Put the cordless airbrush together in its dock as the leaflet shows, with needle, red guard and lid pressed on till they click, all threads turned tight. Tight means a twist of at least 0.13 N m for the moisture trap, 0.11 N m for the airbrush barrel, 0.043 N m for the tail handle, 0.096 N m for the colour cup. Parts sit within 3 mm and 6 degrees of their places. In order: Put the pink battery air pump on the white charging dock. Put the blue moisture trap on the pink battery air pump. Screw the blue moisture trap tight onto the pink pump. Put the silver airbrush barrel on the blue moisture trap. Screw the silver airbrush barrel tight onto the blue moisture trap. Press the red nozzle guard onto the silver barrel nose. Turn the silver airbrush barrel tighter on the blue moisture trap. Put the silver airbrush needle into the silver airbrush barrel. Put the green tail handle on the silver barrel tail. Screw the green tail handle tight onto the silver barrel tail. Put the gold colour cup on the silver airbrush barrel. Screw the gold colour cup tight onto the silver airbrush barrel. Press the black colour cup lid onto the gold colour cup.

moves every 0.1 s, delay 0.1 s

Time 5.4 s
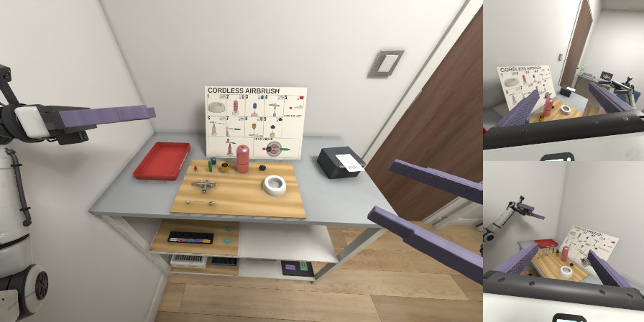C542 R561555294429507570570497572128e585611210 L450541335592507538538460416128e396593261 E504542

hold
B500500495
B499500483
B498500467
R501500499 L501500500 B498500452
L502500500 B498500441
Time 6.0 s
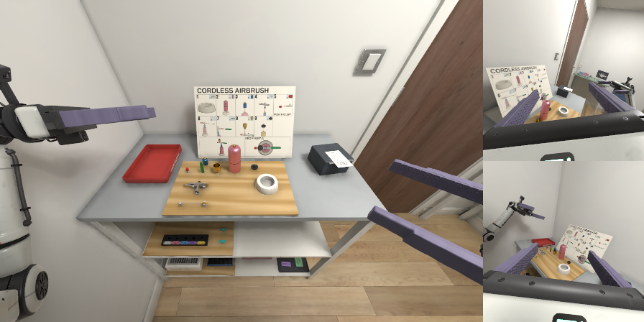C542 R561555294429507570570497571128e585611212 L450541335592507538537460416128e395593259 E504542

R501500500 B497500435
B497500434
L500499500 B497500437
B497500445
B498500458
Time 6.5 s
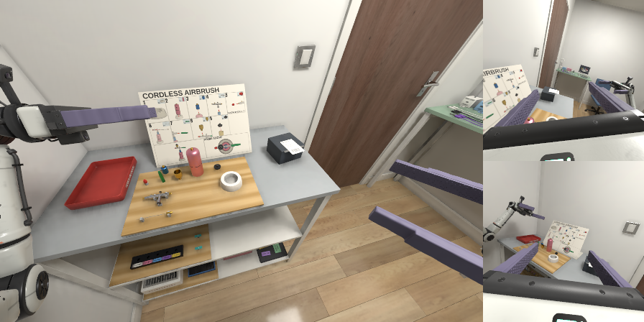C542 R561555294429507570570497571128e585611212 L450541335592507538537460416128e395593259 E504542

R499500500 L499500499 B499500473
L498500500 B500500489
R499500501 L498500500
hold
hold
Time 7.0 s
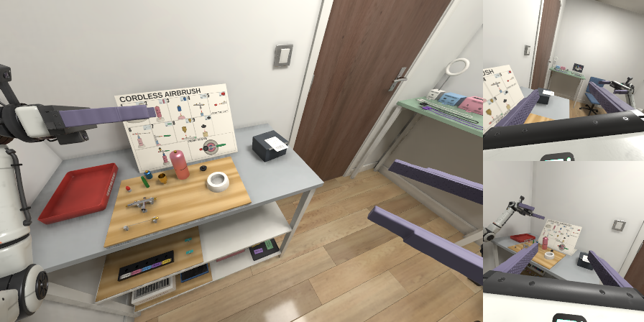C542 R561555294429507570570497571128e585611210 L450541335592507538537460416128e396593261 E504542

R500500500
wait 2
E508501
E527503
E548505
E555506
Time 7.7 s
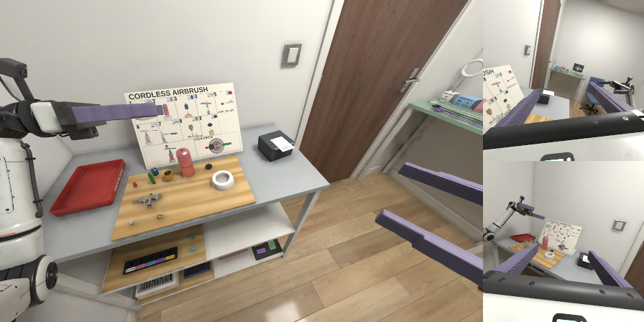C543 R565555290433507574574497567128e584611205 L457541338594507532532460414128e398593268 E508542

E541504
hold
hold
hold
hold
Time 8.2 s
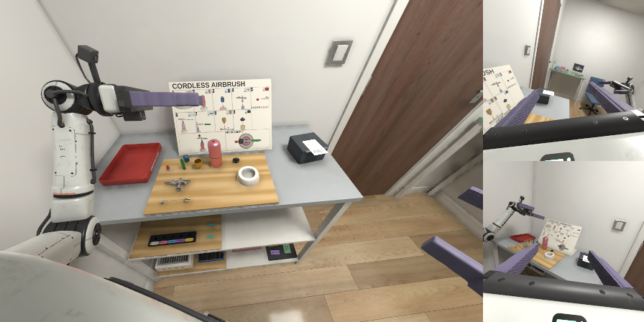C544 R574554278447507585585497553128e579611191 L476540344599507515517460410128e406593285 E518543

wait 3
R500499500
R498497502501499500500
R495494503503498501500
R493491505505497502500e500501503
R490487506507495503500e502500503
R488484507508494503500e502500506
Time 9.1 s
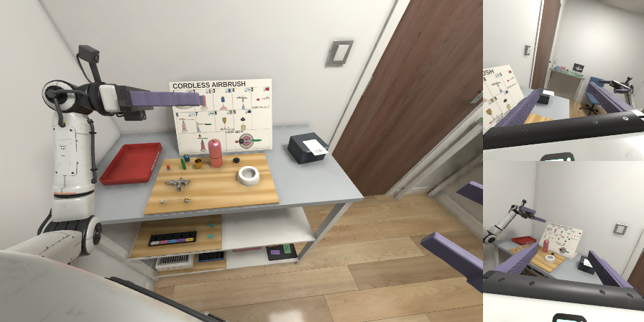C544 R572551279445503583583496555128e579611192 L476540344599507515517460410128e406593285 E518543

R486481509509494504500e502500508
R485478509510493505500e502500509
R483476509511493506500e503501510
R482473510512493507500e502501511
R482472510512492508500e502500513
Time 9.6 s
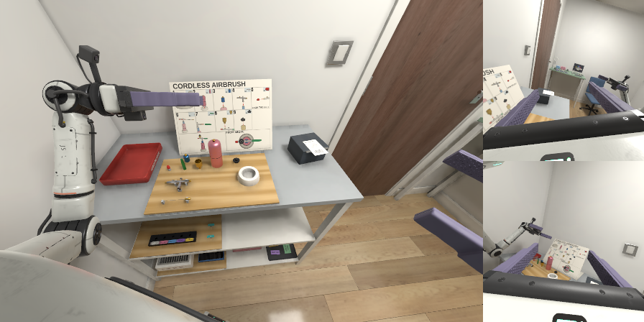C544 R564540284435483574576492565128e581611197 L476540344599507515517460410128e406593285 E518543

R482471510512492510500e502500513
R481472510511493511500e503501513
R481473512510493512500e503500515
R482474514509493513500e503499516
R482477516507494513500e503498516
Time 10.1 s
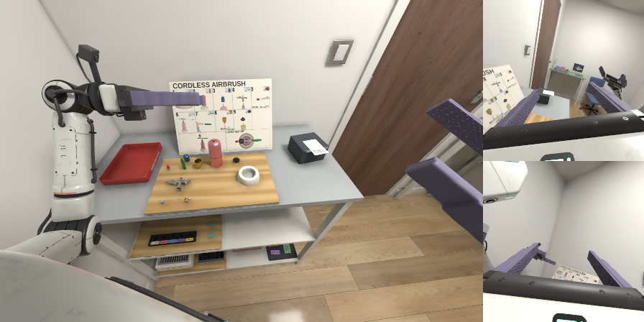C544 R554525290431456557567491573128e583611205 L476540344599507515517460410128e406593285 E518543

R481481518504495513500e503498515
R479485521502496513500e503497515
R477491524499496513500e504497516
R474498528496497511500e504496516
R471505530494498509500e505495516
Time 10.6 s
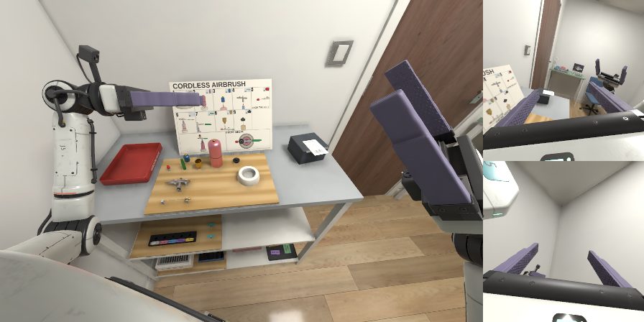C544 R542515301440436547560501580128e585610215 L476540344599507515517460410128e406593285 E518543

R467512531491500508500e505495515
R464519534488501506500e505495516
R463523535486502504500e505493520
R464525536485504503500
R466527536484505502500e505489527
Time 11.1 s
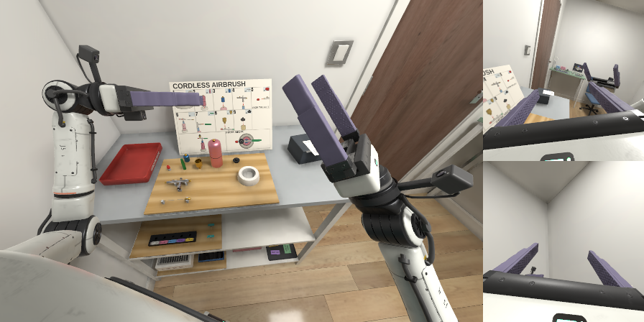C544 R524522319449437559559524577128e586607224 L476540344599507515517460410128e406593285 E518543

R467529532483506500500e505487528
R468535528483507497500e504486528
R469540524483508494500e504485527
R473544519484508491500e503484526
R477547514485509489500e503484524
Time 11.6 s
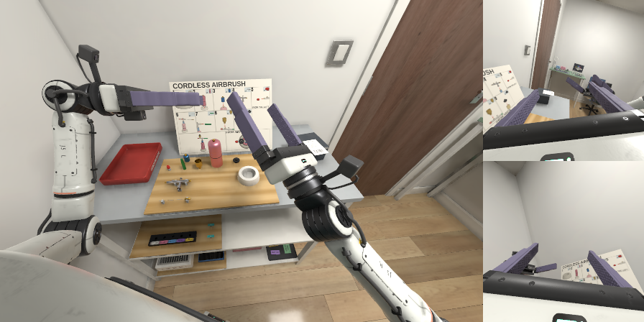C544 R505540336457460581568544558128e586602239 L476540344599507515517460410128e406593285 E518543

R482549510486509488500e502484523
R487548506488509487500e501485522
R494548504489509486500e501485520
R499544502490509485500e501485518
R504541500491509485500e500486516
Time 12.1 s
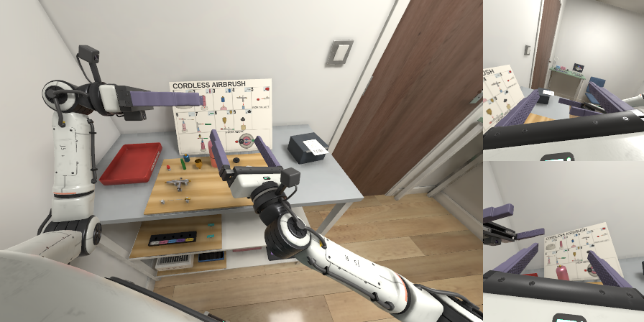C544 R497566341467490594586537534128e586594251 L476540344599507515517460410128e406593285 E518543

R508537498493509485500e500487514
R510532497494508486500e500488512
R512527497495508488500e499489511
R513523497496507489500e499491510
R512518498497506490500e500492508
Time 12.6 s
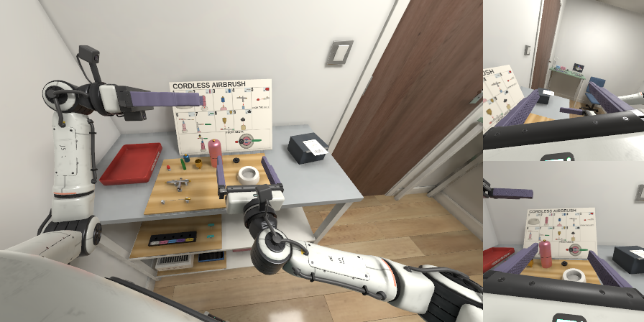C544 R501586340483508598598515515128e585587258 L476540344599507515517460410128e406593285 E518543

R511514498498505492500e499493506
R509511498498504494500e499495505
R507508498498503495500e500497503
R504503499e500498502
R501501500500501499500
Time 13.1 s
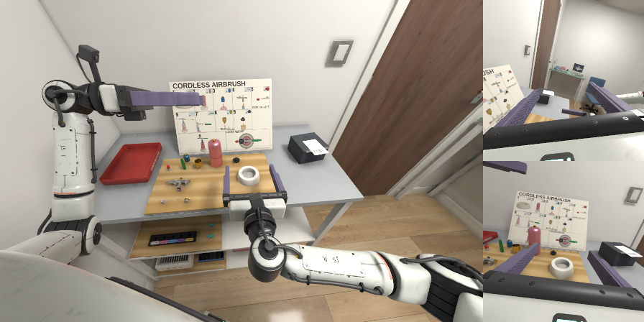C544 R507593339494514599600501506128e585584261 L476540344599507515517460410128e406593285 E518543

hold
hold
hold
R500500500500499500494 L500509505497497506494
L501520510494493513500
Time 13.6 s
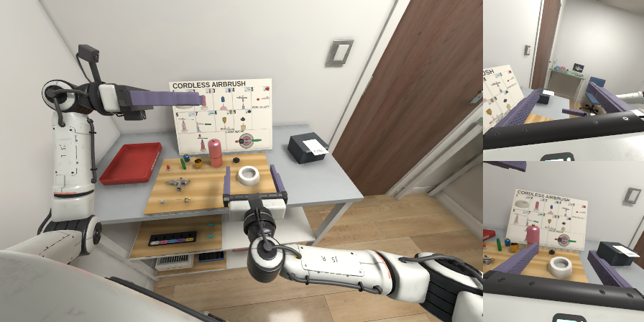C544 R507593339495514599600500506128e585584261 L476540344599507515517460410128e406593285 E518543

R501500499 L501529514491489520500
L501536517489485524500
R500500500 L499539518489483526500e482473509
R500500500500500500494 L498539518489482526494e490473515
L497538518490481525500e497473520
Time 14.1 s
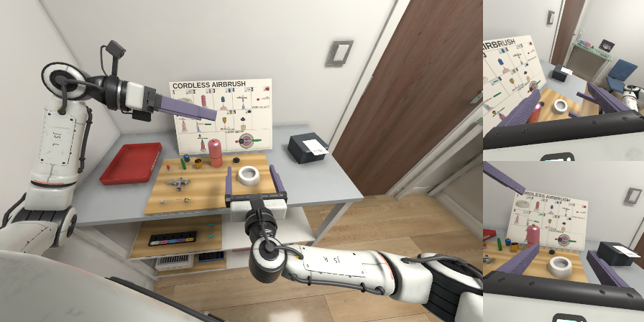C544 R507594339494514599600500506122e586584261 L477557352583546531552459425122e396582288 E518543

R500500500500500500494 L496537518491481525494e507476524
L495536517491480525500e518481528
R500500501500500500494 L495534516492480524494e525484528
L496529513494483520500e523483524
R500500500500500500494 L496522510496486516494e515481518
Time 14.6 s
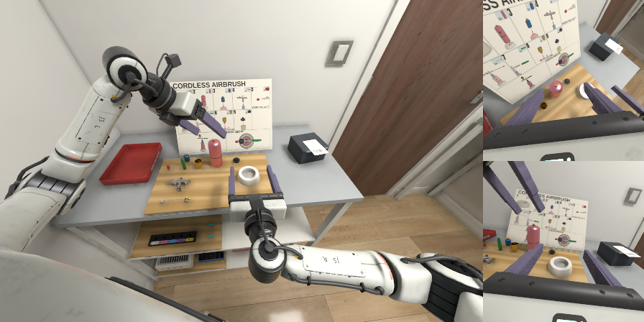C544 R507594339494514599600500506104e586584261 L475577362537583542589482458104e402570301 E518543

L497516507497490512500e510484513
R499500500500500500494 L498510504498494508494e507490508
R500500500 L499505502499497504500e503494504
R500500500500500500494 L500502501500499501494e498495501
hold
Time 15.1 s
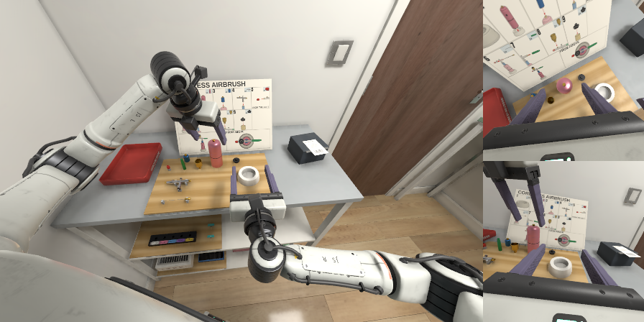C544 R507594339494514599600500506092e585584261 L473585365511590542597500475092e408563308 E518543

R500500500500500500494 L500501499500500500494
hold
R500500500500500500495 L500500500500500500495
L501500501
L502505502
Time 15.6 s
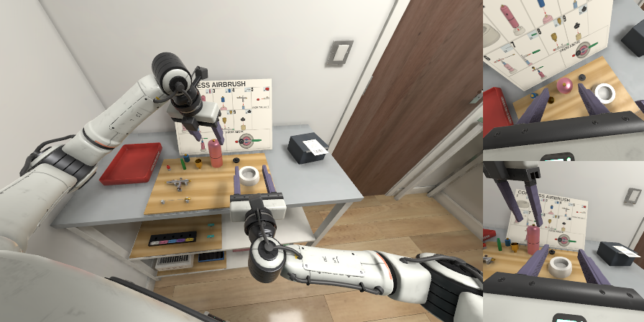C544 R507594339494514599600500506075e585584261 L473585365511590542597500475075e407562308 E518543

L504511504500500500496
L504516507
L503520509500500500497
L503522510
L503522510
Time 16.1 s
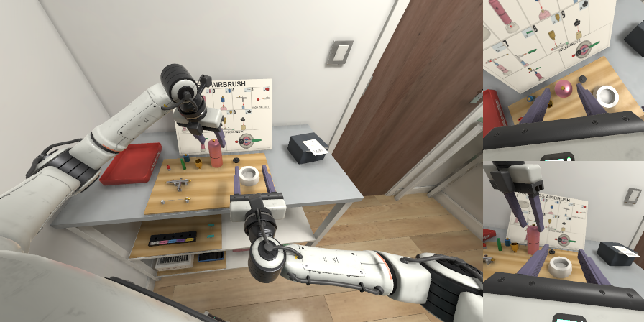C544 R507594339494514599600500506075e585584261 L475592368511590542597500475068e408564307 E518543

L502517508
L501512506
L501506503
L500502501501500500497
L500500500501500500497
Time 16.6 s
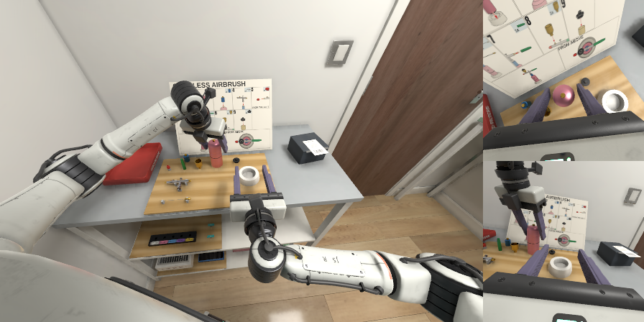C544 R507594339494514599600500506075e585584261 L476600372511590542597500475068e409567307 E518543

L500500500500500500500
L500500500500500500460
L500499500500500500460
L499499500500500500460
L500499500500500500490
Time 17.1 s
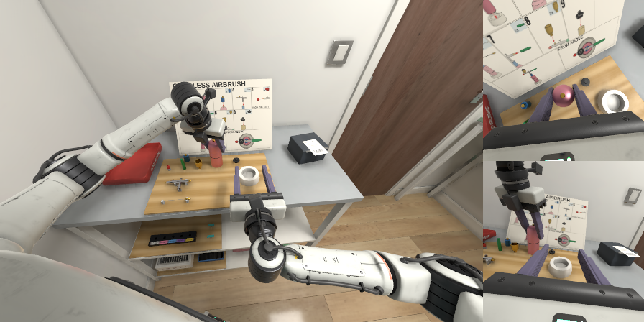C544 R507594339494514599600500506075e585584261 L476600372511590543597500475047e409567306 E518543

L500499500500500500490
L500499500500500500490
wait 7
L500498500
hold
hold
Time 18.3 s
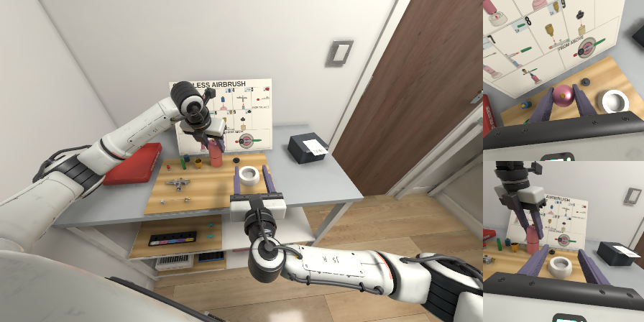C544 R507594339494514599600500506075e585584261 L476600372511590543597500475047e409567306 E518543

hold
L501494499
L504488498
L517484491500501500500
L530484482500503500500
L538485478500503500500
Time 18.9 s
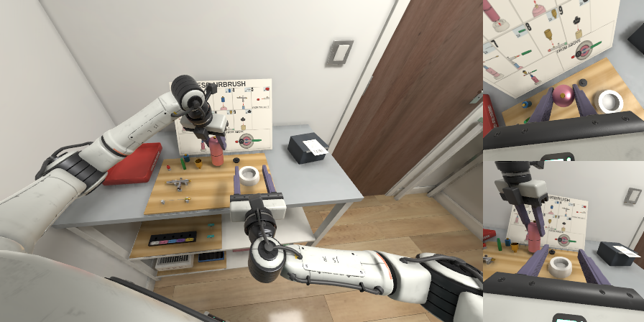C544 R507594339494514599600500506075e586584261 L479596371511590542597500474047e411566308 E518543

L539487477499503500500e526493512
L540487477500503500500e523487512
L539487478500503500500e522481512
L533489481500503500500e519481510
L526492485e515481508
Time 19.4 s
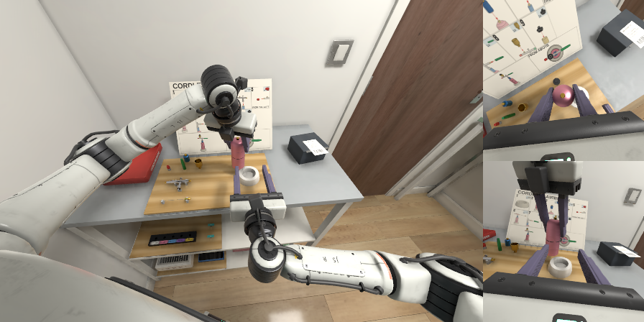C544 R507594339494514599600500506075e585584261 L500589358513590542595501469047e425560315 E518543

L516497490499502499500e508489504
L507501495
L503503498
hold
hold
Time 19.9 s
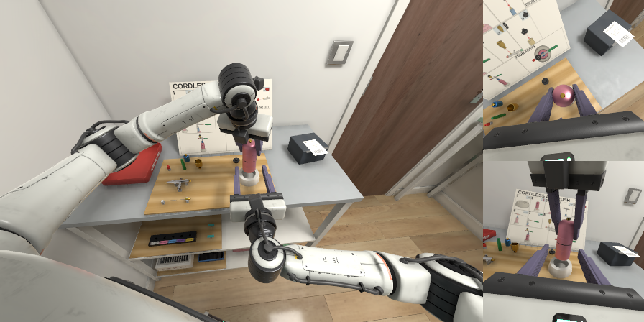C544 R507594339494514599600500506075e585584261 L508588354515590541594500466047e429556317 E518543

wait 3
L500500500
hold
L499500500
hold
hold
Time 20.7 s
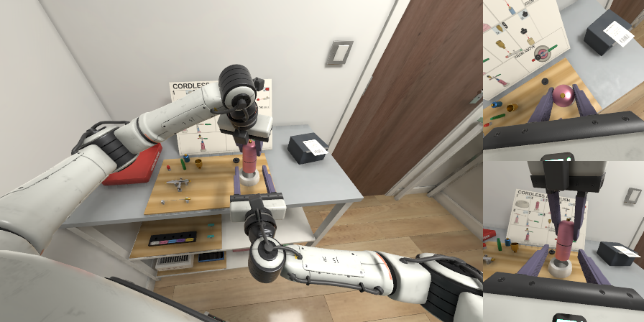C544 R507594339494514599600500506075e585584261 L508588354515590541594500466047e429556317 E518543

hold
L500503500
L500508500
L499511500
L499511500
L500511500
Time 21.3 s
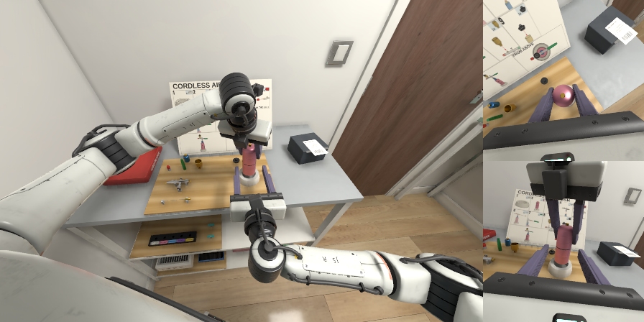C544 R507594339494514599600500506075e585584261 L508592354515590541594500466047e429558316 E518543

L500511500
L499510500
L500508500
L500507499
L500507499
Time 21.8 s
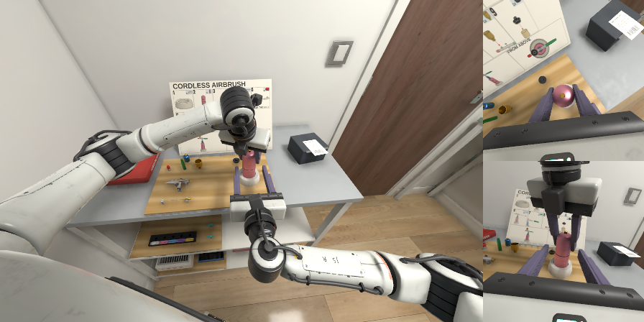C544 R507594339494514599600500506075e585584261 L508598354515590541594500466047e427561315 E518543

hold
L500501500
hold
hold
L500499500
hold
hold
hold
L500500500500500500528
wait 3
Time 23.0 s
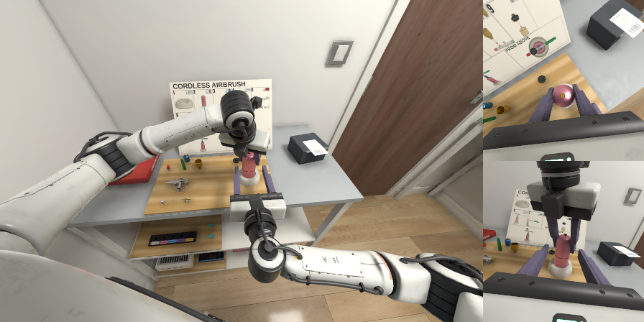C544 R507594339494514599600500506075e585584261 L508599354515590541594500466047e427561315 E518543

hold
hold
hold
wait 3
L498490495
L495479490500500500497
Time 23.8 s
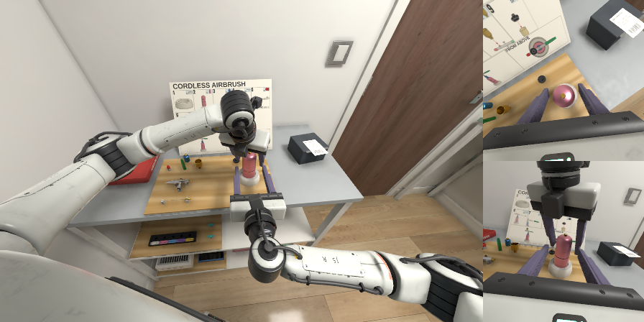C544 R507594339494514599600500506075e585584261 L508599353515590541594500466075e427561315 E518543

L490469488500499500500
L483464491500498500500e489474504
L471471501499496501500e475468501
L460480511498494501500e466474495
L455485516498493500479e466484491
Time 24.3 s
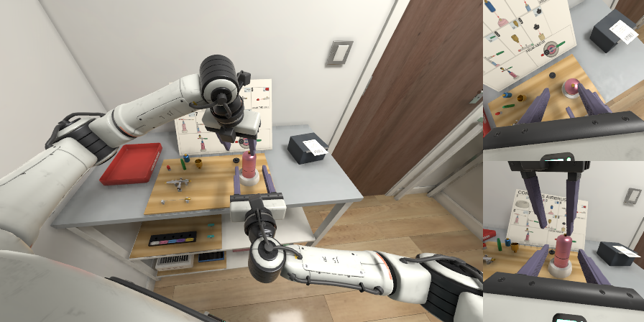C544 R507594339494514599600500506075e585584261 L497583351513590542596500471072e421551316 E518543

L454488516499493500471
L454494517499493500500
L454502517499493501497
L456513516499493501500
L459522515500493500500
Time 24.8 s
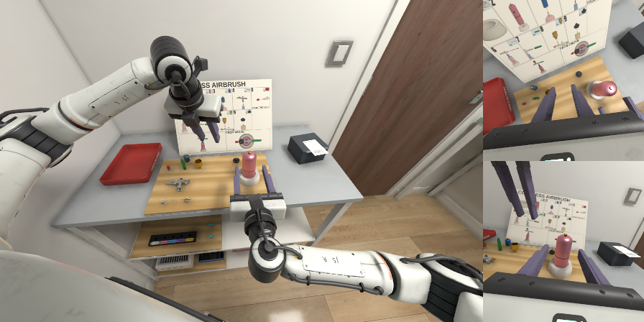C544 R507594339494514599600500506075e586584261 L472580360507591541599500483040e403546309 E518543

L462529514500494500500
L464532513500495501500
L466534512500495501500
L468534511500495500500
L472529510500496500500
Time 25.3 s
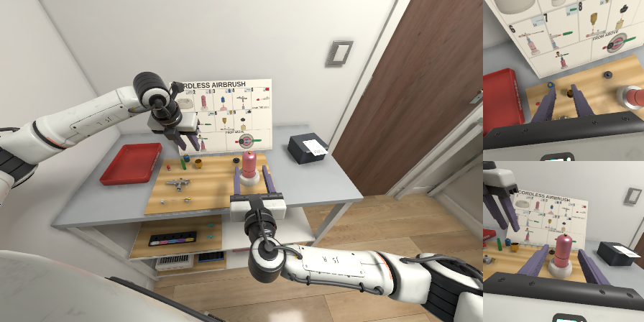C544 R507594339494514599600500506075e585584261 L452597367502591541600500494040e390550299 E518543

L477522508500496500500
L484516506
L490511504500498500500
L494506502
hold
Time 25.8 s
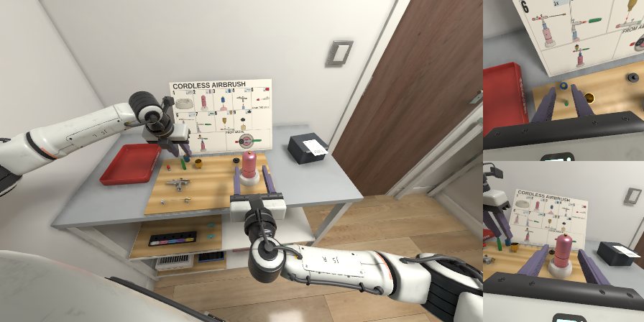C544 R507594339494514599600500506075e585584261 L442607371500591541600500500040e385552294 E518543

hold
L500500500
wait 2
L501503501
L502507503500500500497
L502510504
L501512505
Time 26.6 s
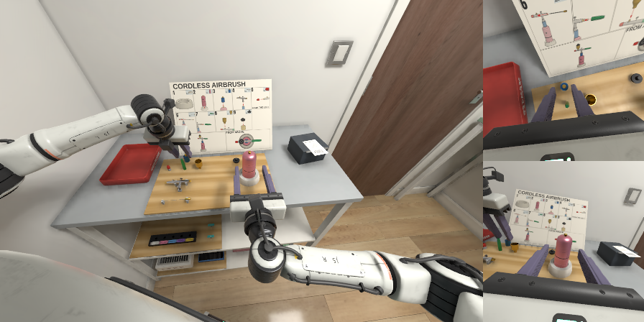C544 R507594339494514599600500506075e585584261 L442609372500591540600500500040e386553294 E518543

L501513506
L500512506500500501497
L500510504
L500507503501500500500
hold
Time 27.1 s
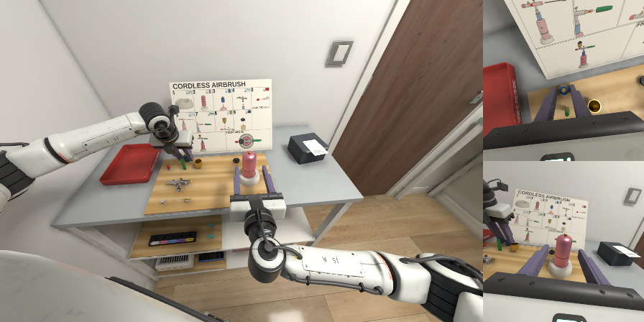C544 R507594339494514599600500506075e585584261 L442616374500591540600501500034e388555296 E518543

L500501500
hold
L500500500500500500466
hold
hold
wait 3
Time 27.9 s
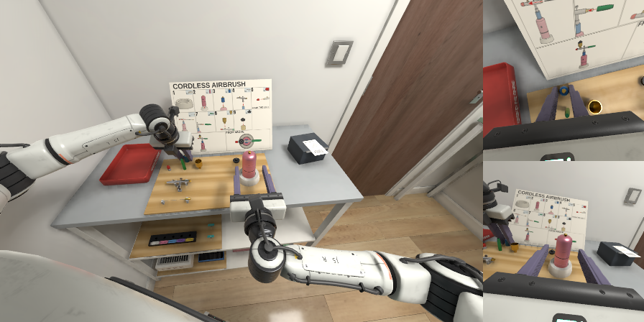C544 R507594339494514599600500506075e585584261 L442616375500591541600500500021e388555296 E518543

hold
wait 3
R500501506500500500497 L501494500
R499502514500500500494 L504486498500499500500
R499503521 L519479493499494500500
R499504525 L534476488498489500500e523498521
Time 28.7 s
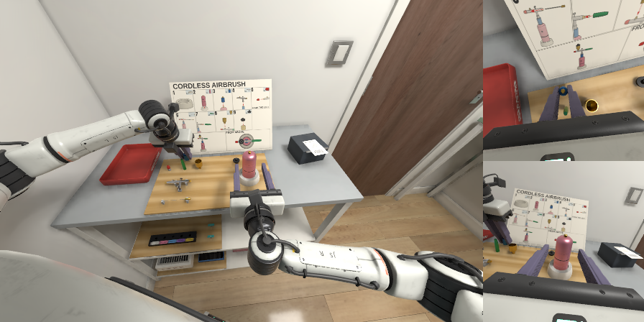C544 R507594343494514599600500506075e585583262 L444612374499591541600500502021e388555296 E518543

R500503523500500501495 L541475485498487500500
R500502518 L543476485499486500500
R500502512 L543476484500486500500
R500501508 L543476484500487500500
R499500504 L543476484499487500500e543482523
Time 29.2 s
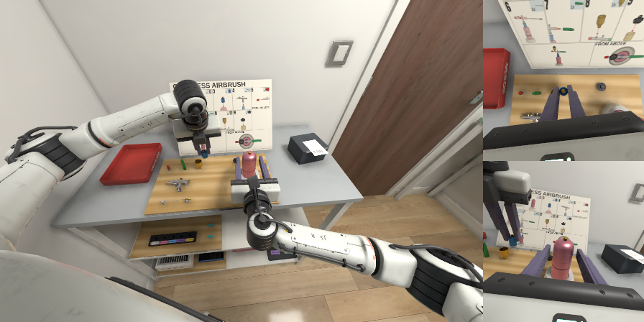C544 R507596353494513599600500506067e582582264 L467599366490592538596500526021e405555309 E518543

R499500502499499500494 L543476484499486500500e543471521
L543476484500486500500e544464517
R501500500500500500494 L543476484500487500500e545462513
L543476484500487500500e548460507
R500501500500500500494 L542477484500487500500e548462502
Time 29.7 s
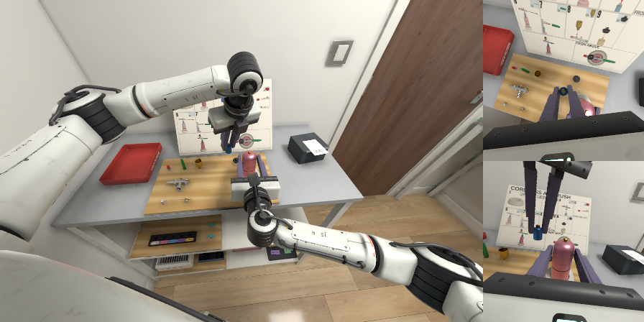C544 R507596354494514599600501506055e582581265 L491585357479592534586501551021e429539319 E518543

L536479487501489500500e541465497
R500500500500500500494 L527484490501491500500e531470494
R500500500 L517494494501494499500e518481495
L508502498e508492498
L502504500e501495499
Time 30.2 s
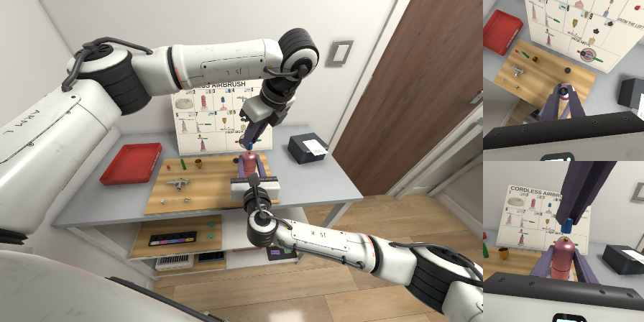C544 R506596354494514599600501506048e582581265 L506578351473591531576500565021e449522318 E518543

R500500500500500500494 Le501496499
hold
hold
L501502499500500501500e502497499
L501505499e503494498
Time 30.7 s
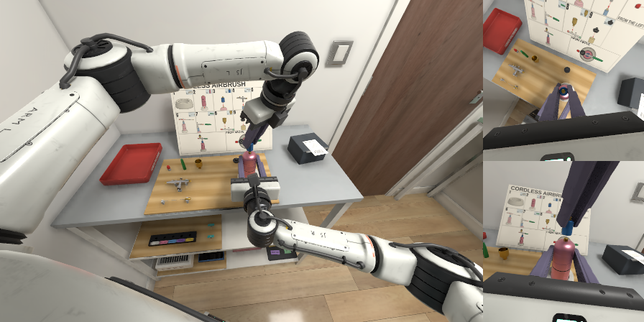C544 R506596354494514599600500506047e582581264 L506578351474591531576500565021e450521317 E518543

L501506500e502497499
L500506500e499497499
L499506500
L500504500500503500500
L500503501500516500500
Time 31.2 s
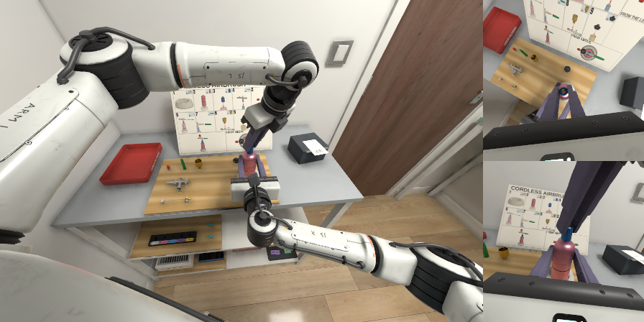C544 R506596354494514599600500506047e582581265 L506581351473591531577501564021e451519317 E518543

L501503501500530500500
L501503501499537500500
L501503501499538500500
L501503500499538500500
L501503500499539500500
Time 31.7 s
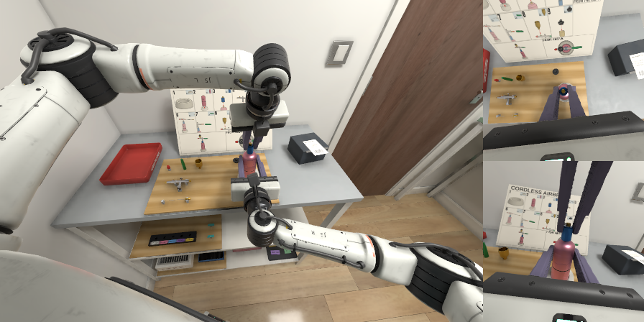C544 R506596354494514599600500506047e582581265 L507581351495591541599501511021e437519317 E518543

L502503500499539500500
L502503500499538501500
L501503499500538501500
L501503499500539500500
L501503499499539500500
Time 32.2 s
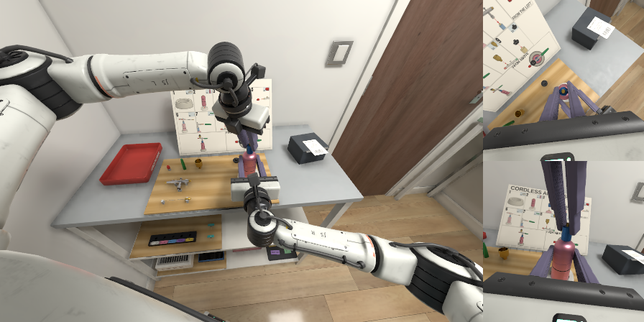C544 R506596354494514599600500506047e582581265 L508581351523591534581501442021e419524315 E518543

L501503499500538501500
L501503499500538501500
L501503499500538500500
L500503499500538500500
L500503499500539500500
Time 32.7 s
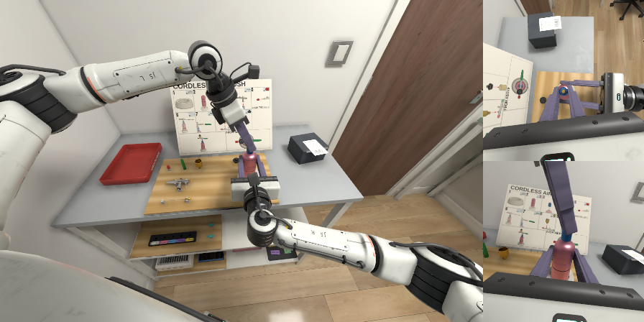C544 R507596354494514599600500506047e582581265 L508581351540591509522500402021e413530314 E518543

L500503499500539501500
L500503499501535501500
L500503499501522500500
hold
hold
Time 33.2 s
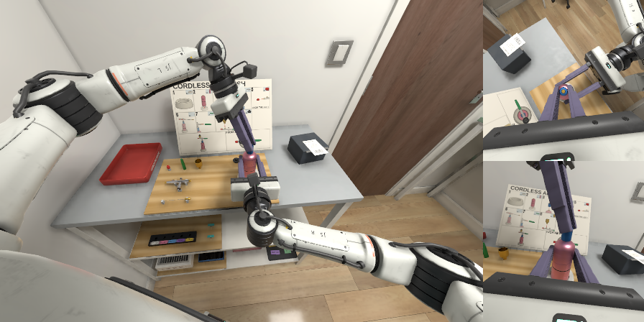C544 R506596354494514599600500506047e582581265 L508581350538591487467500406021e421533317 E518543

R500500500500500500500
L500500500500500500500
hold
hold
hold
L500500500500500500513
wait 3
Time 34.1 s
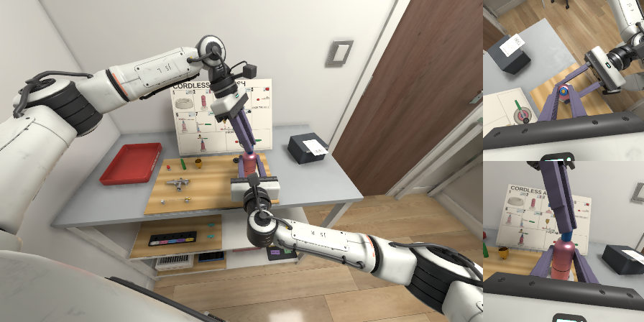C544 R506596354494514599600500506047e582581265 L508581350539591487467500406034e421533317 E518543

L500500500500499500500
L500502501501483504500
L500505502501463508500
L500504501501453509500
L500503501499449509500
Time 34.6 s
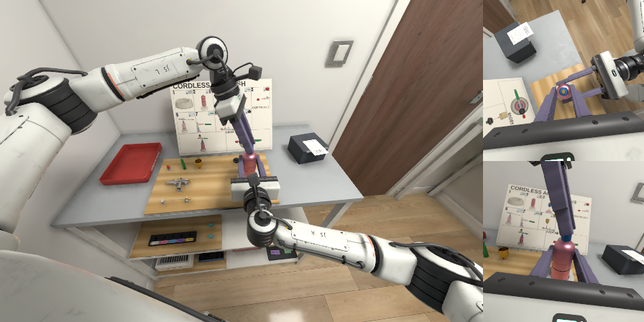C544 R507596354494514599600500506047e582581265 L508582350535594498494500400034e419531316 E518543

L500502502497448508500
L499502502496448507500
L498502501495448506500
L498502500494448504500e526487502
L499502500493448503500
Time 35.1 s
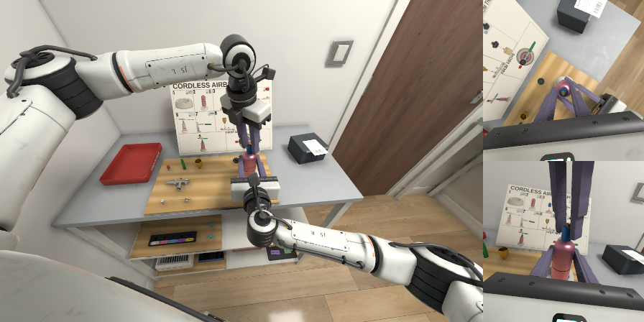C544 R506596354494514599600500506047e582581265 L507584351512598516579501439034e428524317 E518543

L499501499493448502500
L499501499494448500500
L499501499495448499500
L499501499496448499500
L500501499497448498500
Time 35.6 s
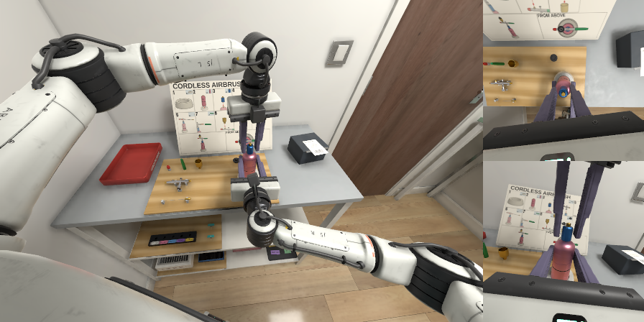C544 R507596354494514599600500506047e582581265 L507584351497600507594500534034e439521318 E518543

L501501499498448497500
L500501499498449497500
L500501500499449498500
L500500500500449499466
L501500500500464499500
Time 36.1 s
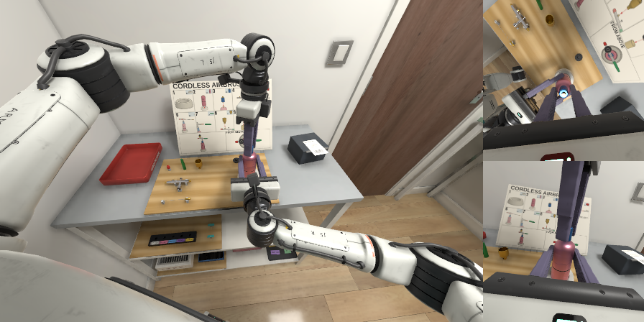C544 R507596354494514599600500506047e582581265 L507585350498600500523500597034e440521318 E518543

L500500500500485499500
L500500500
hold
hold
L500500500500523500500e501498500
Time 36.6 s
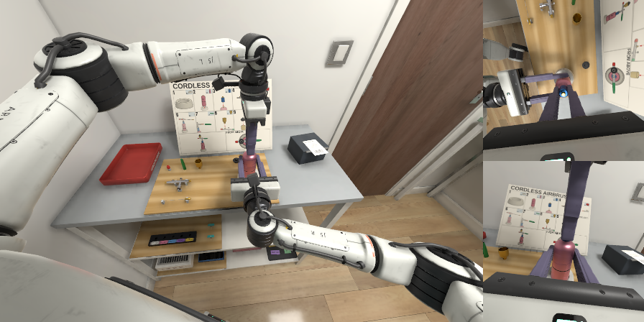C544 R506596354494514599600500506047e582581265 L507585350500600500491500600021e439521318 E518543

L500500500500547500500
L500500500500554500500
L500500500500554500500
L500500500500555500500
L500500500500555500500
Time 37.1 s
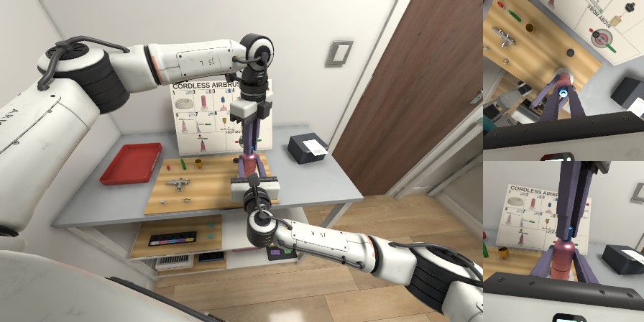C544 R507596354494514599600500506047e582581264 L507585350499600500570500571021e440522318 E518543

L500500500500554500500
L500500500500554500500
L500500500500555500500
L500500501500555500500
L500500501500555500500
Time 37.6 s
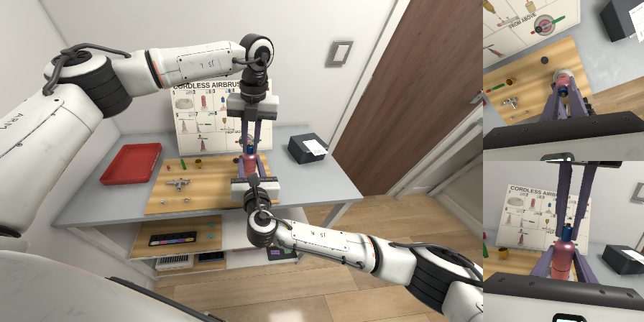C544 R507596354494514599600500506047e582581264 L507585350499600501597501475021e439524319 E518543

L500500500500555500500
L500500500500555500500
L500500500500555500500
L500500500500554500500
L500500500500554500500
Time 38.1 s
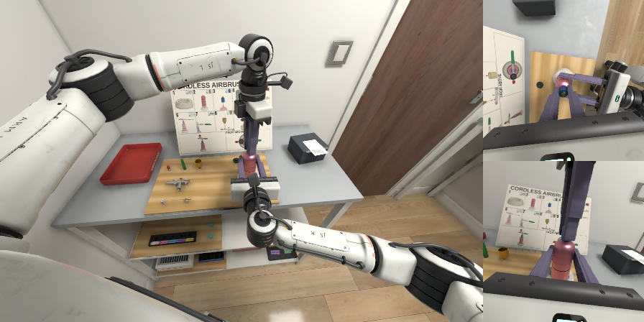C544 R507596354494514599600500506047e582581264 L507585350500600501526501404021e439526319 E518543

L501500500500555500500
L501500500500555500500e501499500
L501500500500555500500
L500500500500555500500
L500500500500555500500
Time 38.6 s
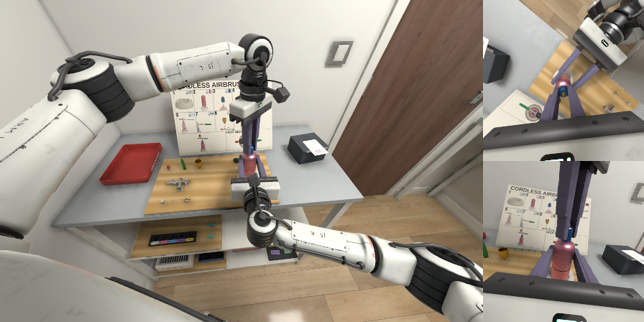C544 R507596354494514599600500506047e582581264 L507585350500600500430500429021e439527319 E518543

L500500500500554500500
L500500500500554500500
L500500500500555500500
L500500500500555500500
L500500500500555500500
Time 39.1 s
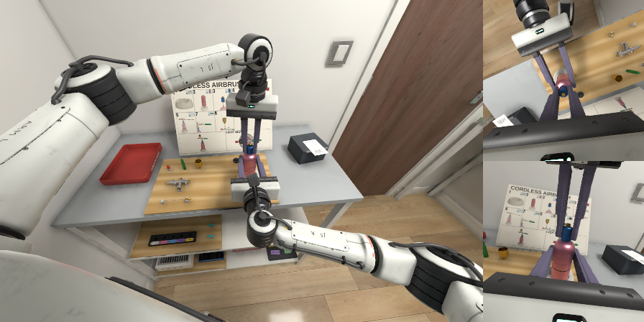C544 R506596354494514599600500506047e582581265 L507585350500600500403500525021e439528319 E518543

L500500500500555500500
L500500500500551500513
L500500500500531500500
L500500500500510500500
hold
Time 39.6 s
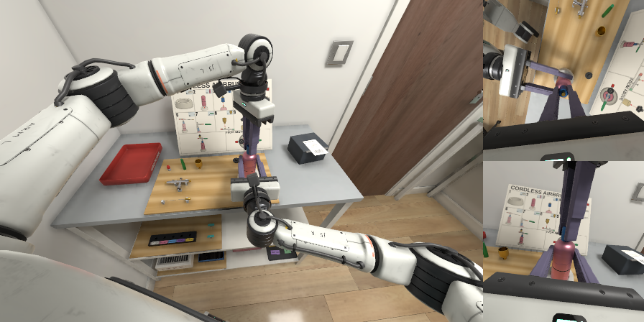C544 R506596354494514599600500506047e582581265 L507585350500600500451500587031e439529319 E518543

L500500500500496500500
L500500500500477500500
L500500500500457500500
L500500500500448500500e501495500
L500500500500447500500
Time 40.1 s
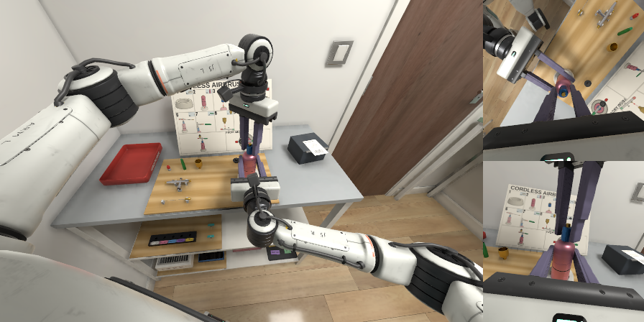C544 R507596354494514599600500506047e582581265 L507585350500600500418500558034e439529319 E518543

L500499500500447500500
L500500500500446500500
L500500500500446500500
L500500500500447500500
L500500500500447500500
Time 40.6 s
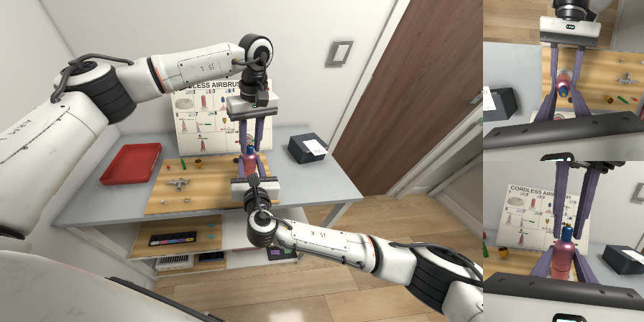C544 R507596354494514599600500506047e582581265 L507585350500600500408500460034e439527319 E518543

L500500500500446500500
L500500500501446500500
L500500500501446500500
L500500500500447500500
L500500500500447500500e500495499
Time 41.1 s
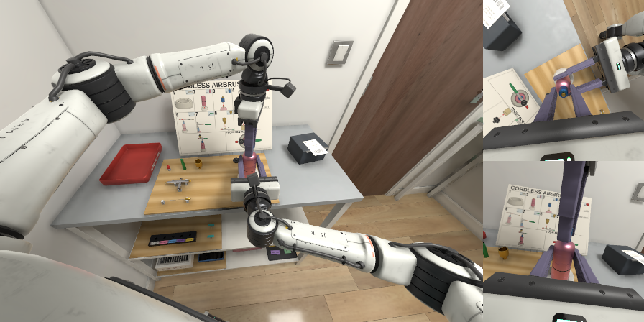C544 R507596354494514599600500506047e582581265 L507585350499600501487500401034e439527319 E518543

L500500500500446500500
L500500500501446500500
L500500500501447500500
L500500500500447500500
L500500500500446500500
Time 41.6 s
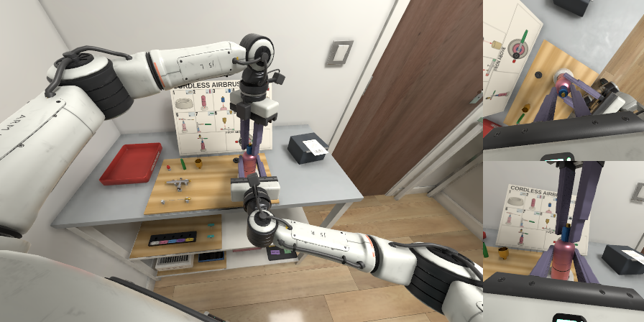C544 R507596354494514599600500506047e582581265 L507585350499600500578501437034e439525319 E518543

L500500500501446500500
L500500500501447500500
L500500500500447500500e501494499
L500500500500446499500
L500500500500446500500
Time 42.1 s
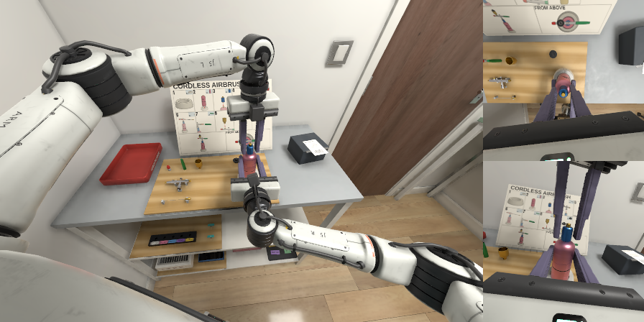C544 R507596354494514599600500506047e582581265 L507585350499600500594501534034e440523318 E518543

L500500500500447500500
L500500500500447500500
L500500500500446500500
L500500500500450500466
L500500500500469500500
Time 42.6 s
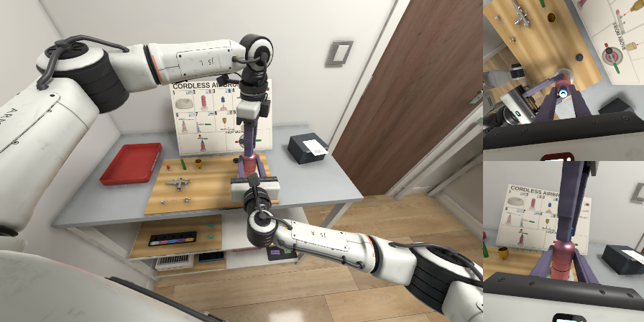C544 R507596354494514599600500506047e582581265 L507585350500600500520500598034e439521318 E518543

hold
hold
hold
hold
L500500500500523500500
L500500500500545500500
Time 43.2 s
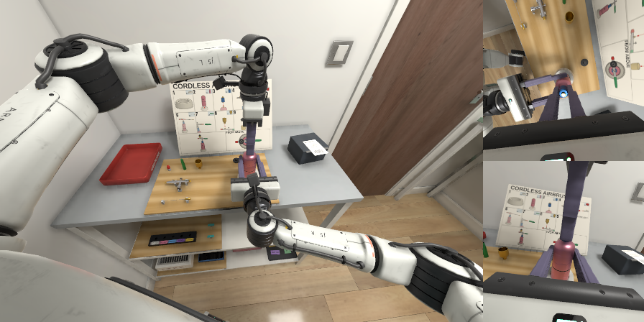C544 R507596354494514599600500506047e582581265 L507585350500600500507500600021e439521318 E518543

L500500500500553500500
L500500500500554500500
L500500500500553500500
L500500500500553500500
L500500500500554500500
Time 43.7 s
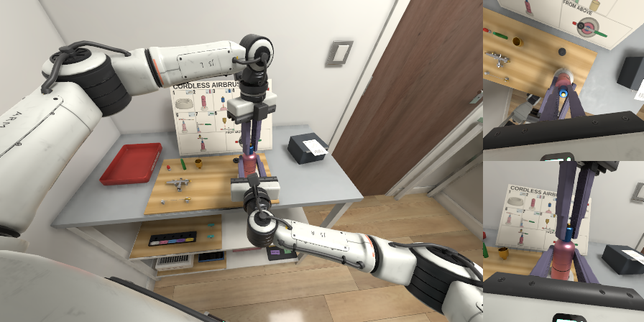C544 R507596354494514599600500506047e582581265 L507585350499600500588501547021e439523318 E518543

L500500500500554500500
L500500500500553500500
L500500500500553500500e500499500
L500500500500554500500
L500500500500554500500
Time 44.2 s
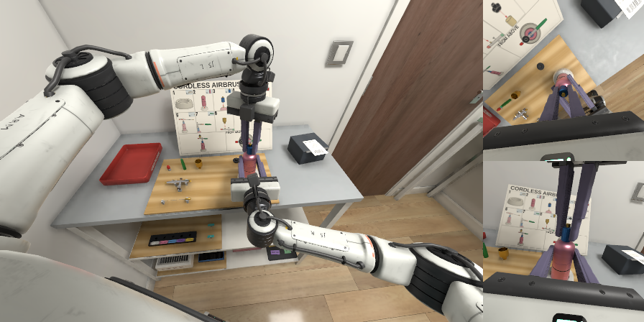C544 R507596354494514599600500506047e582581264 L507585350499600500586501449021e439524319 E518543

L500500500500554500500
L500500500500554500500
L500500500500553500500
L500500500500553500500
L500500500500554500500
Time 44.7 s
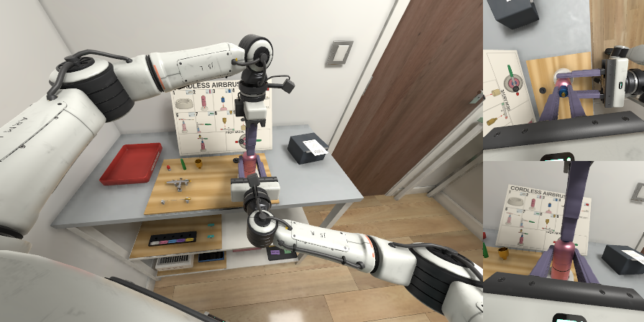C544 R507596354494514599600500506047e582581264 L507585350500600500501500400021e439526319 E518543

L500500500500554500500
L501500500500554500500
L501500500500553500500
L500500500500553500500
L500500500500554500500
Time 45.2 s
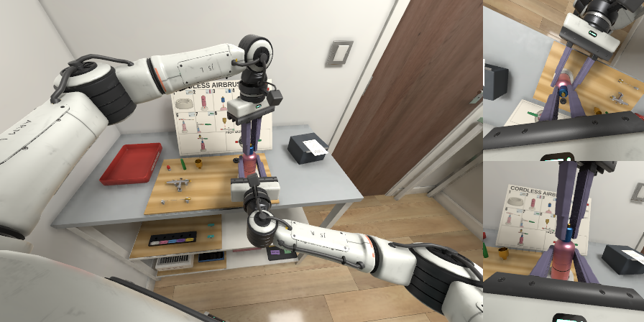C544 R507596354494514599600500506047e582581264 L507586350500600500415500447021e439528319 E518543

L500500500500554500500
L500500500500553500500
L500500500500553500500
L500500500500554500500
L500500500500554500500
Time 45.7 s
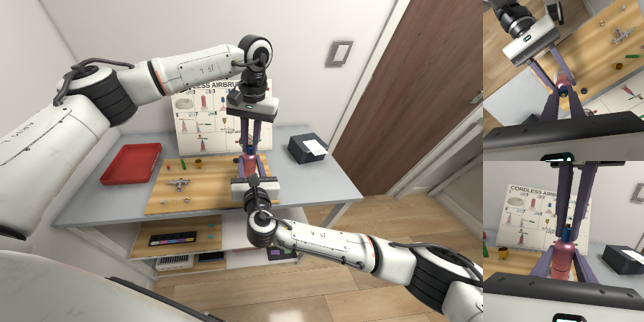C544 R506596354494514599600500506047e582581264 L507586350500600500411500545021e439529319 E518543

L500500500500550500513
L500500500500531500500
hold
hold
L500500500500500500500
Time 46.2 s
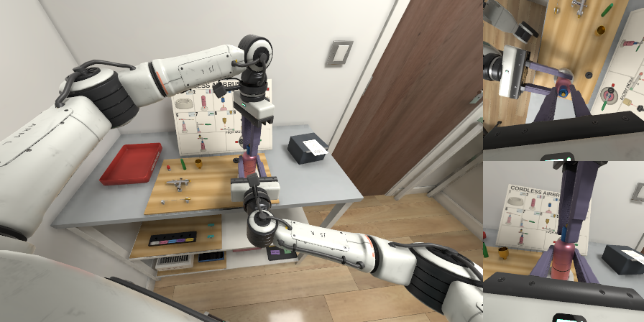C544 R506596354494514599600500506047e582581265 L507586350500600500451500587034e439530319 E518543

hold
L500500500500496500500
L500500500500477500500e499494499
L500500500500457500500
L500499500500448500500
L500500500500447500500
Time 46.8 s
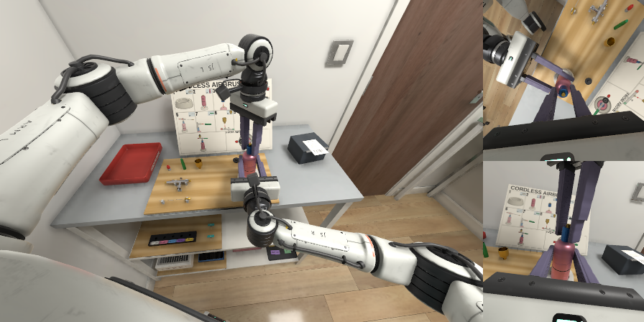C544 R507596354494514599600500506047e582581265 L507585350500600500425500566034e439528319 E518543

L500500500500446500500
L500500500500446500500
L500500500500446500500
L500500500500447500500
L500500500500447500500
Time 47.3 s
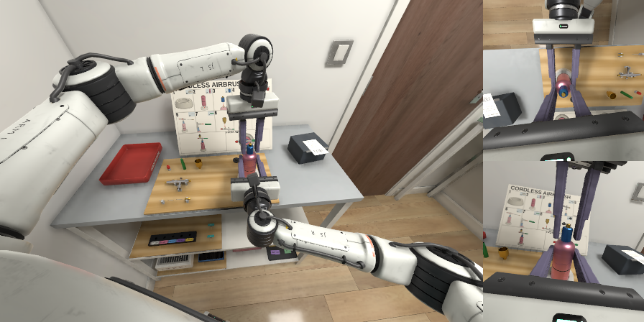C544 R507596354494514599600500506047e582581265 L507585350500600500405500469034e439527319 E518543

L500500500500446500500
L500499500501446500500
L500499500501447500500
L500500500500447500500
L500501500500446499500
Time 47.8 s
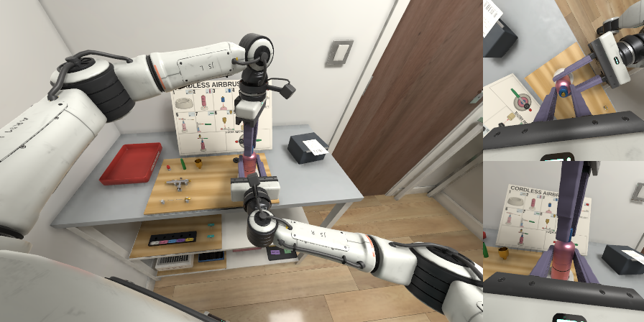C544 R507596354494514599600500506047e582581265 L507585350499600501477501403034e439526319 E518543

L500500500500446500500
L500500500500447500500
L501500500501447500500
L500500500501446500500e500493499
L500500500500446500500
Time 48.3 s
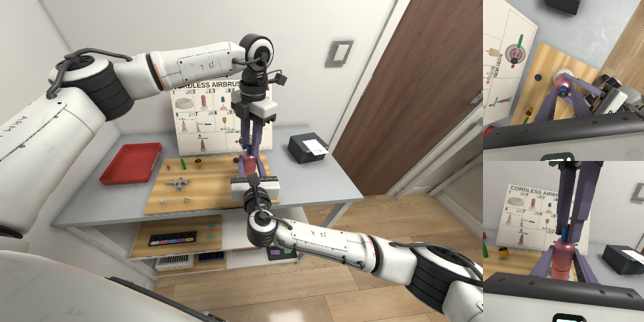C544 R507596354494514599600500506047e582581265 L507585350499600501571501430034e439525319 E518543

L500500500500447500500
L500500500500447500500
L500500500500446500500
L500500500500446500500
L500500500501447500500
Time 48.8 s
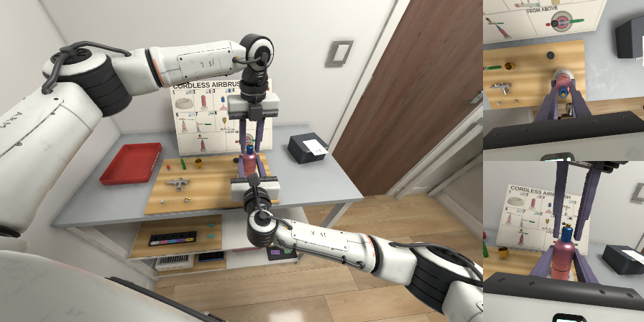C544 R507596354494514599600500506047e582581265 L507585350499600500597501525034e440523318 E518543

L500500500501447500500
L500500500500446500500
L500500500500446500500
L500500500500450500466
L500500500500469500500
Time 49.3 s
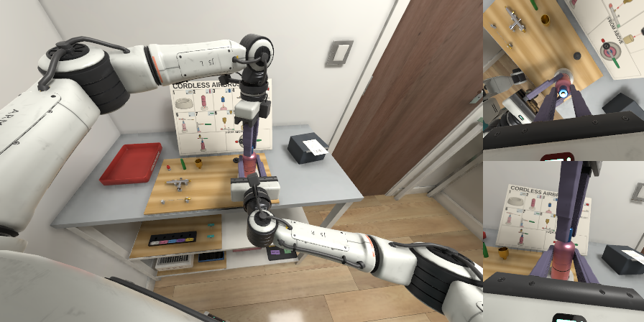C544 R507596354494514599600500506047e582581265 L507585350499600500529500596034e440522318 E518543

hold
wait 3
L500500500500500500500
hold
hold
L500500500500523500500
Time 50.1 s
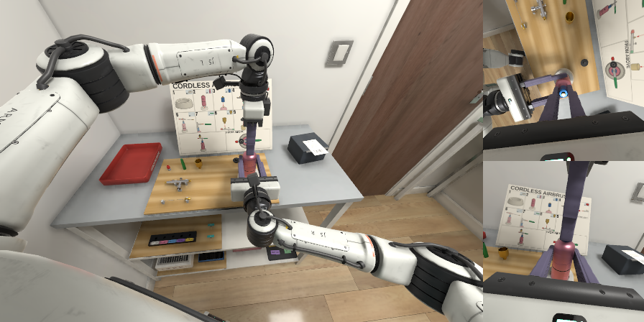C544 R507596354494514599600500506047e582581265 L507585350499600500502500600021e440521318 E518543

L500500500500546500500
L500500500500553500500
L500500500500553500500
L500500500499553500500e500500500
L500500500500554500500
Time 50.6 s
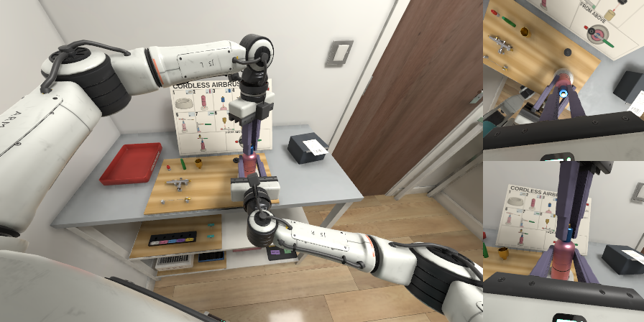C544 R507596354494514599600500506047e582581265 L507585350499600500577500564021e439523318 E518543

L500500500500554500500
L500500500500553500500
L500500500500553500500
L500500500500554500500
L500500500500554500500
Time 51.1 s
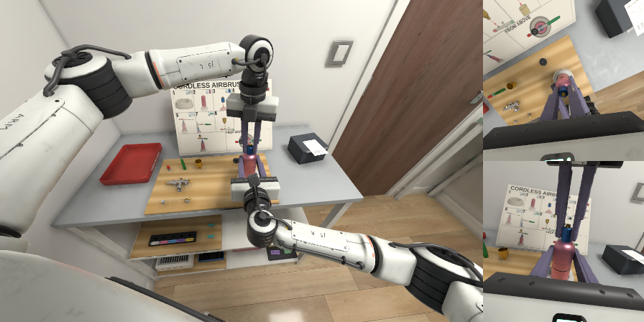C544 R507596354494514599600500506047e582581264 L507586350500600500595501468021e439524319 E518543

L500500500500554500500
L500500500500554500500
L500500500500553500500
L500500500500553500500
L500500500500554500500
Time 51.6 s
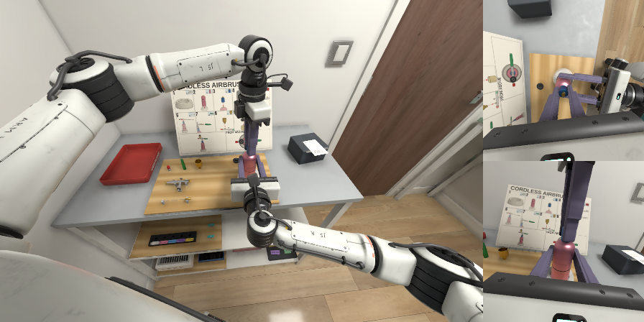C544 R507596354494514599600500506047e582581264 L507586350500600500522500402021e439526319 E518543

L500500500500554500500
L500500500500554500500
L500500500500554500500
L501500500500553500500
L501500500500553500500
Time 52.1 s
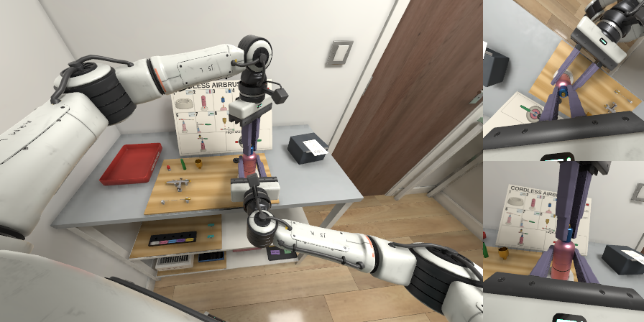C544 R507596354494514599600500506047e582581264 L507586350500600500427500431021e439528319 E518543

L500500500500554500500
L500500500500554500500e498498499
L500500500500554500500
L500500500500554500500
L500500500500554500500
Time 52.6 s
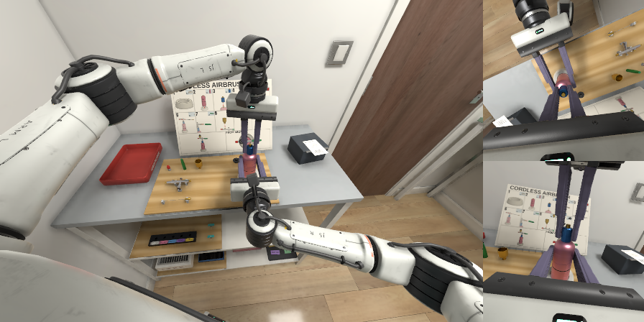C544 R507596354495514599600500505047e582581265 L507586350500600500403500526021e439528319 E518543

L500500500500555500500
L500500500500551500500
L500500500500531500500
L500500500500512500500
hold
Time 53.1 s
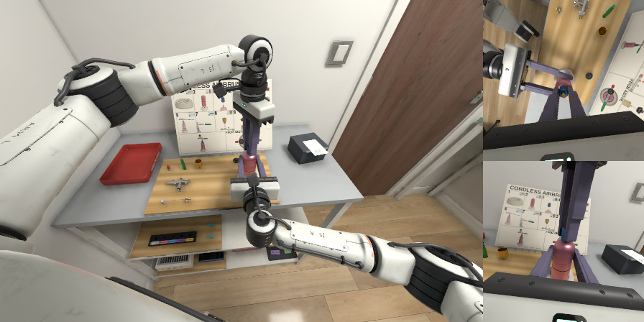C544 R507596354494514599600500506047e582581265 L507586350500600500450500587021e439529319 E518543

hold
L500500500500500500519
hold
hold
hold
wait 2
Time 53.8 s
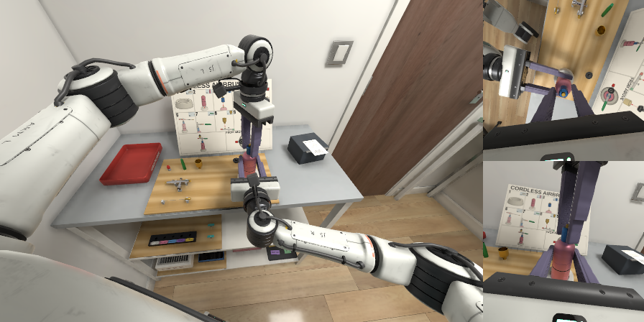C544 R507596354494514599600500506047e582581265 L507586350500600500451500587040e439529319 E518543

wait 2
L500493500500487500500
L500486500500473500500
L498480499500461500500
L494479498500452500497
L483482497501447500500
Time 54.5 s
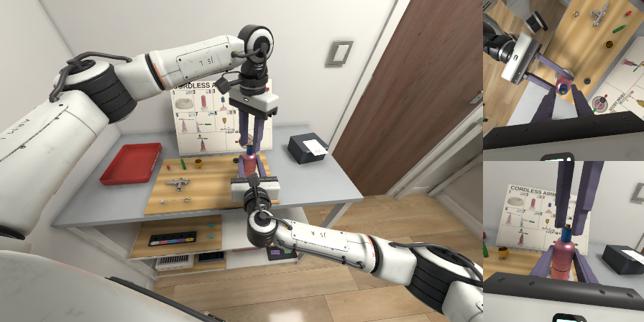C544 R506596354494514599600500506047e582581265 L507580350500600500423500564040e440526319 E518543

L471488495501446500500
L464491493501447500500e464493494
L463493493500447500495e464493492
L464494493500446499500
L465497493500446499500
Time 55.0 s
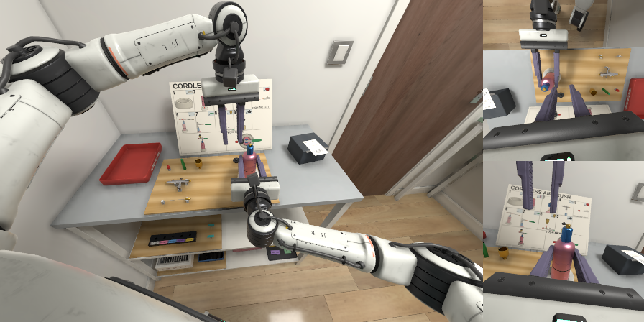C544 R507596354494514599600500506047e582581265 L491573347500600502405500468032e424522316 E518543

L465500493500447499500
L466505493500447499497
L467511493500446499500
L469515493500446499500e472503486
L470521493500447499500
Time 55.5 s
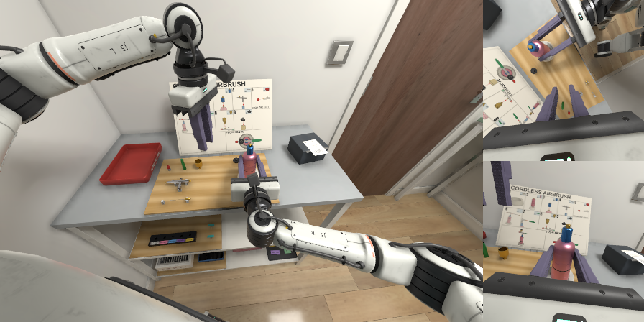C544 R507596354494514599600500506047e582581265 L472575343500600503479503402029e406524310 E518543

L471525493500447499500
L472531493499446499500
L474535493499446498500
L474538494499447499500
L475538494499448499500
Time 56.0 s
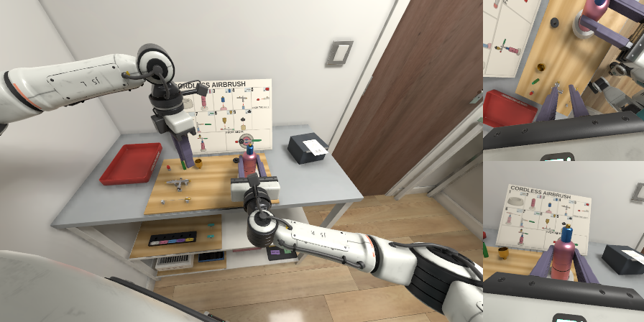C544 R507596354494514599600500506047e582581265 L457590340499600502573502431029e392530301 E518543

L479533494499455499500
L483525495500464500500e489506489
L488518497500475500500e494502493
L492511498500484500500
L495506499500491500500
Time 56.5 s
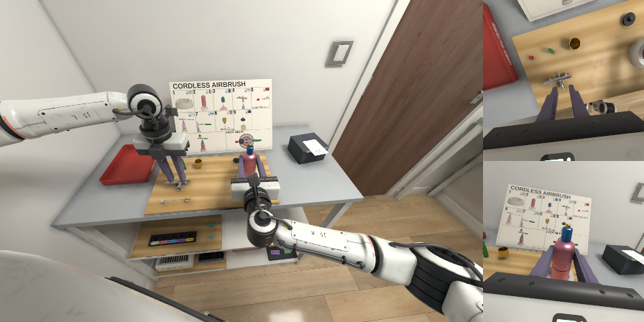C544 R507596354494514599600500506047e582581265 L446606337500600501600500501029e384535295 E518543

L498503500500496500500
hold
L500500500
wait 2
L501502500
L501506500499499500500
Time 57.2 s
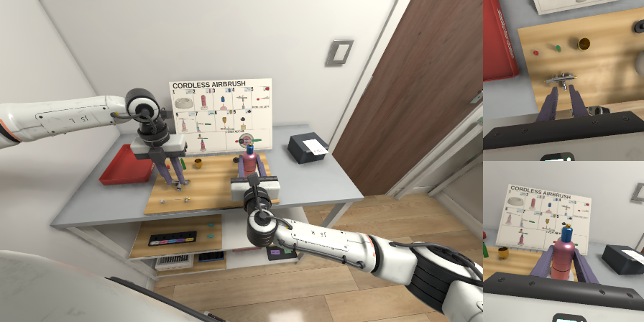C544 R507596354494514599600500506047e582581265 L445608337500600501600500510029e383535294 E518543

L501509501
L502511501500500500497
L501512500
L500511499
L500509500
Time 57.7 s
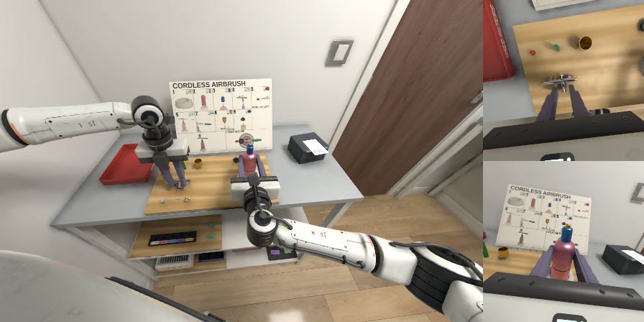C544 R507596354494514599600500506047e582581265 L445613337500600500599500510028e384536295 E518543

L500507500
hold
hold
L500500500500500500474
hold
hold
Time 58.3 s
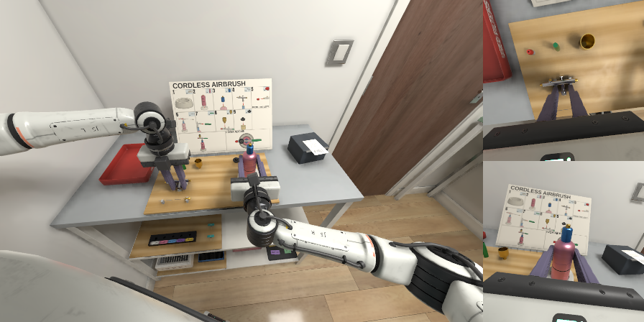C544 R507596354494514599600500506047e582581265 L445616337500600500599500510026e384537295 E518543

hold
hold
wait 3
L500497500
L500493500
L501488500
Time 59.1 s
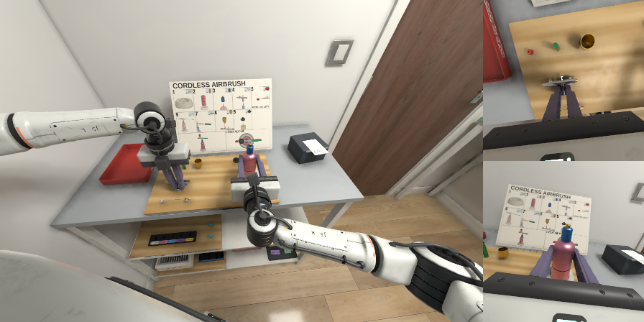C544 R507596354494514599600500506047e582581265 L445615337500600500599500510013e384537295 E518543

L504485501501502497500
L515483506503508487500
L527482509506515477500
L533482511509518472500
L534482511511519471500
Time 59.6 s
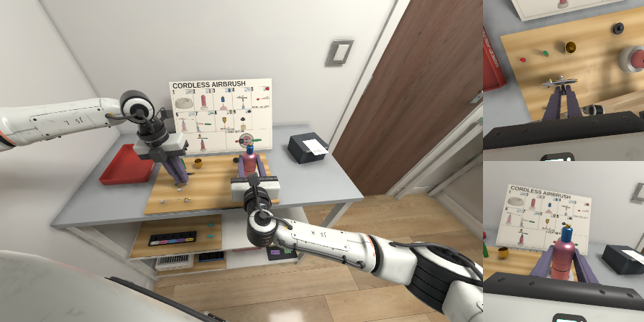C544 R507596354494514599600500506047e582581265 L452607339518598503598482497013e380537290 E518543

L533480512513518472500
L533479512515516472500
L534478511518515473500
L534477511522513474500
L535475511526512475500
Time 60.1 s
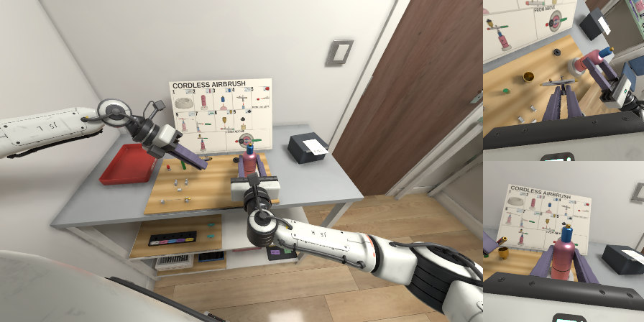C544 R507596354494514599600500506047e582581265 L471596345567573512570443457013e374540282 E518543

L537473509528511477500
L538473507530509481500
L537474505530507485500
L538473503532505487500
L540471503535502488500
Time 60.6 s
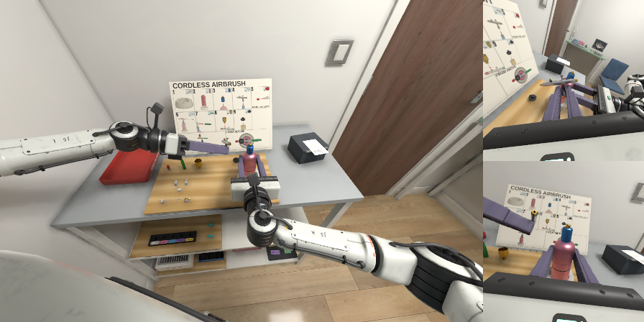C544 R507596354494514599600500506047e582581265 L491582349592532524536456418013e375545283 E518543

L537475503533499490500
L529483502528497493500
L518492501519497496500
L507501500508499498500
L501504500
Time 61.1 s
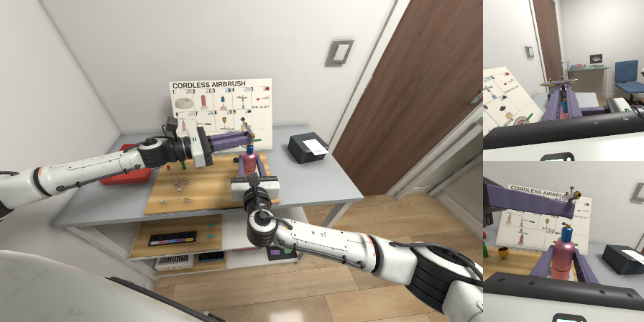C544 R506596354494514599600500506047e582581265 L508571351594502533534499406013e382563286 E518543

L500503500
L500502500
L500501500
hold
hold
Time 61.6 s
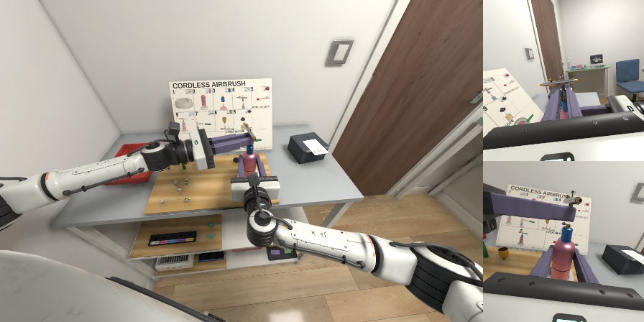C544 R507596354494514599600500506047e582581265 L508573351594501533533500406013e383565285 E518543

hold
L501501500500500499500
L502502500499499497500
L501504500
L500505500
L501506500
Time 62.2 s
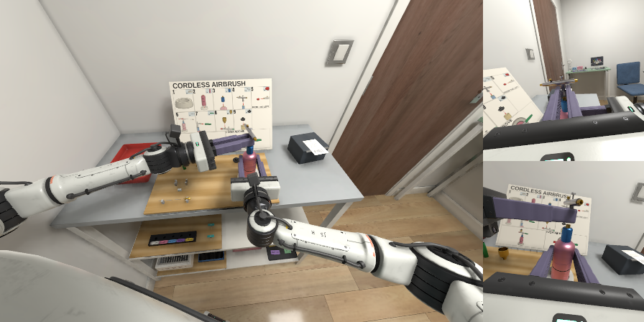C544 R507596354494514599600500506047e582581265 L508574351594499534534498406013e384568285 E518543

L501506500
L500505500
L500504500500502500500
L501503500500510500500
L501501499500518500500
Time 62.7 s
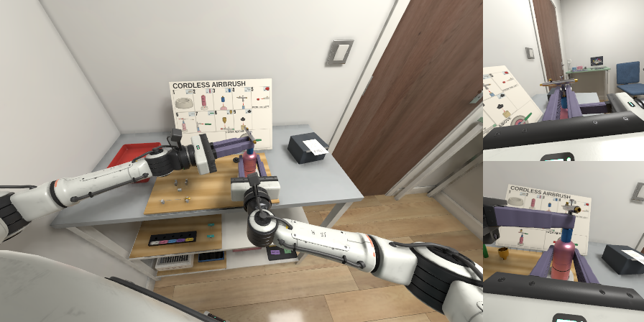C544 R507596354494514599600500506047e582581265 L509576351594498533533499406013e384570284 E518543

L501501499500522501500
L501501499500522501500
L501501499500521500500
L501501499500521500500
L501501499500522500500
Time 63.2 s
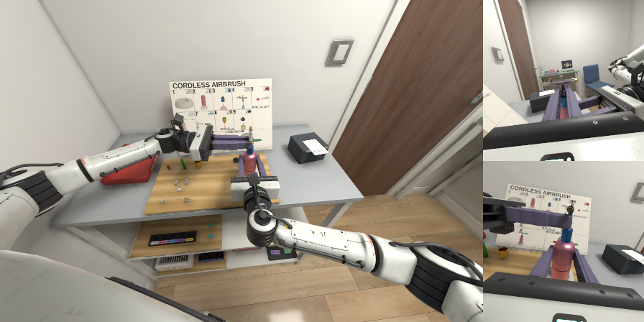C544 R507596354494514599600500506047e582581265 L508576350600498493493499400013e394568297 E518543

L500501499500520500500
L500501500500512500500
L501501500
hold
hold
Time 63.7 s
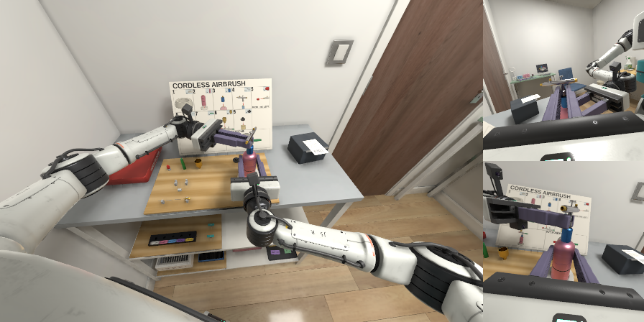C544 R507596354494514599600500506047e582581265 L508576350594498465465499406013e411567307 E518543

L501501500500499500517
hold
hold
hold
L500500501500500500500
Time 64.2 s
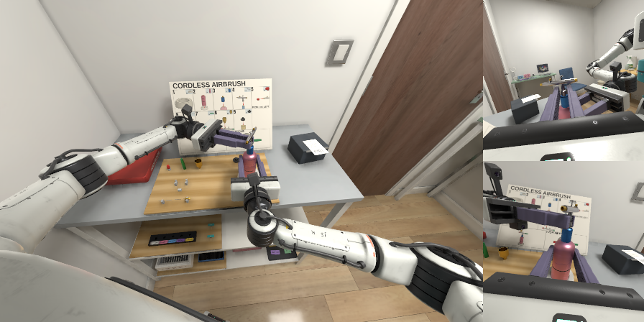C544 R507596354494514599600500506047e582581265 L509577350594498465465499406030e410567307 E518543

hold
L499499501
L494499502
L487500505500500501500
L480500508500500503500
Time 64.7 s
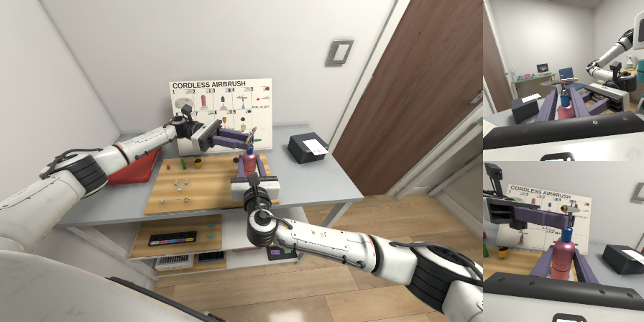C544 R506596354494514599600500506047e582581265 L507577350594498465465499406030e410567307 E518543

L477500509501500507494
L486500505502500519500
L497501501503499530489e485460504
L502500499504498535500
L501500499504496536495
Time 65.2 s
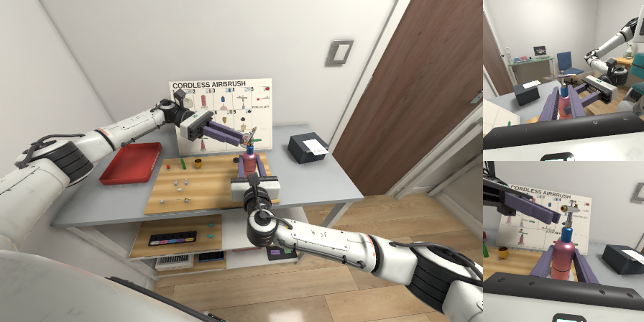C544 R507596354494514599600500506047e582581265 L500577353591525466467492406019e405556308 E518543

L500500500505495535500
L498499501506494535495
L498497501506493535500
L497496501507493535500
L496496501508492534500
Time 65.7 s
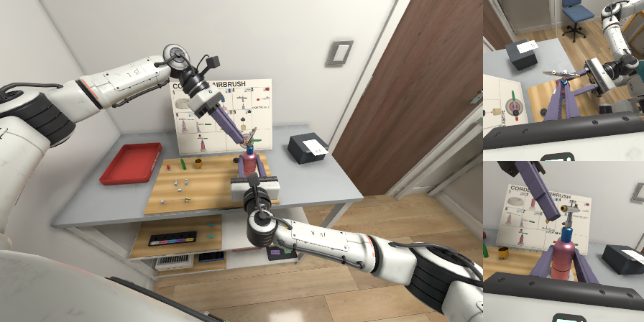C544 R507596354494514599600500506047e582581265 L499576353557580479486485402009e410534313 E518543

L497494502509491533491
L500493504509492530500
L504494506508493525500
L507497506505496515500
L508499505
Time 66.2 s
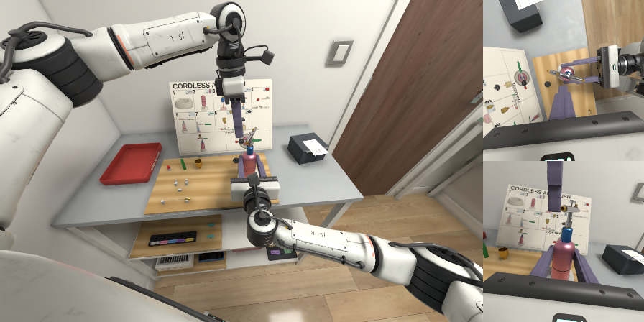C544 R506596354494514599600500506047e582581265 L499573355504600499507498400000e433517317 E518543

L505500503
hold
hold
hold
L505500503
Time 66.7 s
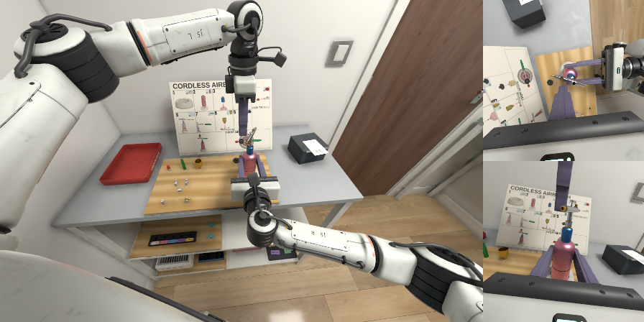C544 R507596354494514599600500506047e582581265 L501573356500600500507500400000e438516317 E518543

L510500505
L516500505
L520500502
L522501497
L520501491
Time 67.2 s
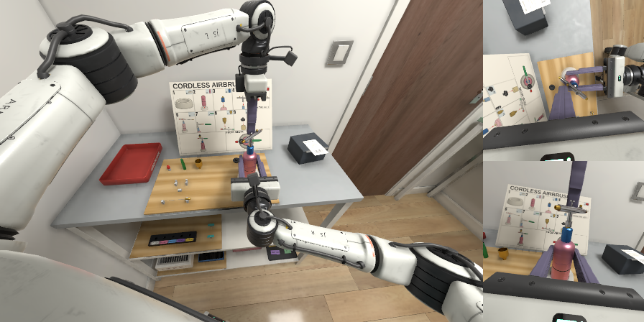C544 R507596354494514599600501506047e582581265 L509573358500600500507500400000e446517317 E518543

L516500486
L511500482
L505500479e492494499
L499500478
L492500480
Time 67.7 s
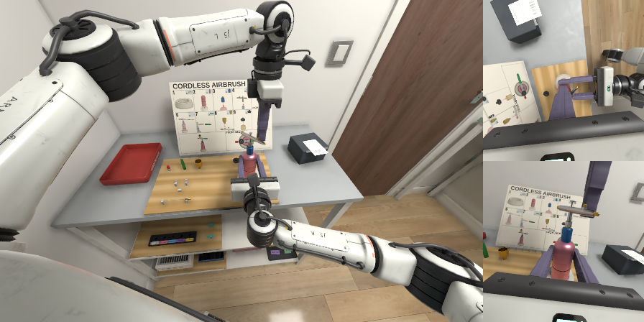C544 R506596354494514599600500506047e582581264 L515573349500600501507501400000e448515316 E518543

L486500483
L481500489
L479500494
L479500500
L479500507
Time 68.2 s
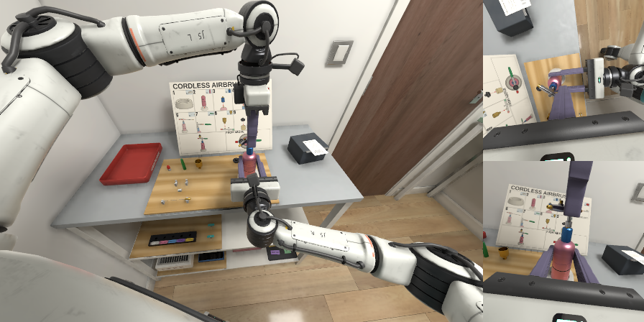C544 R506596354494514599600500506047e582581265 L506573342500600501507501400000e437514316 E518543

L482500513
L487500517
L493500520
L498500522
L506500521
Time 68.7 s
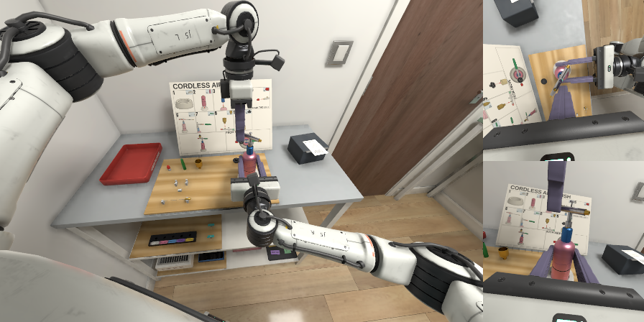C544 R507596354494514599600500506047e582581265 L499573351500600500507500400000e432516316 E518543

L512501518
L517501514
L520500509
L522499502
L522500496
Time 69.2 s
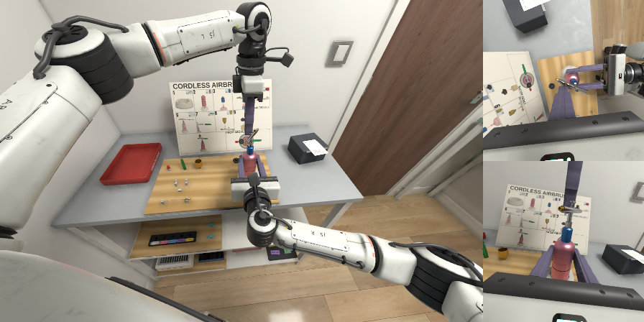C544 R507596354494514599600501506047e582581264 L507573358500600500507500400000e444517317 E518543

L519500490
L515500484
L509500480
L504500479
L497500479
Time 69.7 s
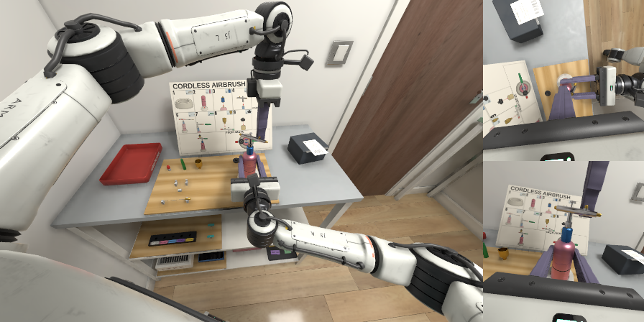C544 R506596354494514599600500506047e582581264 L515574351500600500507500400000e449516316 E518543

L491500481
L485500485e479495499
L481500489
L479500495
L479500502
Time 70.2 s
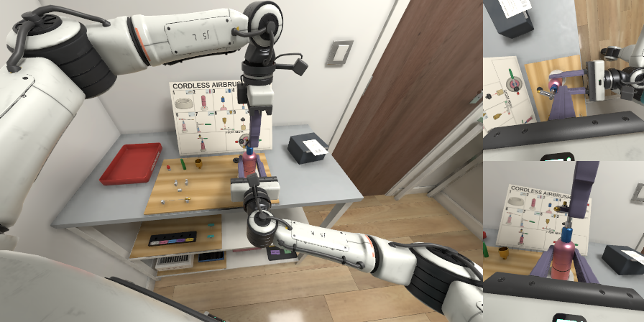C544 R506596354494514599600500506047e582581265 L508574342500600501507501400000e439514316 E518543

L480500508
L483500513
L488500518
L493500521
L500500522
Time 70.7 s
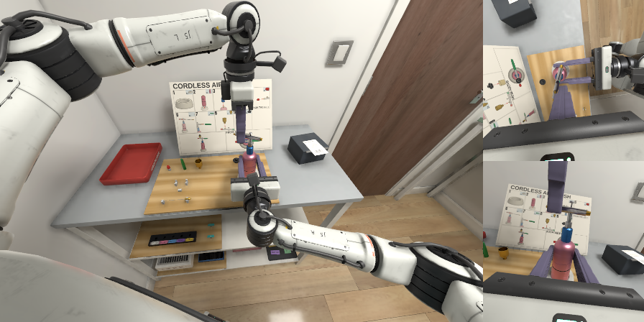C544 R507596354494514599600500506047e582581265 L499573349500600500507500400000e432515316 E518543

L507500520
L513501517
L518501513
L521500507
L522500501
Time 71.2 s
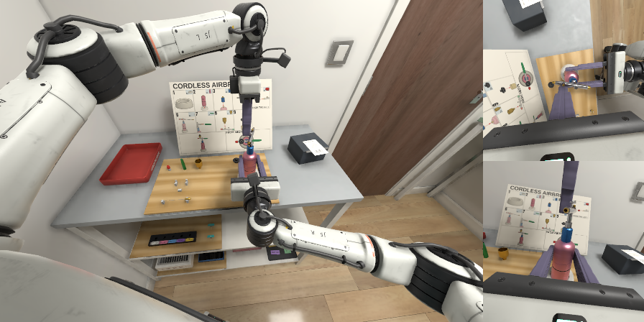C544 R507596354494514599600501506047e582581265 L505574358500600500507500400000e442517317 E518543

L521500494
L518500489
L514500484
L509500480
L502500478
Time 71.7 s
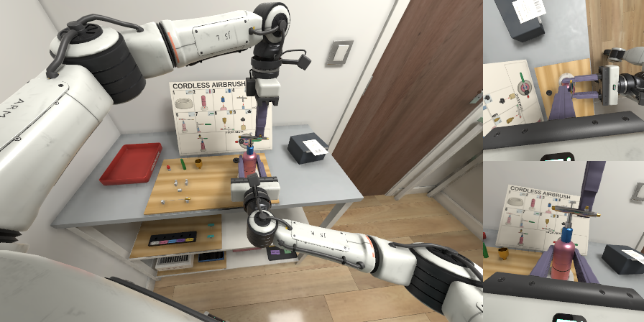C544 R507596354494514599600501506047e582581264 L515574353500600500507500400000e450516316 E518543

L495499479
L489499482
L485500485
L481500491
L479500496
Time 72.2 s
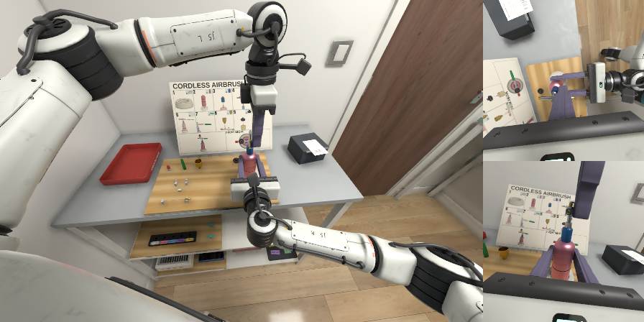C544 R506596354494514599600500506047e582581265 L510574343500600501507501400000e441515316 E518543

L480500501
L484500505
L489500506e494498499
L493499505e497497499
L498491502e502495499
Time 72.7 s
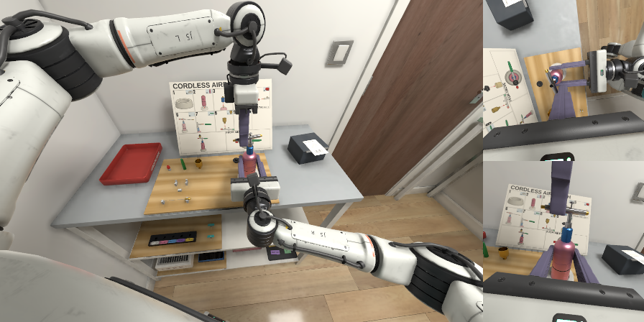C544 R506596354494514599600500506047e582581265 L501574344500600500507500400000e432515316 E518543

L503484499500500500514e505492498
L508484502
L510489509500500500532
L512494514
L512498515
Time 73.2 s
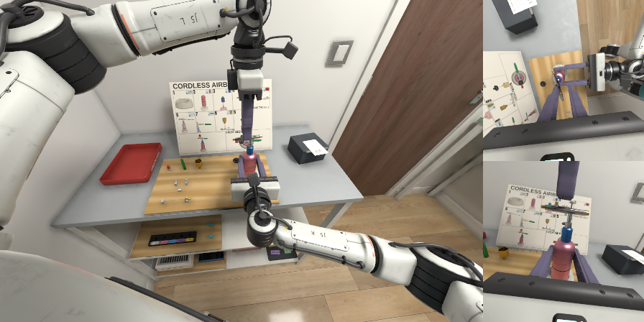C544 R507596354494514599600500506047e582581265 L504567347500600500507500400032e436512315 E518543

L507500510
L502501503
hold
hold
L500503501500497500497
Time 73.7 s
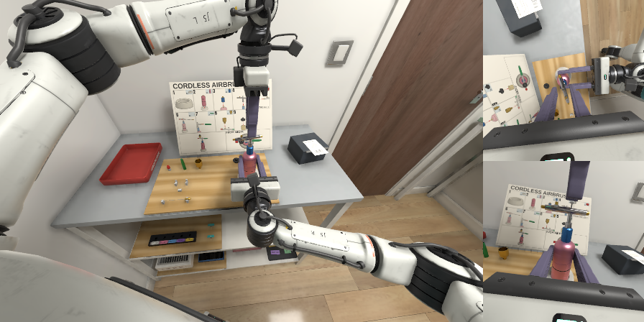C544 R507596354494514599600500506047e582581265 L507567350500600500507500400032e441512316 E518543

L500507500500495500494
L500511500500494500500
L500513500500492500492
L500511500500493500500
L500507500500495500476
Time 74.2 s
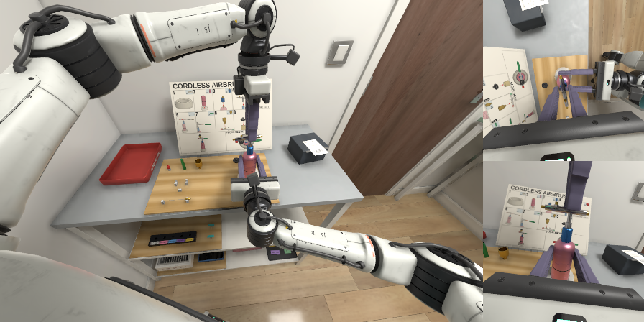C544 R507596354494514599600500506047e582581265 L507572350500600500518500402024e441514316 E518543

L500504500
hold
hold
L500502500500503500500
L500502500500517500500
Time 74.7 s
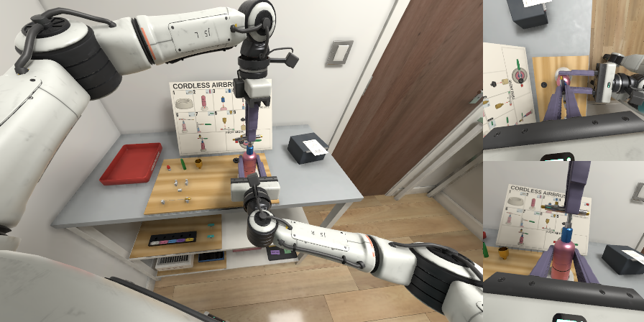C544 R507596354494514599600500506047e582581265 L507573350500600500521500402010e440515316 E518543

L500502500500533500500
L500502500500541500500
L500502500500543500500
L500502500500542500500
L500502500500542500500
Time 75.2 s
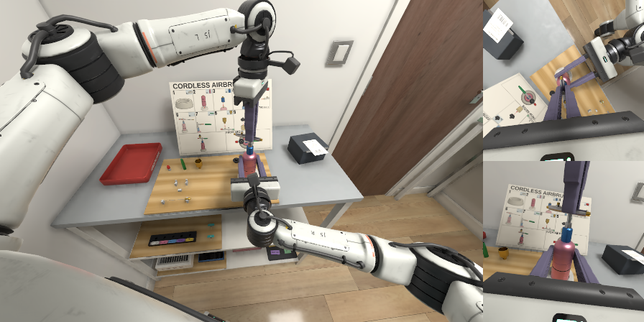C544 R507596354494514599600500506047e582581265 L507573350500600500458500409010e440517317 E518543

L500502501500543500500
L500502501500541500500
L500502501500534500500
L500502500500527500500
L499502500500519500500e500498500
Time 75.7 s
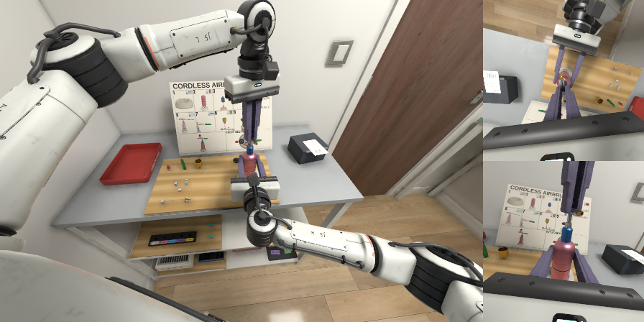C544 R507596354494514599600500506047e582581265 L507573350501600500409500458010e440519317 E518543

L499502500500512501500
L500502501500507501500
hold
hold
L499502500
hold
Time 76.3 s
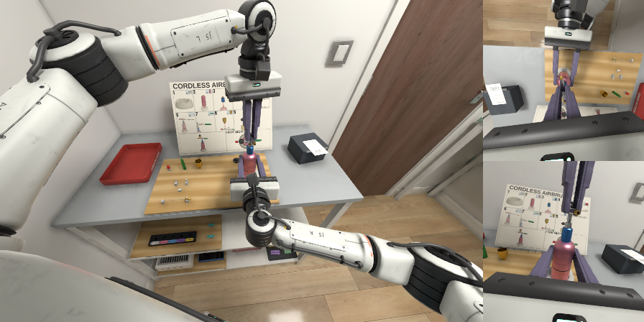C544 R507596354495514599600500505048e581581265 L507573351500600500404500472010e441518317 E518543

L499502500500506500500
L500502500500509500500
L500502500
hold
hold
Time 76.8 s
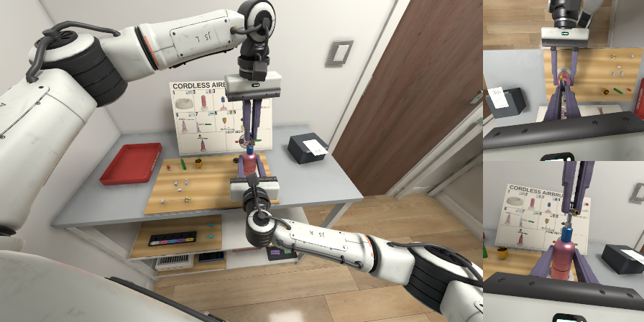C544 R507596354495514599600500505048e581581265 L507573350500600500403500478010e440518317 E518543

L500502500500506500500
L500502500500510500500
hold
hold
hold
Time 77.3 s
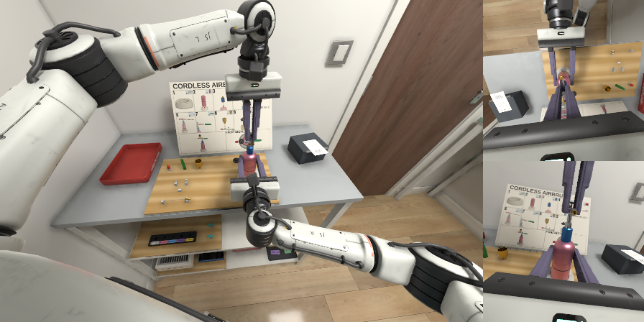C544 R507596354495514599600500505047e582581265 L507573351501600500401501485010e440518317 E518543

L499502500500508501500
L499502500500513501500
L499502500500515500500
L499502500500515500500
L500502501500510501500
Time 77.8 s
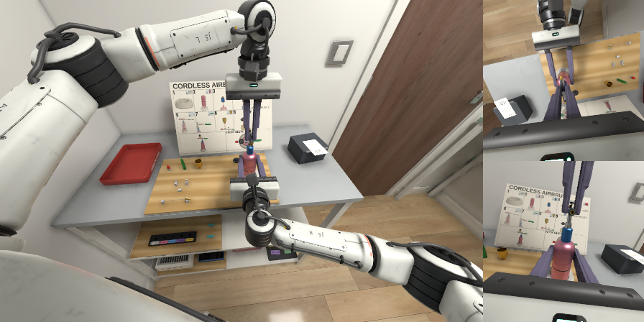C544 R507596354495514599600500505047e581581265 L507573350501600500400501499010e440519318 E518543

L500502500500505501500
L500502500
hold
L500502500500502500500
L500502500500506500500
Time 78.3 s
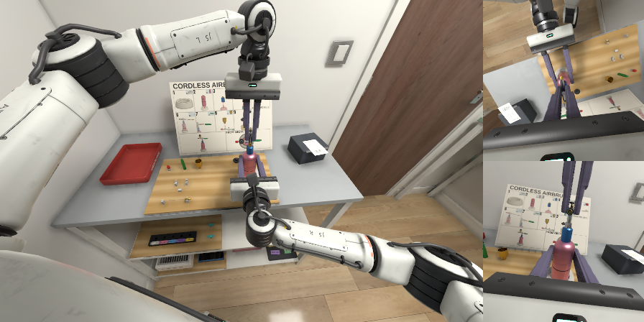C544 R507596354495514599600500505048e582581265 L507573350500600500400500506010e441519318 E518543

L500502500500509500500
hold
hold
L499502500500506500500
L499502500500509500500
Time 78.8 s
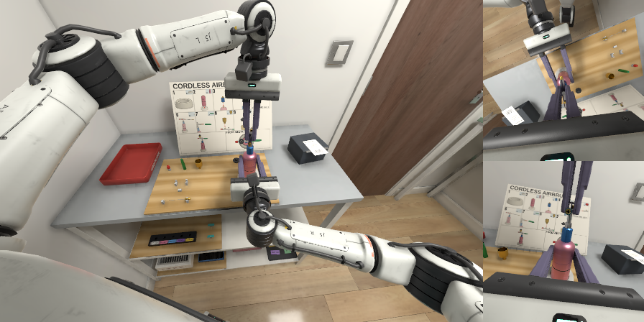C544 R507596354494514599600500506048e582581265 L507573350500600500401500514010e440519318 E518543

hold
L500502501500503501500
hold
hold
R500500500500499500490
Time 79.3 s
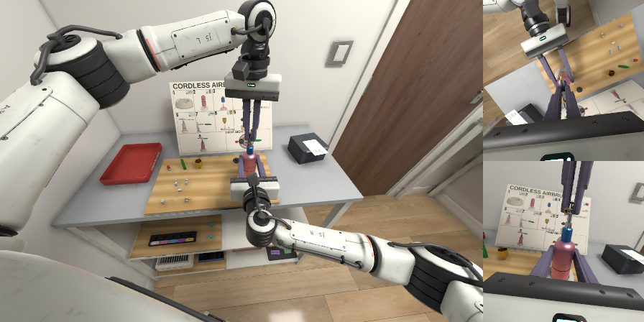C544 R507596354495514599600500505047e582581265 L507573350500600500402500521010e441519318 E518543

hold
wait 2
L499502500500504500500
L499502500500506500500
L500502500500507500500
L500502501500508501500
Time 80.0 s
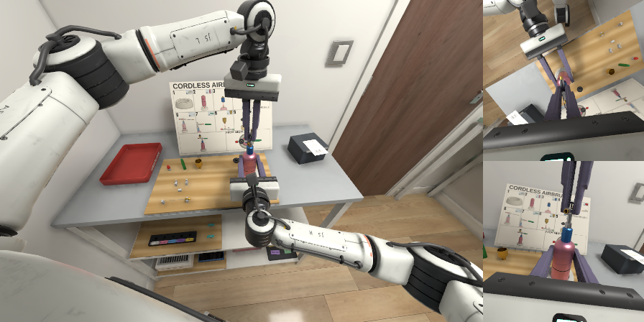C544 R507596354495514599600500505047e581581265 L507573350501600500403501524010e440519318 E518543

hold
hold
hold
hold
hold
R500500500500498500513
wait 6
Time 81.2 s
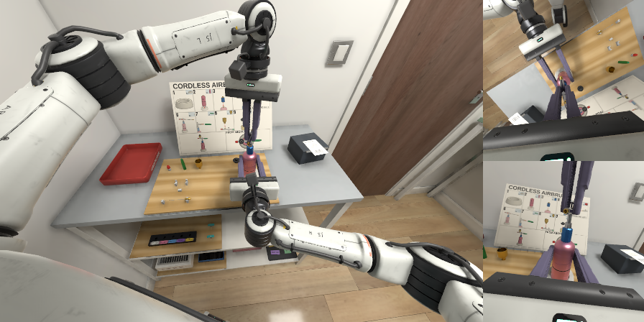C544 R507596354496514599600500504047e581581265 L507573351500600500404500527011e441519318 E518543

hold
R499498500 L500501500500496500500
R499494499 L500501500500487500500
R500489499 L499501500500477500500
R501485499 L499501500500468500500
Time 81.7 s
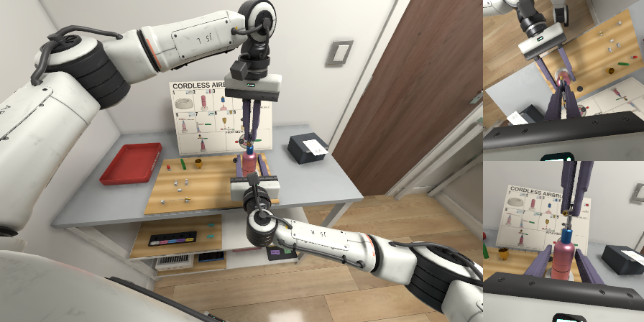C544 R506595354494514599600500506060e582581265 L507573351500600500402500521010e441519318 E518543

R501483498500500500497 L500501500500464500500
R500483498 L500501500500462500500
R500485499500500500485 L500501499500462500500
R500487499 L499501500500462500500
R501493499 L499501500500462500500e500494499
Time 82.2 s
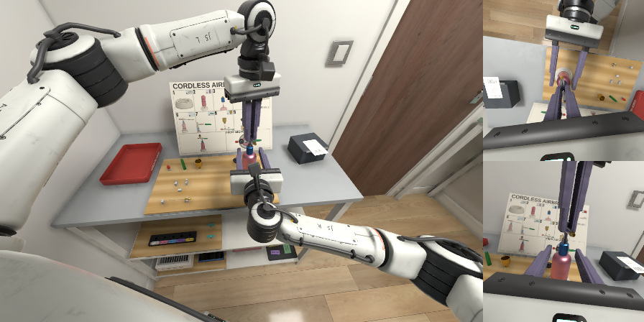C544 R507586353494514599600500506057e583578267 L507573350500600500410500455010e440518317 E518543

R500497500 L500501499500462500500
L500501499500466500500
L500501500500473500500
R500501500500500500460 L500502500500483500522
R500501500500500500460 L500502500500493500500
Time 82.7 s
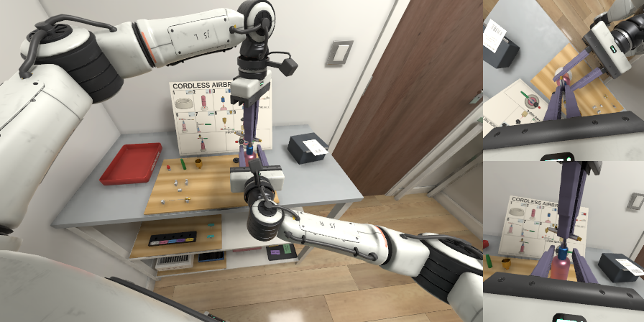C544 R507584353494514599600500506045e584577267 L507573350500600500456500410010e440516317 E518543

R500500500500500500460
R500500500
R500500500500500500461
hold
hold
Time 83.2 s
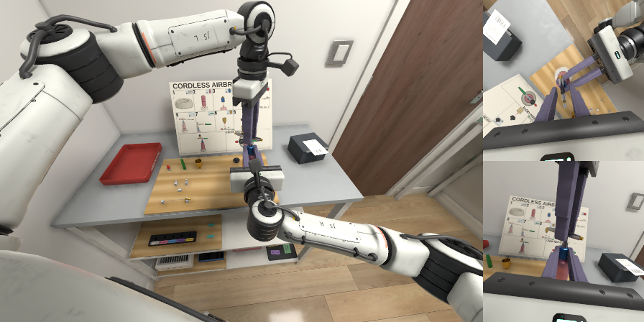C544 R507584353494514599600500506021e584577267 L507573350500600500462500408032e440517317 E518543

hold
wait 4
L498488500500499500500
L494478500500495500500
L477484502503483499500
L457497505506470499497
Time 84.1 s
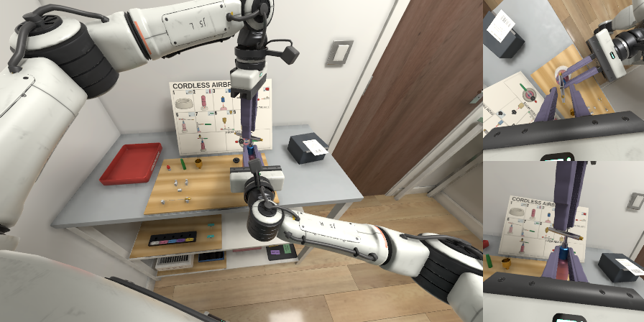C544 R507584353494514599600500506021e583577267 L504567350500600501468501405032e439514316 E518543

L447504506507463498500
L448508506507463497500
L450511505506463496500
L450515505506463495500e453507482
L451519505507464494500
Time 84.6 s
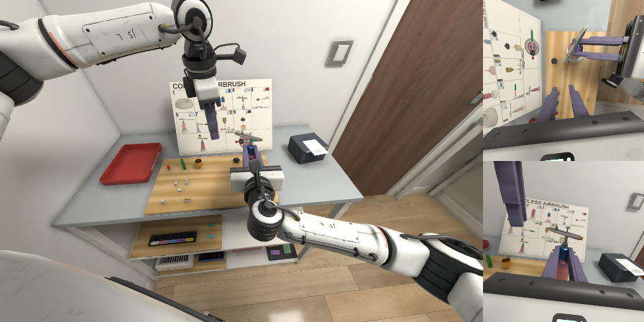C544 R507584353494514599600500506021e584577267 L476571353501599515536514408029e412516311 E518543

L453523504507465494500
L456528504506467495500
L459532503506468495500
L460534503507469494500
L461535503507471493500
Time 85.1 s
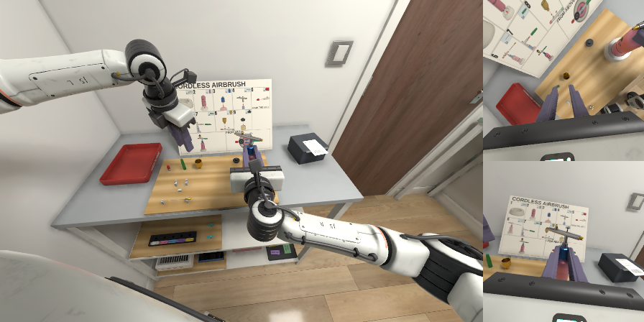C544 R507584353494514599600500506021e584577267 L452586356498596528586516451029e390524299 E518543

L462536502507471492500
L463535502507472491500
L468530502507476492500
L475523502506481494500
L482516501504487495500
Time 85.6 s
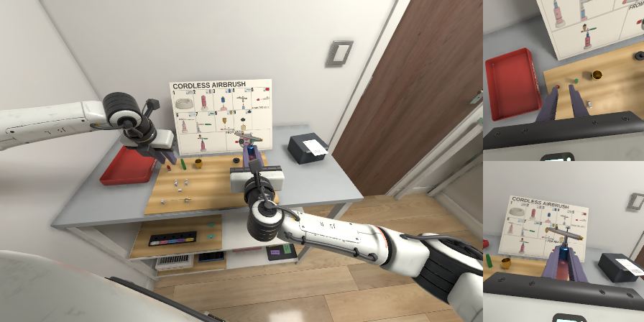C544 R507584353494514599600500506021e584577267 L432605357495592539600505500029e377535285 E518543

L488511500502492497500
L493506500501496498500
L497503501501498499500
hold
hold
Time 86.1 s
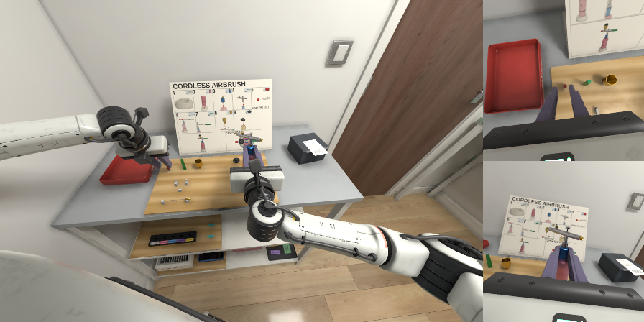C544 R507584353494514599600500506021e584577267 L427609357495591542599500512029e374537281 E518543

hold
L501503502
L502507504500500500497
L501511505
L500513506
L499512505
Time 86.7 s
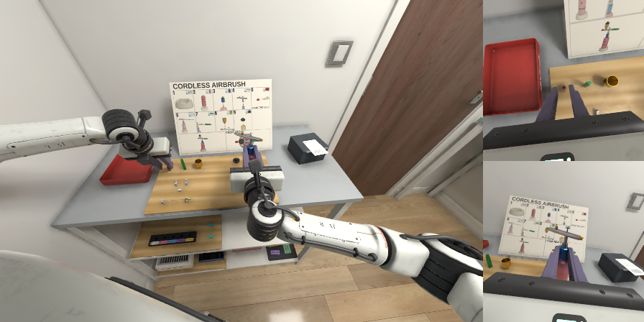C544 R507584353494514599600500506021e583577267 L428612359495591542599500512029e375537282 E518543

L500508504
L500504502
hold
hold
L500500500500500500474
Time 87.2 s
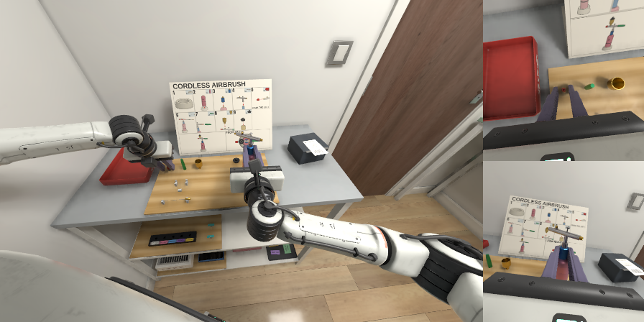C544 R507584353494514599600500506021e583577267 L428616360495591542599500512026e376538284 E518543

hold
hold
hold
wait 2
L499498500
L501493500499500499500
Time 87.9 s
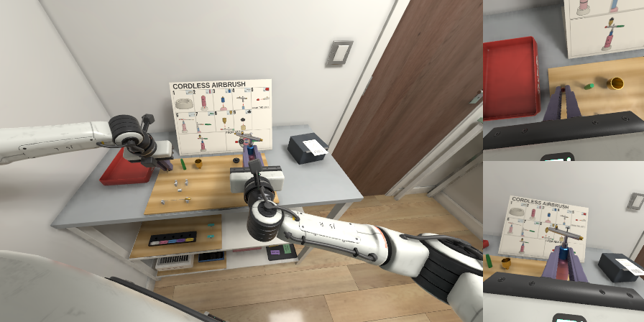C544 R507584353494514599600500506021e583577267 L428615360495591542599500512011e376538284 E518543

L510483501499500493500
L522475500498499484500
L535470499496499475500
L545467499494499469500
L549465499492500466500
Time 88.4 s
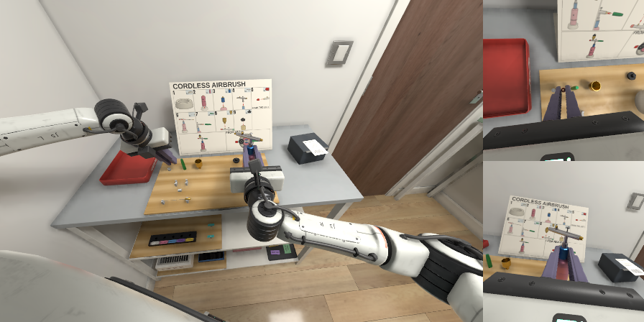C544 R507584353494514599600500506021e583577267 L437605360515591539597478514011e374537281 E518543

L549465499489500465500
Re501500500 L549467499488501465500e504497506
L548469498487502466500
L547469498486502467500
L546472497485503467500
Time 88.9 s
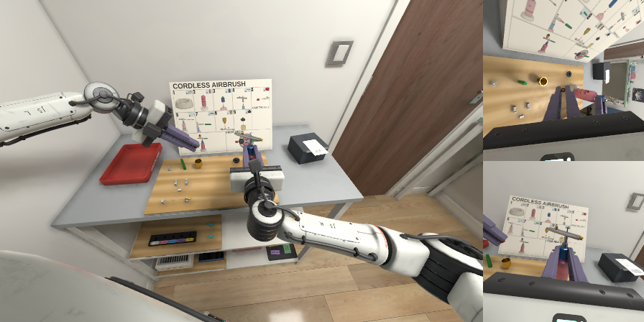C544 R507584353494514599600500506021e584577267 L464587359569569521565428524011e375536283 E518543

L546472497484504468500
L543474497483505470500
L535481496487505478500
L526488495493503487500
L517494495497501494500
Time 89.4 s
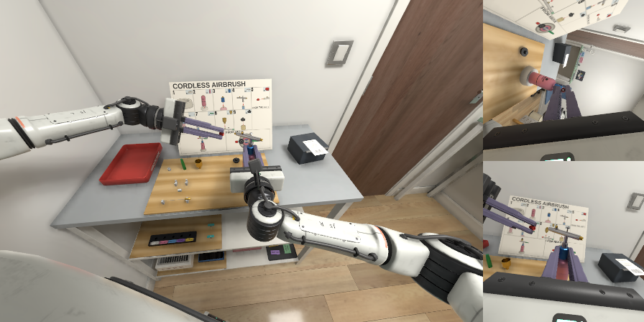C544 R507584353494514599600500506021e583577267 L487573358596526500524413544011e384542294 E518543

L510498496
L505500498
L503501498
hold
hold
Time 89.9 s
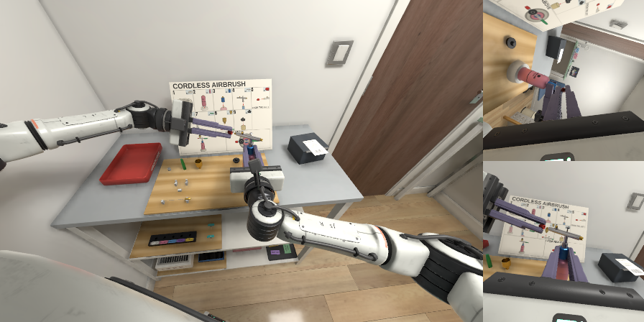C544 R507584353494514599600500506021e584577267 L492572356598521499519413546011e385543296 E518543

hold
L501500500
L503500500
L504500499
L505500499
L505500498
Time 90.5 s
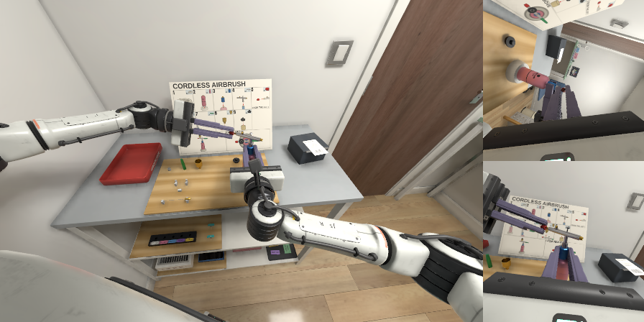C544 R507584353494514599600500506021e584577267 L494572356598521499519413546011e385543296 E518543

L505500498
R498500501 L504500498
R497500502 L504500498
R495500502 L505500497500501500500
R494500502 L506500496
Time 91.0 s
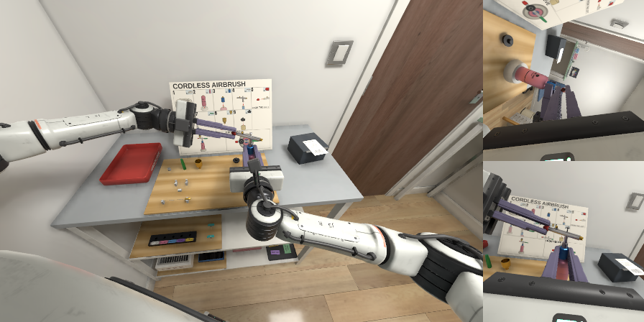C544 R507584353495514599600500505021e583577267 L495572356598521500519413546011e386543296 E518543

R492500503 L507500495
R491500503 L508501495
hold
L508501494
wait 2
R494500501 L506501494
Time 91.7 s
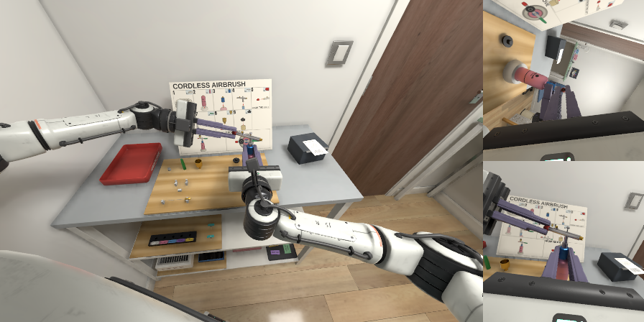C544 R507584353496514599600500504021e582577268 L496572356598522501519413546011e386543296 E518543

R496500500 L504501495
R499500500 L502501497
R500500500 L501501498500502500517
R501500500 L500501499
hold
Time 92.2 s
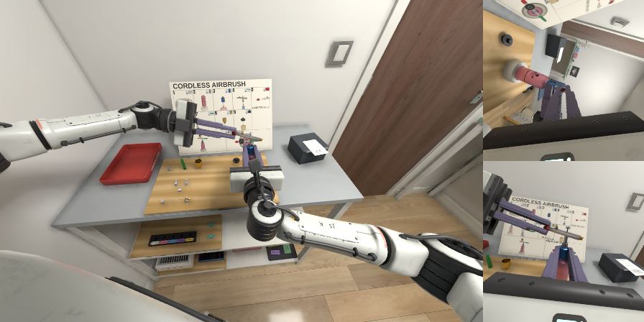C544 R507584353494514599600500506021e583577267 L496572355598521498520413546011e386543297 E518543

hold
hold
hold
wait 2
L490497504502500502500e498493499
L483492507507501504500
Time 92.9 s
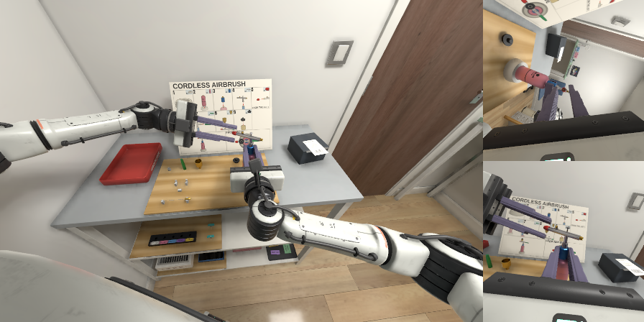C544 R507584353494514599600500506021e584577267 L495572355598522498520413545028e386543297 E518543

L492479504519506510500
L505466499531511518503
L512460496536515521500
L512460495535519521500
L510465496532523521500
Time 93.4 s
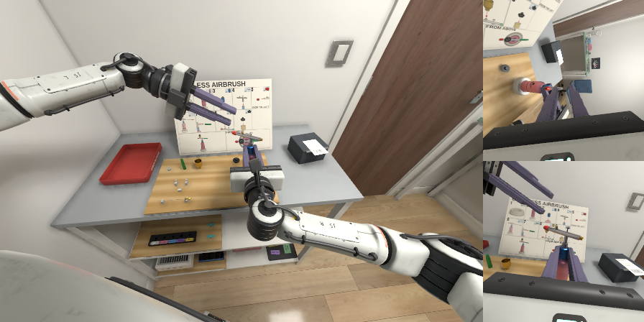C544 R507584353494514599600500506021e584577267 L495556356587549498548413495028e388532298 E518543

L510471496529526520500
L511479495527528520500e538467517
L510488495526530520500e540467514
L510498496525531520500
L509507496524532520500
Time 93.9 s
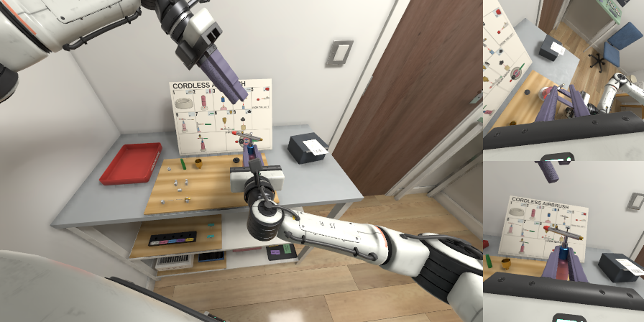C544 R507584353494514599600500506021e584577267 L500544353559581494552456427031e406514307 E518543

L509517496522533520500
L509524497519534520500
L508530497515536520500
L508533497511537520500
L508534497507536519500
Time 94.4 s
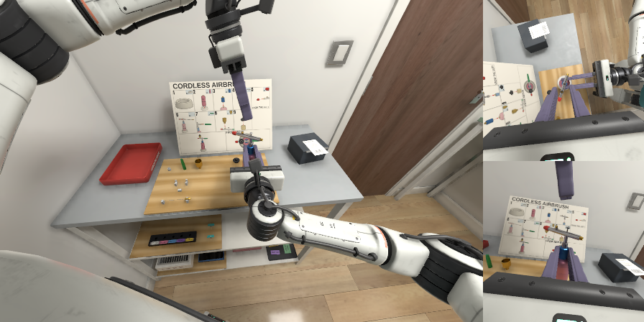C544 R507584353494514599600500506021e584577267 L505556351521598499499500400031e426508312 E518543

L507533497504531517497
L504527498502519511500
L501522499501507504495
L500516499e500503502
R500500500500500499515 L500511499500500500500
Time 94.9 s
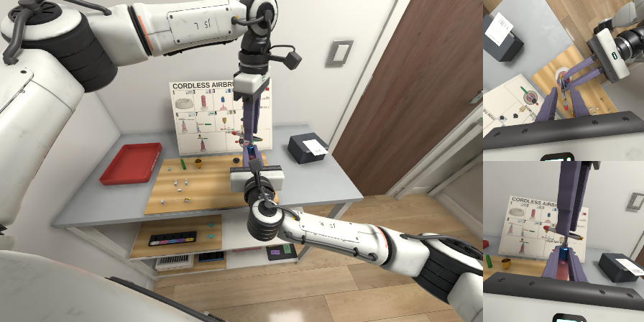C544 R507584353494514599600500506021e584577267 L507571350500600501461501408026e441511315 E518543

L500505500500500500474
hold
R501500500
hold
hold
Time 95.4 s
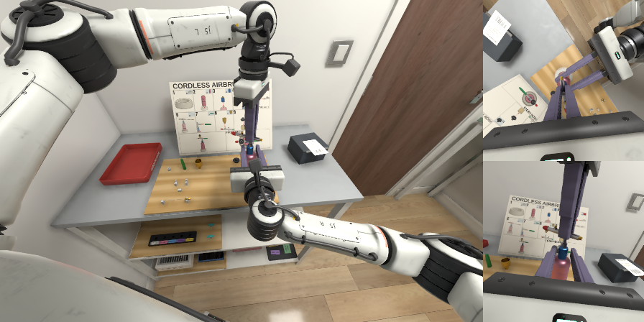C544 R507584353494514599600500506036e584577267 L507573350500600501461501408010e440512315 E518543

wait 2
L500499500499488500500
L500499500499474500500
L501499500500461500500
L501499500500452500500
L500499500500448500500
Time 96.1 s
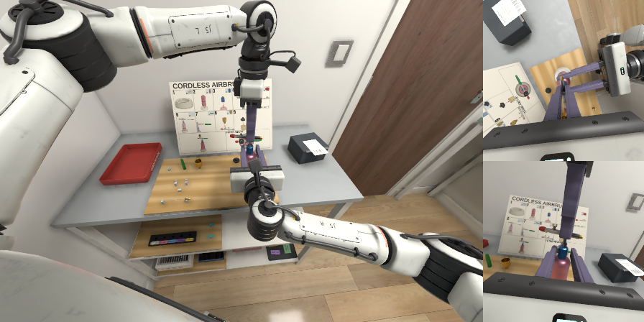C544 R507584353494514599600500506036e584577267 L507573350499600500497500400010e441511315 E518543

L500499500500447500500e501491496
L500499499500447500500
L500499499500447500500
L500499500500447500500
L500499500500447500500
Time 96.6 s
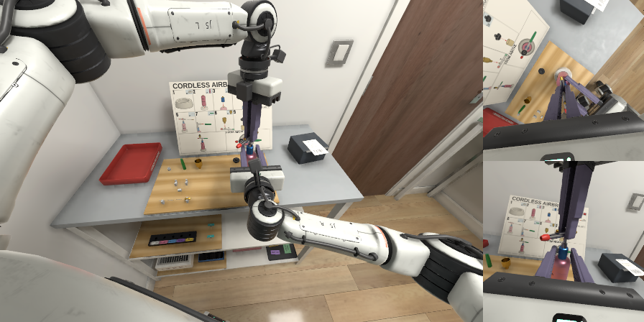C544 R507584353494514599600500506036e584577267 L507573350500600500583500444010e442507313 E518543

L500499500500448500500
L500499499500448500500e504490496
L500499499499447500500
L500499499499447500500
L500499499499447500500
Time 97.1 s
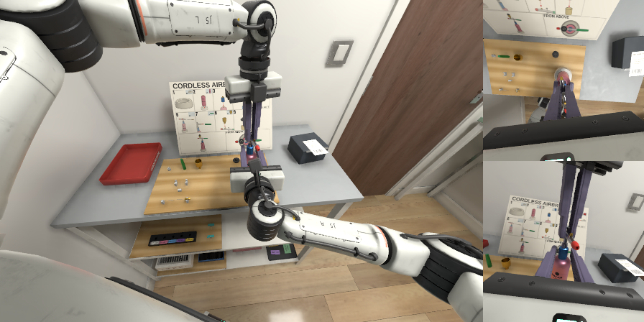C544 R507584353494514599600500506036e584577267 L507573350500600500592500540010e442503312 E518543

L500499499500449500500
L501500500500458500500
R500500500500500500464 L500500500499468500522
L500500500499482500500
hold
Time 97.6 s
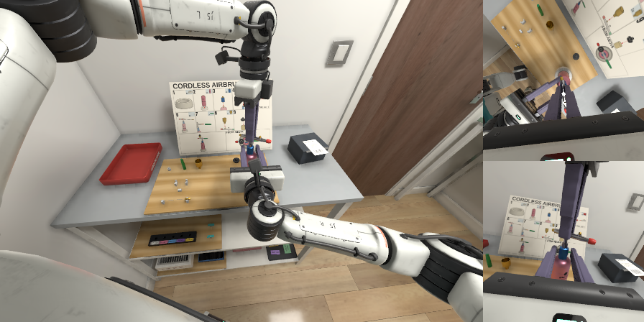C544 R507584353494514599600500506036e584577267 L507573350500600500530500595010e444500310 E518543

hold
hold
hold
hold
hold
L499488499
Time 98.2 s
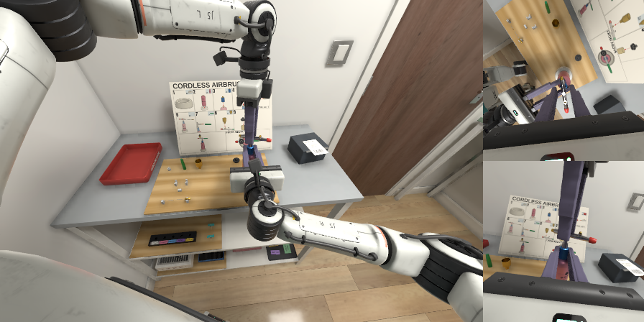C544 R507584353494514599600500506021e584577267 L507573350500600499525501597032e444500310 E518543

L495479496498499500496e498490494
L481487484491495500500
L466502472485492500493
R502500501500501500500 L456514467483492502500
R502500502 L456523470484492504500
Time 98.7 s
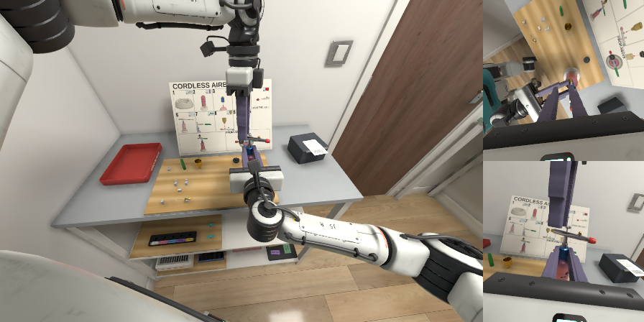C544 R506584353493514599600499507021e583577267 L499568344501599488519511598025e437498309 E518543

L461529476487493505500
L464535482490494507500
L466540487492495508500
L468542490495496508500e486523507
L469543491496496509500e487524507
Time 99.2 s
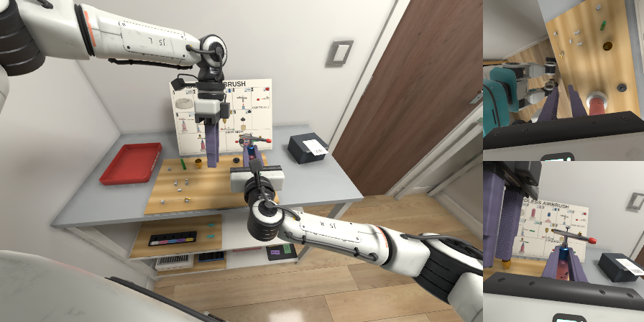C544 R507584353494514599600500506021e584577267 L478585332495594467504534594025e423505310 E518543

L470541492497496509500e488525506
L475535493498497507500e491522505
L480528494498498506500
L485520496499499504500
L490513498499499503500
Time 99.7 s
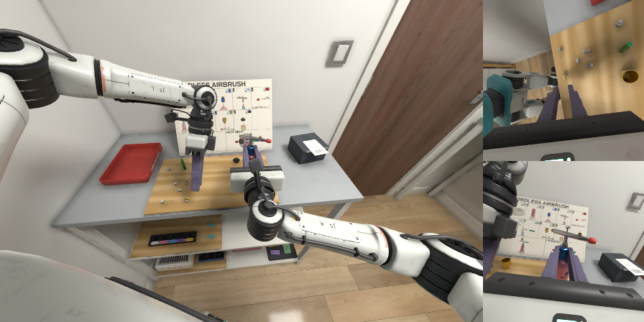C544 R507584353494514599600500506021e584577267 L463606328484590460493539592025e417517313 E518543

L495506499
L498503500e497505500
Le497505500
hold
hold
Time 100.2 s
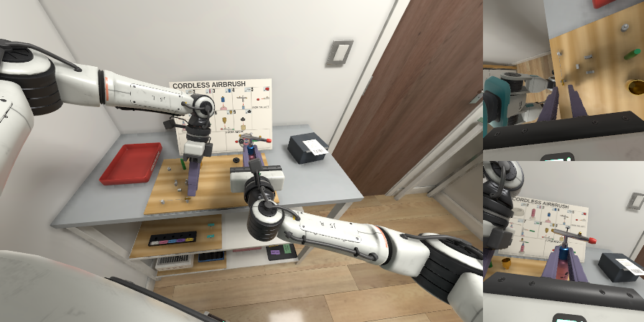C544 R507584353494514599600500506021e584577267 L460609327482590459491540591025e416520313 E518543

L500503499
L500507497500500500496
L499511495
L498513494500499500495
L498512495
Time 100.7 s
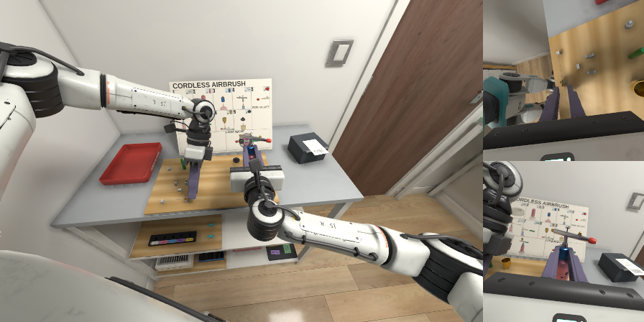C544 R507584353494514599600500506021e584577267 L460613325482590459491539591020e416521314 E518543

L498508497500500500500
L499504498
hold
hold
L500502499500500500480
hold
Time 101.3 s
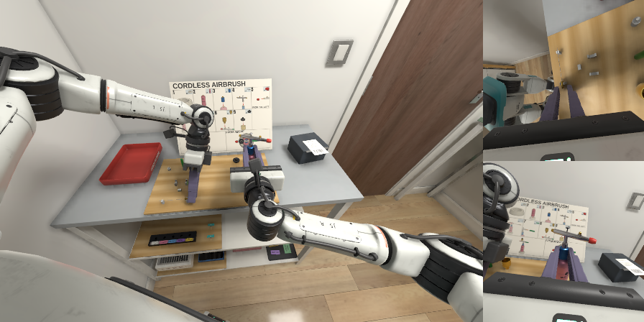C544 R507584353494514599600500506021e584577267 L459615324482590460491539592020e415522314 E518543

hold
hold
hold
hold
hold
hold
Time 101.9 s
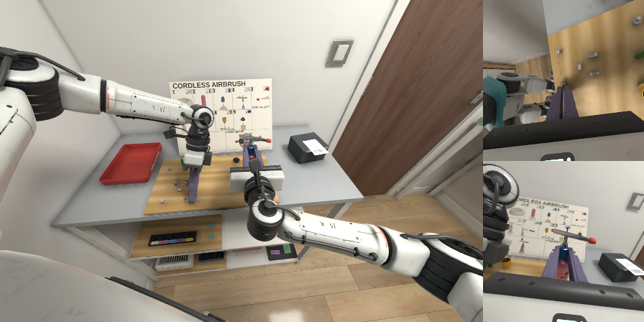C544 R507584353494514599600500506021e584577267 L459616324482590460490539591005e415522314 E518543

L500497500
L500493500
L500487501500502499500
L501483503499507497500
L502482509498522488500
L503481516498538479500
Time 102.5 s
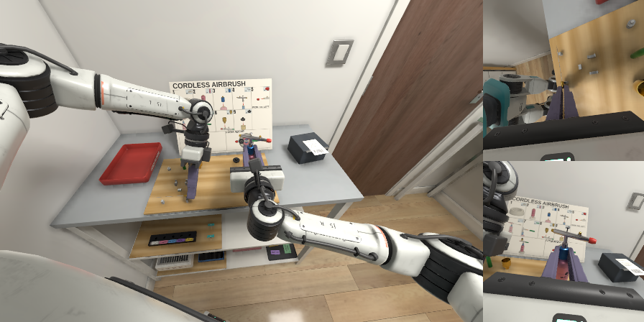C544 R507584353494514599600500506021e584577267 L459611325482590460496540592005e414520313 E518543

L503481519498545476500
L503482519499546476500
L503482519501548478500
L503481519503549480500e493497496
L503481519504549481500e494496496
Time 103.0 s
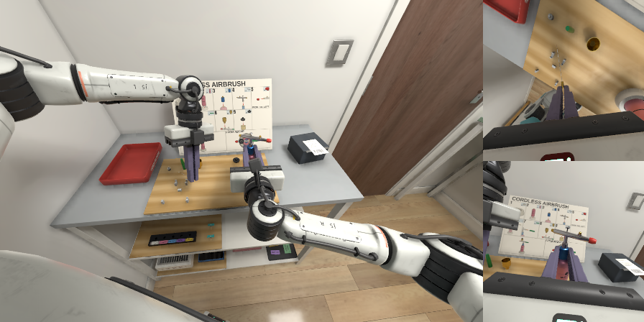C544 R507584353494514599600500506021e584577267 L461600334492595469577525558005e408521310 E518543

L503481519504549482500e493499496
L503482519505549482500e493502497
L504482519506549483500e494501497
L504481519506550483500e496501498
L504480519507550484500e496502498
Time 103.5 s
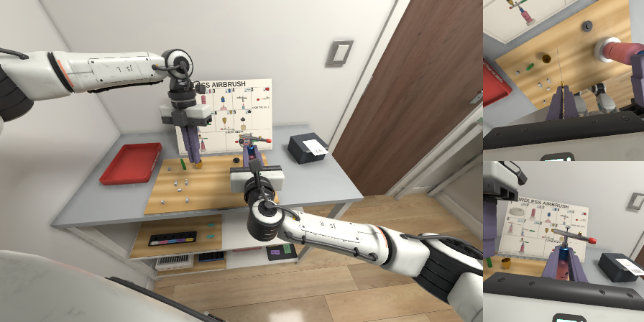C544 R507584353494514599600500506021e584577267 L463590345502598481595492470005e405521309 E518543

L504481518509550485500e497502499
L503481518510550486500e498501499
L503481519512550487500e499501500
L504481519513548488500e499501500
L504484516512542491500
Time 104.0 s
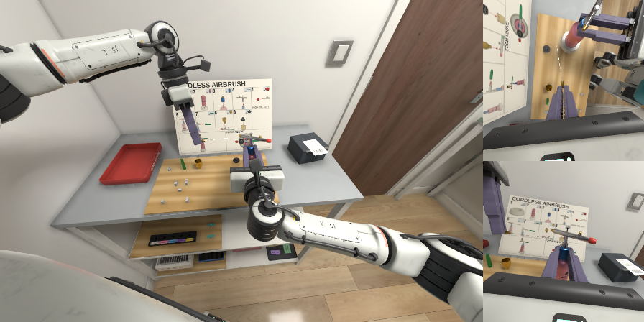C544 R507584353494514599600500506021e584577267 L465579355516598489525485404005e403522308 E518543

L504488511510533494500
L505493506506519497500
L507497501503507499500
L506500499
L503500499
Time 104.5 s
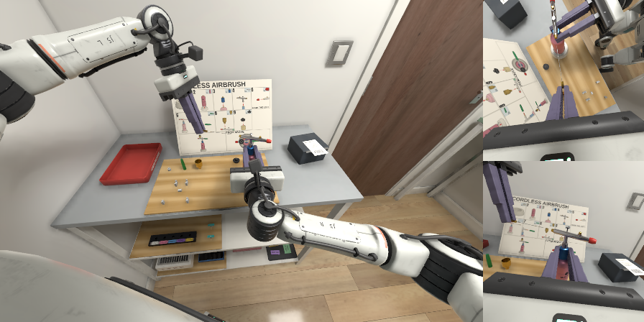C544 R507584353494514599600500506021e584577267 L468574361522597494475500403005e404522309 E518543

hold
hold
L503499501500502501500
L506497503501504503500
L508498501501504502500
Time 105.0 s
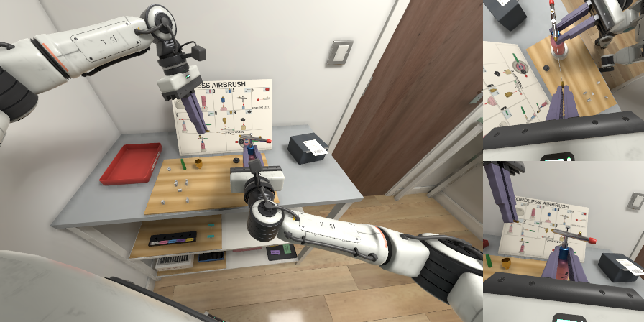C544 R507584353494514599600500506021e584577267 L469573361520598494473500404005e405522309 E518543

L508499499
L509500497500500500500
L512500496
L517501495
L521500494
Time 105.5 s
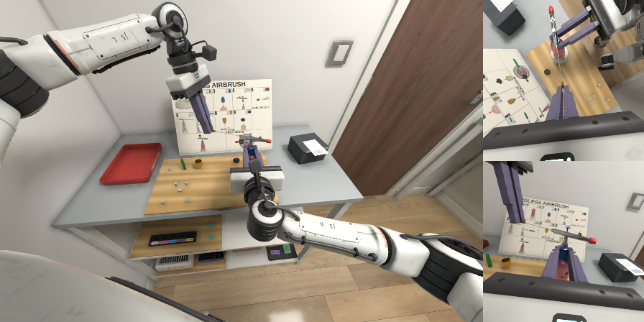C544 R507584353494514599600500506021e584577267 L475573360519598495471500404005e409521311 E518543

L523500493
L525500492
L524500493e514495504
L522500494e513495503
L517500495
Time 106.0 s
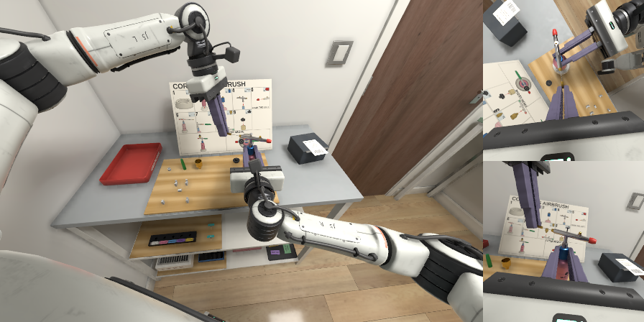C544 R507584353494514599600500506021e584577267 L488573356519598494471500404005e416519313 E518543

L513500496
R498500501 L509500497
R496500501 L506500498
R494500502 L505500498
R492500502 L507500498
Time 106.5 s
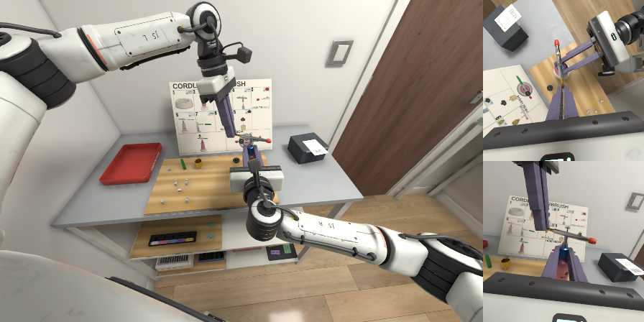C544 R507584353495514599600500505021e583577267 L493573355518598495471500404005e420518314 E518543

R491500502 L508501497
R490500502 L509501496
hold
hold
R490500502
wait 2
R492500501 L505500497
R495500500 L502500498
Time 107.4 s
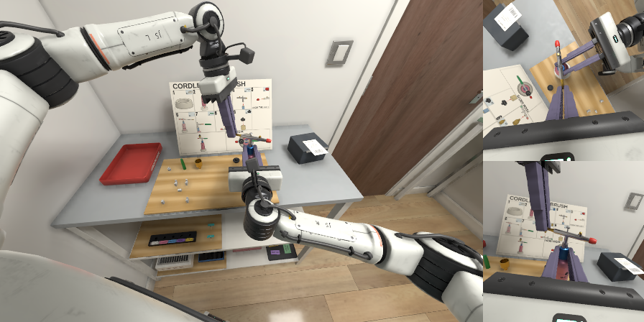C544 R507584353496514599600500504021e582577268 L493573355517598496472501404005e421518315 E518543

R498500500 L500500498
R500500500 L499500499499500499519
L499500500
R501500500
hold
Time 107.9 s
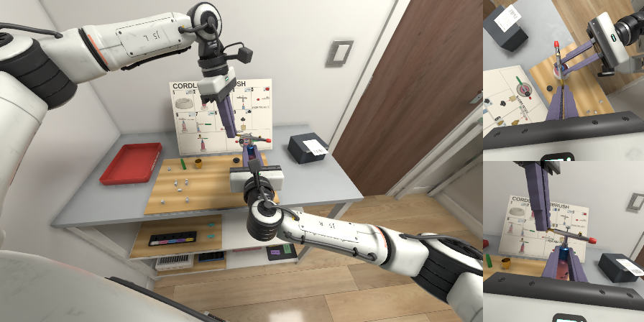C544 R507584353494514599600500506021e583577267 L493573354518598494471500404005e420518314 E518543

hold
hold
hold
hold
L491493502501498500500
L480490505501493500504
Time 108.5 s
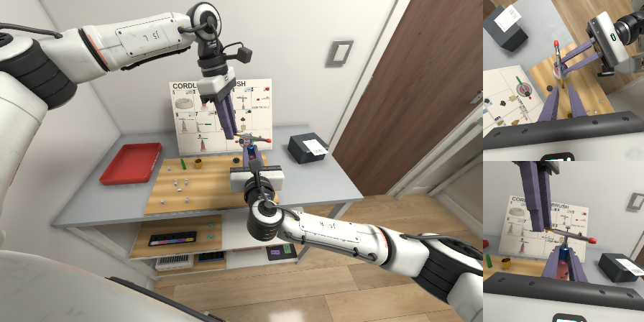C544 R507584353494514599600500506021e583577267 L492573354518598494471500404024e420518314 E518543

L468504505502477502500
L460522503503460504506
L458529502504453502500e458506481
L459530503505452499500e460507479
L459531502506452497500
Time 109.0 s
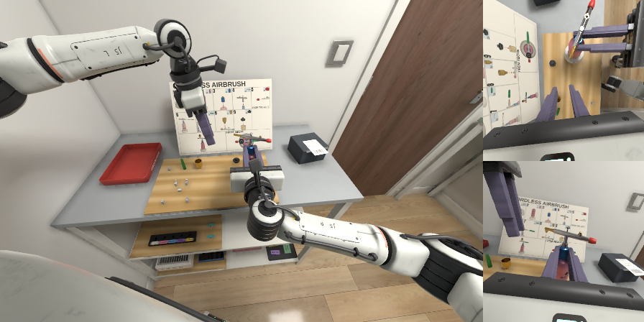C544 R507584353494514599600500506021e584577267 L473580357514598511532506405030e404520308 E518543

L458531502507451496500
L458531502507451494500
L460529502507454493503
L465525501507461493500
L472520501507468493500
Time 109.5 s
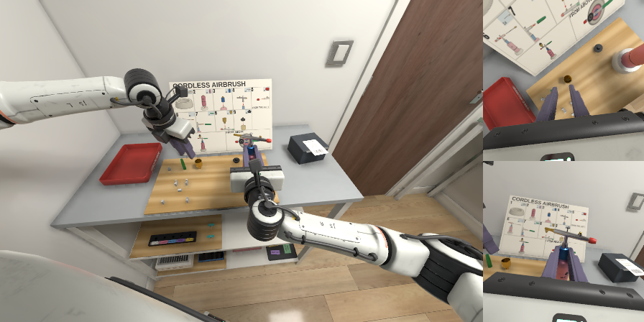C544 R507584353494514599600500506021e584577267 L450597358504594533594507467030e386528296 E518543

L480514501505477494500
L487509501503486496500
L493505500502493498500
L497502500501496499500
hold
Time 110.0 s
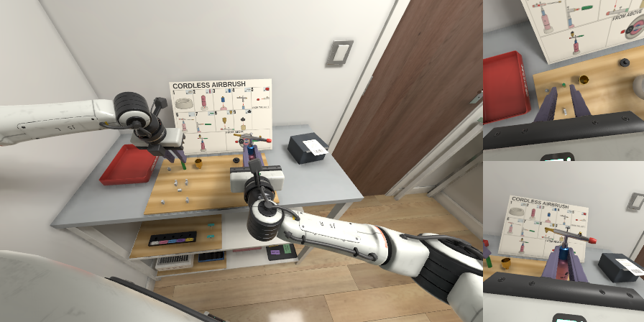C544 R507584353494514599600500506021e584577267 L442603358501591541600500499033e380533289 E518543

hold
L501503502
L502508503500501500496
L501512505e505497505
L501514506500500500493e505499506
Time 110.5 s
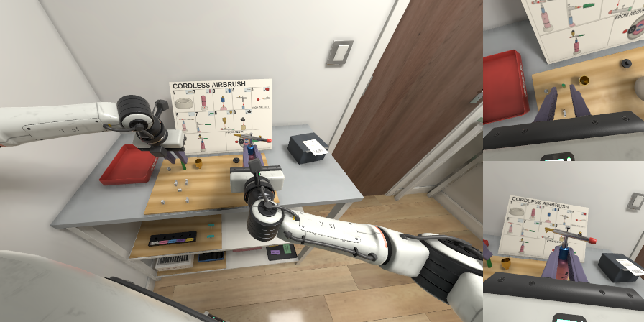C544 R507584353494514599600500506021e583577267 L443605359501591541600500499032e380533290 E518543

L501514507e505502506
L500515506
L500511505
L500508504
L500504502
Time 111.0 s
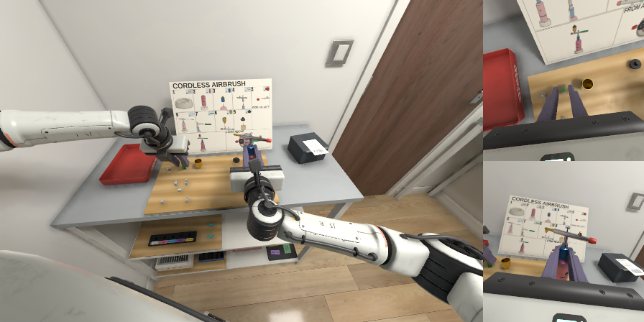C544 R507584353494514599600500506021e584577267 L443612362500591541600500499026e382533293 E518543

L500501500500500500497
L500500500500500500497
hold
hold
L500500500500500500474
hold
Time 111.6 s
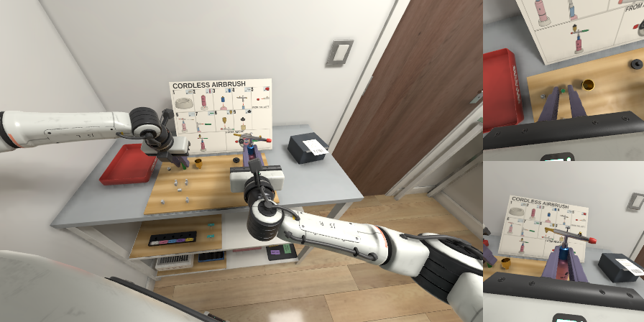C544 R507584353494514599600500506021e583577267 L443613363501591541600500499013e383533293 E518543

hold
hold
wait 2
L500497500
L500493500
L500489500
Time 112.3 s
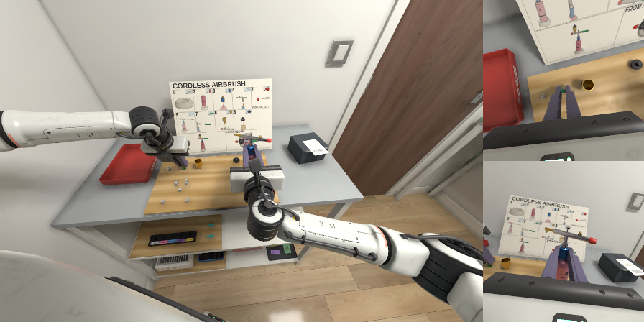C544 R507584353494514599600500506021e583577267 L443612363500591541600500499011e383533293 E518543

L503486500499498497500
L512482498494492487500
L522479497489486476500
L527478497485482472500
L528479497482481472500
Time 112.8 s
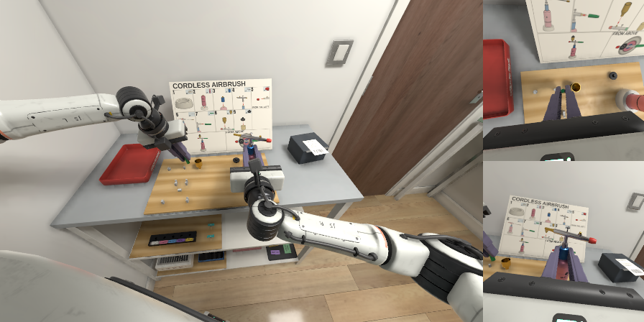C544 R507584353494514599600500506021e584577267 L449603362518593531596476516011e381532291 E518543

L528478497478482473500
L528477496476483474500
L528477495474483476500e509498510
L528476496473484477500
L527475497472485478500
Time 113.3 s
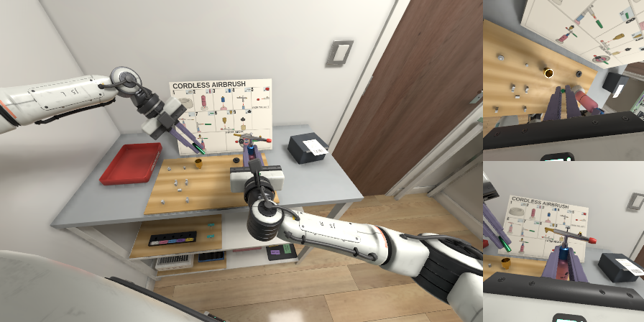C544 R507584353494514599600500506021e584577267 L465590360556583504563454562011e384533294 E518543

L527475496471485479500
L527474496469487481500
L525474496468490483500
L521478497471494486500
L516482498477496490500
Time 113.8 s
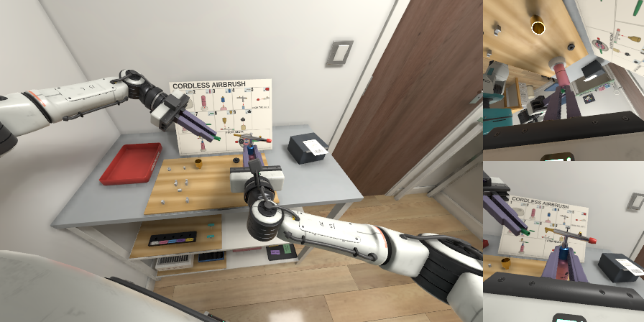C544 R507584353494514599600500506021e583577267 L479576358583553480532484593011e391535302 E518543

L512489498486498494500
L509496497493499497500
L505499498
L502499499
L501500500
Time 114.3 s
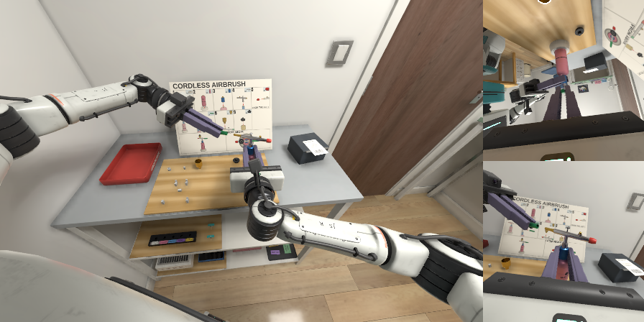C544 R507584353494514599600500506021e583577267 L484572357587541474529500596011e396538305 E518543

hold
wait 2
L503500500
L506500499500501500500
L508501498
L509501498
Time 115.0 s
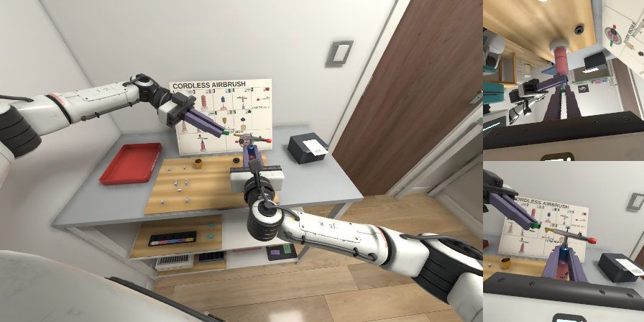C544 R507584353494514599600500506021e584577267 L485572357587541473529500596011e397538306 E518543

L510500497
L510500497
L510499497
L509500497
L509500497
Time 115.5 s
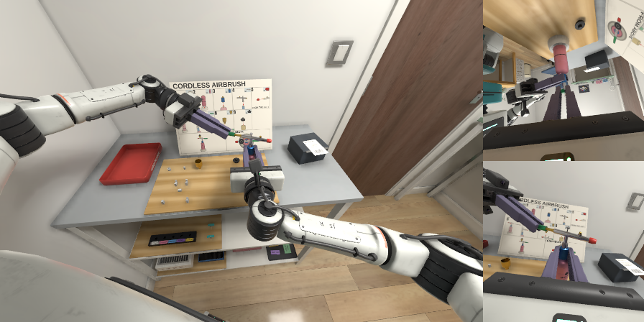C544 R507584353494514599600500506021e584577267 L491572355587541473530500596011e398538307 E518543

L509500497
L507500498
L505500499503500499500
L503500500515500495500
L502501500527500491500e478502485
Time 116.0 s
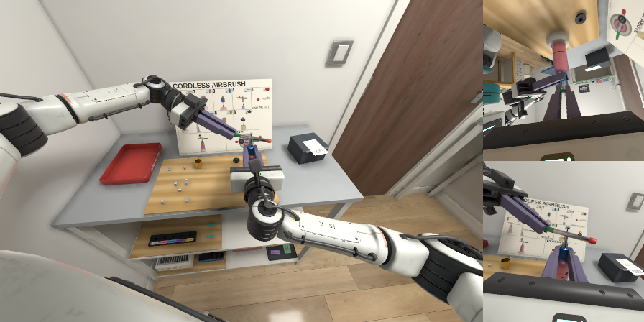C544 R507584353494514599600500506021e584577267 L495572354587542474530498595011e398538307 E518543

L502501500533500490500
L502501500534500490500
L502501500533501490500
L502500500533501490500
L502500500534500490500
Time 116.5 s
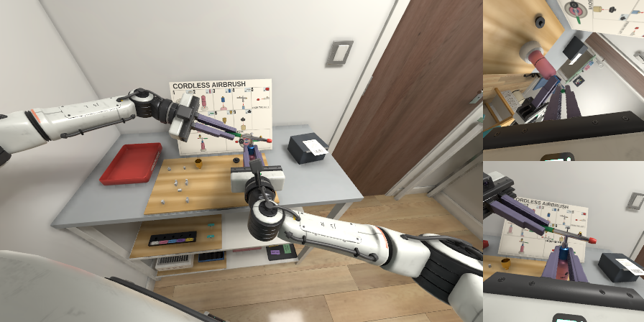C544 R507584353494514599600501506021e584577267 L495572354594533497524441577011e386541297 E518543

L502500500534500489500
L502500500534501490500
L502500500534501490500
L502500500534500490500
L502500500534500490500
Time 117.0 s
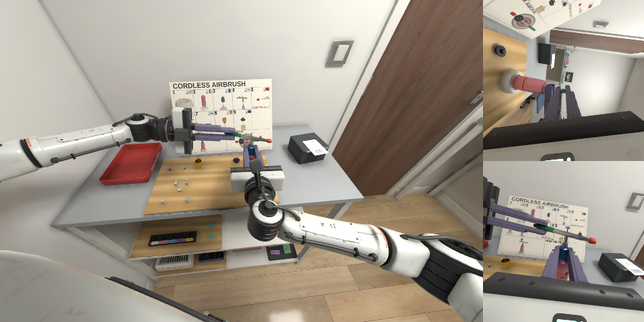C544 R507584353494514599600501506021e584577267 L495572355599511511508403524011e381551290 E518543

L502500500534501490500
L502500499534501490500e511525502
L501500499535500490500
L501500499532500490500
L502501499520500494500
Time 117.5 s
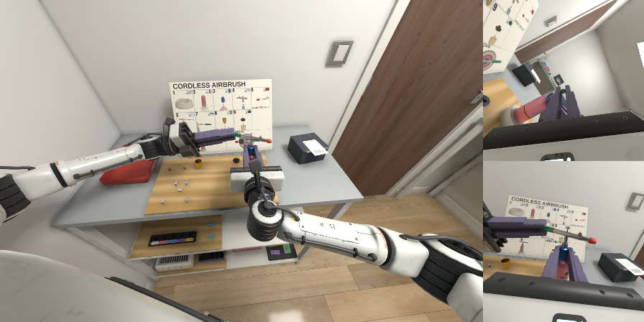C544 R507584353494514599600500506021e583577267 L495571355598484509488409460011e386564290 E518543

hold
L502501499
hold
L500500500500500500500
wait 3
L501500500500500500513
hold
hold
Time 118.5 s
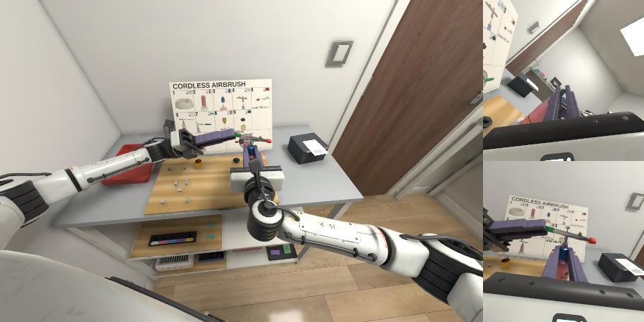C544 R507584353494514599600500506021e584577267 L495571355597477506484418445011e388569290 E518543

hold
hold
hold
L500500500499500501500
L500501500484503507500
L501502500465506513500
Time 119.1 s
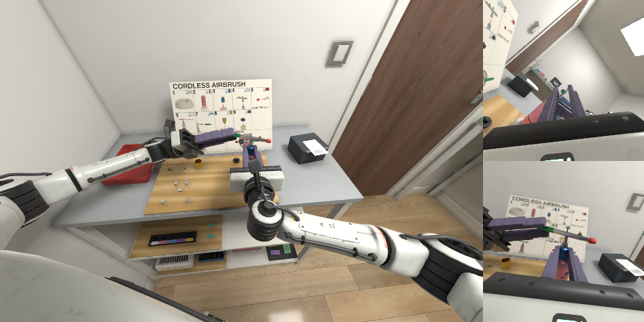C544 R507584353494514599600500506021e583577267 L495571355597477506484418445024e388568290 E518543

L500501499455508516500
L500501499452508516500
L499501500451508515500
L499501500451507513500
L500501499451506512500
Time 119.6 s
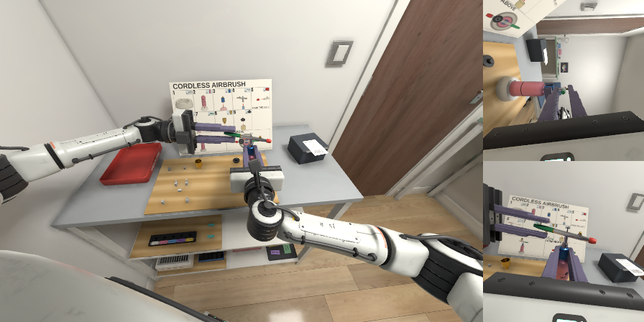C544 R507584353494514599600500506021e583577267 L495572354600507497507403523024e386554295 E518543

L500500499451506511500e519487520
L500500499450505510500
L500500499450503509500
L500500499451501509500
L500499500451500510500
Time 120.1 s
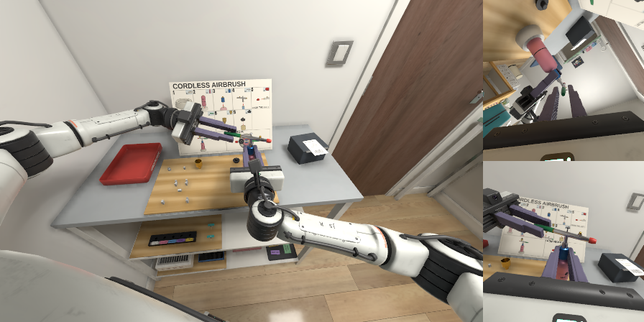C544 R507584353494514599600500506021e583577267 L495572354596514476528464589024e396549305 E518543

L500499500451500510500
L500500500451499510500
L499500500451498511500e507497505
L499499500451498512500
L500499500452498512500
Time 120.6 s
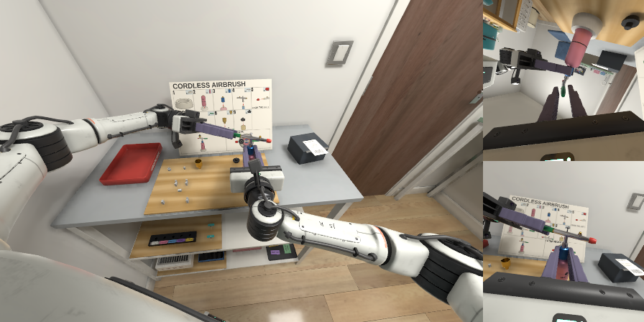C544 R507584353494514599600500506021e583577267 L495572354595505468524556579024e402548309 E518543

L501500500452497513500
L500500500452498514500
L499500500453499514476
L500500500469499510500
L501500500488499504500
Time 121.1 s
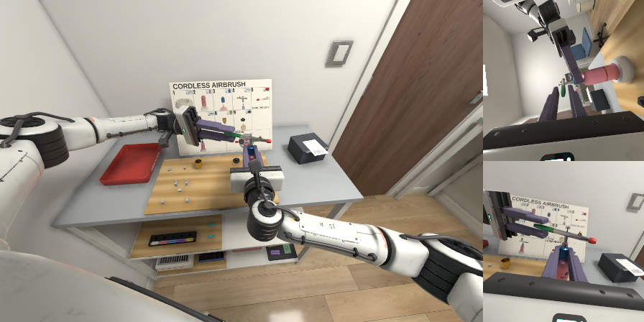C544 R507584353494514599600500506021e583577267 L495572354595500470500600502024e403546309 E518543

hold
hold
hold
hold
hold
L500500500523500493500e500500500
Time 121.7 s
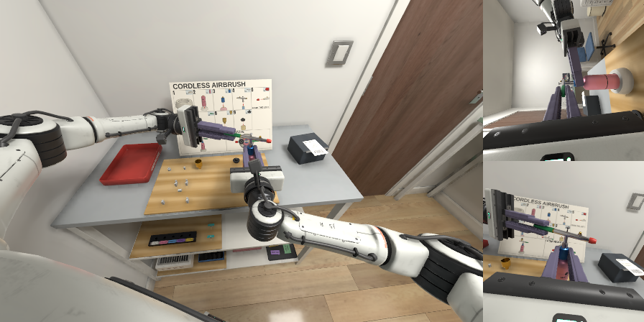C544 R507584353494514599600500506021e583577267 L495572354596501471497600492011e402545309 E518543

L500500500546501486500
L500500500553501484500
L500500500553500484500
L499500500553500484500
L500501500553500484500
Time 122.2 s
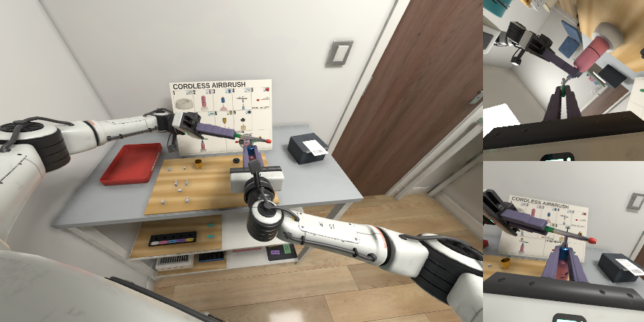C544 R507584353494514599600500506021e583577267 L495572354596501470521570569011e402548308 E518543

L500501500553500483500
L500501500553500484500e499506499
L500501500554500484500
L500501500554500484500
L500501500553500484500
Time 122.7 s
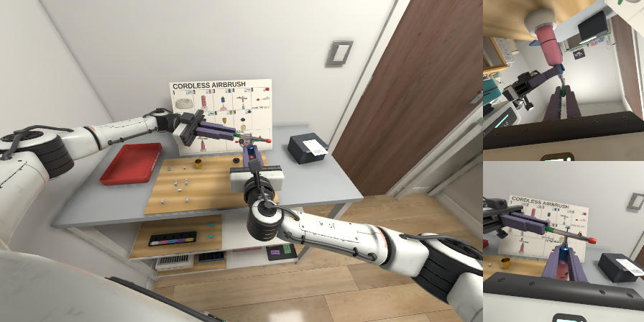C544 R507584353494514599600500506021e583577267 L495572354596501470528470591011e401553307 E518543

L500501500553500484500
L500500501553500484500
L500500501553500484500e500506498
L500500501553500483500
L500500500554500483500
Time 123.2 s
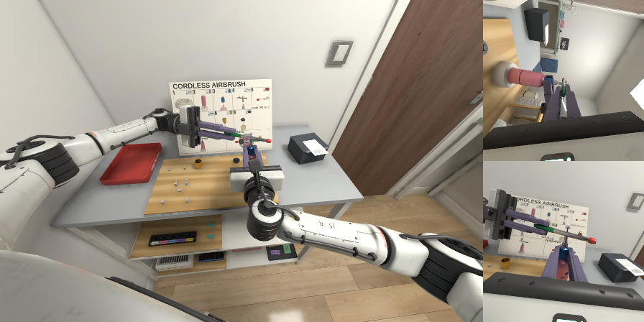C544 R507584353494514599600500506021e583577267 L495572354596501471507402519011e401557306 E518543

L500500500554500484500
L500500500553500484500
L500500500553500483500e501507498
L500500500553500483500
L500499500553500484500
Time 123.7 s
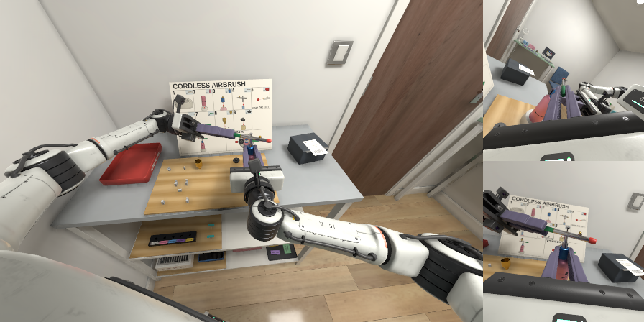C544 R507584353494514599600500506021e583577267 L495572354596500471478436427011e402562304 E518543

L500499500553500484500
L500499500554500483500
L500500500554501483500
L500500500553501484500e504506499
L500500500553500484500
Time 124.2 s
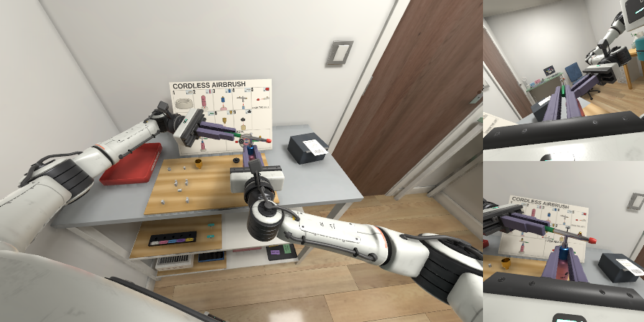C544 R507584353494514599600500506021e584577267 L495572354596500471472536411011e404568303 E518543

L500500500553500483500
L500500500550501485513
L500500500531500491500
hold
L500500500501500499500
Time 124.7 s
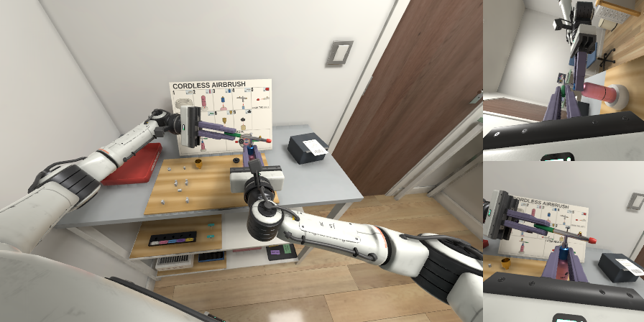C544 R507584353494514599600500506021e583577267 L495572354596501471489593465011e406572303 E518543

L500500500
hold
hold
hold
L500500500496500501500
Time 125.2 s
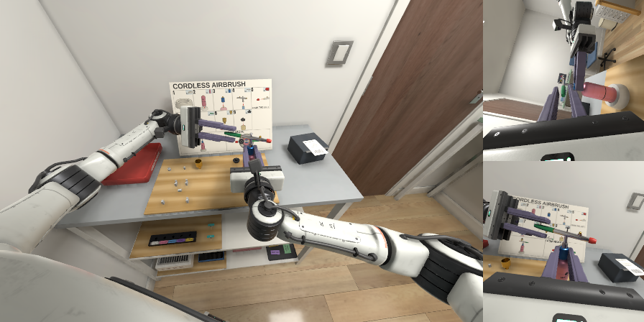C544 R507584353494514599600500506021e584577267 L495572354596500471489593465024e406572303 E518543

L500500500478500507500
L500500500458500513500
L500499500449500516500e494489502
L500499500447500516500
L500500500447499516500
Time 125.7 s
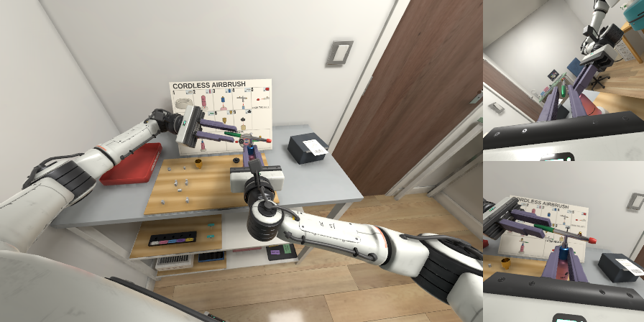C544 R507584353494514599600500506021e583577267 L495571354596500471474550418024e404569303 E518543

L500500500447500516500
L500500500448500516500
L500500500448499516500e495489502
L500500500448499516500
L500500500447500516500
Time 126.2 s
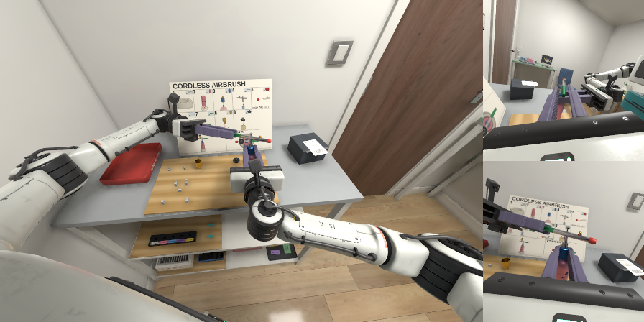C544 R507584353494514599600500506021e583577267 L495572354596500471475450417024e402564304 E518543

L500500500447500516500
L500500500448500516500
L500500500448500516500
L500500500447500516500e498488502
L500500500447500517500
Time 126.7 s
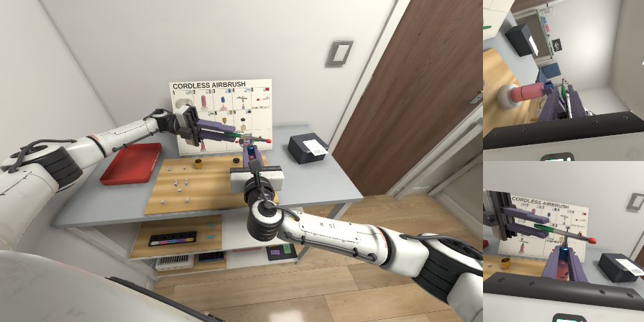C544 R507584353494514599600500506021e583577267 L495572354596500471501400501024e401560305 E518543

L500500500448500517500
L500500500448499516500
L500500500448499516500
L500500500448500516500
L500500500447500516500
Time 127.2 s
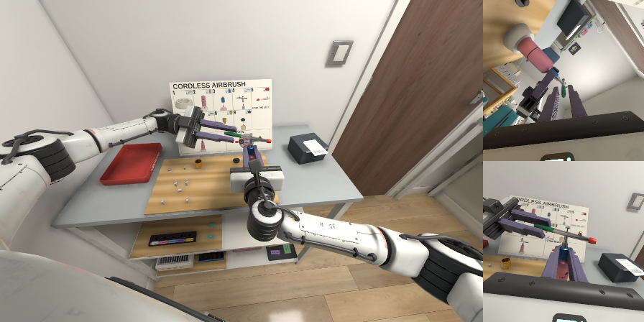C544 R507584353494514599600500506021e584577267 L495572354596501471526452584024e401555306 E518543

L500500499447500516500
L500500500448500516500e502489504
L500500500448500516500
L500500500448500516500
L500500500447500516500
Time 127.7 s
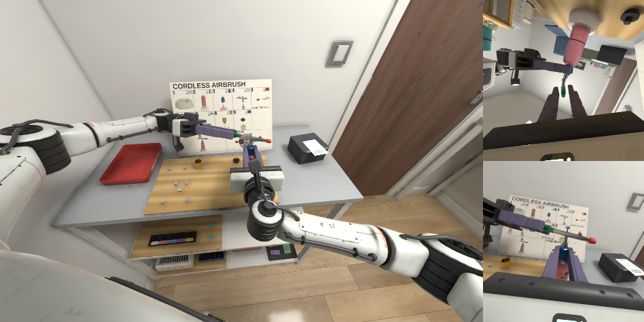C544 R507584353494514599600500506021e583577267 L495572354596501471525552582024e401550308 E518543

L500500500447500516500
L500499500448500516500
L500500500451500515476
L500500500470500509500
L500500500490500503500
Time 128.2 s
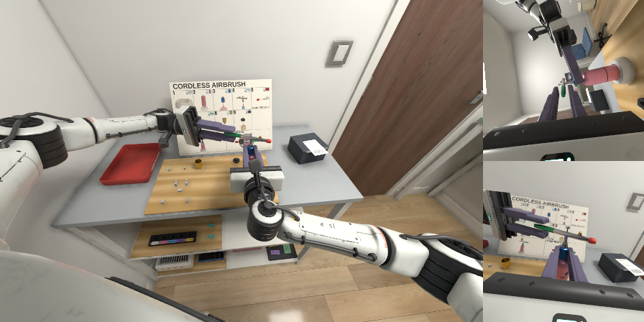C544 R507584353494514599600500506021e583577267 L495572354596501471501600504024e402546309 E518543

hold
hold
hold
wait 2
L500500500522500493500e500500500
L500500500545500486500
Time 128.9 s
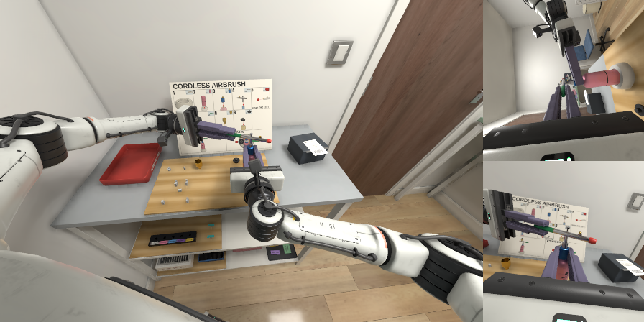C544 R507584353494514599600500506021e583577267 L495572354596500471501600505011e402546309 E518543

L500500500552500484500
L500500500552500484500
L500500500553500484500
L500500500553500484500
L500501500552500484500
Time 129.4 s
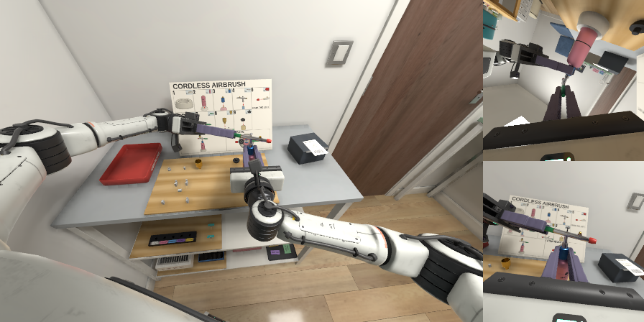C544 R507584353494514599600500506021e583577267 L495572354596501470526546585011e401550308 E518543

L500501500552500484500e499505498
L501500500553500484500
L501500500553500484500
L500500500552500484500
L500501500552500484500
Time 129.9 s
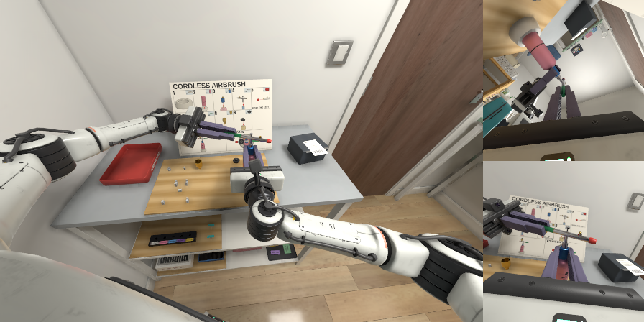C544 R507584353494514599600500506021e583577267 L495572354595501470525446580011e401554307 E518543

L500500500553500484500
L500500500553500484500
L501500500552500484500e499506497
L501500500552500483500
L500500500553500483500
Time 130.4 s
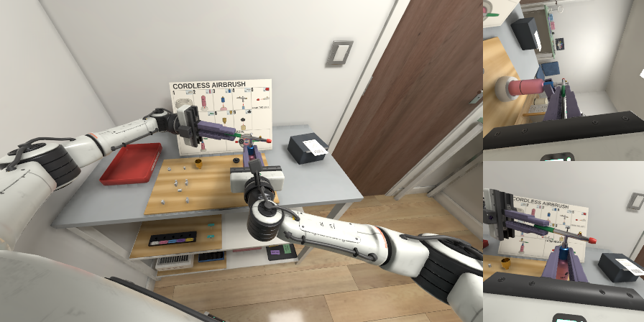C544 R507584353494514599600500506021e584577267 L495572354596501471499400494011e401558306 E518543

L500500500553500484500
L501500500552500484500
L501500500552500484500e502507499
L500500500552500483500
L500500500553500483500
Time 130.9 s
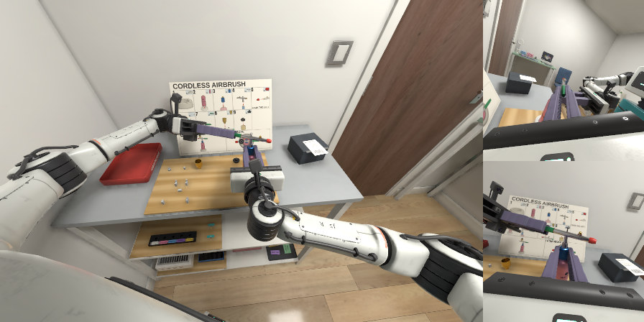C544 R507584353494514599600500506021e584577267 L495572354596501471474456414011e402563304 E518543

L500500500553500484500
L501500500552500484500
L501500500552500484500e503506499
L500500500553500484500
L500500500553500484500
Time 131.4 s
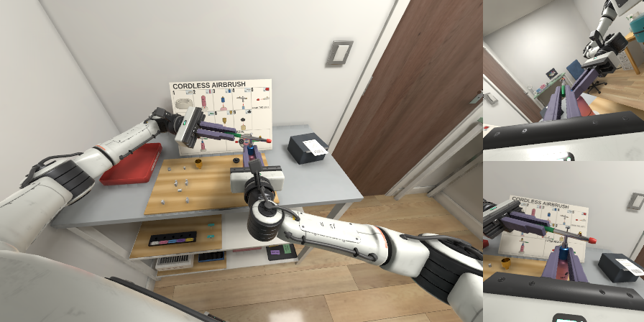C544 R507584353494514599600500506021e584577267 L495572354596500471476556421011e404568303 E518543

L500500500549500485513
L500500500530500491500
L500500500510500497500
hold
L500500500496500501500
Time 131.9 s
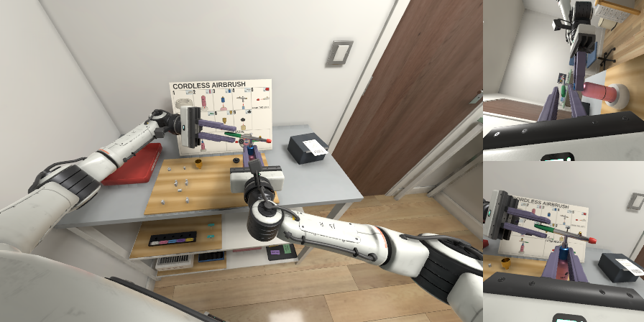C544 R507584353494514599600500506021e584577267 L495572354596500471489593465024e406572303 E518543

L500500500477500507500
L500499500457500513500
L500499500449500516500
L500500500448500516500e494489502
L500500500448499516500
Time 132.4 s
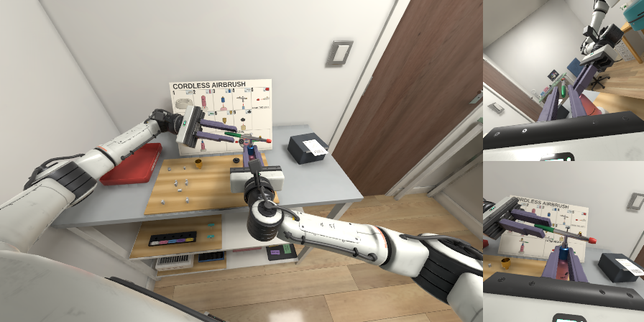C544 R507584353494514599600500506021e583577267 L495572354595500470474550418024e405569303 E518543

L500500500448499516500
L500500500447500516500
L500500501447500516500
L500500500448500516500
L500500500448499516500e496489502
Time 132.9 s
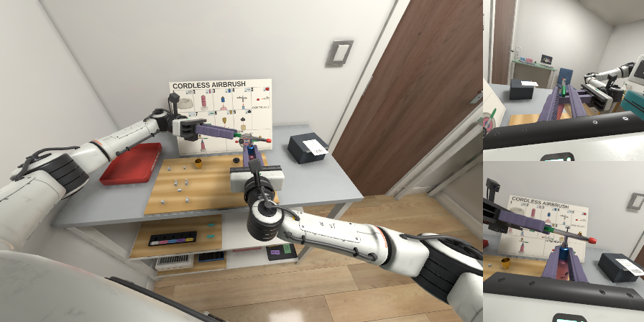C544 R507584353494514599600500506021e583577267 L495572354596500471475450417024e403564304 E518543

L500500500447499516500
L500500500447500516500
L500500500448500516500
L500499500448500516500
L500500500448500516500
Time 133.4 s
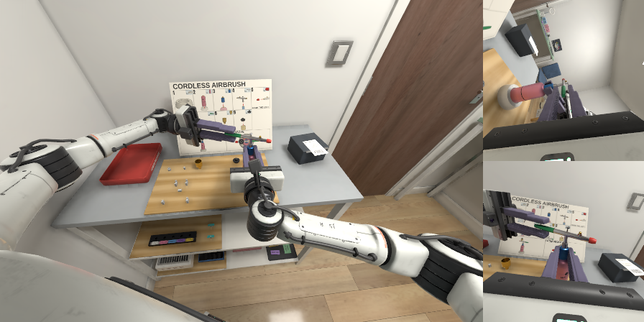C544 R507584353494514599600500506021e583577267 L495572354596500471501400500024e401559305 E518543

L500500500448500517500e499489503
L500500500447500517500
L500500500447499516500
L500500500448499516500
L500500500448500516500
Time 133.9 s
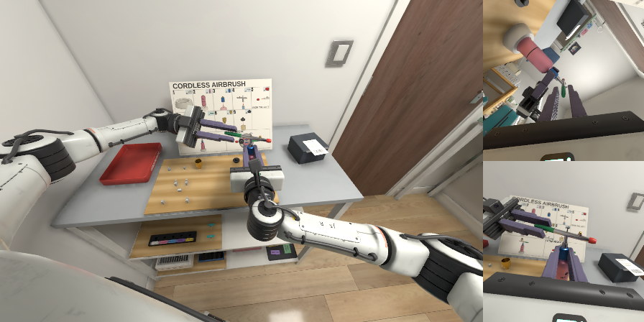C544 R507584353494514599600500506021e583577267 L495572354596501471526451584024e401555306 E518543

L500500500447500516500e502489504
L500500500447500516500
L500500500448500516500
L500500499448500516500
L500500499448500516500
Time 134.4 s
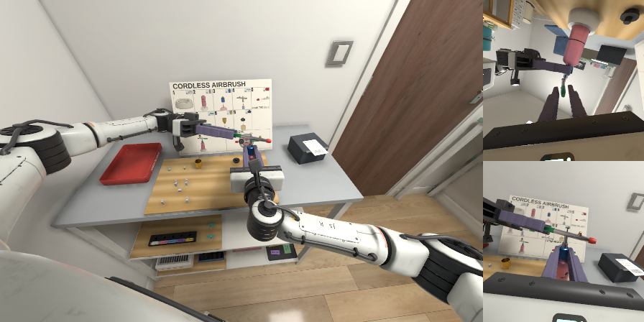C544 R507584353494514599600500506021e583577267 L495572354596501471525552582024e401550308 E518543

L500500500447500516500
L501500500447500516500
L500500500451500515476e503490503
L500500500470500509500
hold
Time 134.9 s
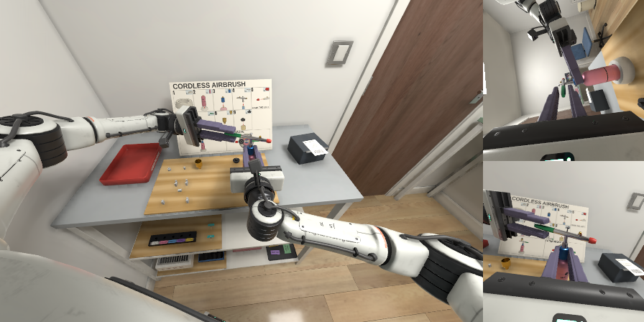C544 R507584353494514599600500506021e583577267 L495572354596501471501600504024e402546309 E518543

L500500500499500500500
hold
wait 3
L500500500522500493500
L500500500545500486500
L500500500552500484500
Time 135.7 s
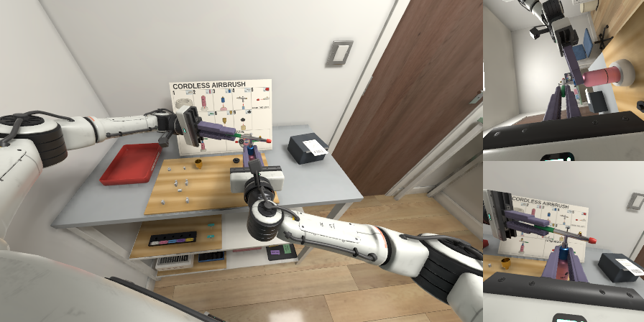C544 R507584353494514599600500506021e583577267 L495572354596500470504599514011e402546309 E518543

L500500500552500484500
L500500500552500484500
L500500500552500484500e498506497
L500500500553500484500
L500500500553500484500
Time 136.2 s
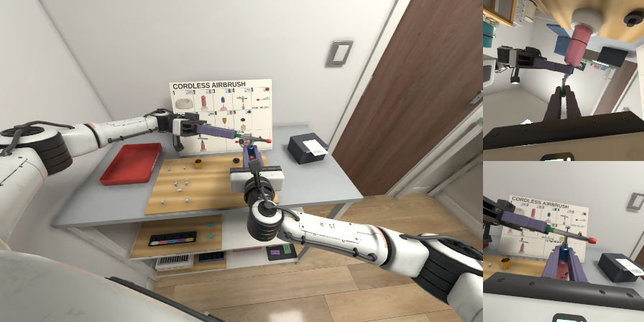C544 R507584353494514599600500506021e583577267 L495572354595500470527537589011e401551308 E518543

L500500500552500484500
L500500500552500484500
L500500500552500484500e499505498
L500500500552500484500
L500500500552500484500
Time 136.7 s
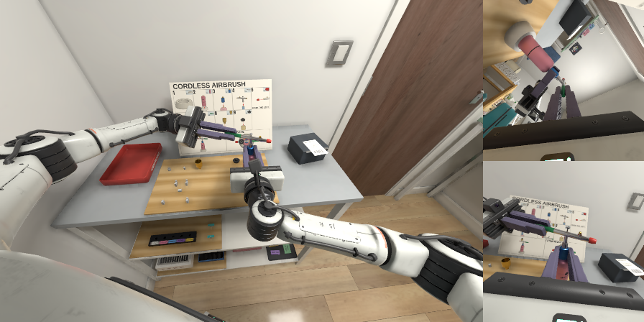C544 R507584353494514599600500506021e584577267 L495572354595501470524438574011e401555307 E518543

L500500500553500484500
L500500500553500484500
L500500500552500484500
L500500500552500483500e501507498
L500500501552500483500
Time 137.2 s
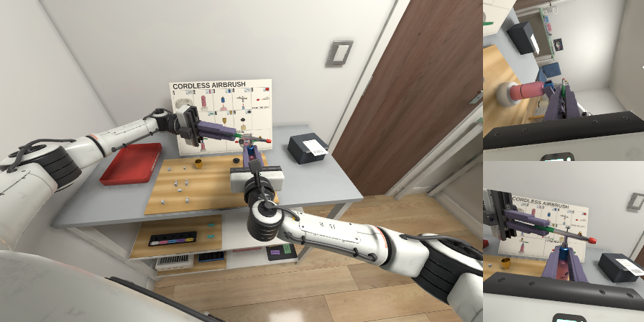C544 R507584353494514599600500506021e584577267 L495572354596501471497401485011e401560305 E518543

L500500501552500484500
L500500500552500484500
L500500500553500484500
L500500500553500484500
L500500500552500484500e502507499
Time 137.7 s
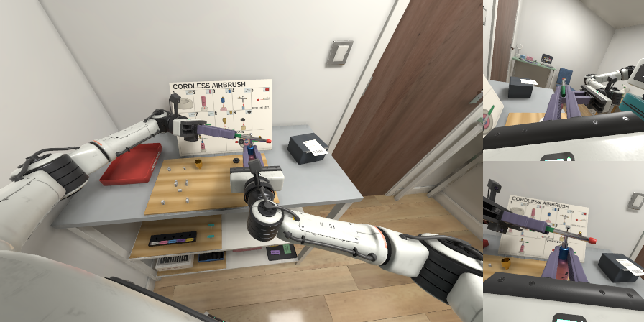C544 R507584353494514599600500506021e583577267 L495572354596500471473465410011e403565304 E518543

L500500500552500484500
L500500500553500484500
L500499500553500484500
L500500500553501484500
L500500500549501485500
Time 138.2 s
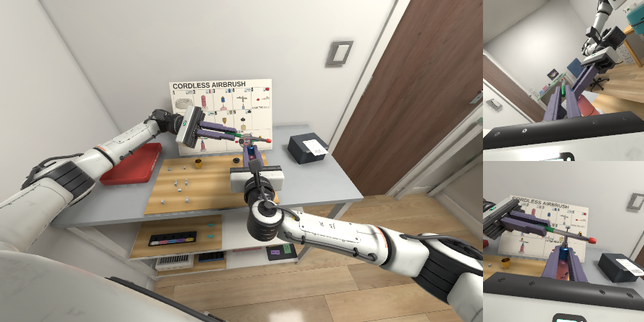C544 R507584353494514599600500506021e583577267 L495572354596500471477563426011e404569303 E518543

L500500500530500490500
hold
L500500500502500500500
hold
L500500500500500500500
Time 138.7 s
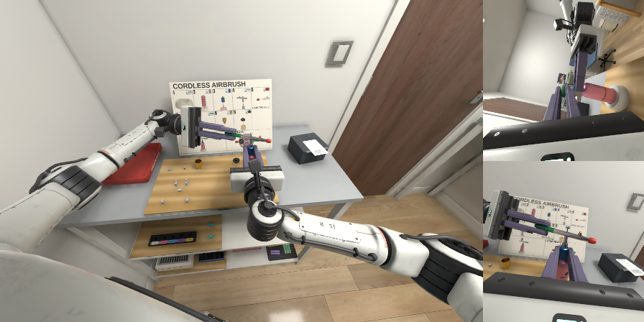C544 R507584353494514599600500506021e584577267 L495572354596500470488592464011e406572303 E518543

L500500500500500500521
hold
hold
hold
hold
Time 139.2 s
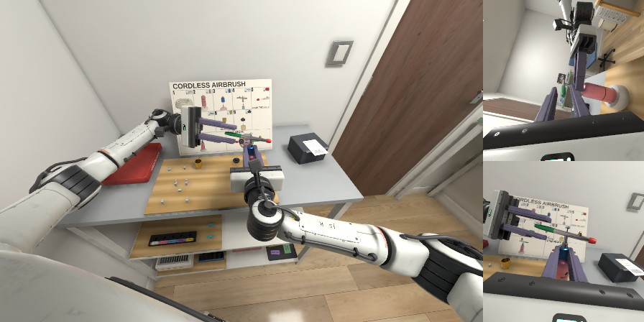C544 R507584353494514599600500506021e583577267 L495572354596501470488592464032e406572303 E518543

hold
L500500500486500504495e497495501
L500500500472500508492
L500500500467500510500
L500500500470500509500
L500500500482499506476
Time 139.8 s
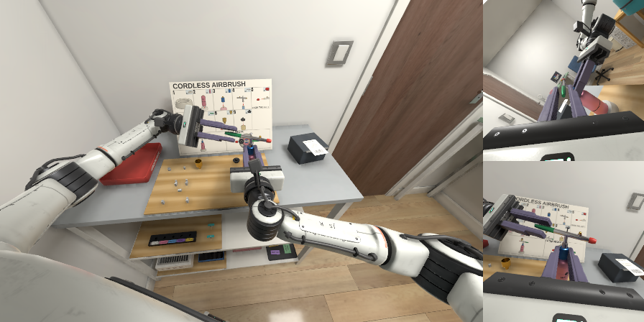C544 R507584353494514599600500506021e583577267 L495572354595500470478569431024e405570303 E518543

hold
L500500500499500500500
L500500500502500499500
L500500500514500496500
L500500500526500492500
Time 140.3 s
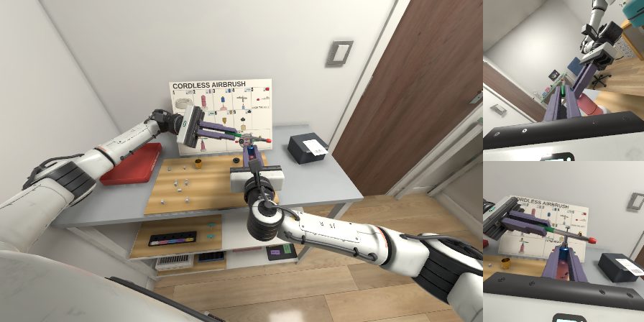C544 R507584353494514599600500506021e583577267 L495572354596500471477564427011e404569303 E518543

L500500500532500490500
L500500500532500490500
L500500500523500493500
L500500500514500496500
L500500500511500497500
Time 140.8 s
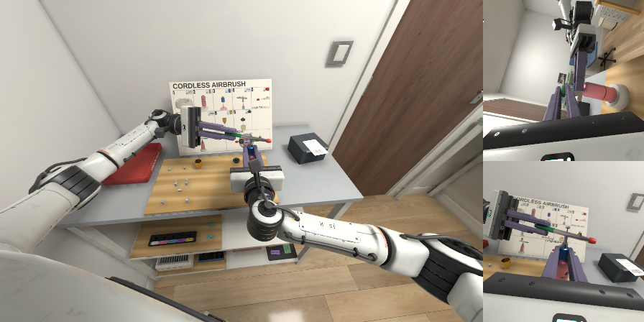C544 R507584353494514599600500506021e583577267 L495572354596500471490594467011e406572302 E518543

L500500500509500497500e500498501
L500500500505500498500
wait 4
L500500500500500500521
hold
hold
hold
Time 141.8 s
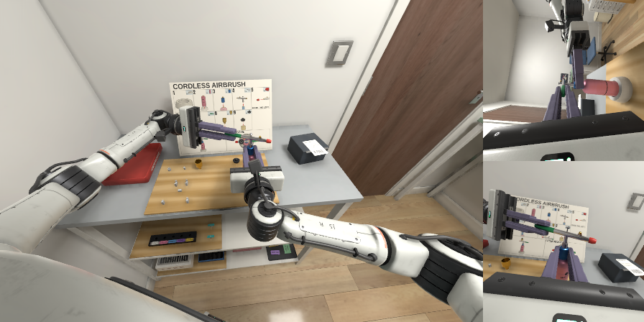C544 R507584353494514599600500506021e584577267 L495572354596500471493597477011e406572302 E518543

hold
hold
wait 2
L493500502488500504500
R500500500500500500540 L485500504475500508500
R500500500500500500540 L478501507464499512500
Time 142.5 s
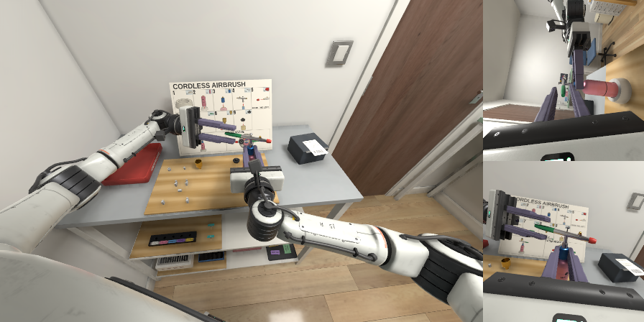C544 R507584353494514599600500506021e583577267 L494572354596500471491595470032e406572303 E518543

R500500500500500500540 L475504507457497517504
R500499499500500500540 L479510506461492523500
R500499499500500500536 L484517504469487527507
R500500500 L487520503474483529500
R500501500 L487522502475480528509
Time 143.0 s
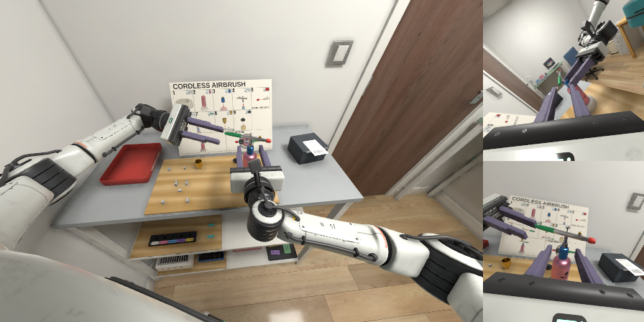C544 R507584353494514599600500506061e584577267 L483576357596518479473547416033e396563300 E518543

R500505500 L486522503477476525500
R500511501 L485521504479472523500
R500517501 L484520504480470521500
R500520501 L484520503481469520504
R500518501 L483520503482467520500
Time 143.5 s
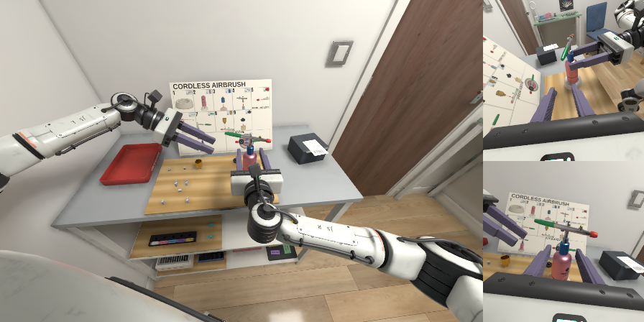C544 R507589353494514599600500506062e583579266 L475588359582557506508499400042e382551290 E518543

R501514501 L483519502483466519500
R500510501 L482519502484465518500
R500507501 L481519502486464517500
R500504500 L481518502490462515500e508495511
R500502500500500500460 L481516502494461513500
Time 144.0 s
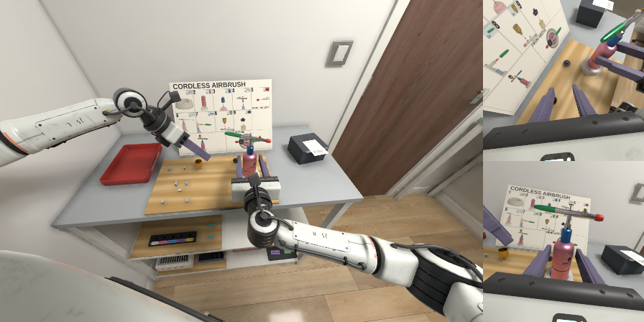C544 R507596354494514599600500506062e582582264 L466599360545586526569485429046e381545291 E518543

R500500500500500500460 L483513502498465511500
R500500500500500500460 L487511501500472508500
L491507501501480505500
L494505500501487504500
R501500500500500500460 L497503500501493502500
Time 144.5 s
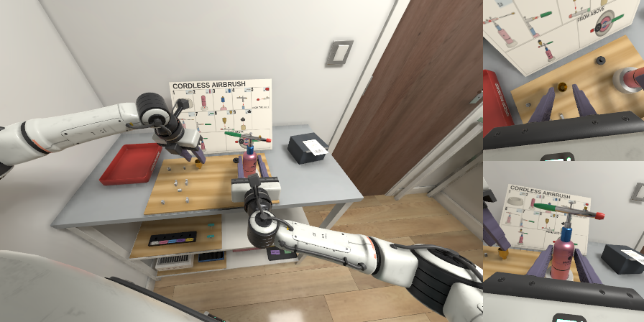C544 R507596354494514599600500506047e582582264 L457605361510592538598498480046e386545297 E518543

R500500500500500500490 L499501500500497501500
R500500500500500500490
R500500500500500500490
hold
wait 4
L501503501
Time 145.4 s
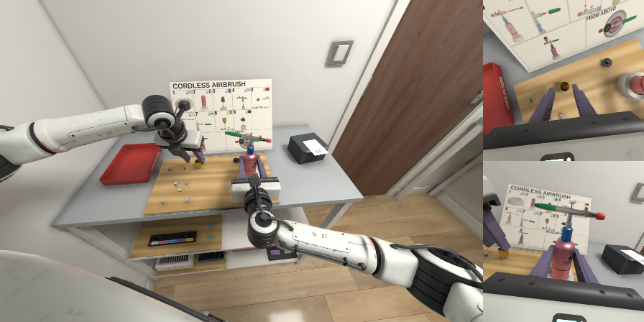C544 R507596354494514599600500506047e583582264 L457606361505592539599500487046e388546298 E518543

L502505502
L502508503
L501510504500500500496
L501511505
L501510505500500499494
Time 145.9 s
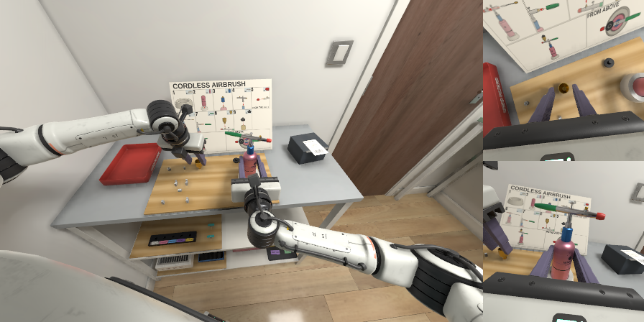C544 R507596354494514599600500506047e583582264 L457610363505592539599500487046e389547299 E518543

L501508503
L500506502
L500503502
hold
hold
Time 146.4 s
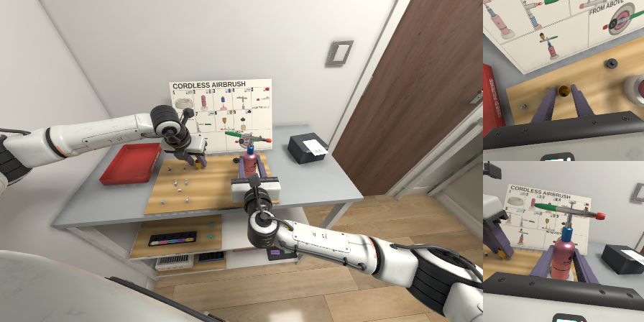C544 R507596354494514599600500506047e583582264 L458613364506592539599499487040e389548299 E518543

L500500500500500500493
hold
hold
L500500500500500500493
hold
L500500500500500501493
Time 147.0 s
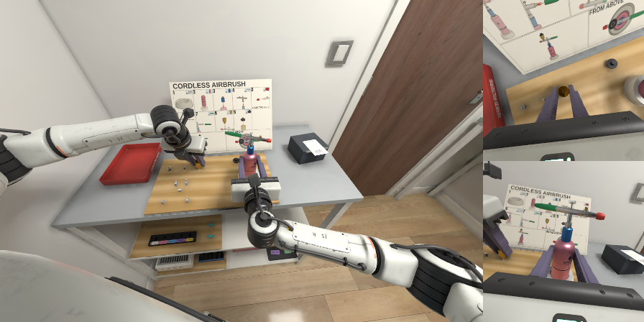C544 R507596354494514599600500506047e582582264 L458613364506592539599499487027e389548299 E518543

hold
hold
hold
hold
L500496500500500500490
L501491499500499500500
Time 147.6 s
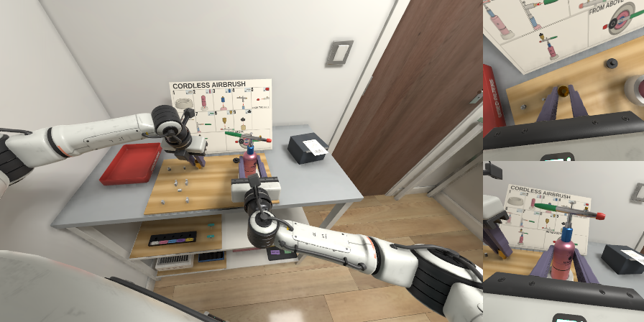C544 R507596354494514599600500506047e582582264 L458613364505592539599500487026e390548299 E518543

L506479498500497500500
L513467496500495500500
L518458495499493500500
L520456495499491500500e520485517
L520455495499491500500e524482518
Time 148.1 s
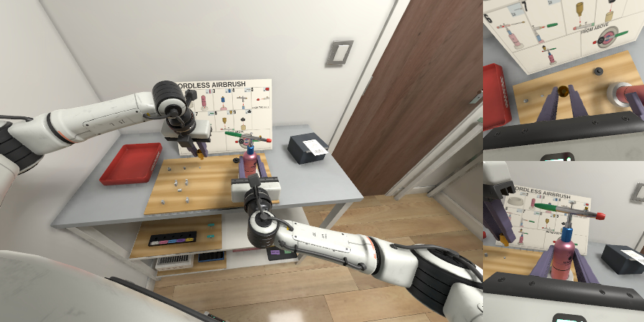C544 R507596354494514599600500506047e583582264 L464597362502592539600500495026e394545303 E518543

L521455494499491500500e526481518
L521454494499491500500
L521454495499491500500
L521454494499491500500e529467511
L521455494500491500500e528456506
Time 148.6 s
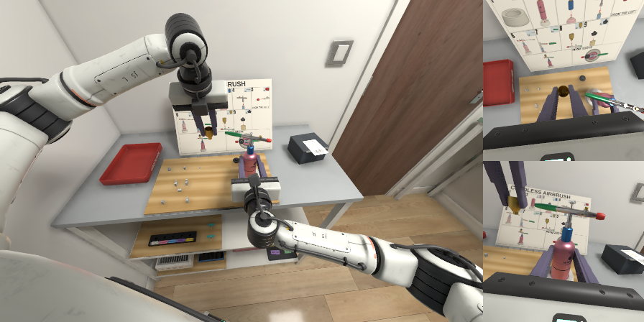C544 R507596354494514599600500506047e582582264 L475571359496593537599499513026e408534313 E518543

L525458493500489500500e530451501
L530464492500487500500e536451498
L537475490501485500500e544456496
L543487488501482500500e551461493
L546500488501481500500e556470491
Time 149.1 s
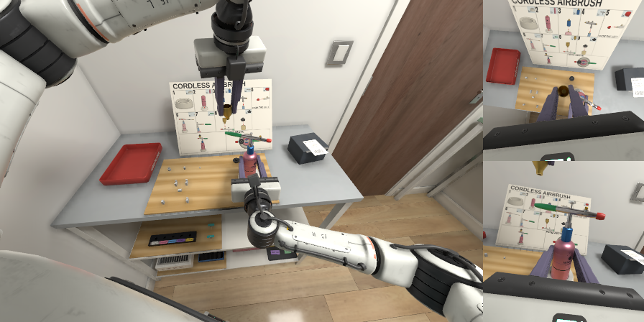C544 R507596354494514599600500506047e582582264 L492553354486593535593500538026e428509313 E518543

L545508488502481500500e556480490
L538511490502484500500e549489490
L529509492502488500500
L517508495501493500500
L507508498
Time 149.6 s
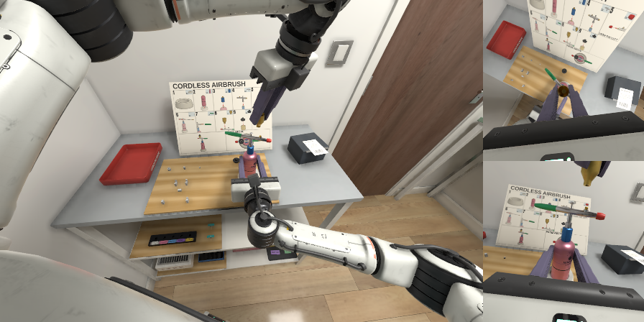C544 R507596354494514599600500506047e582582264 L512556349475592531577500564026e456500308 E518543

L501505500
hold
L500501500500500500500
hold
hold
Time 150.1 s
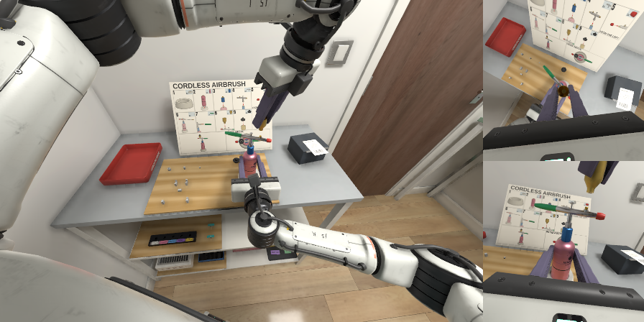C544 R507596354494514599600500506047e583582264 L513558349474591531576500564026e458501308 E518543

hold
L500503501
L500507502
L500510501
L501510500
L500508500
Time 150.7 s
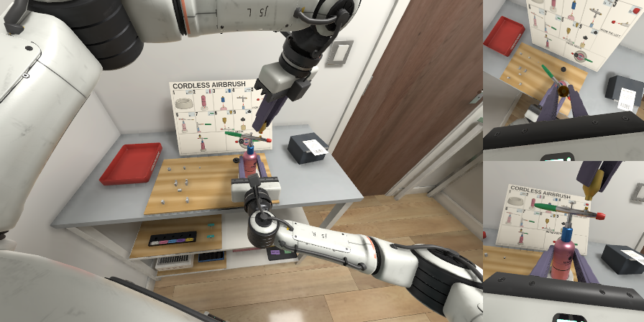C544 R507596354494514599600500506047e583582264 L513562349474591531577500564026e458502309 E518543

L500506500
L500505501
L500504501500502500500
L500502501500516500500
L501502501500531500500
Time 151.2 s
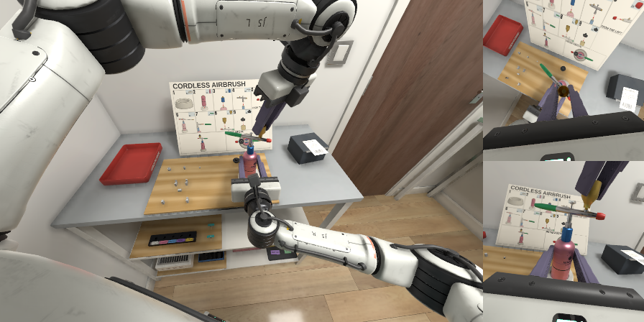C544 R507596354494514599600500506047e582582264 L513564349475592532579500561026e458503310 E518543

L501502501500537499500
L501502501500538500500
L502502501500538500500
L502502501500538500500
L501502500500538500500
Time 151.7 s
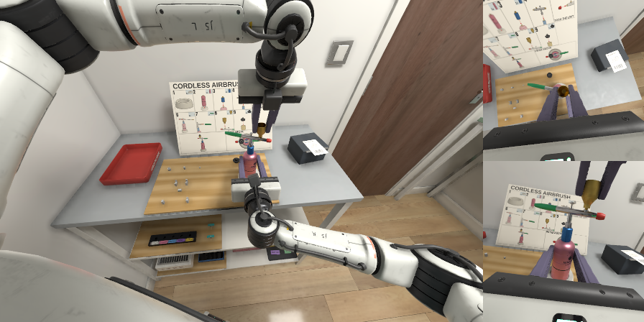C544 R507596354494514599600500506047e583582264 L514564349502592540600500496026e440504312 E518543

L501502500500539500500e468510501
L502502500500539500500
L502502499500538500500
L501502499500538500500
L501502499500539500500
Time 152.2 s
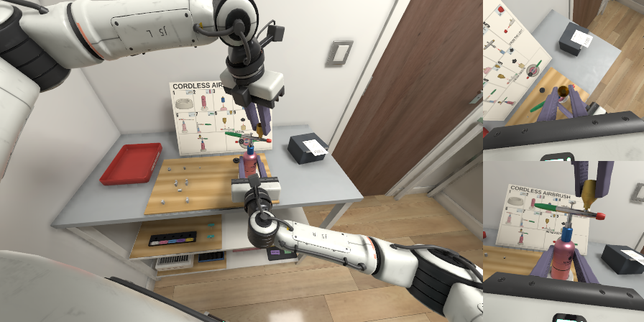C544 R507596354494514599600500506047e583582264 L515564349527592529572500431026e424511313 E518543

L501502499500539500500
L501502499500538500500
L501502499500538500500
L501502498501539500500
L500502498501539500500
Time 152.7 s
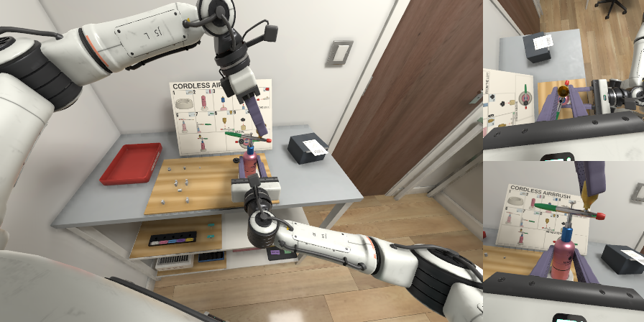C544 R507596354494514599600500506047e583582264 L515564349540592503508500400026e422520315 E518543

L500502499500536500500
L500502499500522500500
hold
L500502500501501500500
hold
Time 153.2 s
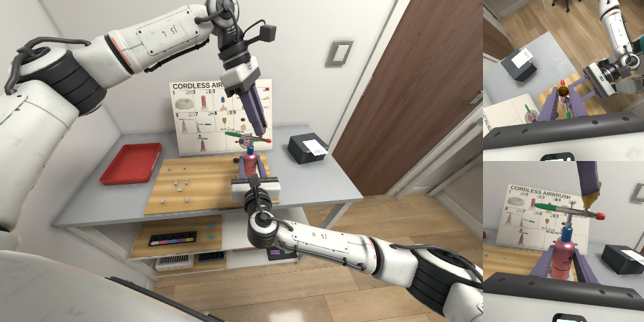C544 R507596354494514599600500506047e582582264 L515564348537592487467500406026e429523317 E518543

L500500500500500500500
hold
hold
hold
L500500500500500500513
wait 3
L500500500500499500500
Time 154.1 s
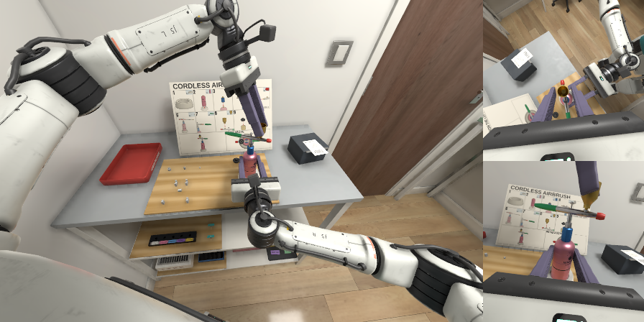C544 R507596354494514599600500506047e582582264 L515564348537592487467500406039e429523317 E518543

L500501501501482503500
L500502502501461507500
L500501501500450509500
L500500501498447509500
L499500501497447508500
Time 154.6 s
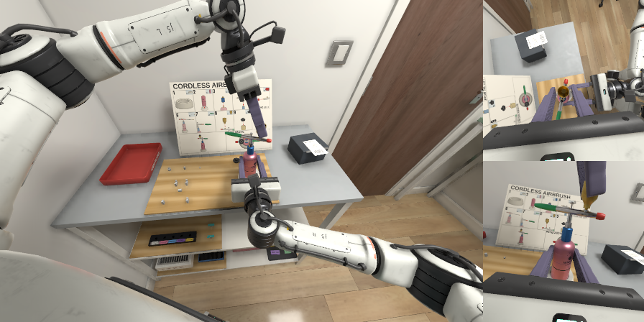C544 R507596354494514599600500506047e583582264 L515565348531595505515500401039e427518316 E518543

L499500501496447507500
L499500500494447505500e526482496
L499500500494447503500
L498500500494447502500
L499500499493447501500
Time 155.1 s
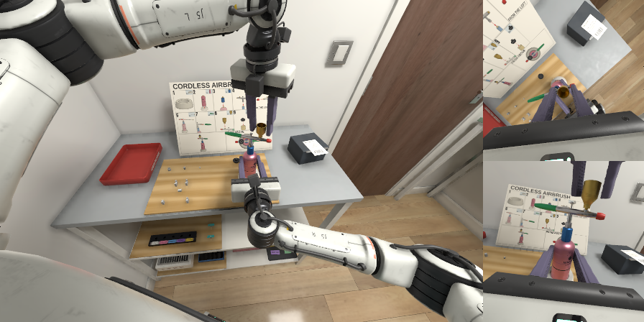C544 R507596354494514599600500506047e582582264 L514565349507599516592500461039e439508314 E518543

L500499500494447500500
L500500500495447499500
L500500499496447498500
L500500499497447497500
L500500499498448497500
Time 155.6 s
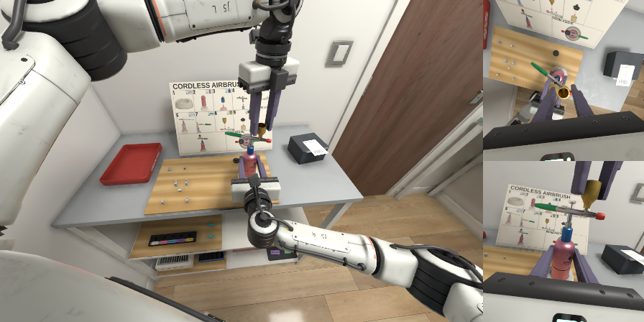C544 R507596354494514599600500506047e582582264 L514565348497600505581500558039e449506313 E518543

L500500500498448497500e500494497
L500500500499447497500
L500499500500449498461
L500500500500466499500
L500500500500486500500
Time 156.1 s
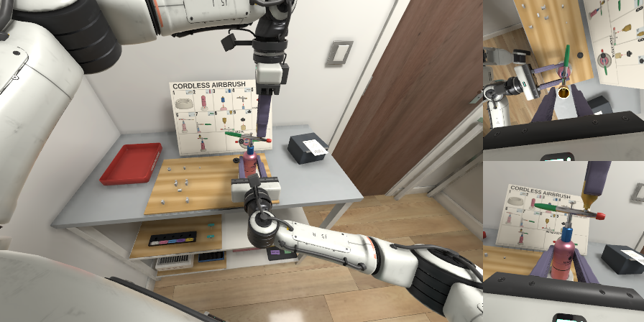C544 R507596354494514599600500506047e582582264 L514565348500600501495499600039e448503311 E518543

hold
hold
hold
hold
hold
L500500500500524500500
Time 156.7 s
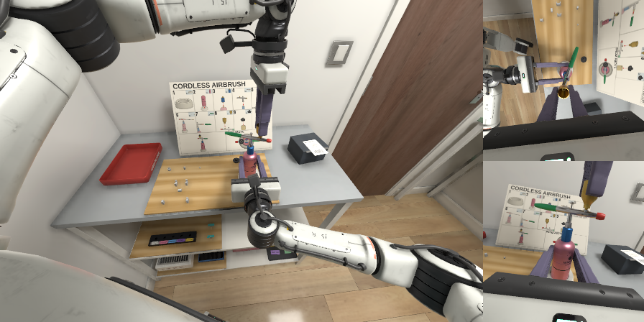C544 R507596354494514599600500506047e582582264 L514565348500600501483499599026e448503311 E518543

L500500500500547500500
L500500500500554501500
L500500500500554501500
L500500500500555500500
L500500500500555500500
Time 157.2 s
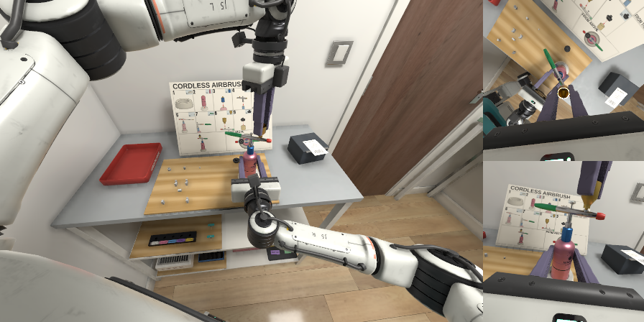C544 R507596354494514599600500506047e582582264 L514565348500600501565500576026e448506313 E518543

L500500500500555500500
L500500500500555501500
L500500500501554500500
L500500500501554500500
L500500500500555500500
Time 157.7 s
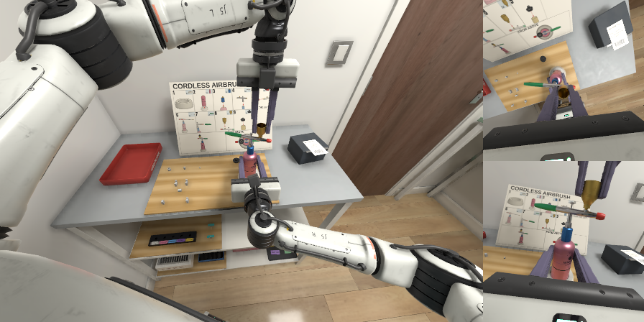C544 R507596354494514599600500506047e582582264 L514565348500600500598500482026e448510314 E518543

L500500501500555500500e500502501
L500500500501555500500
L500500500501555500500
L500500500501555500500
L500500501500554500500
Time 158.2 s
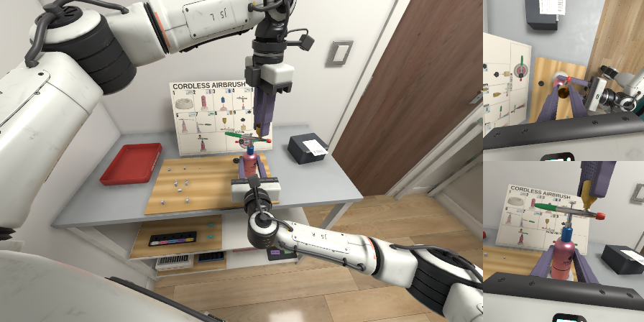C544 R507596354494514599600500506047e582582264 L514565348500600500533500406026e448512315 E518543

L500500501500554500500
L500500500500555500500
L501500500501555500500
L501500500500555500500
L500500500500555500500
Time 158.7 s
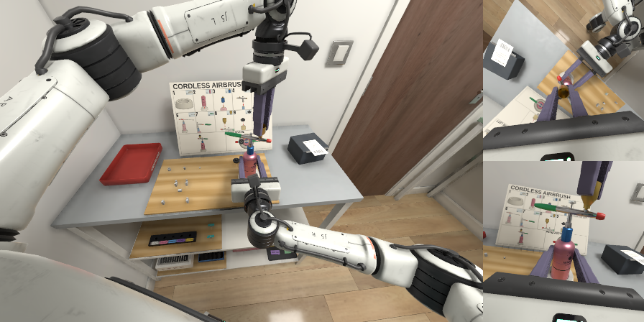C544 R507596354494514599600500506047e582582264 L514565348500600500435500424026e448515316 E518543

L500500500500555499500
L500500500500555500500
L501500500500554500500
L501500500500554500500
L500500500500555500500
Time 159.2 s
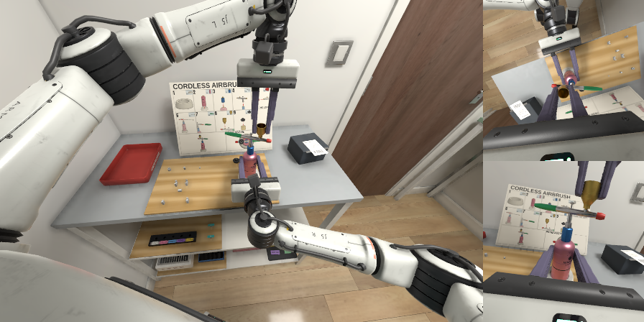C544 R507596354494514599600500506047e582582264 L514565348500600500402500518026e449517317 E518543

L500500500500555500500
L500500500500551500513e500500500
L500500500500532500500
hold
hold
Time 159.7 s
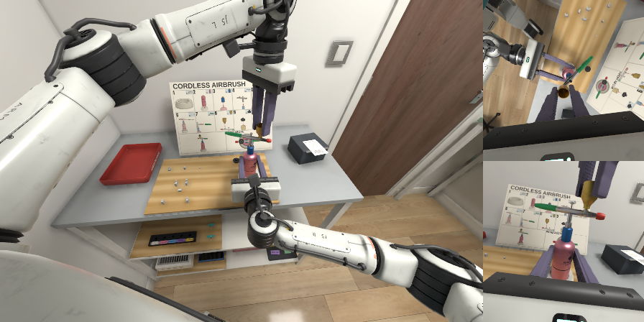C544 R507596354494514599600500506047e582582264 L514565348500600501445499584039e449518317 E518543

L500500500500496500500
L500500500500477500500
L500500500500457500500
L500500500500448500500
L500500500500447499500
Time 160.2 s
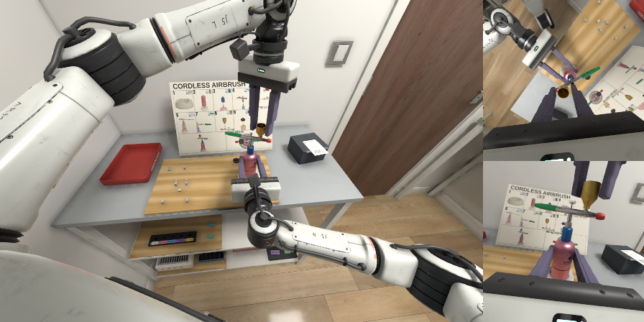C544 R507596354494514599600500506047e582582264 L514565348500600501415499552039e449517317 E518543

L500500499500447499500
L500499500500446500500
L500499500500446500500e500494498
L500500500500446499500
L500500500500446499500
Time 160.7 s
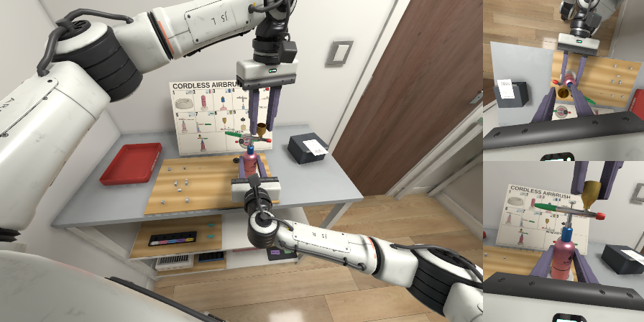C544 R507596354494514599600500506047e582582264 L514565348500600501411500454039e448515316 E518543

L500500500499447500500
L500500500499447500500
L500500500500447499500
L500500500501446499500
L500500500500446500500
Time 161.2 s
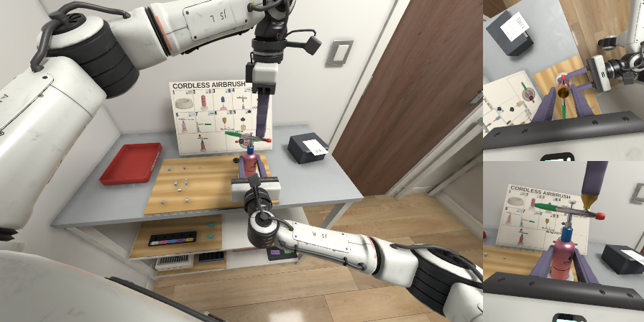C544 R507596354494514599600500506047e583582264 L514565348500600501493501400039e448514316 E518543

L500500500500447500500e500493498
L500500500500447500500
L500500500500446499500
L500500500500446499500
L500500500500447500500
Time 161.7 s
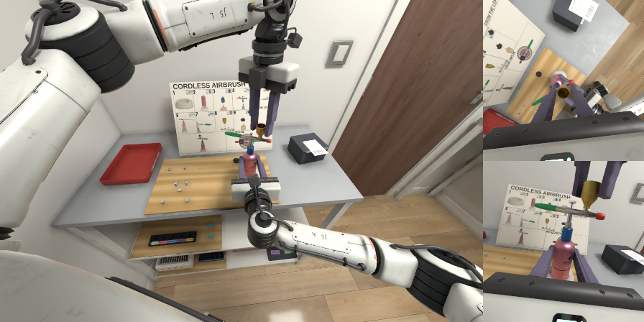C544 R507596354494514599600500506047e582582264 L514565348500600501582500443039e448511315 E518543

L500500500500447500500
L500500500500446500500
L500500500500446500500
L500500500500447499500e500492497
L500499500500447499500
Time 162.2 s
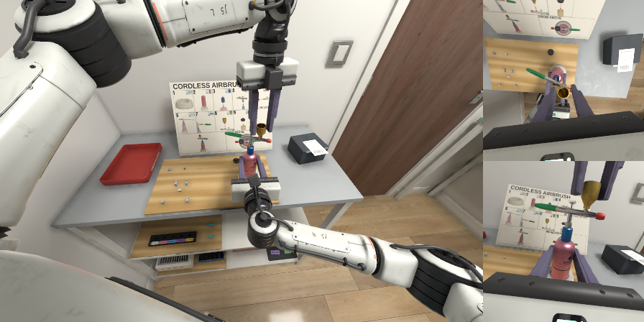C544 R507596354494514599600500506047e582582264 L514565348500600501592500540039e448509314 E518543

L500500500500447500500
L500500500499447500500
L500500500500446500500
L500500500500450500461
L501500499500469500500
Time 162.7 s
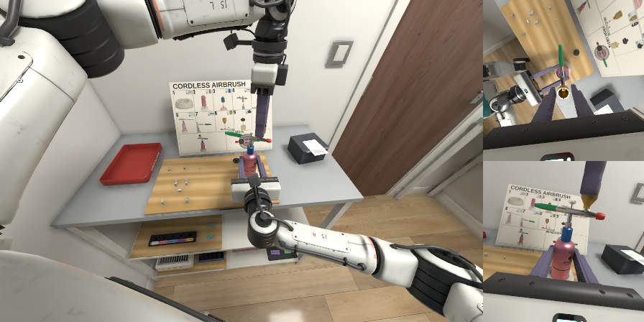C544 R507596354494514599600500506047e582582264 L514565348500600501514499599039e448505312 E518543

hold
hold
hold
hold
L500500500500523500500
L499500500500546500500
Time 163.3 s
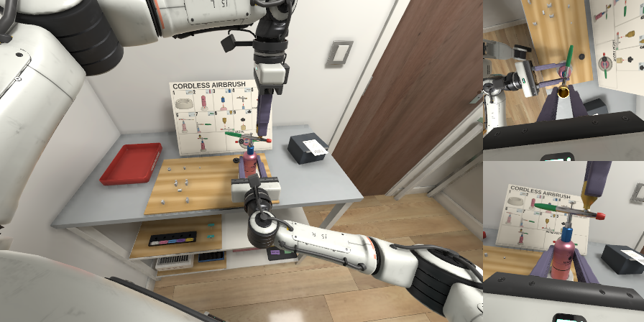C544 R507596354494514599600500506047e582582264 L514565348500600501496499600026e449504312 E518543

L499500500500553500500
L500500500500553500500
L500500500500553501500
L500500500500553501500
L500500500500554500500
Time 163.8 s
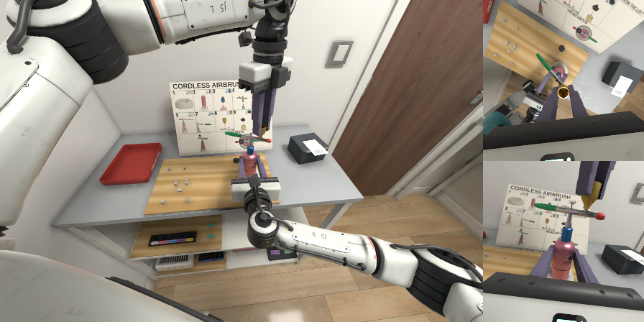C544 R507596354494514599600500506047e582582264 L514565348500600501579500561026e448508314 E518543

L500500500500554500500e499502501
L500500501500554500500
L500500500501554500500
L500500500501553500500
L500500501500553500500
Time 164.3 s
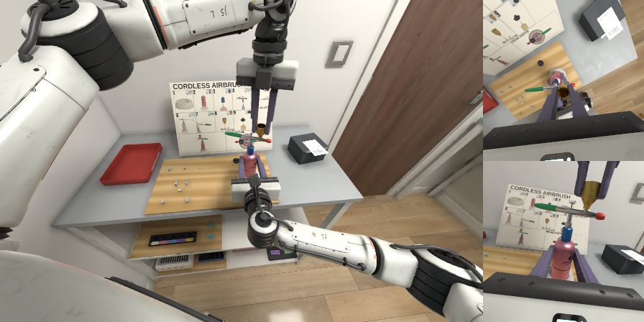C544 R507596354494514599600500506047e582582264 L514565348500600501593500463026e448511315 E518543

L500500501500554500500
L500500500501554500500
L500500500501553500500
L501500501500553500500
L501500501500554500500
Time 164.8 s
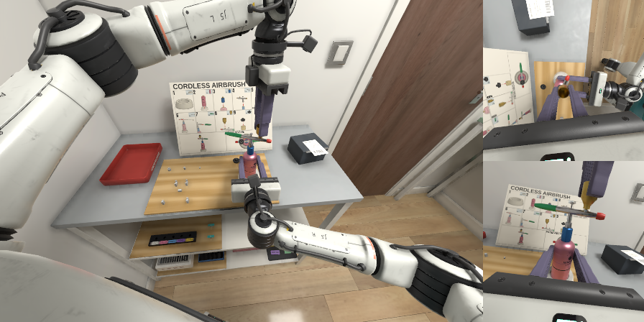C544 R507596354494514599600500506047e582582264 L514565348500600501517501401026e448513316 E518543

L501500500501554500500
L500500500501554499500
L500500500500554499500
L500500500500553500500
L501500500500553500500
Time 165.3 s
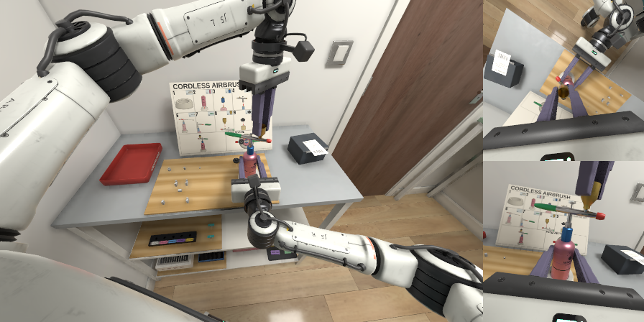C544 R507596354494514599600500506047e582582264 L514565348500600500424500435026e448516316 E518543

L501500500500554500500e501501500
L500500500500554500500
L500500500500554500500
L500500500500554500500
L500500500500553500500
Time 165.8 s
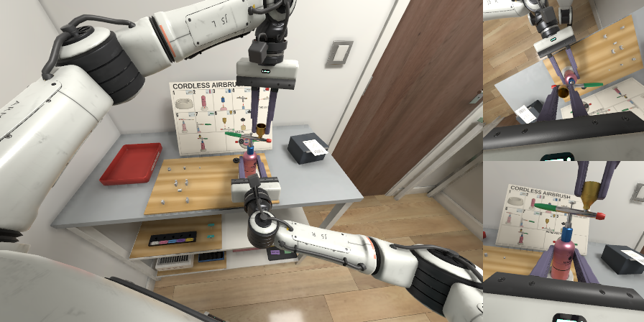C544 R507596354494514599600500506047e582582264 L514565348500600500405500531026e449517317 E518543

L500500499500549500513
L500500499500531500500
L500500500500511500500
hold
L500501500500496500500
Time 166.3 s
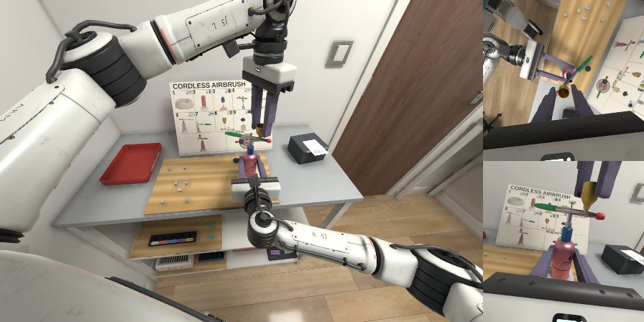C544 R507596354494514599600500506047e582582264 L514565348500600500446500584039e449518317 E518543

L500501500500477500500
L500500500500457500500
L500499500500448500500
L500500500500446499500e499494499
L500500500500446499500
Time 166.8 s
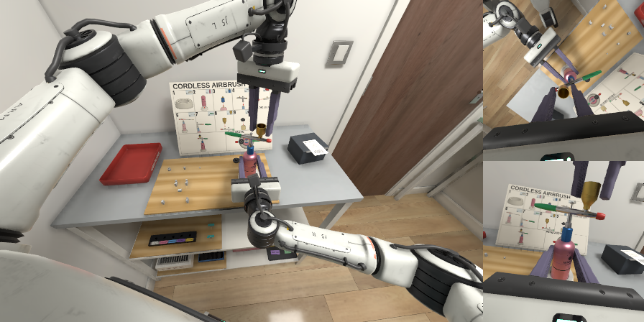C544 R507596354494514599600500506047e582582264 L514565348500600501410499544039e449518317 E518543

L500499500500447500500
L500500500500447500500
L500500500500446499500
L500500500500446499500
L500500500500447500500
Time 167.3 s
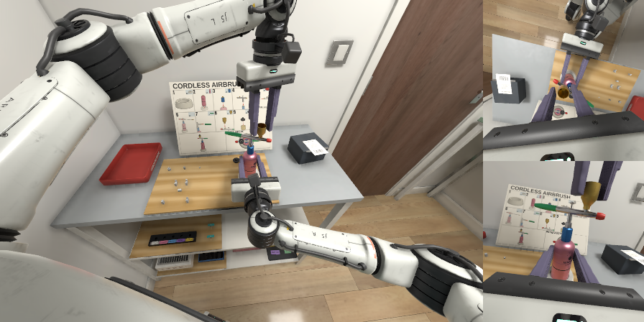C544 R507596354494514599600500506047e582582264 L514565348500600501416501446039e448515316 E518543

L500500500500447500500
L500500500500447499500
L500500500500446499500
L500500500500446499500
L500500500500447500500e500493498
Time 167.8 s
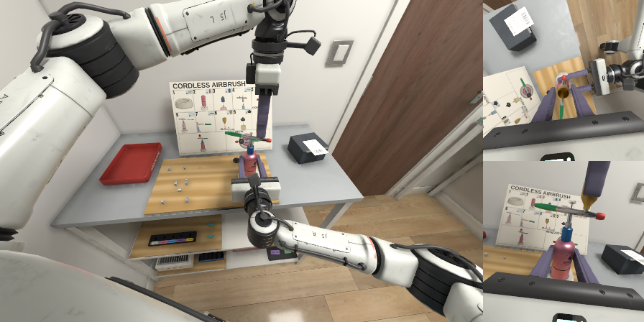C544 R507596354494514599600500506047e583582264 L514565348500600501503501400039e448514316 E518543

L500500500499447500500
L500499500500446499500
L500500500500446500500
L500500500500447500500
L500500500500447500500
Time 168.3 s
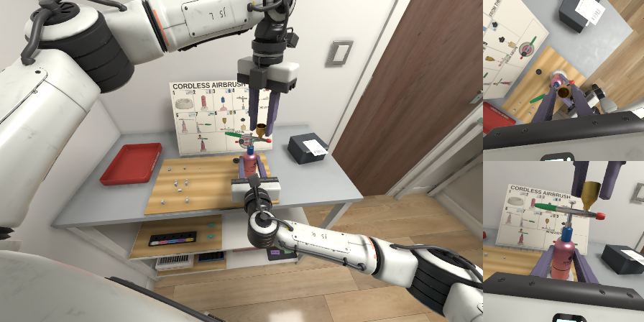C544 R507596354494514599600500506047e583582264 L514565348500600501587500451039e448511315 E518543

L500500500500447500500
L500500500500447500500
L500500500500446500500e501493497
L500500500500446499500
L500500500500447500500
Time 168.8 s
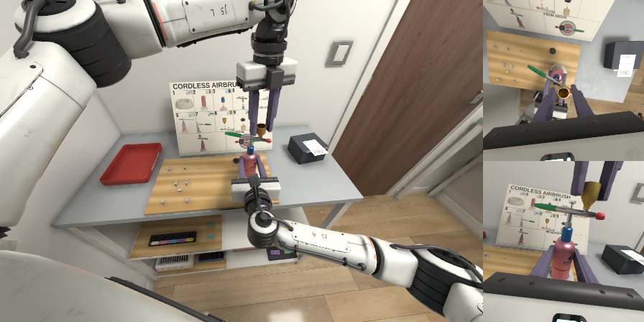C544 R507596354494514599600500506047e582582264 L514565348500600500587500549039e448508314 E518543

L500500500500447500500
L501499500500447500500
L500500500500450500461
L500500499500469500500
L500500499500490500500
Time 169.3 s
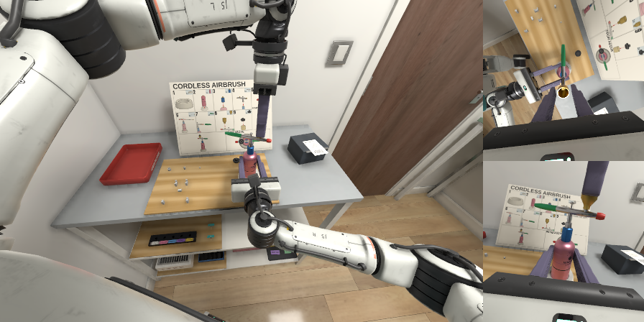C544 R507596354494514599600500506047e582582264 L514565349500600501506499600039e449505312 E518543

hold
hold
hold
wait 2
L500500500500522500500
L500500500500545500500
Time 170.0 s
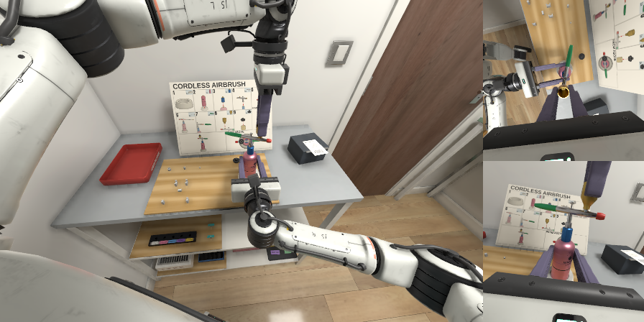C544 R507596354494514599600500506047e582582264 L514565348500600501497499600026e448505312 E518543

L500500500500553500500
L500500500500554500500e499503501
L500500500500554500500
L500500500500553500500
L500500500500553500500
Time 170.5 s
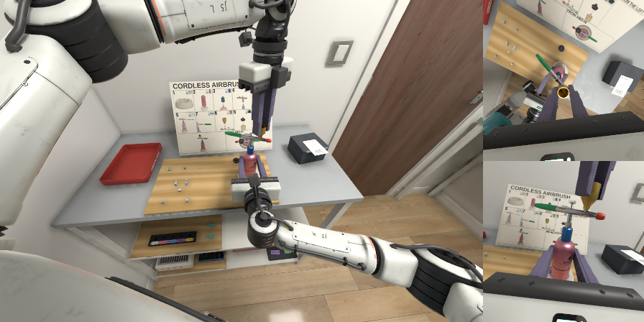C544 R507596354494514599600500506047e582582264 L514565348500600500580500560026e448507313 E518543

L500500500500553500500
L500500500500554500500
L500500501500554500500
L500500501500553500500
L500500500501553500500
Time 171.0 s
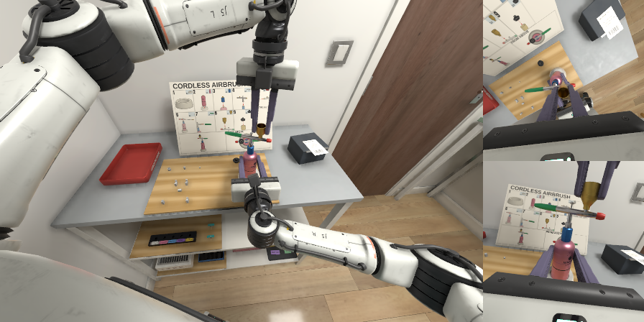C544 R507596354494514599600500506047e582582264 L514565348500600500593500463026e448511315 E518543

L500500500501554500500
L500500500500554500500
L500500501500553500500
L500500500500553500500
L500500500500554500500e500502501
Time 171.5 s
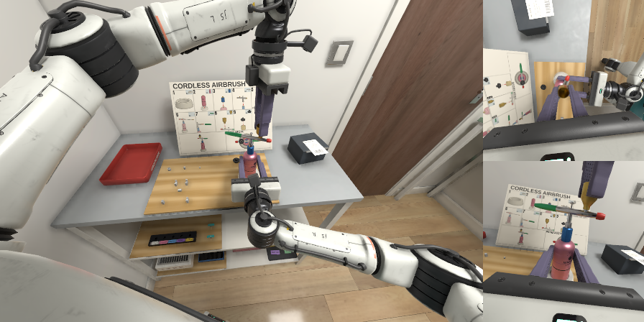C544 R507596354494514599600500506047e582582264 L514565348500600501516501401026e448514316 E518543

L500500500500554500500
L500500500500553500500
L500500500500553500500
L501500500500554500500
L501500500500554500500
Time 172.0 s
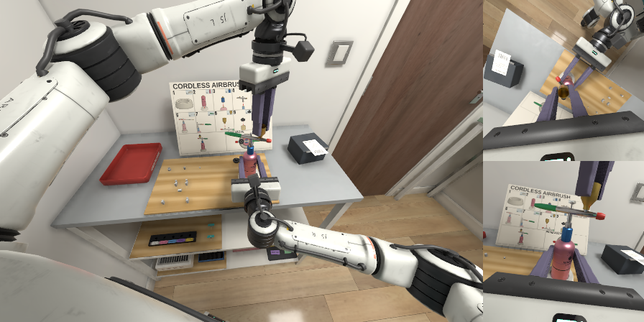C544 R507596354494514599600500506047e582582264 L514565348500600500424500435026e448516316 E518543

L500500500500553500500
L500500500500553500500
L500500500501554500500
L500500500501555500500
L500500500500555500500
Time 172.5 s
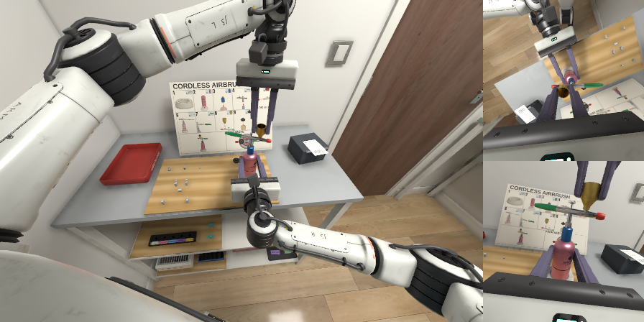C544 R507596354494514599600500506047e582582264 L514565348500600501405500530027e448518317 E518543

L500501500500551501500
L500501500500531501500
L500500500500511500500
hold
hold
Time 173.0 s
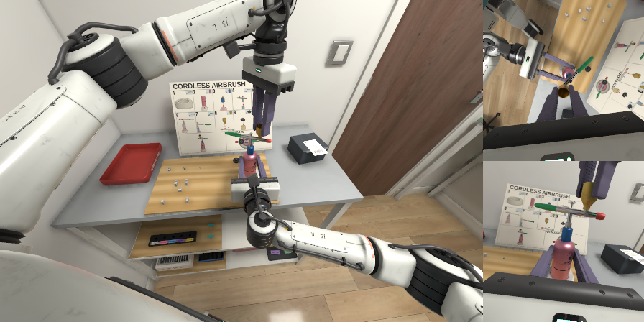C544 R507596354495514599600500505047e582582264 L514565348500600500445500583026e449519317 E518543

L500500500500501500520
hold
hold
hold
hold
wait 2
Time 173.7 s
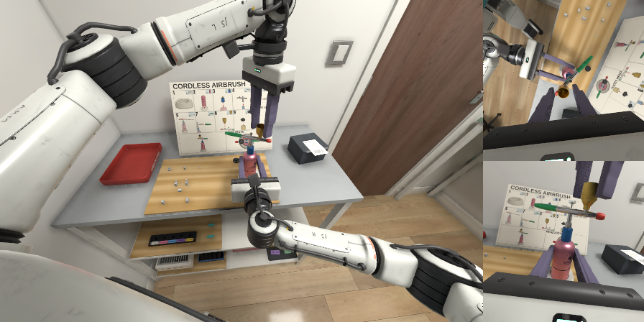C544 R507596354494514599600500506047e582582264 L514565348500600500446500584046e449519317 E518543

hold
L500496500500488500500e500493498
R500500500500500500528 L500490500500474500497
L498485502500463499500
L495484507500457497500
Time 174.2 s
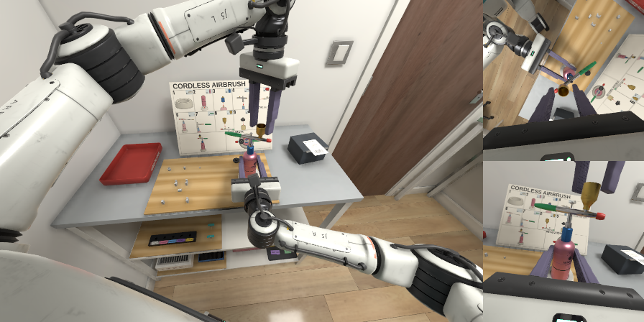C544 R507596354494514599600500506047e583582264 L514562349500600501426500567046e449516316 E518543

L486492520499467492500
R501499499 L478503532499480488489
R500499493 L476519532497477488500
R501498485 L480532524494466489500
R502497476 L485540517491459491500
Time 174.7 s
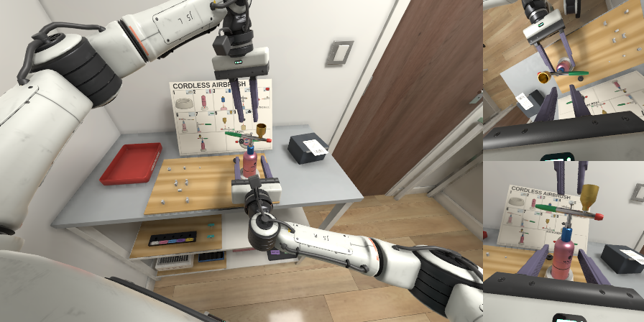C544 R507595351494514599600500506075e583582263 L505565361517599501402517513032e438519317 E518543

R503495471 L487544513489455493500
R509494472 L488546512486454494500
R517494476501501500500 L488546511485454494500
R524494482 L488545511484454494500
R527494488 L488544511483455494500
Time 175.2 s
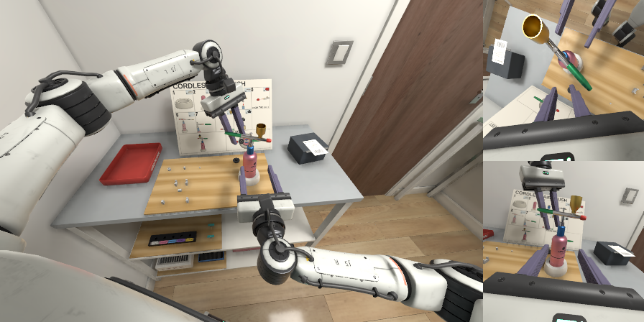C544 R513593337494514599600500506075e590584258 L497590368531595497431520431032e425533318 E518543

R524494493 L489538510485462496500
R518496495 L492530508487470497500
R509498497 L495520505491479497500
L496513504494486498500
L497507502497493499500
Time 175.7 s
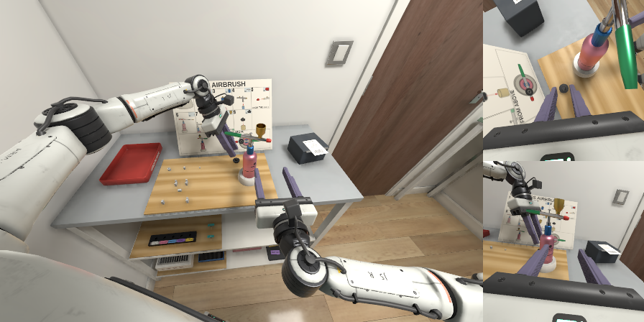C544 R522591334494514599600500506075e600581253 L493606373540592495483502401032e420544317 E518543

L499503501499497500500
R501500500 L500501500
hold
hold
hold
L502502500
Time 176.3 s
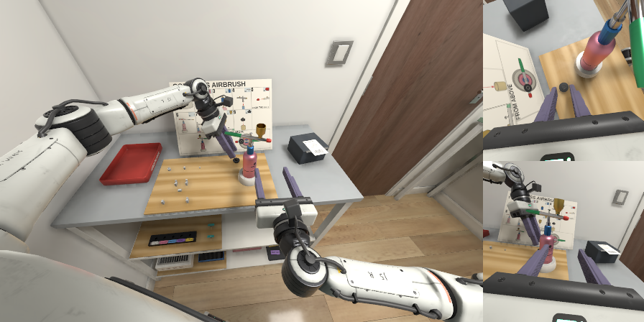C544 R522590334494514599600500506075e600581253 L492608373540592495488500401032e420545317 E518543

L504505500500500500497
L505508499
L505509499
L505510499
L505510499
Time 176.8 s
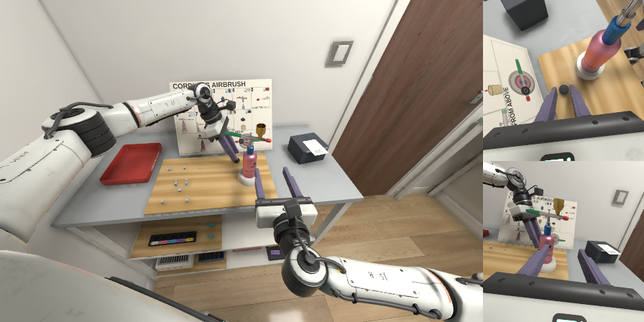C544 R522590334494514599600500506075e600581253 L495611373540592495488500401029e421546317 E518543

L504508499500500500495
L502506500
hold
L500501500
L500500500500500500476e499495500
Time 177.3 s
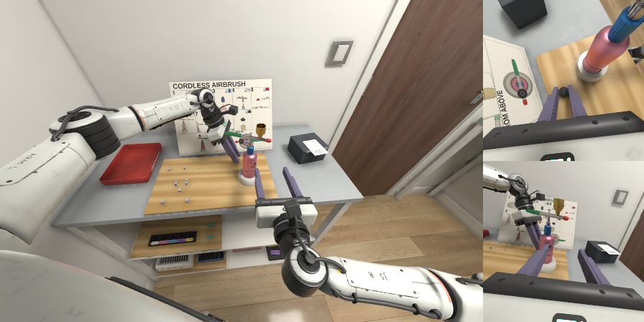C544 R522590334494514599600500506075e600581253 L496615373540592495488500401024e423548317 E518543

Le499495500
hold
hold
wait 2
L500493500
L499484500
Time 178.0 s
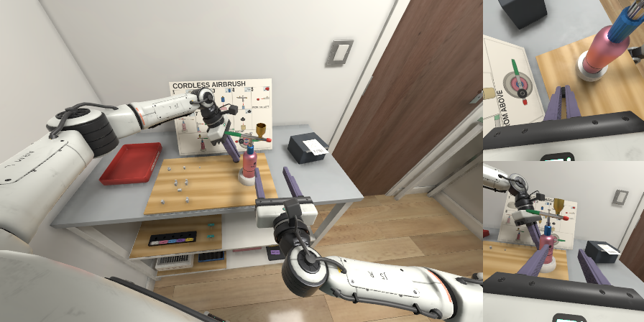C544 R522590334494514599600500506075e600581253 L496614373540592495488500401010e422546317 E518543

L494470500500497501500
L490459498499493502500
L497455494497481506500
R500500500 L508456489495468509500
L514456486495462510500
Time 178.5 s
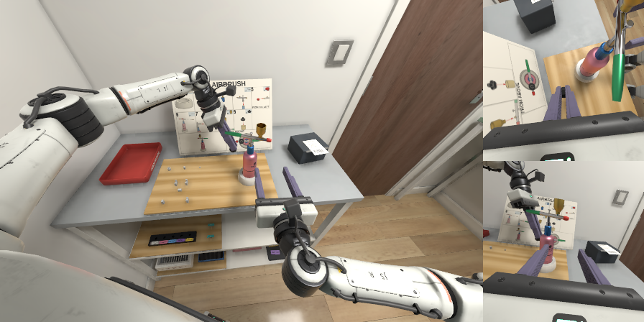C544 R522590334494513599600500506075e600581253 L494597371537593499503498400010e419537316 E518543

L514456485496460509500
L514456486498459507500
L514456486499459506500
L514455485501459505500
L514455485503458504500
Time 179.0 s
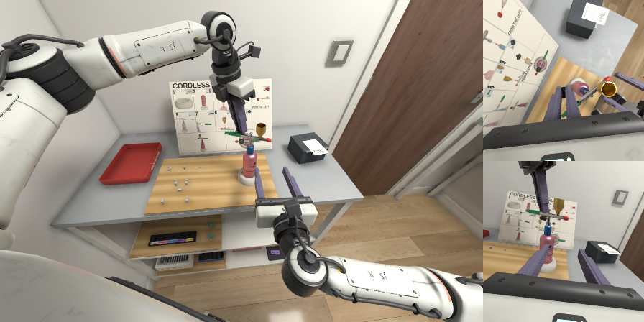C544 R522590334494513599600500506075e600581253 L501572364517598515571498430010e426520316 E518543

L515458485505457502500
L516462483507455501500
L516473481510454500500
L516486480512455499500
L512499485510466498500
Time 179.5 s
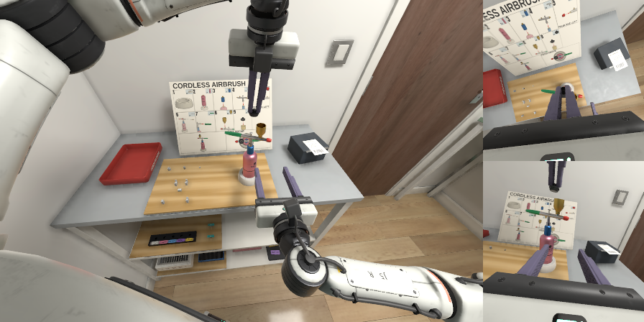C544 R522590334494513599600500506075e600581253 L510551354494595531600505507010e444503312 E518543

L507508490506478498500
L503511495503489499500
L501509499e502499500
L501505500
L500502500
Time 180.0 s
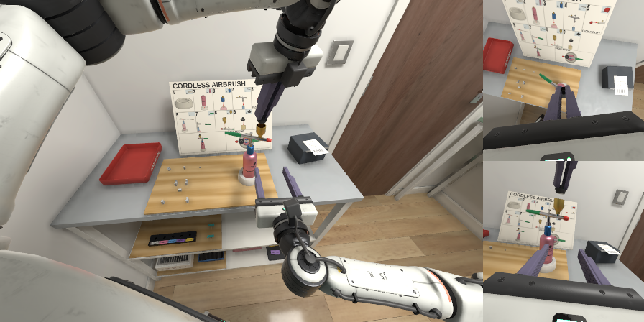C544 R522590334494514599600500506075e600581253 L513554350482591537590500543010e452501309 E518543

hold
L500501500
hold
hold
L500502501
L499504501499500499500
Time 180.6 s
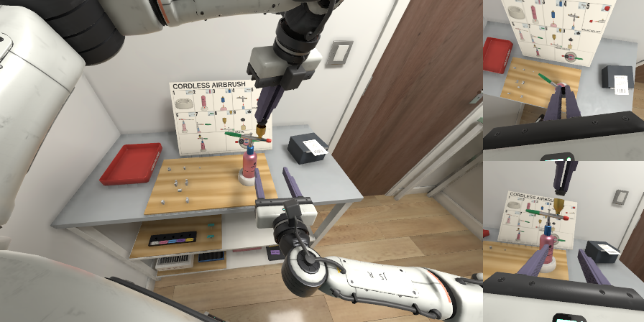C544 R522591334494514599600500506075e600581253 L514555350483591537590500543010e452501310 E518543

L499505501
L500505500
L500506500
L500505500
L500505500
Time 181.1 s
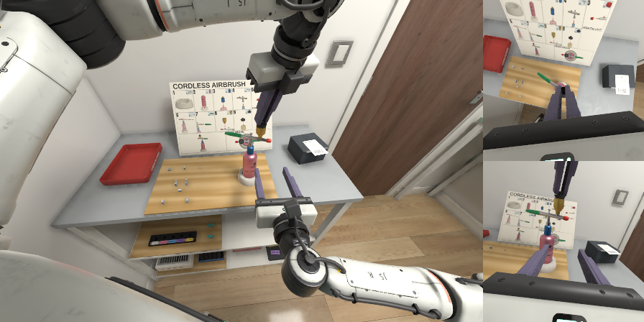C544 R522591334494514599600500506075e600581253 L513558350483592536590499543010e451502310 E518543

L500504500
L500505500
L499507501
L499508500
L500508500
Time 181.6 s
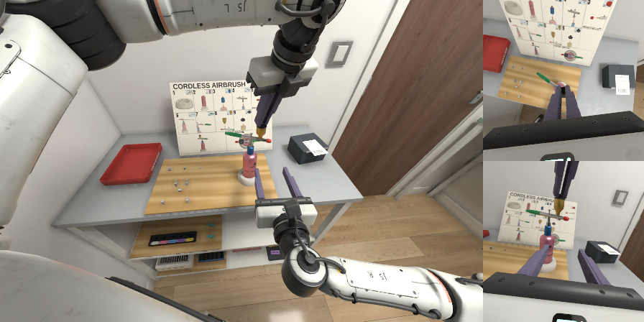C544 R522591334494513599600500506075e600581253 L513559350484592537590499543010e451503311 E518543

hold
L499508501
hold
hold
L499506501
L499503501
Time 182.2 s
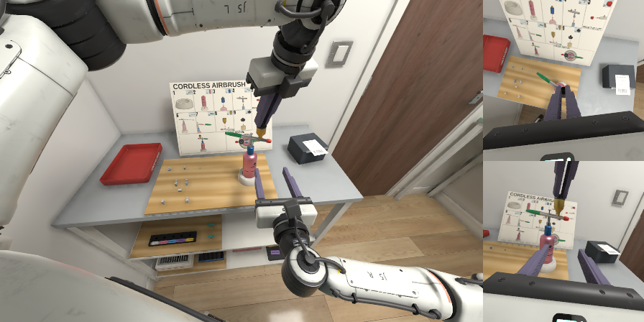C543 R522591334494513599600500506075e600581253 L514559350484591537590499543010e451503311 E518543

L500501501
L500500500500501501500
L500499498500509500500
L499499496500519500500
L497499495500529500500
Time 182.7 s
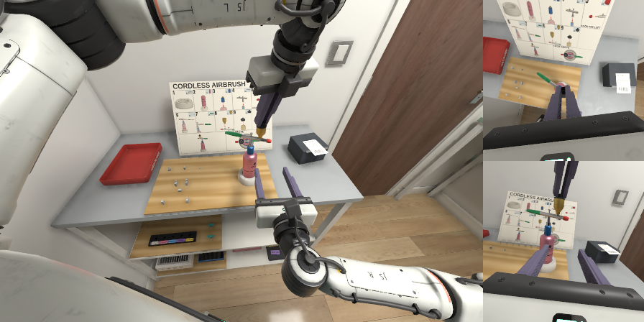C544 R522591334494514599600500506075e600581253 L513559349485592537593500538010e449503311 E518543

L497499493500536499500
L496499493500538499500
L495499494500539500500
L494499495500539500500
L493499495500539500500
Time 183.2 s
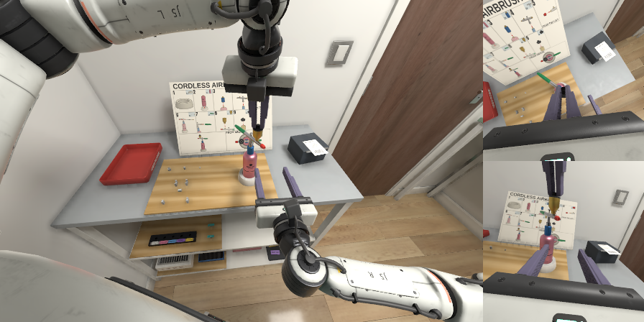C544 R522591334494514599600500506075e600581253 L511559346511592539596500473010e429507312 E518543

L493500496500539500500
L493500498500539500500e475515497
L492499499500539500500
L492499500500539500500
L492499502500540500500
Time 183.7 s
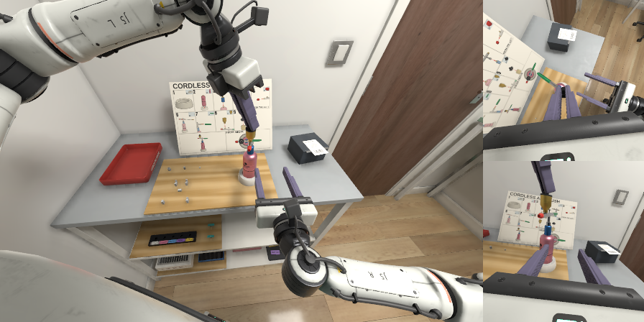C544 R522590334494514599600500506075e600581253 L507558344535592520552499415010e414516311 E518543

L493500503500540500500
L493500503501539500500
L494500504501539500500
L495500505501540500500
L496499506501538500500
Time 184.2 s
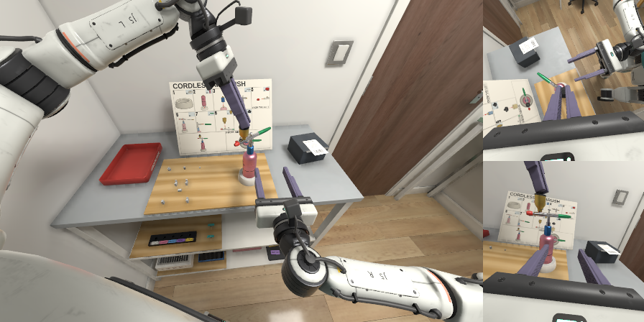C544 R522590334494514599600500506075e600581253 L503558346539591491479499402010e417522314 E518543

R500500500 L497499506501532500500
L498499504501524500500
L499499502501513500500
hold
hold
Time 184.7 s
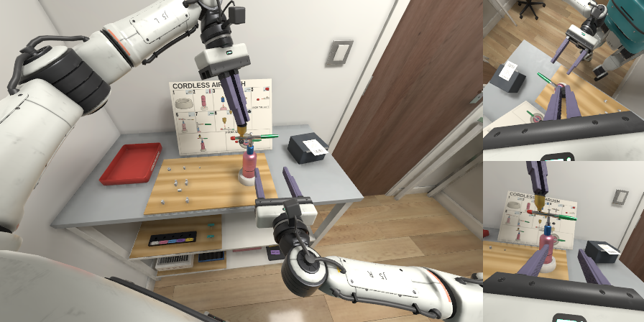C544 R522590334494514599600500506075e600581253 L502558349530591473433499426010e431522318 E518543

L500500500500500500522
hold
hold
hold
hold
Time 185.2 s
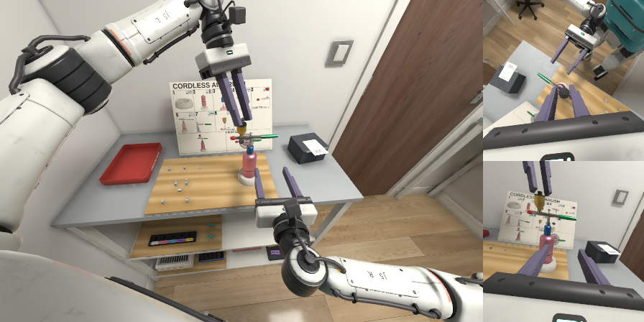C544 R522590334494514599600500506075e600581253 L502558349530591473433500426032e431522318 E518543

hold
L496489503500499500500
L492479503501495501519
L489479492502482503500e475487493
L486485481502467505533e456489488
L484488474502459504500
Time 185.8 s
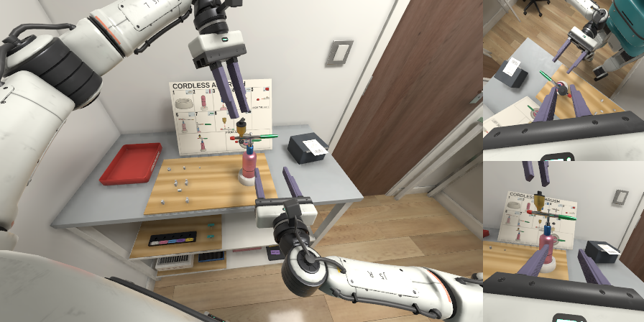C544 R522591334494514599600500506075e600581253 L499552348531593478443499418045e427519316 E518543

L485490471502456502505
L486491469501454499500
L486491469501454498500
L487492474501460496500
L490493479500468495500
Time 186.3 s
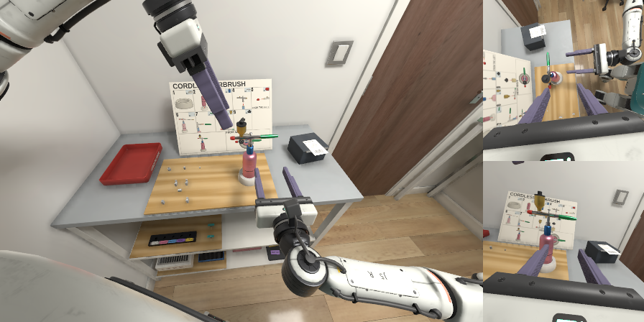C544 R522590334494514599600500506075e600581253 L491546332534594510523503403070e403514305 E518543

L492495485499477495500e485494487
L495497490500485496500
L497499494500492498500
L499499497
L500499499499499500500
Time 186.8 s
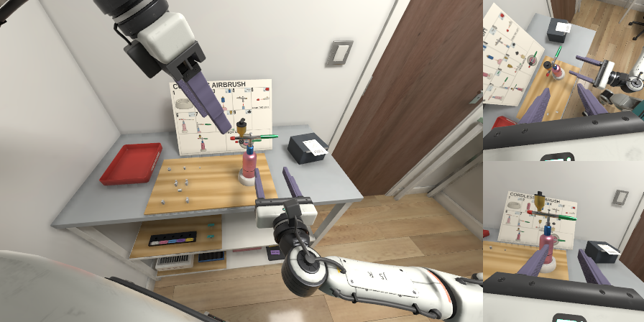C544 R522591334494513599600500506075e600581253 L487544325534590526559500420070e395512299 E518543

hold
hold
hold
hold
hold
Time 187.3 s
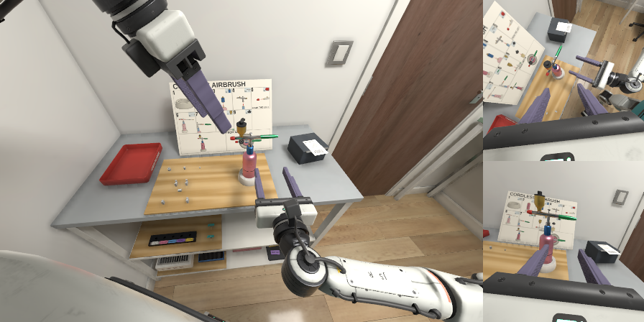C544 R522591334494514599600500506075e600581253 L487543325534591525560500420070e395512299 E518543

hold
hold
hold
hold
hold
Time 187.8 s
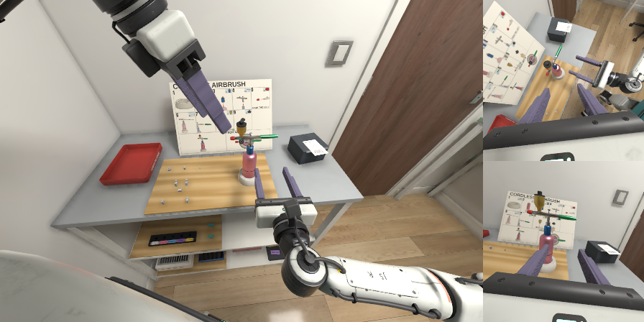C544 R522591334494514599600500506075e600581253 L487543325534591525560500420070e395512299 E518543

done
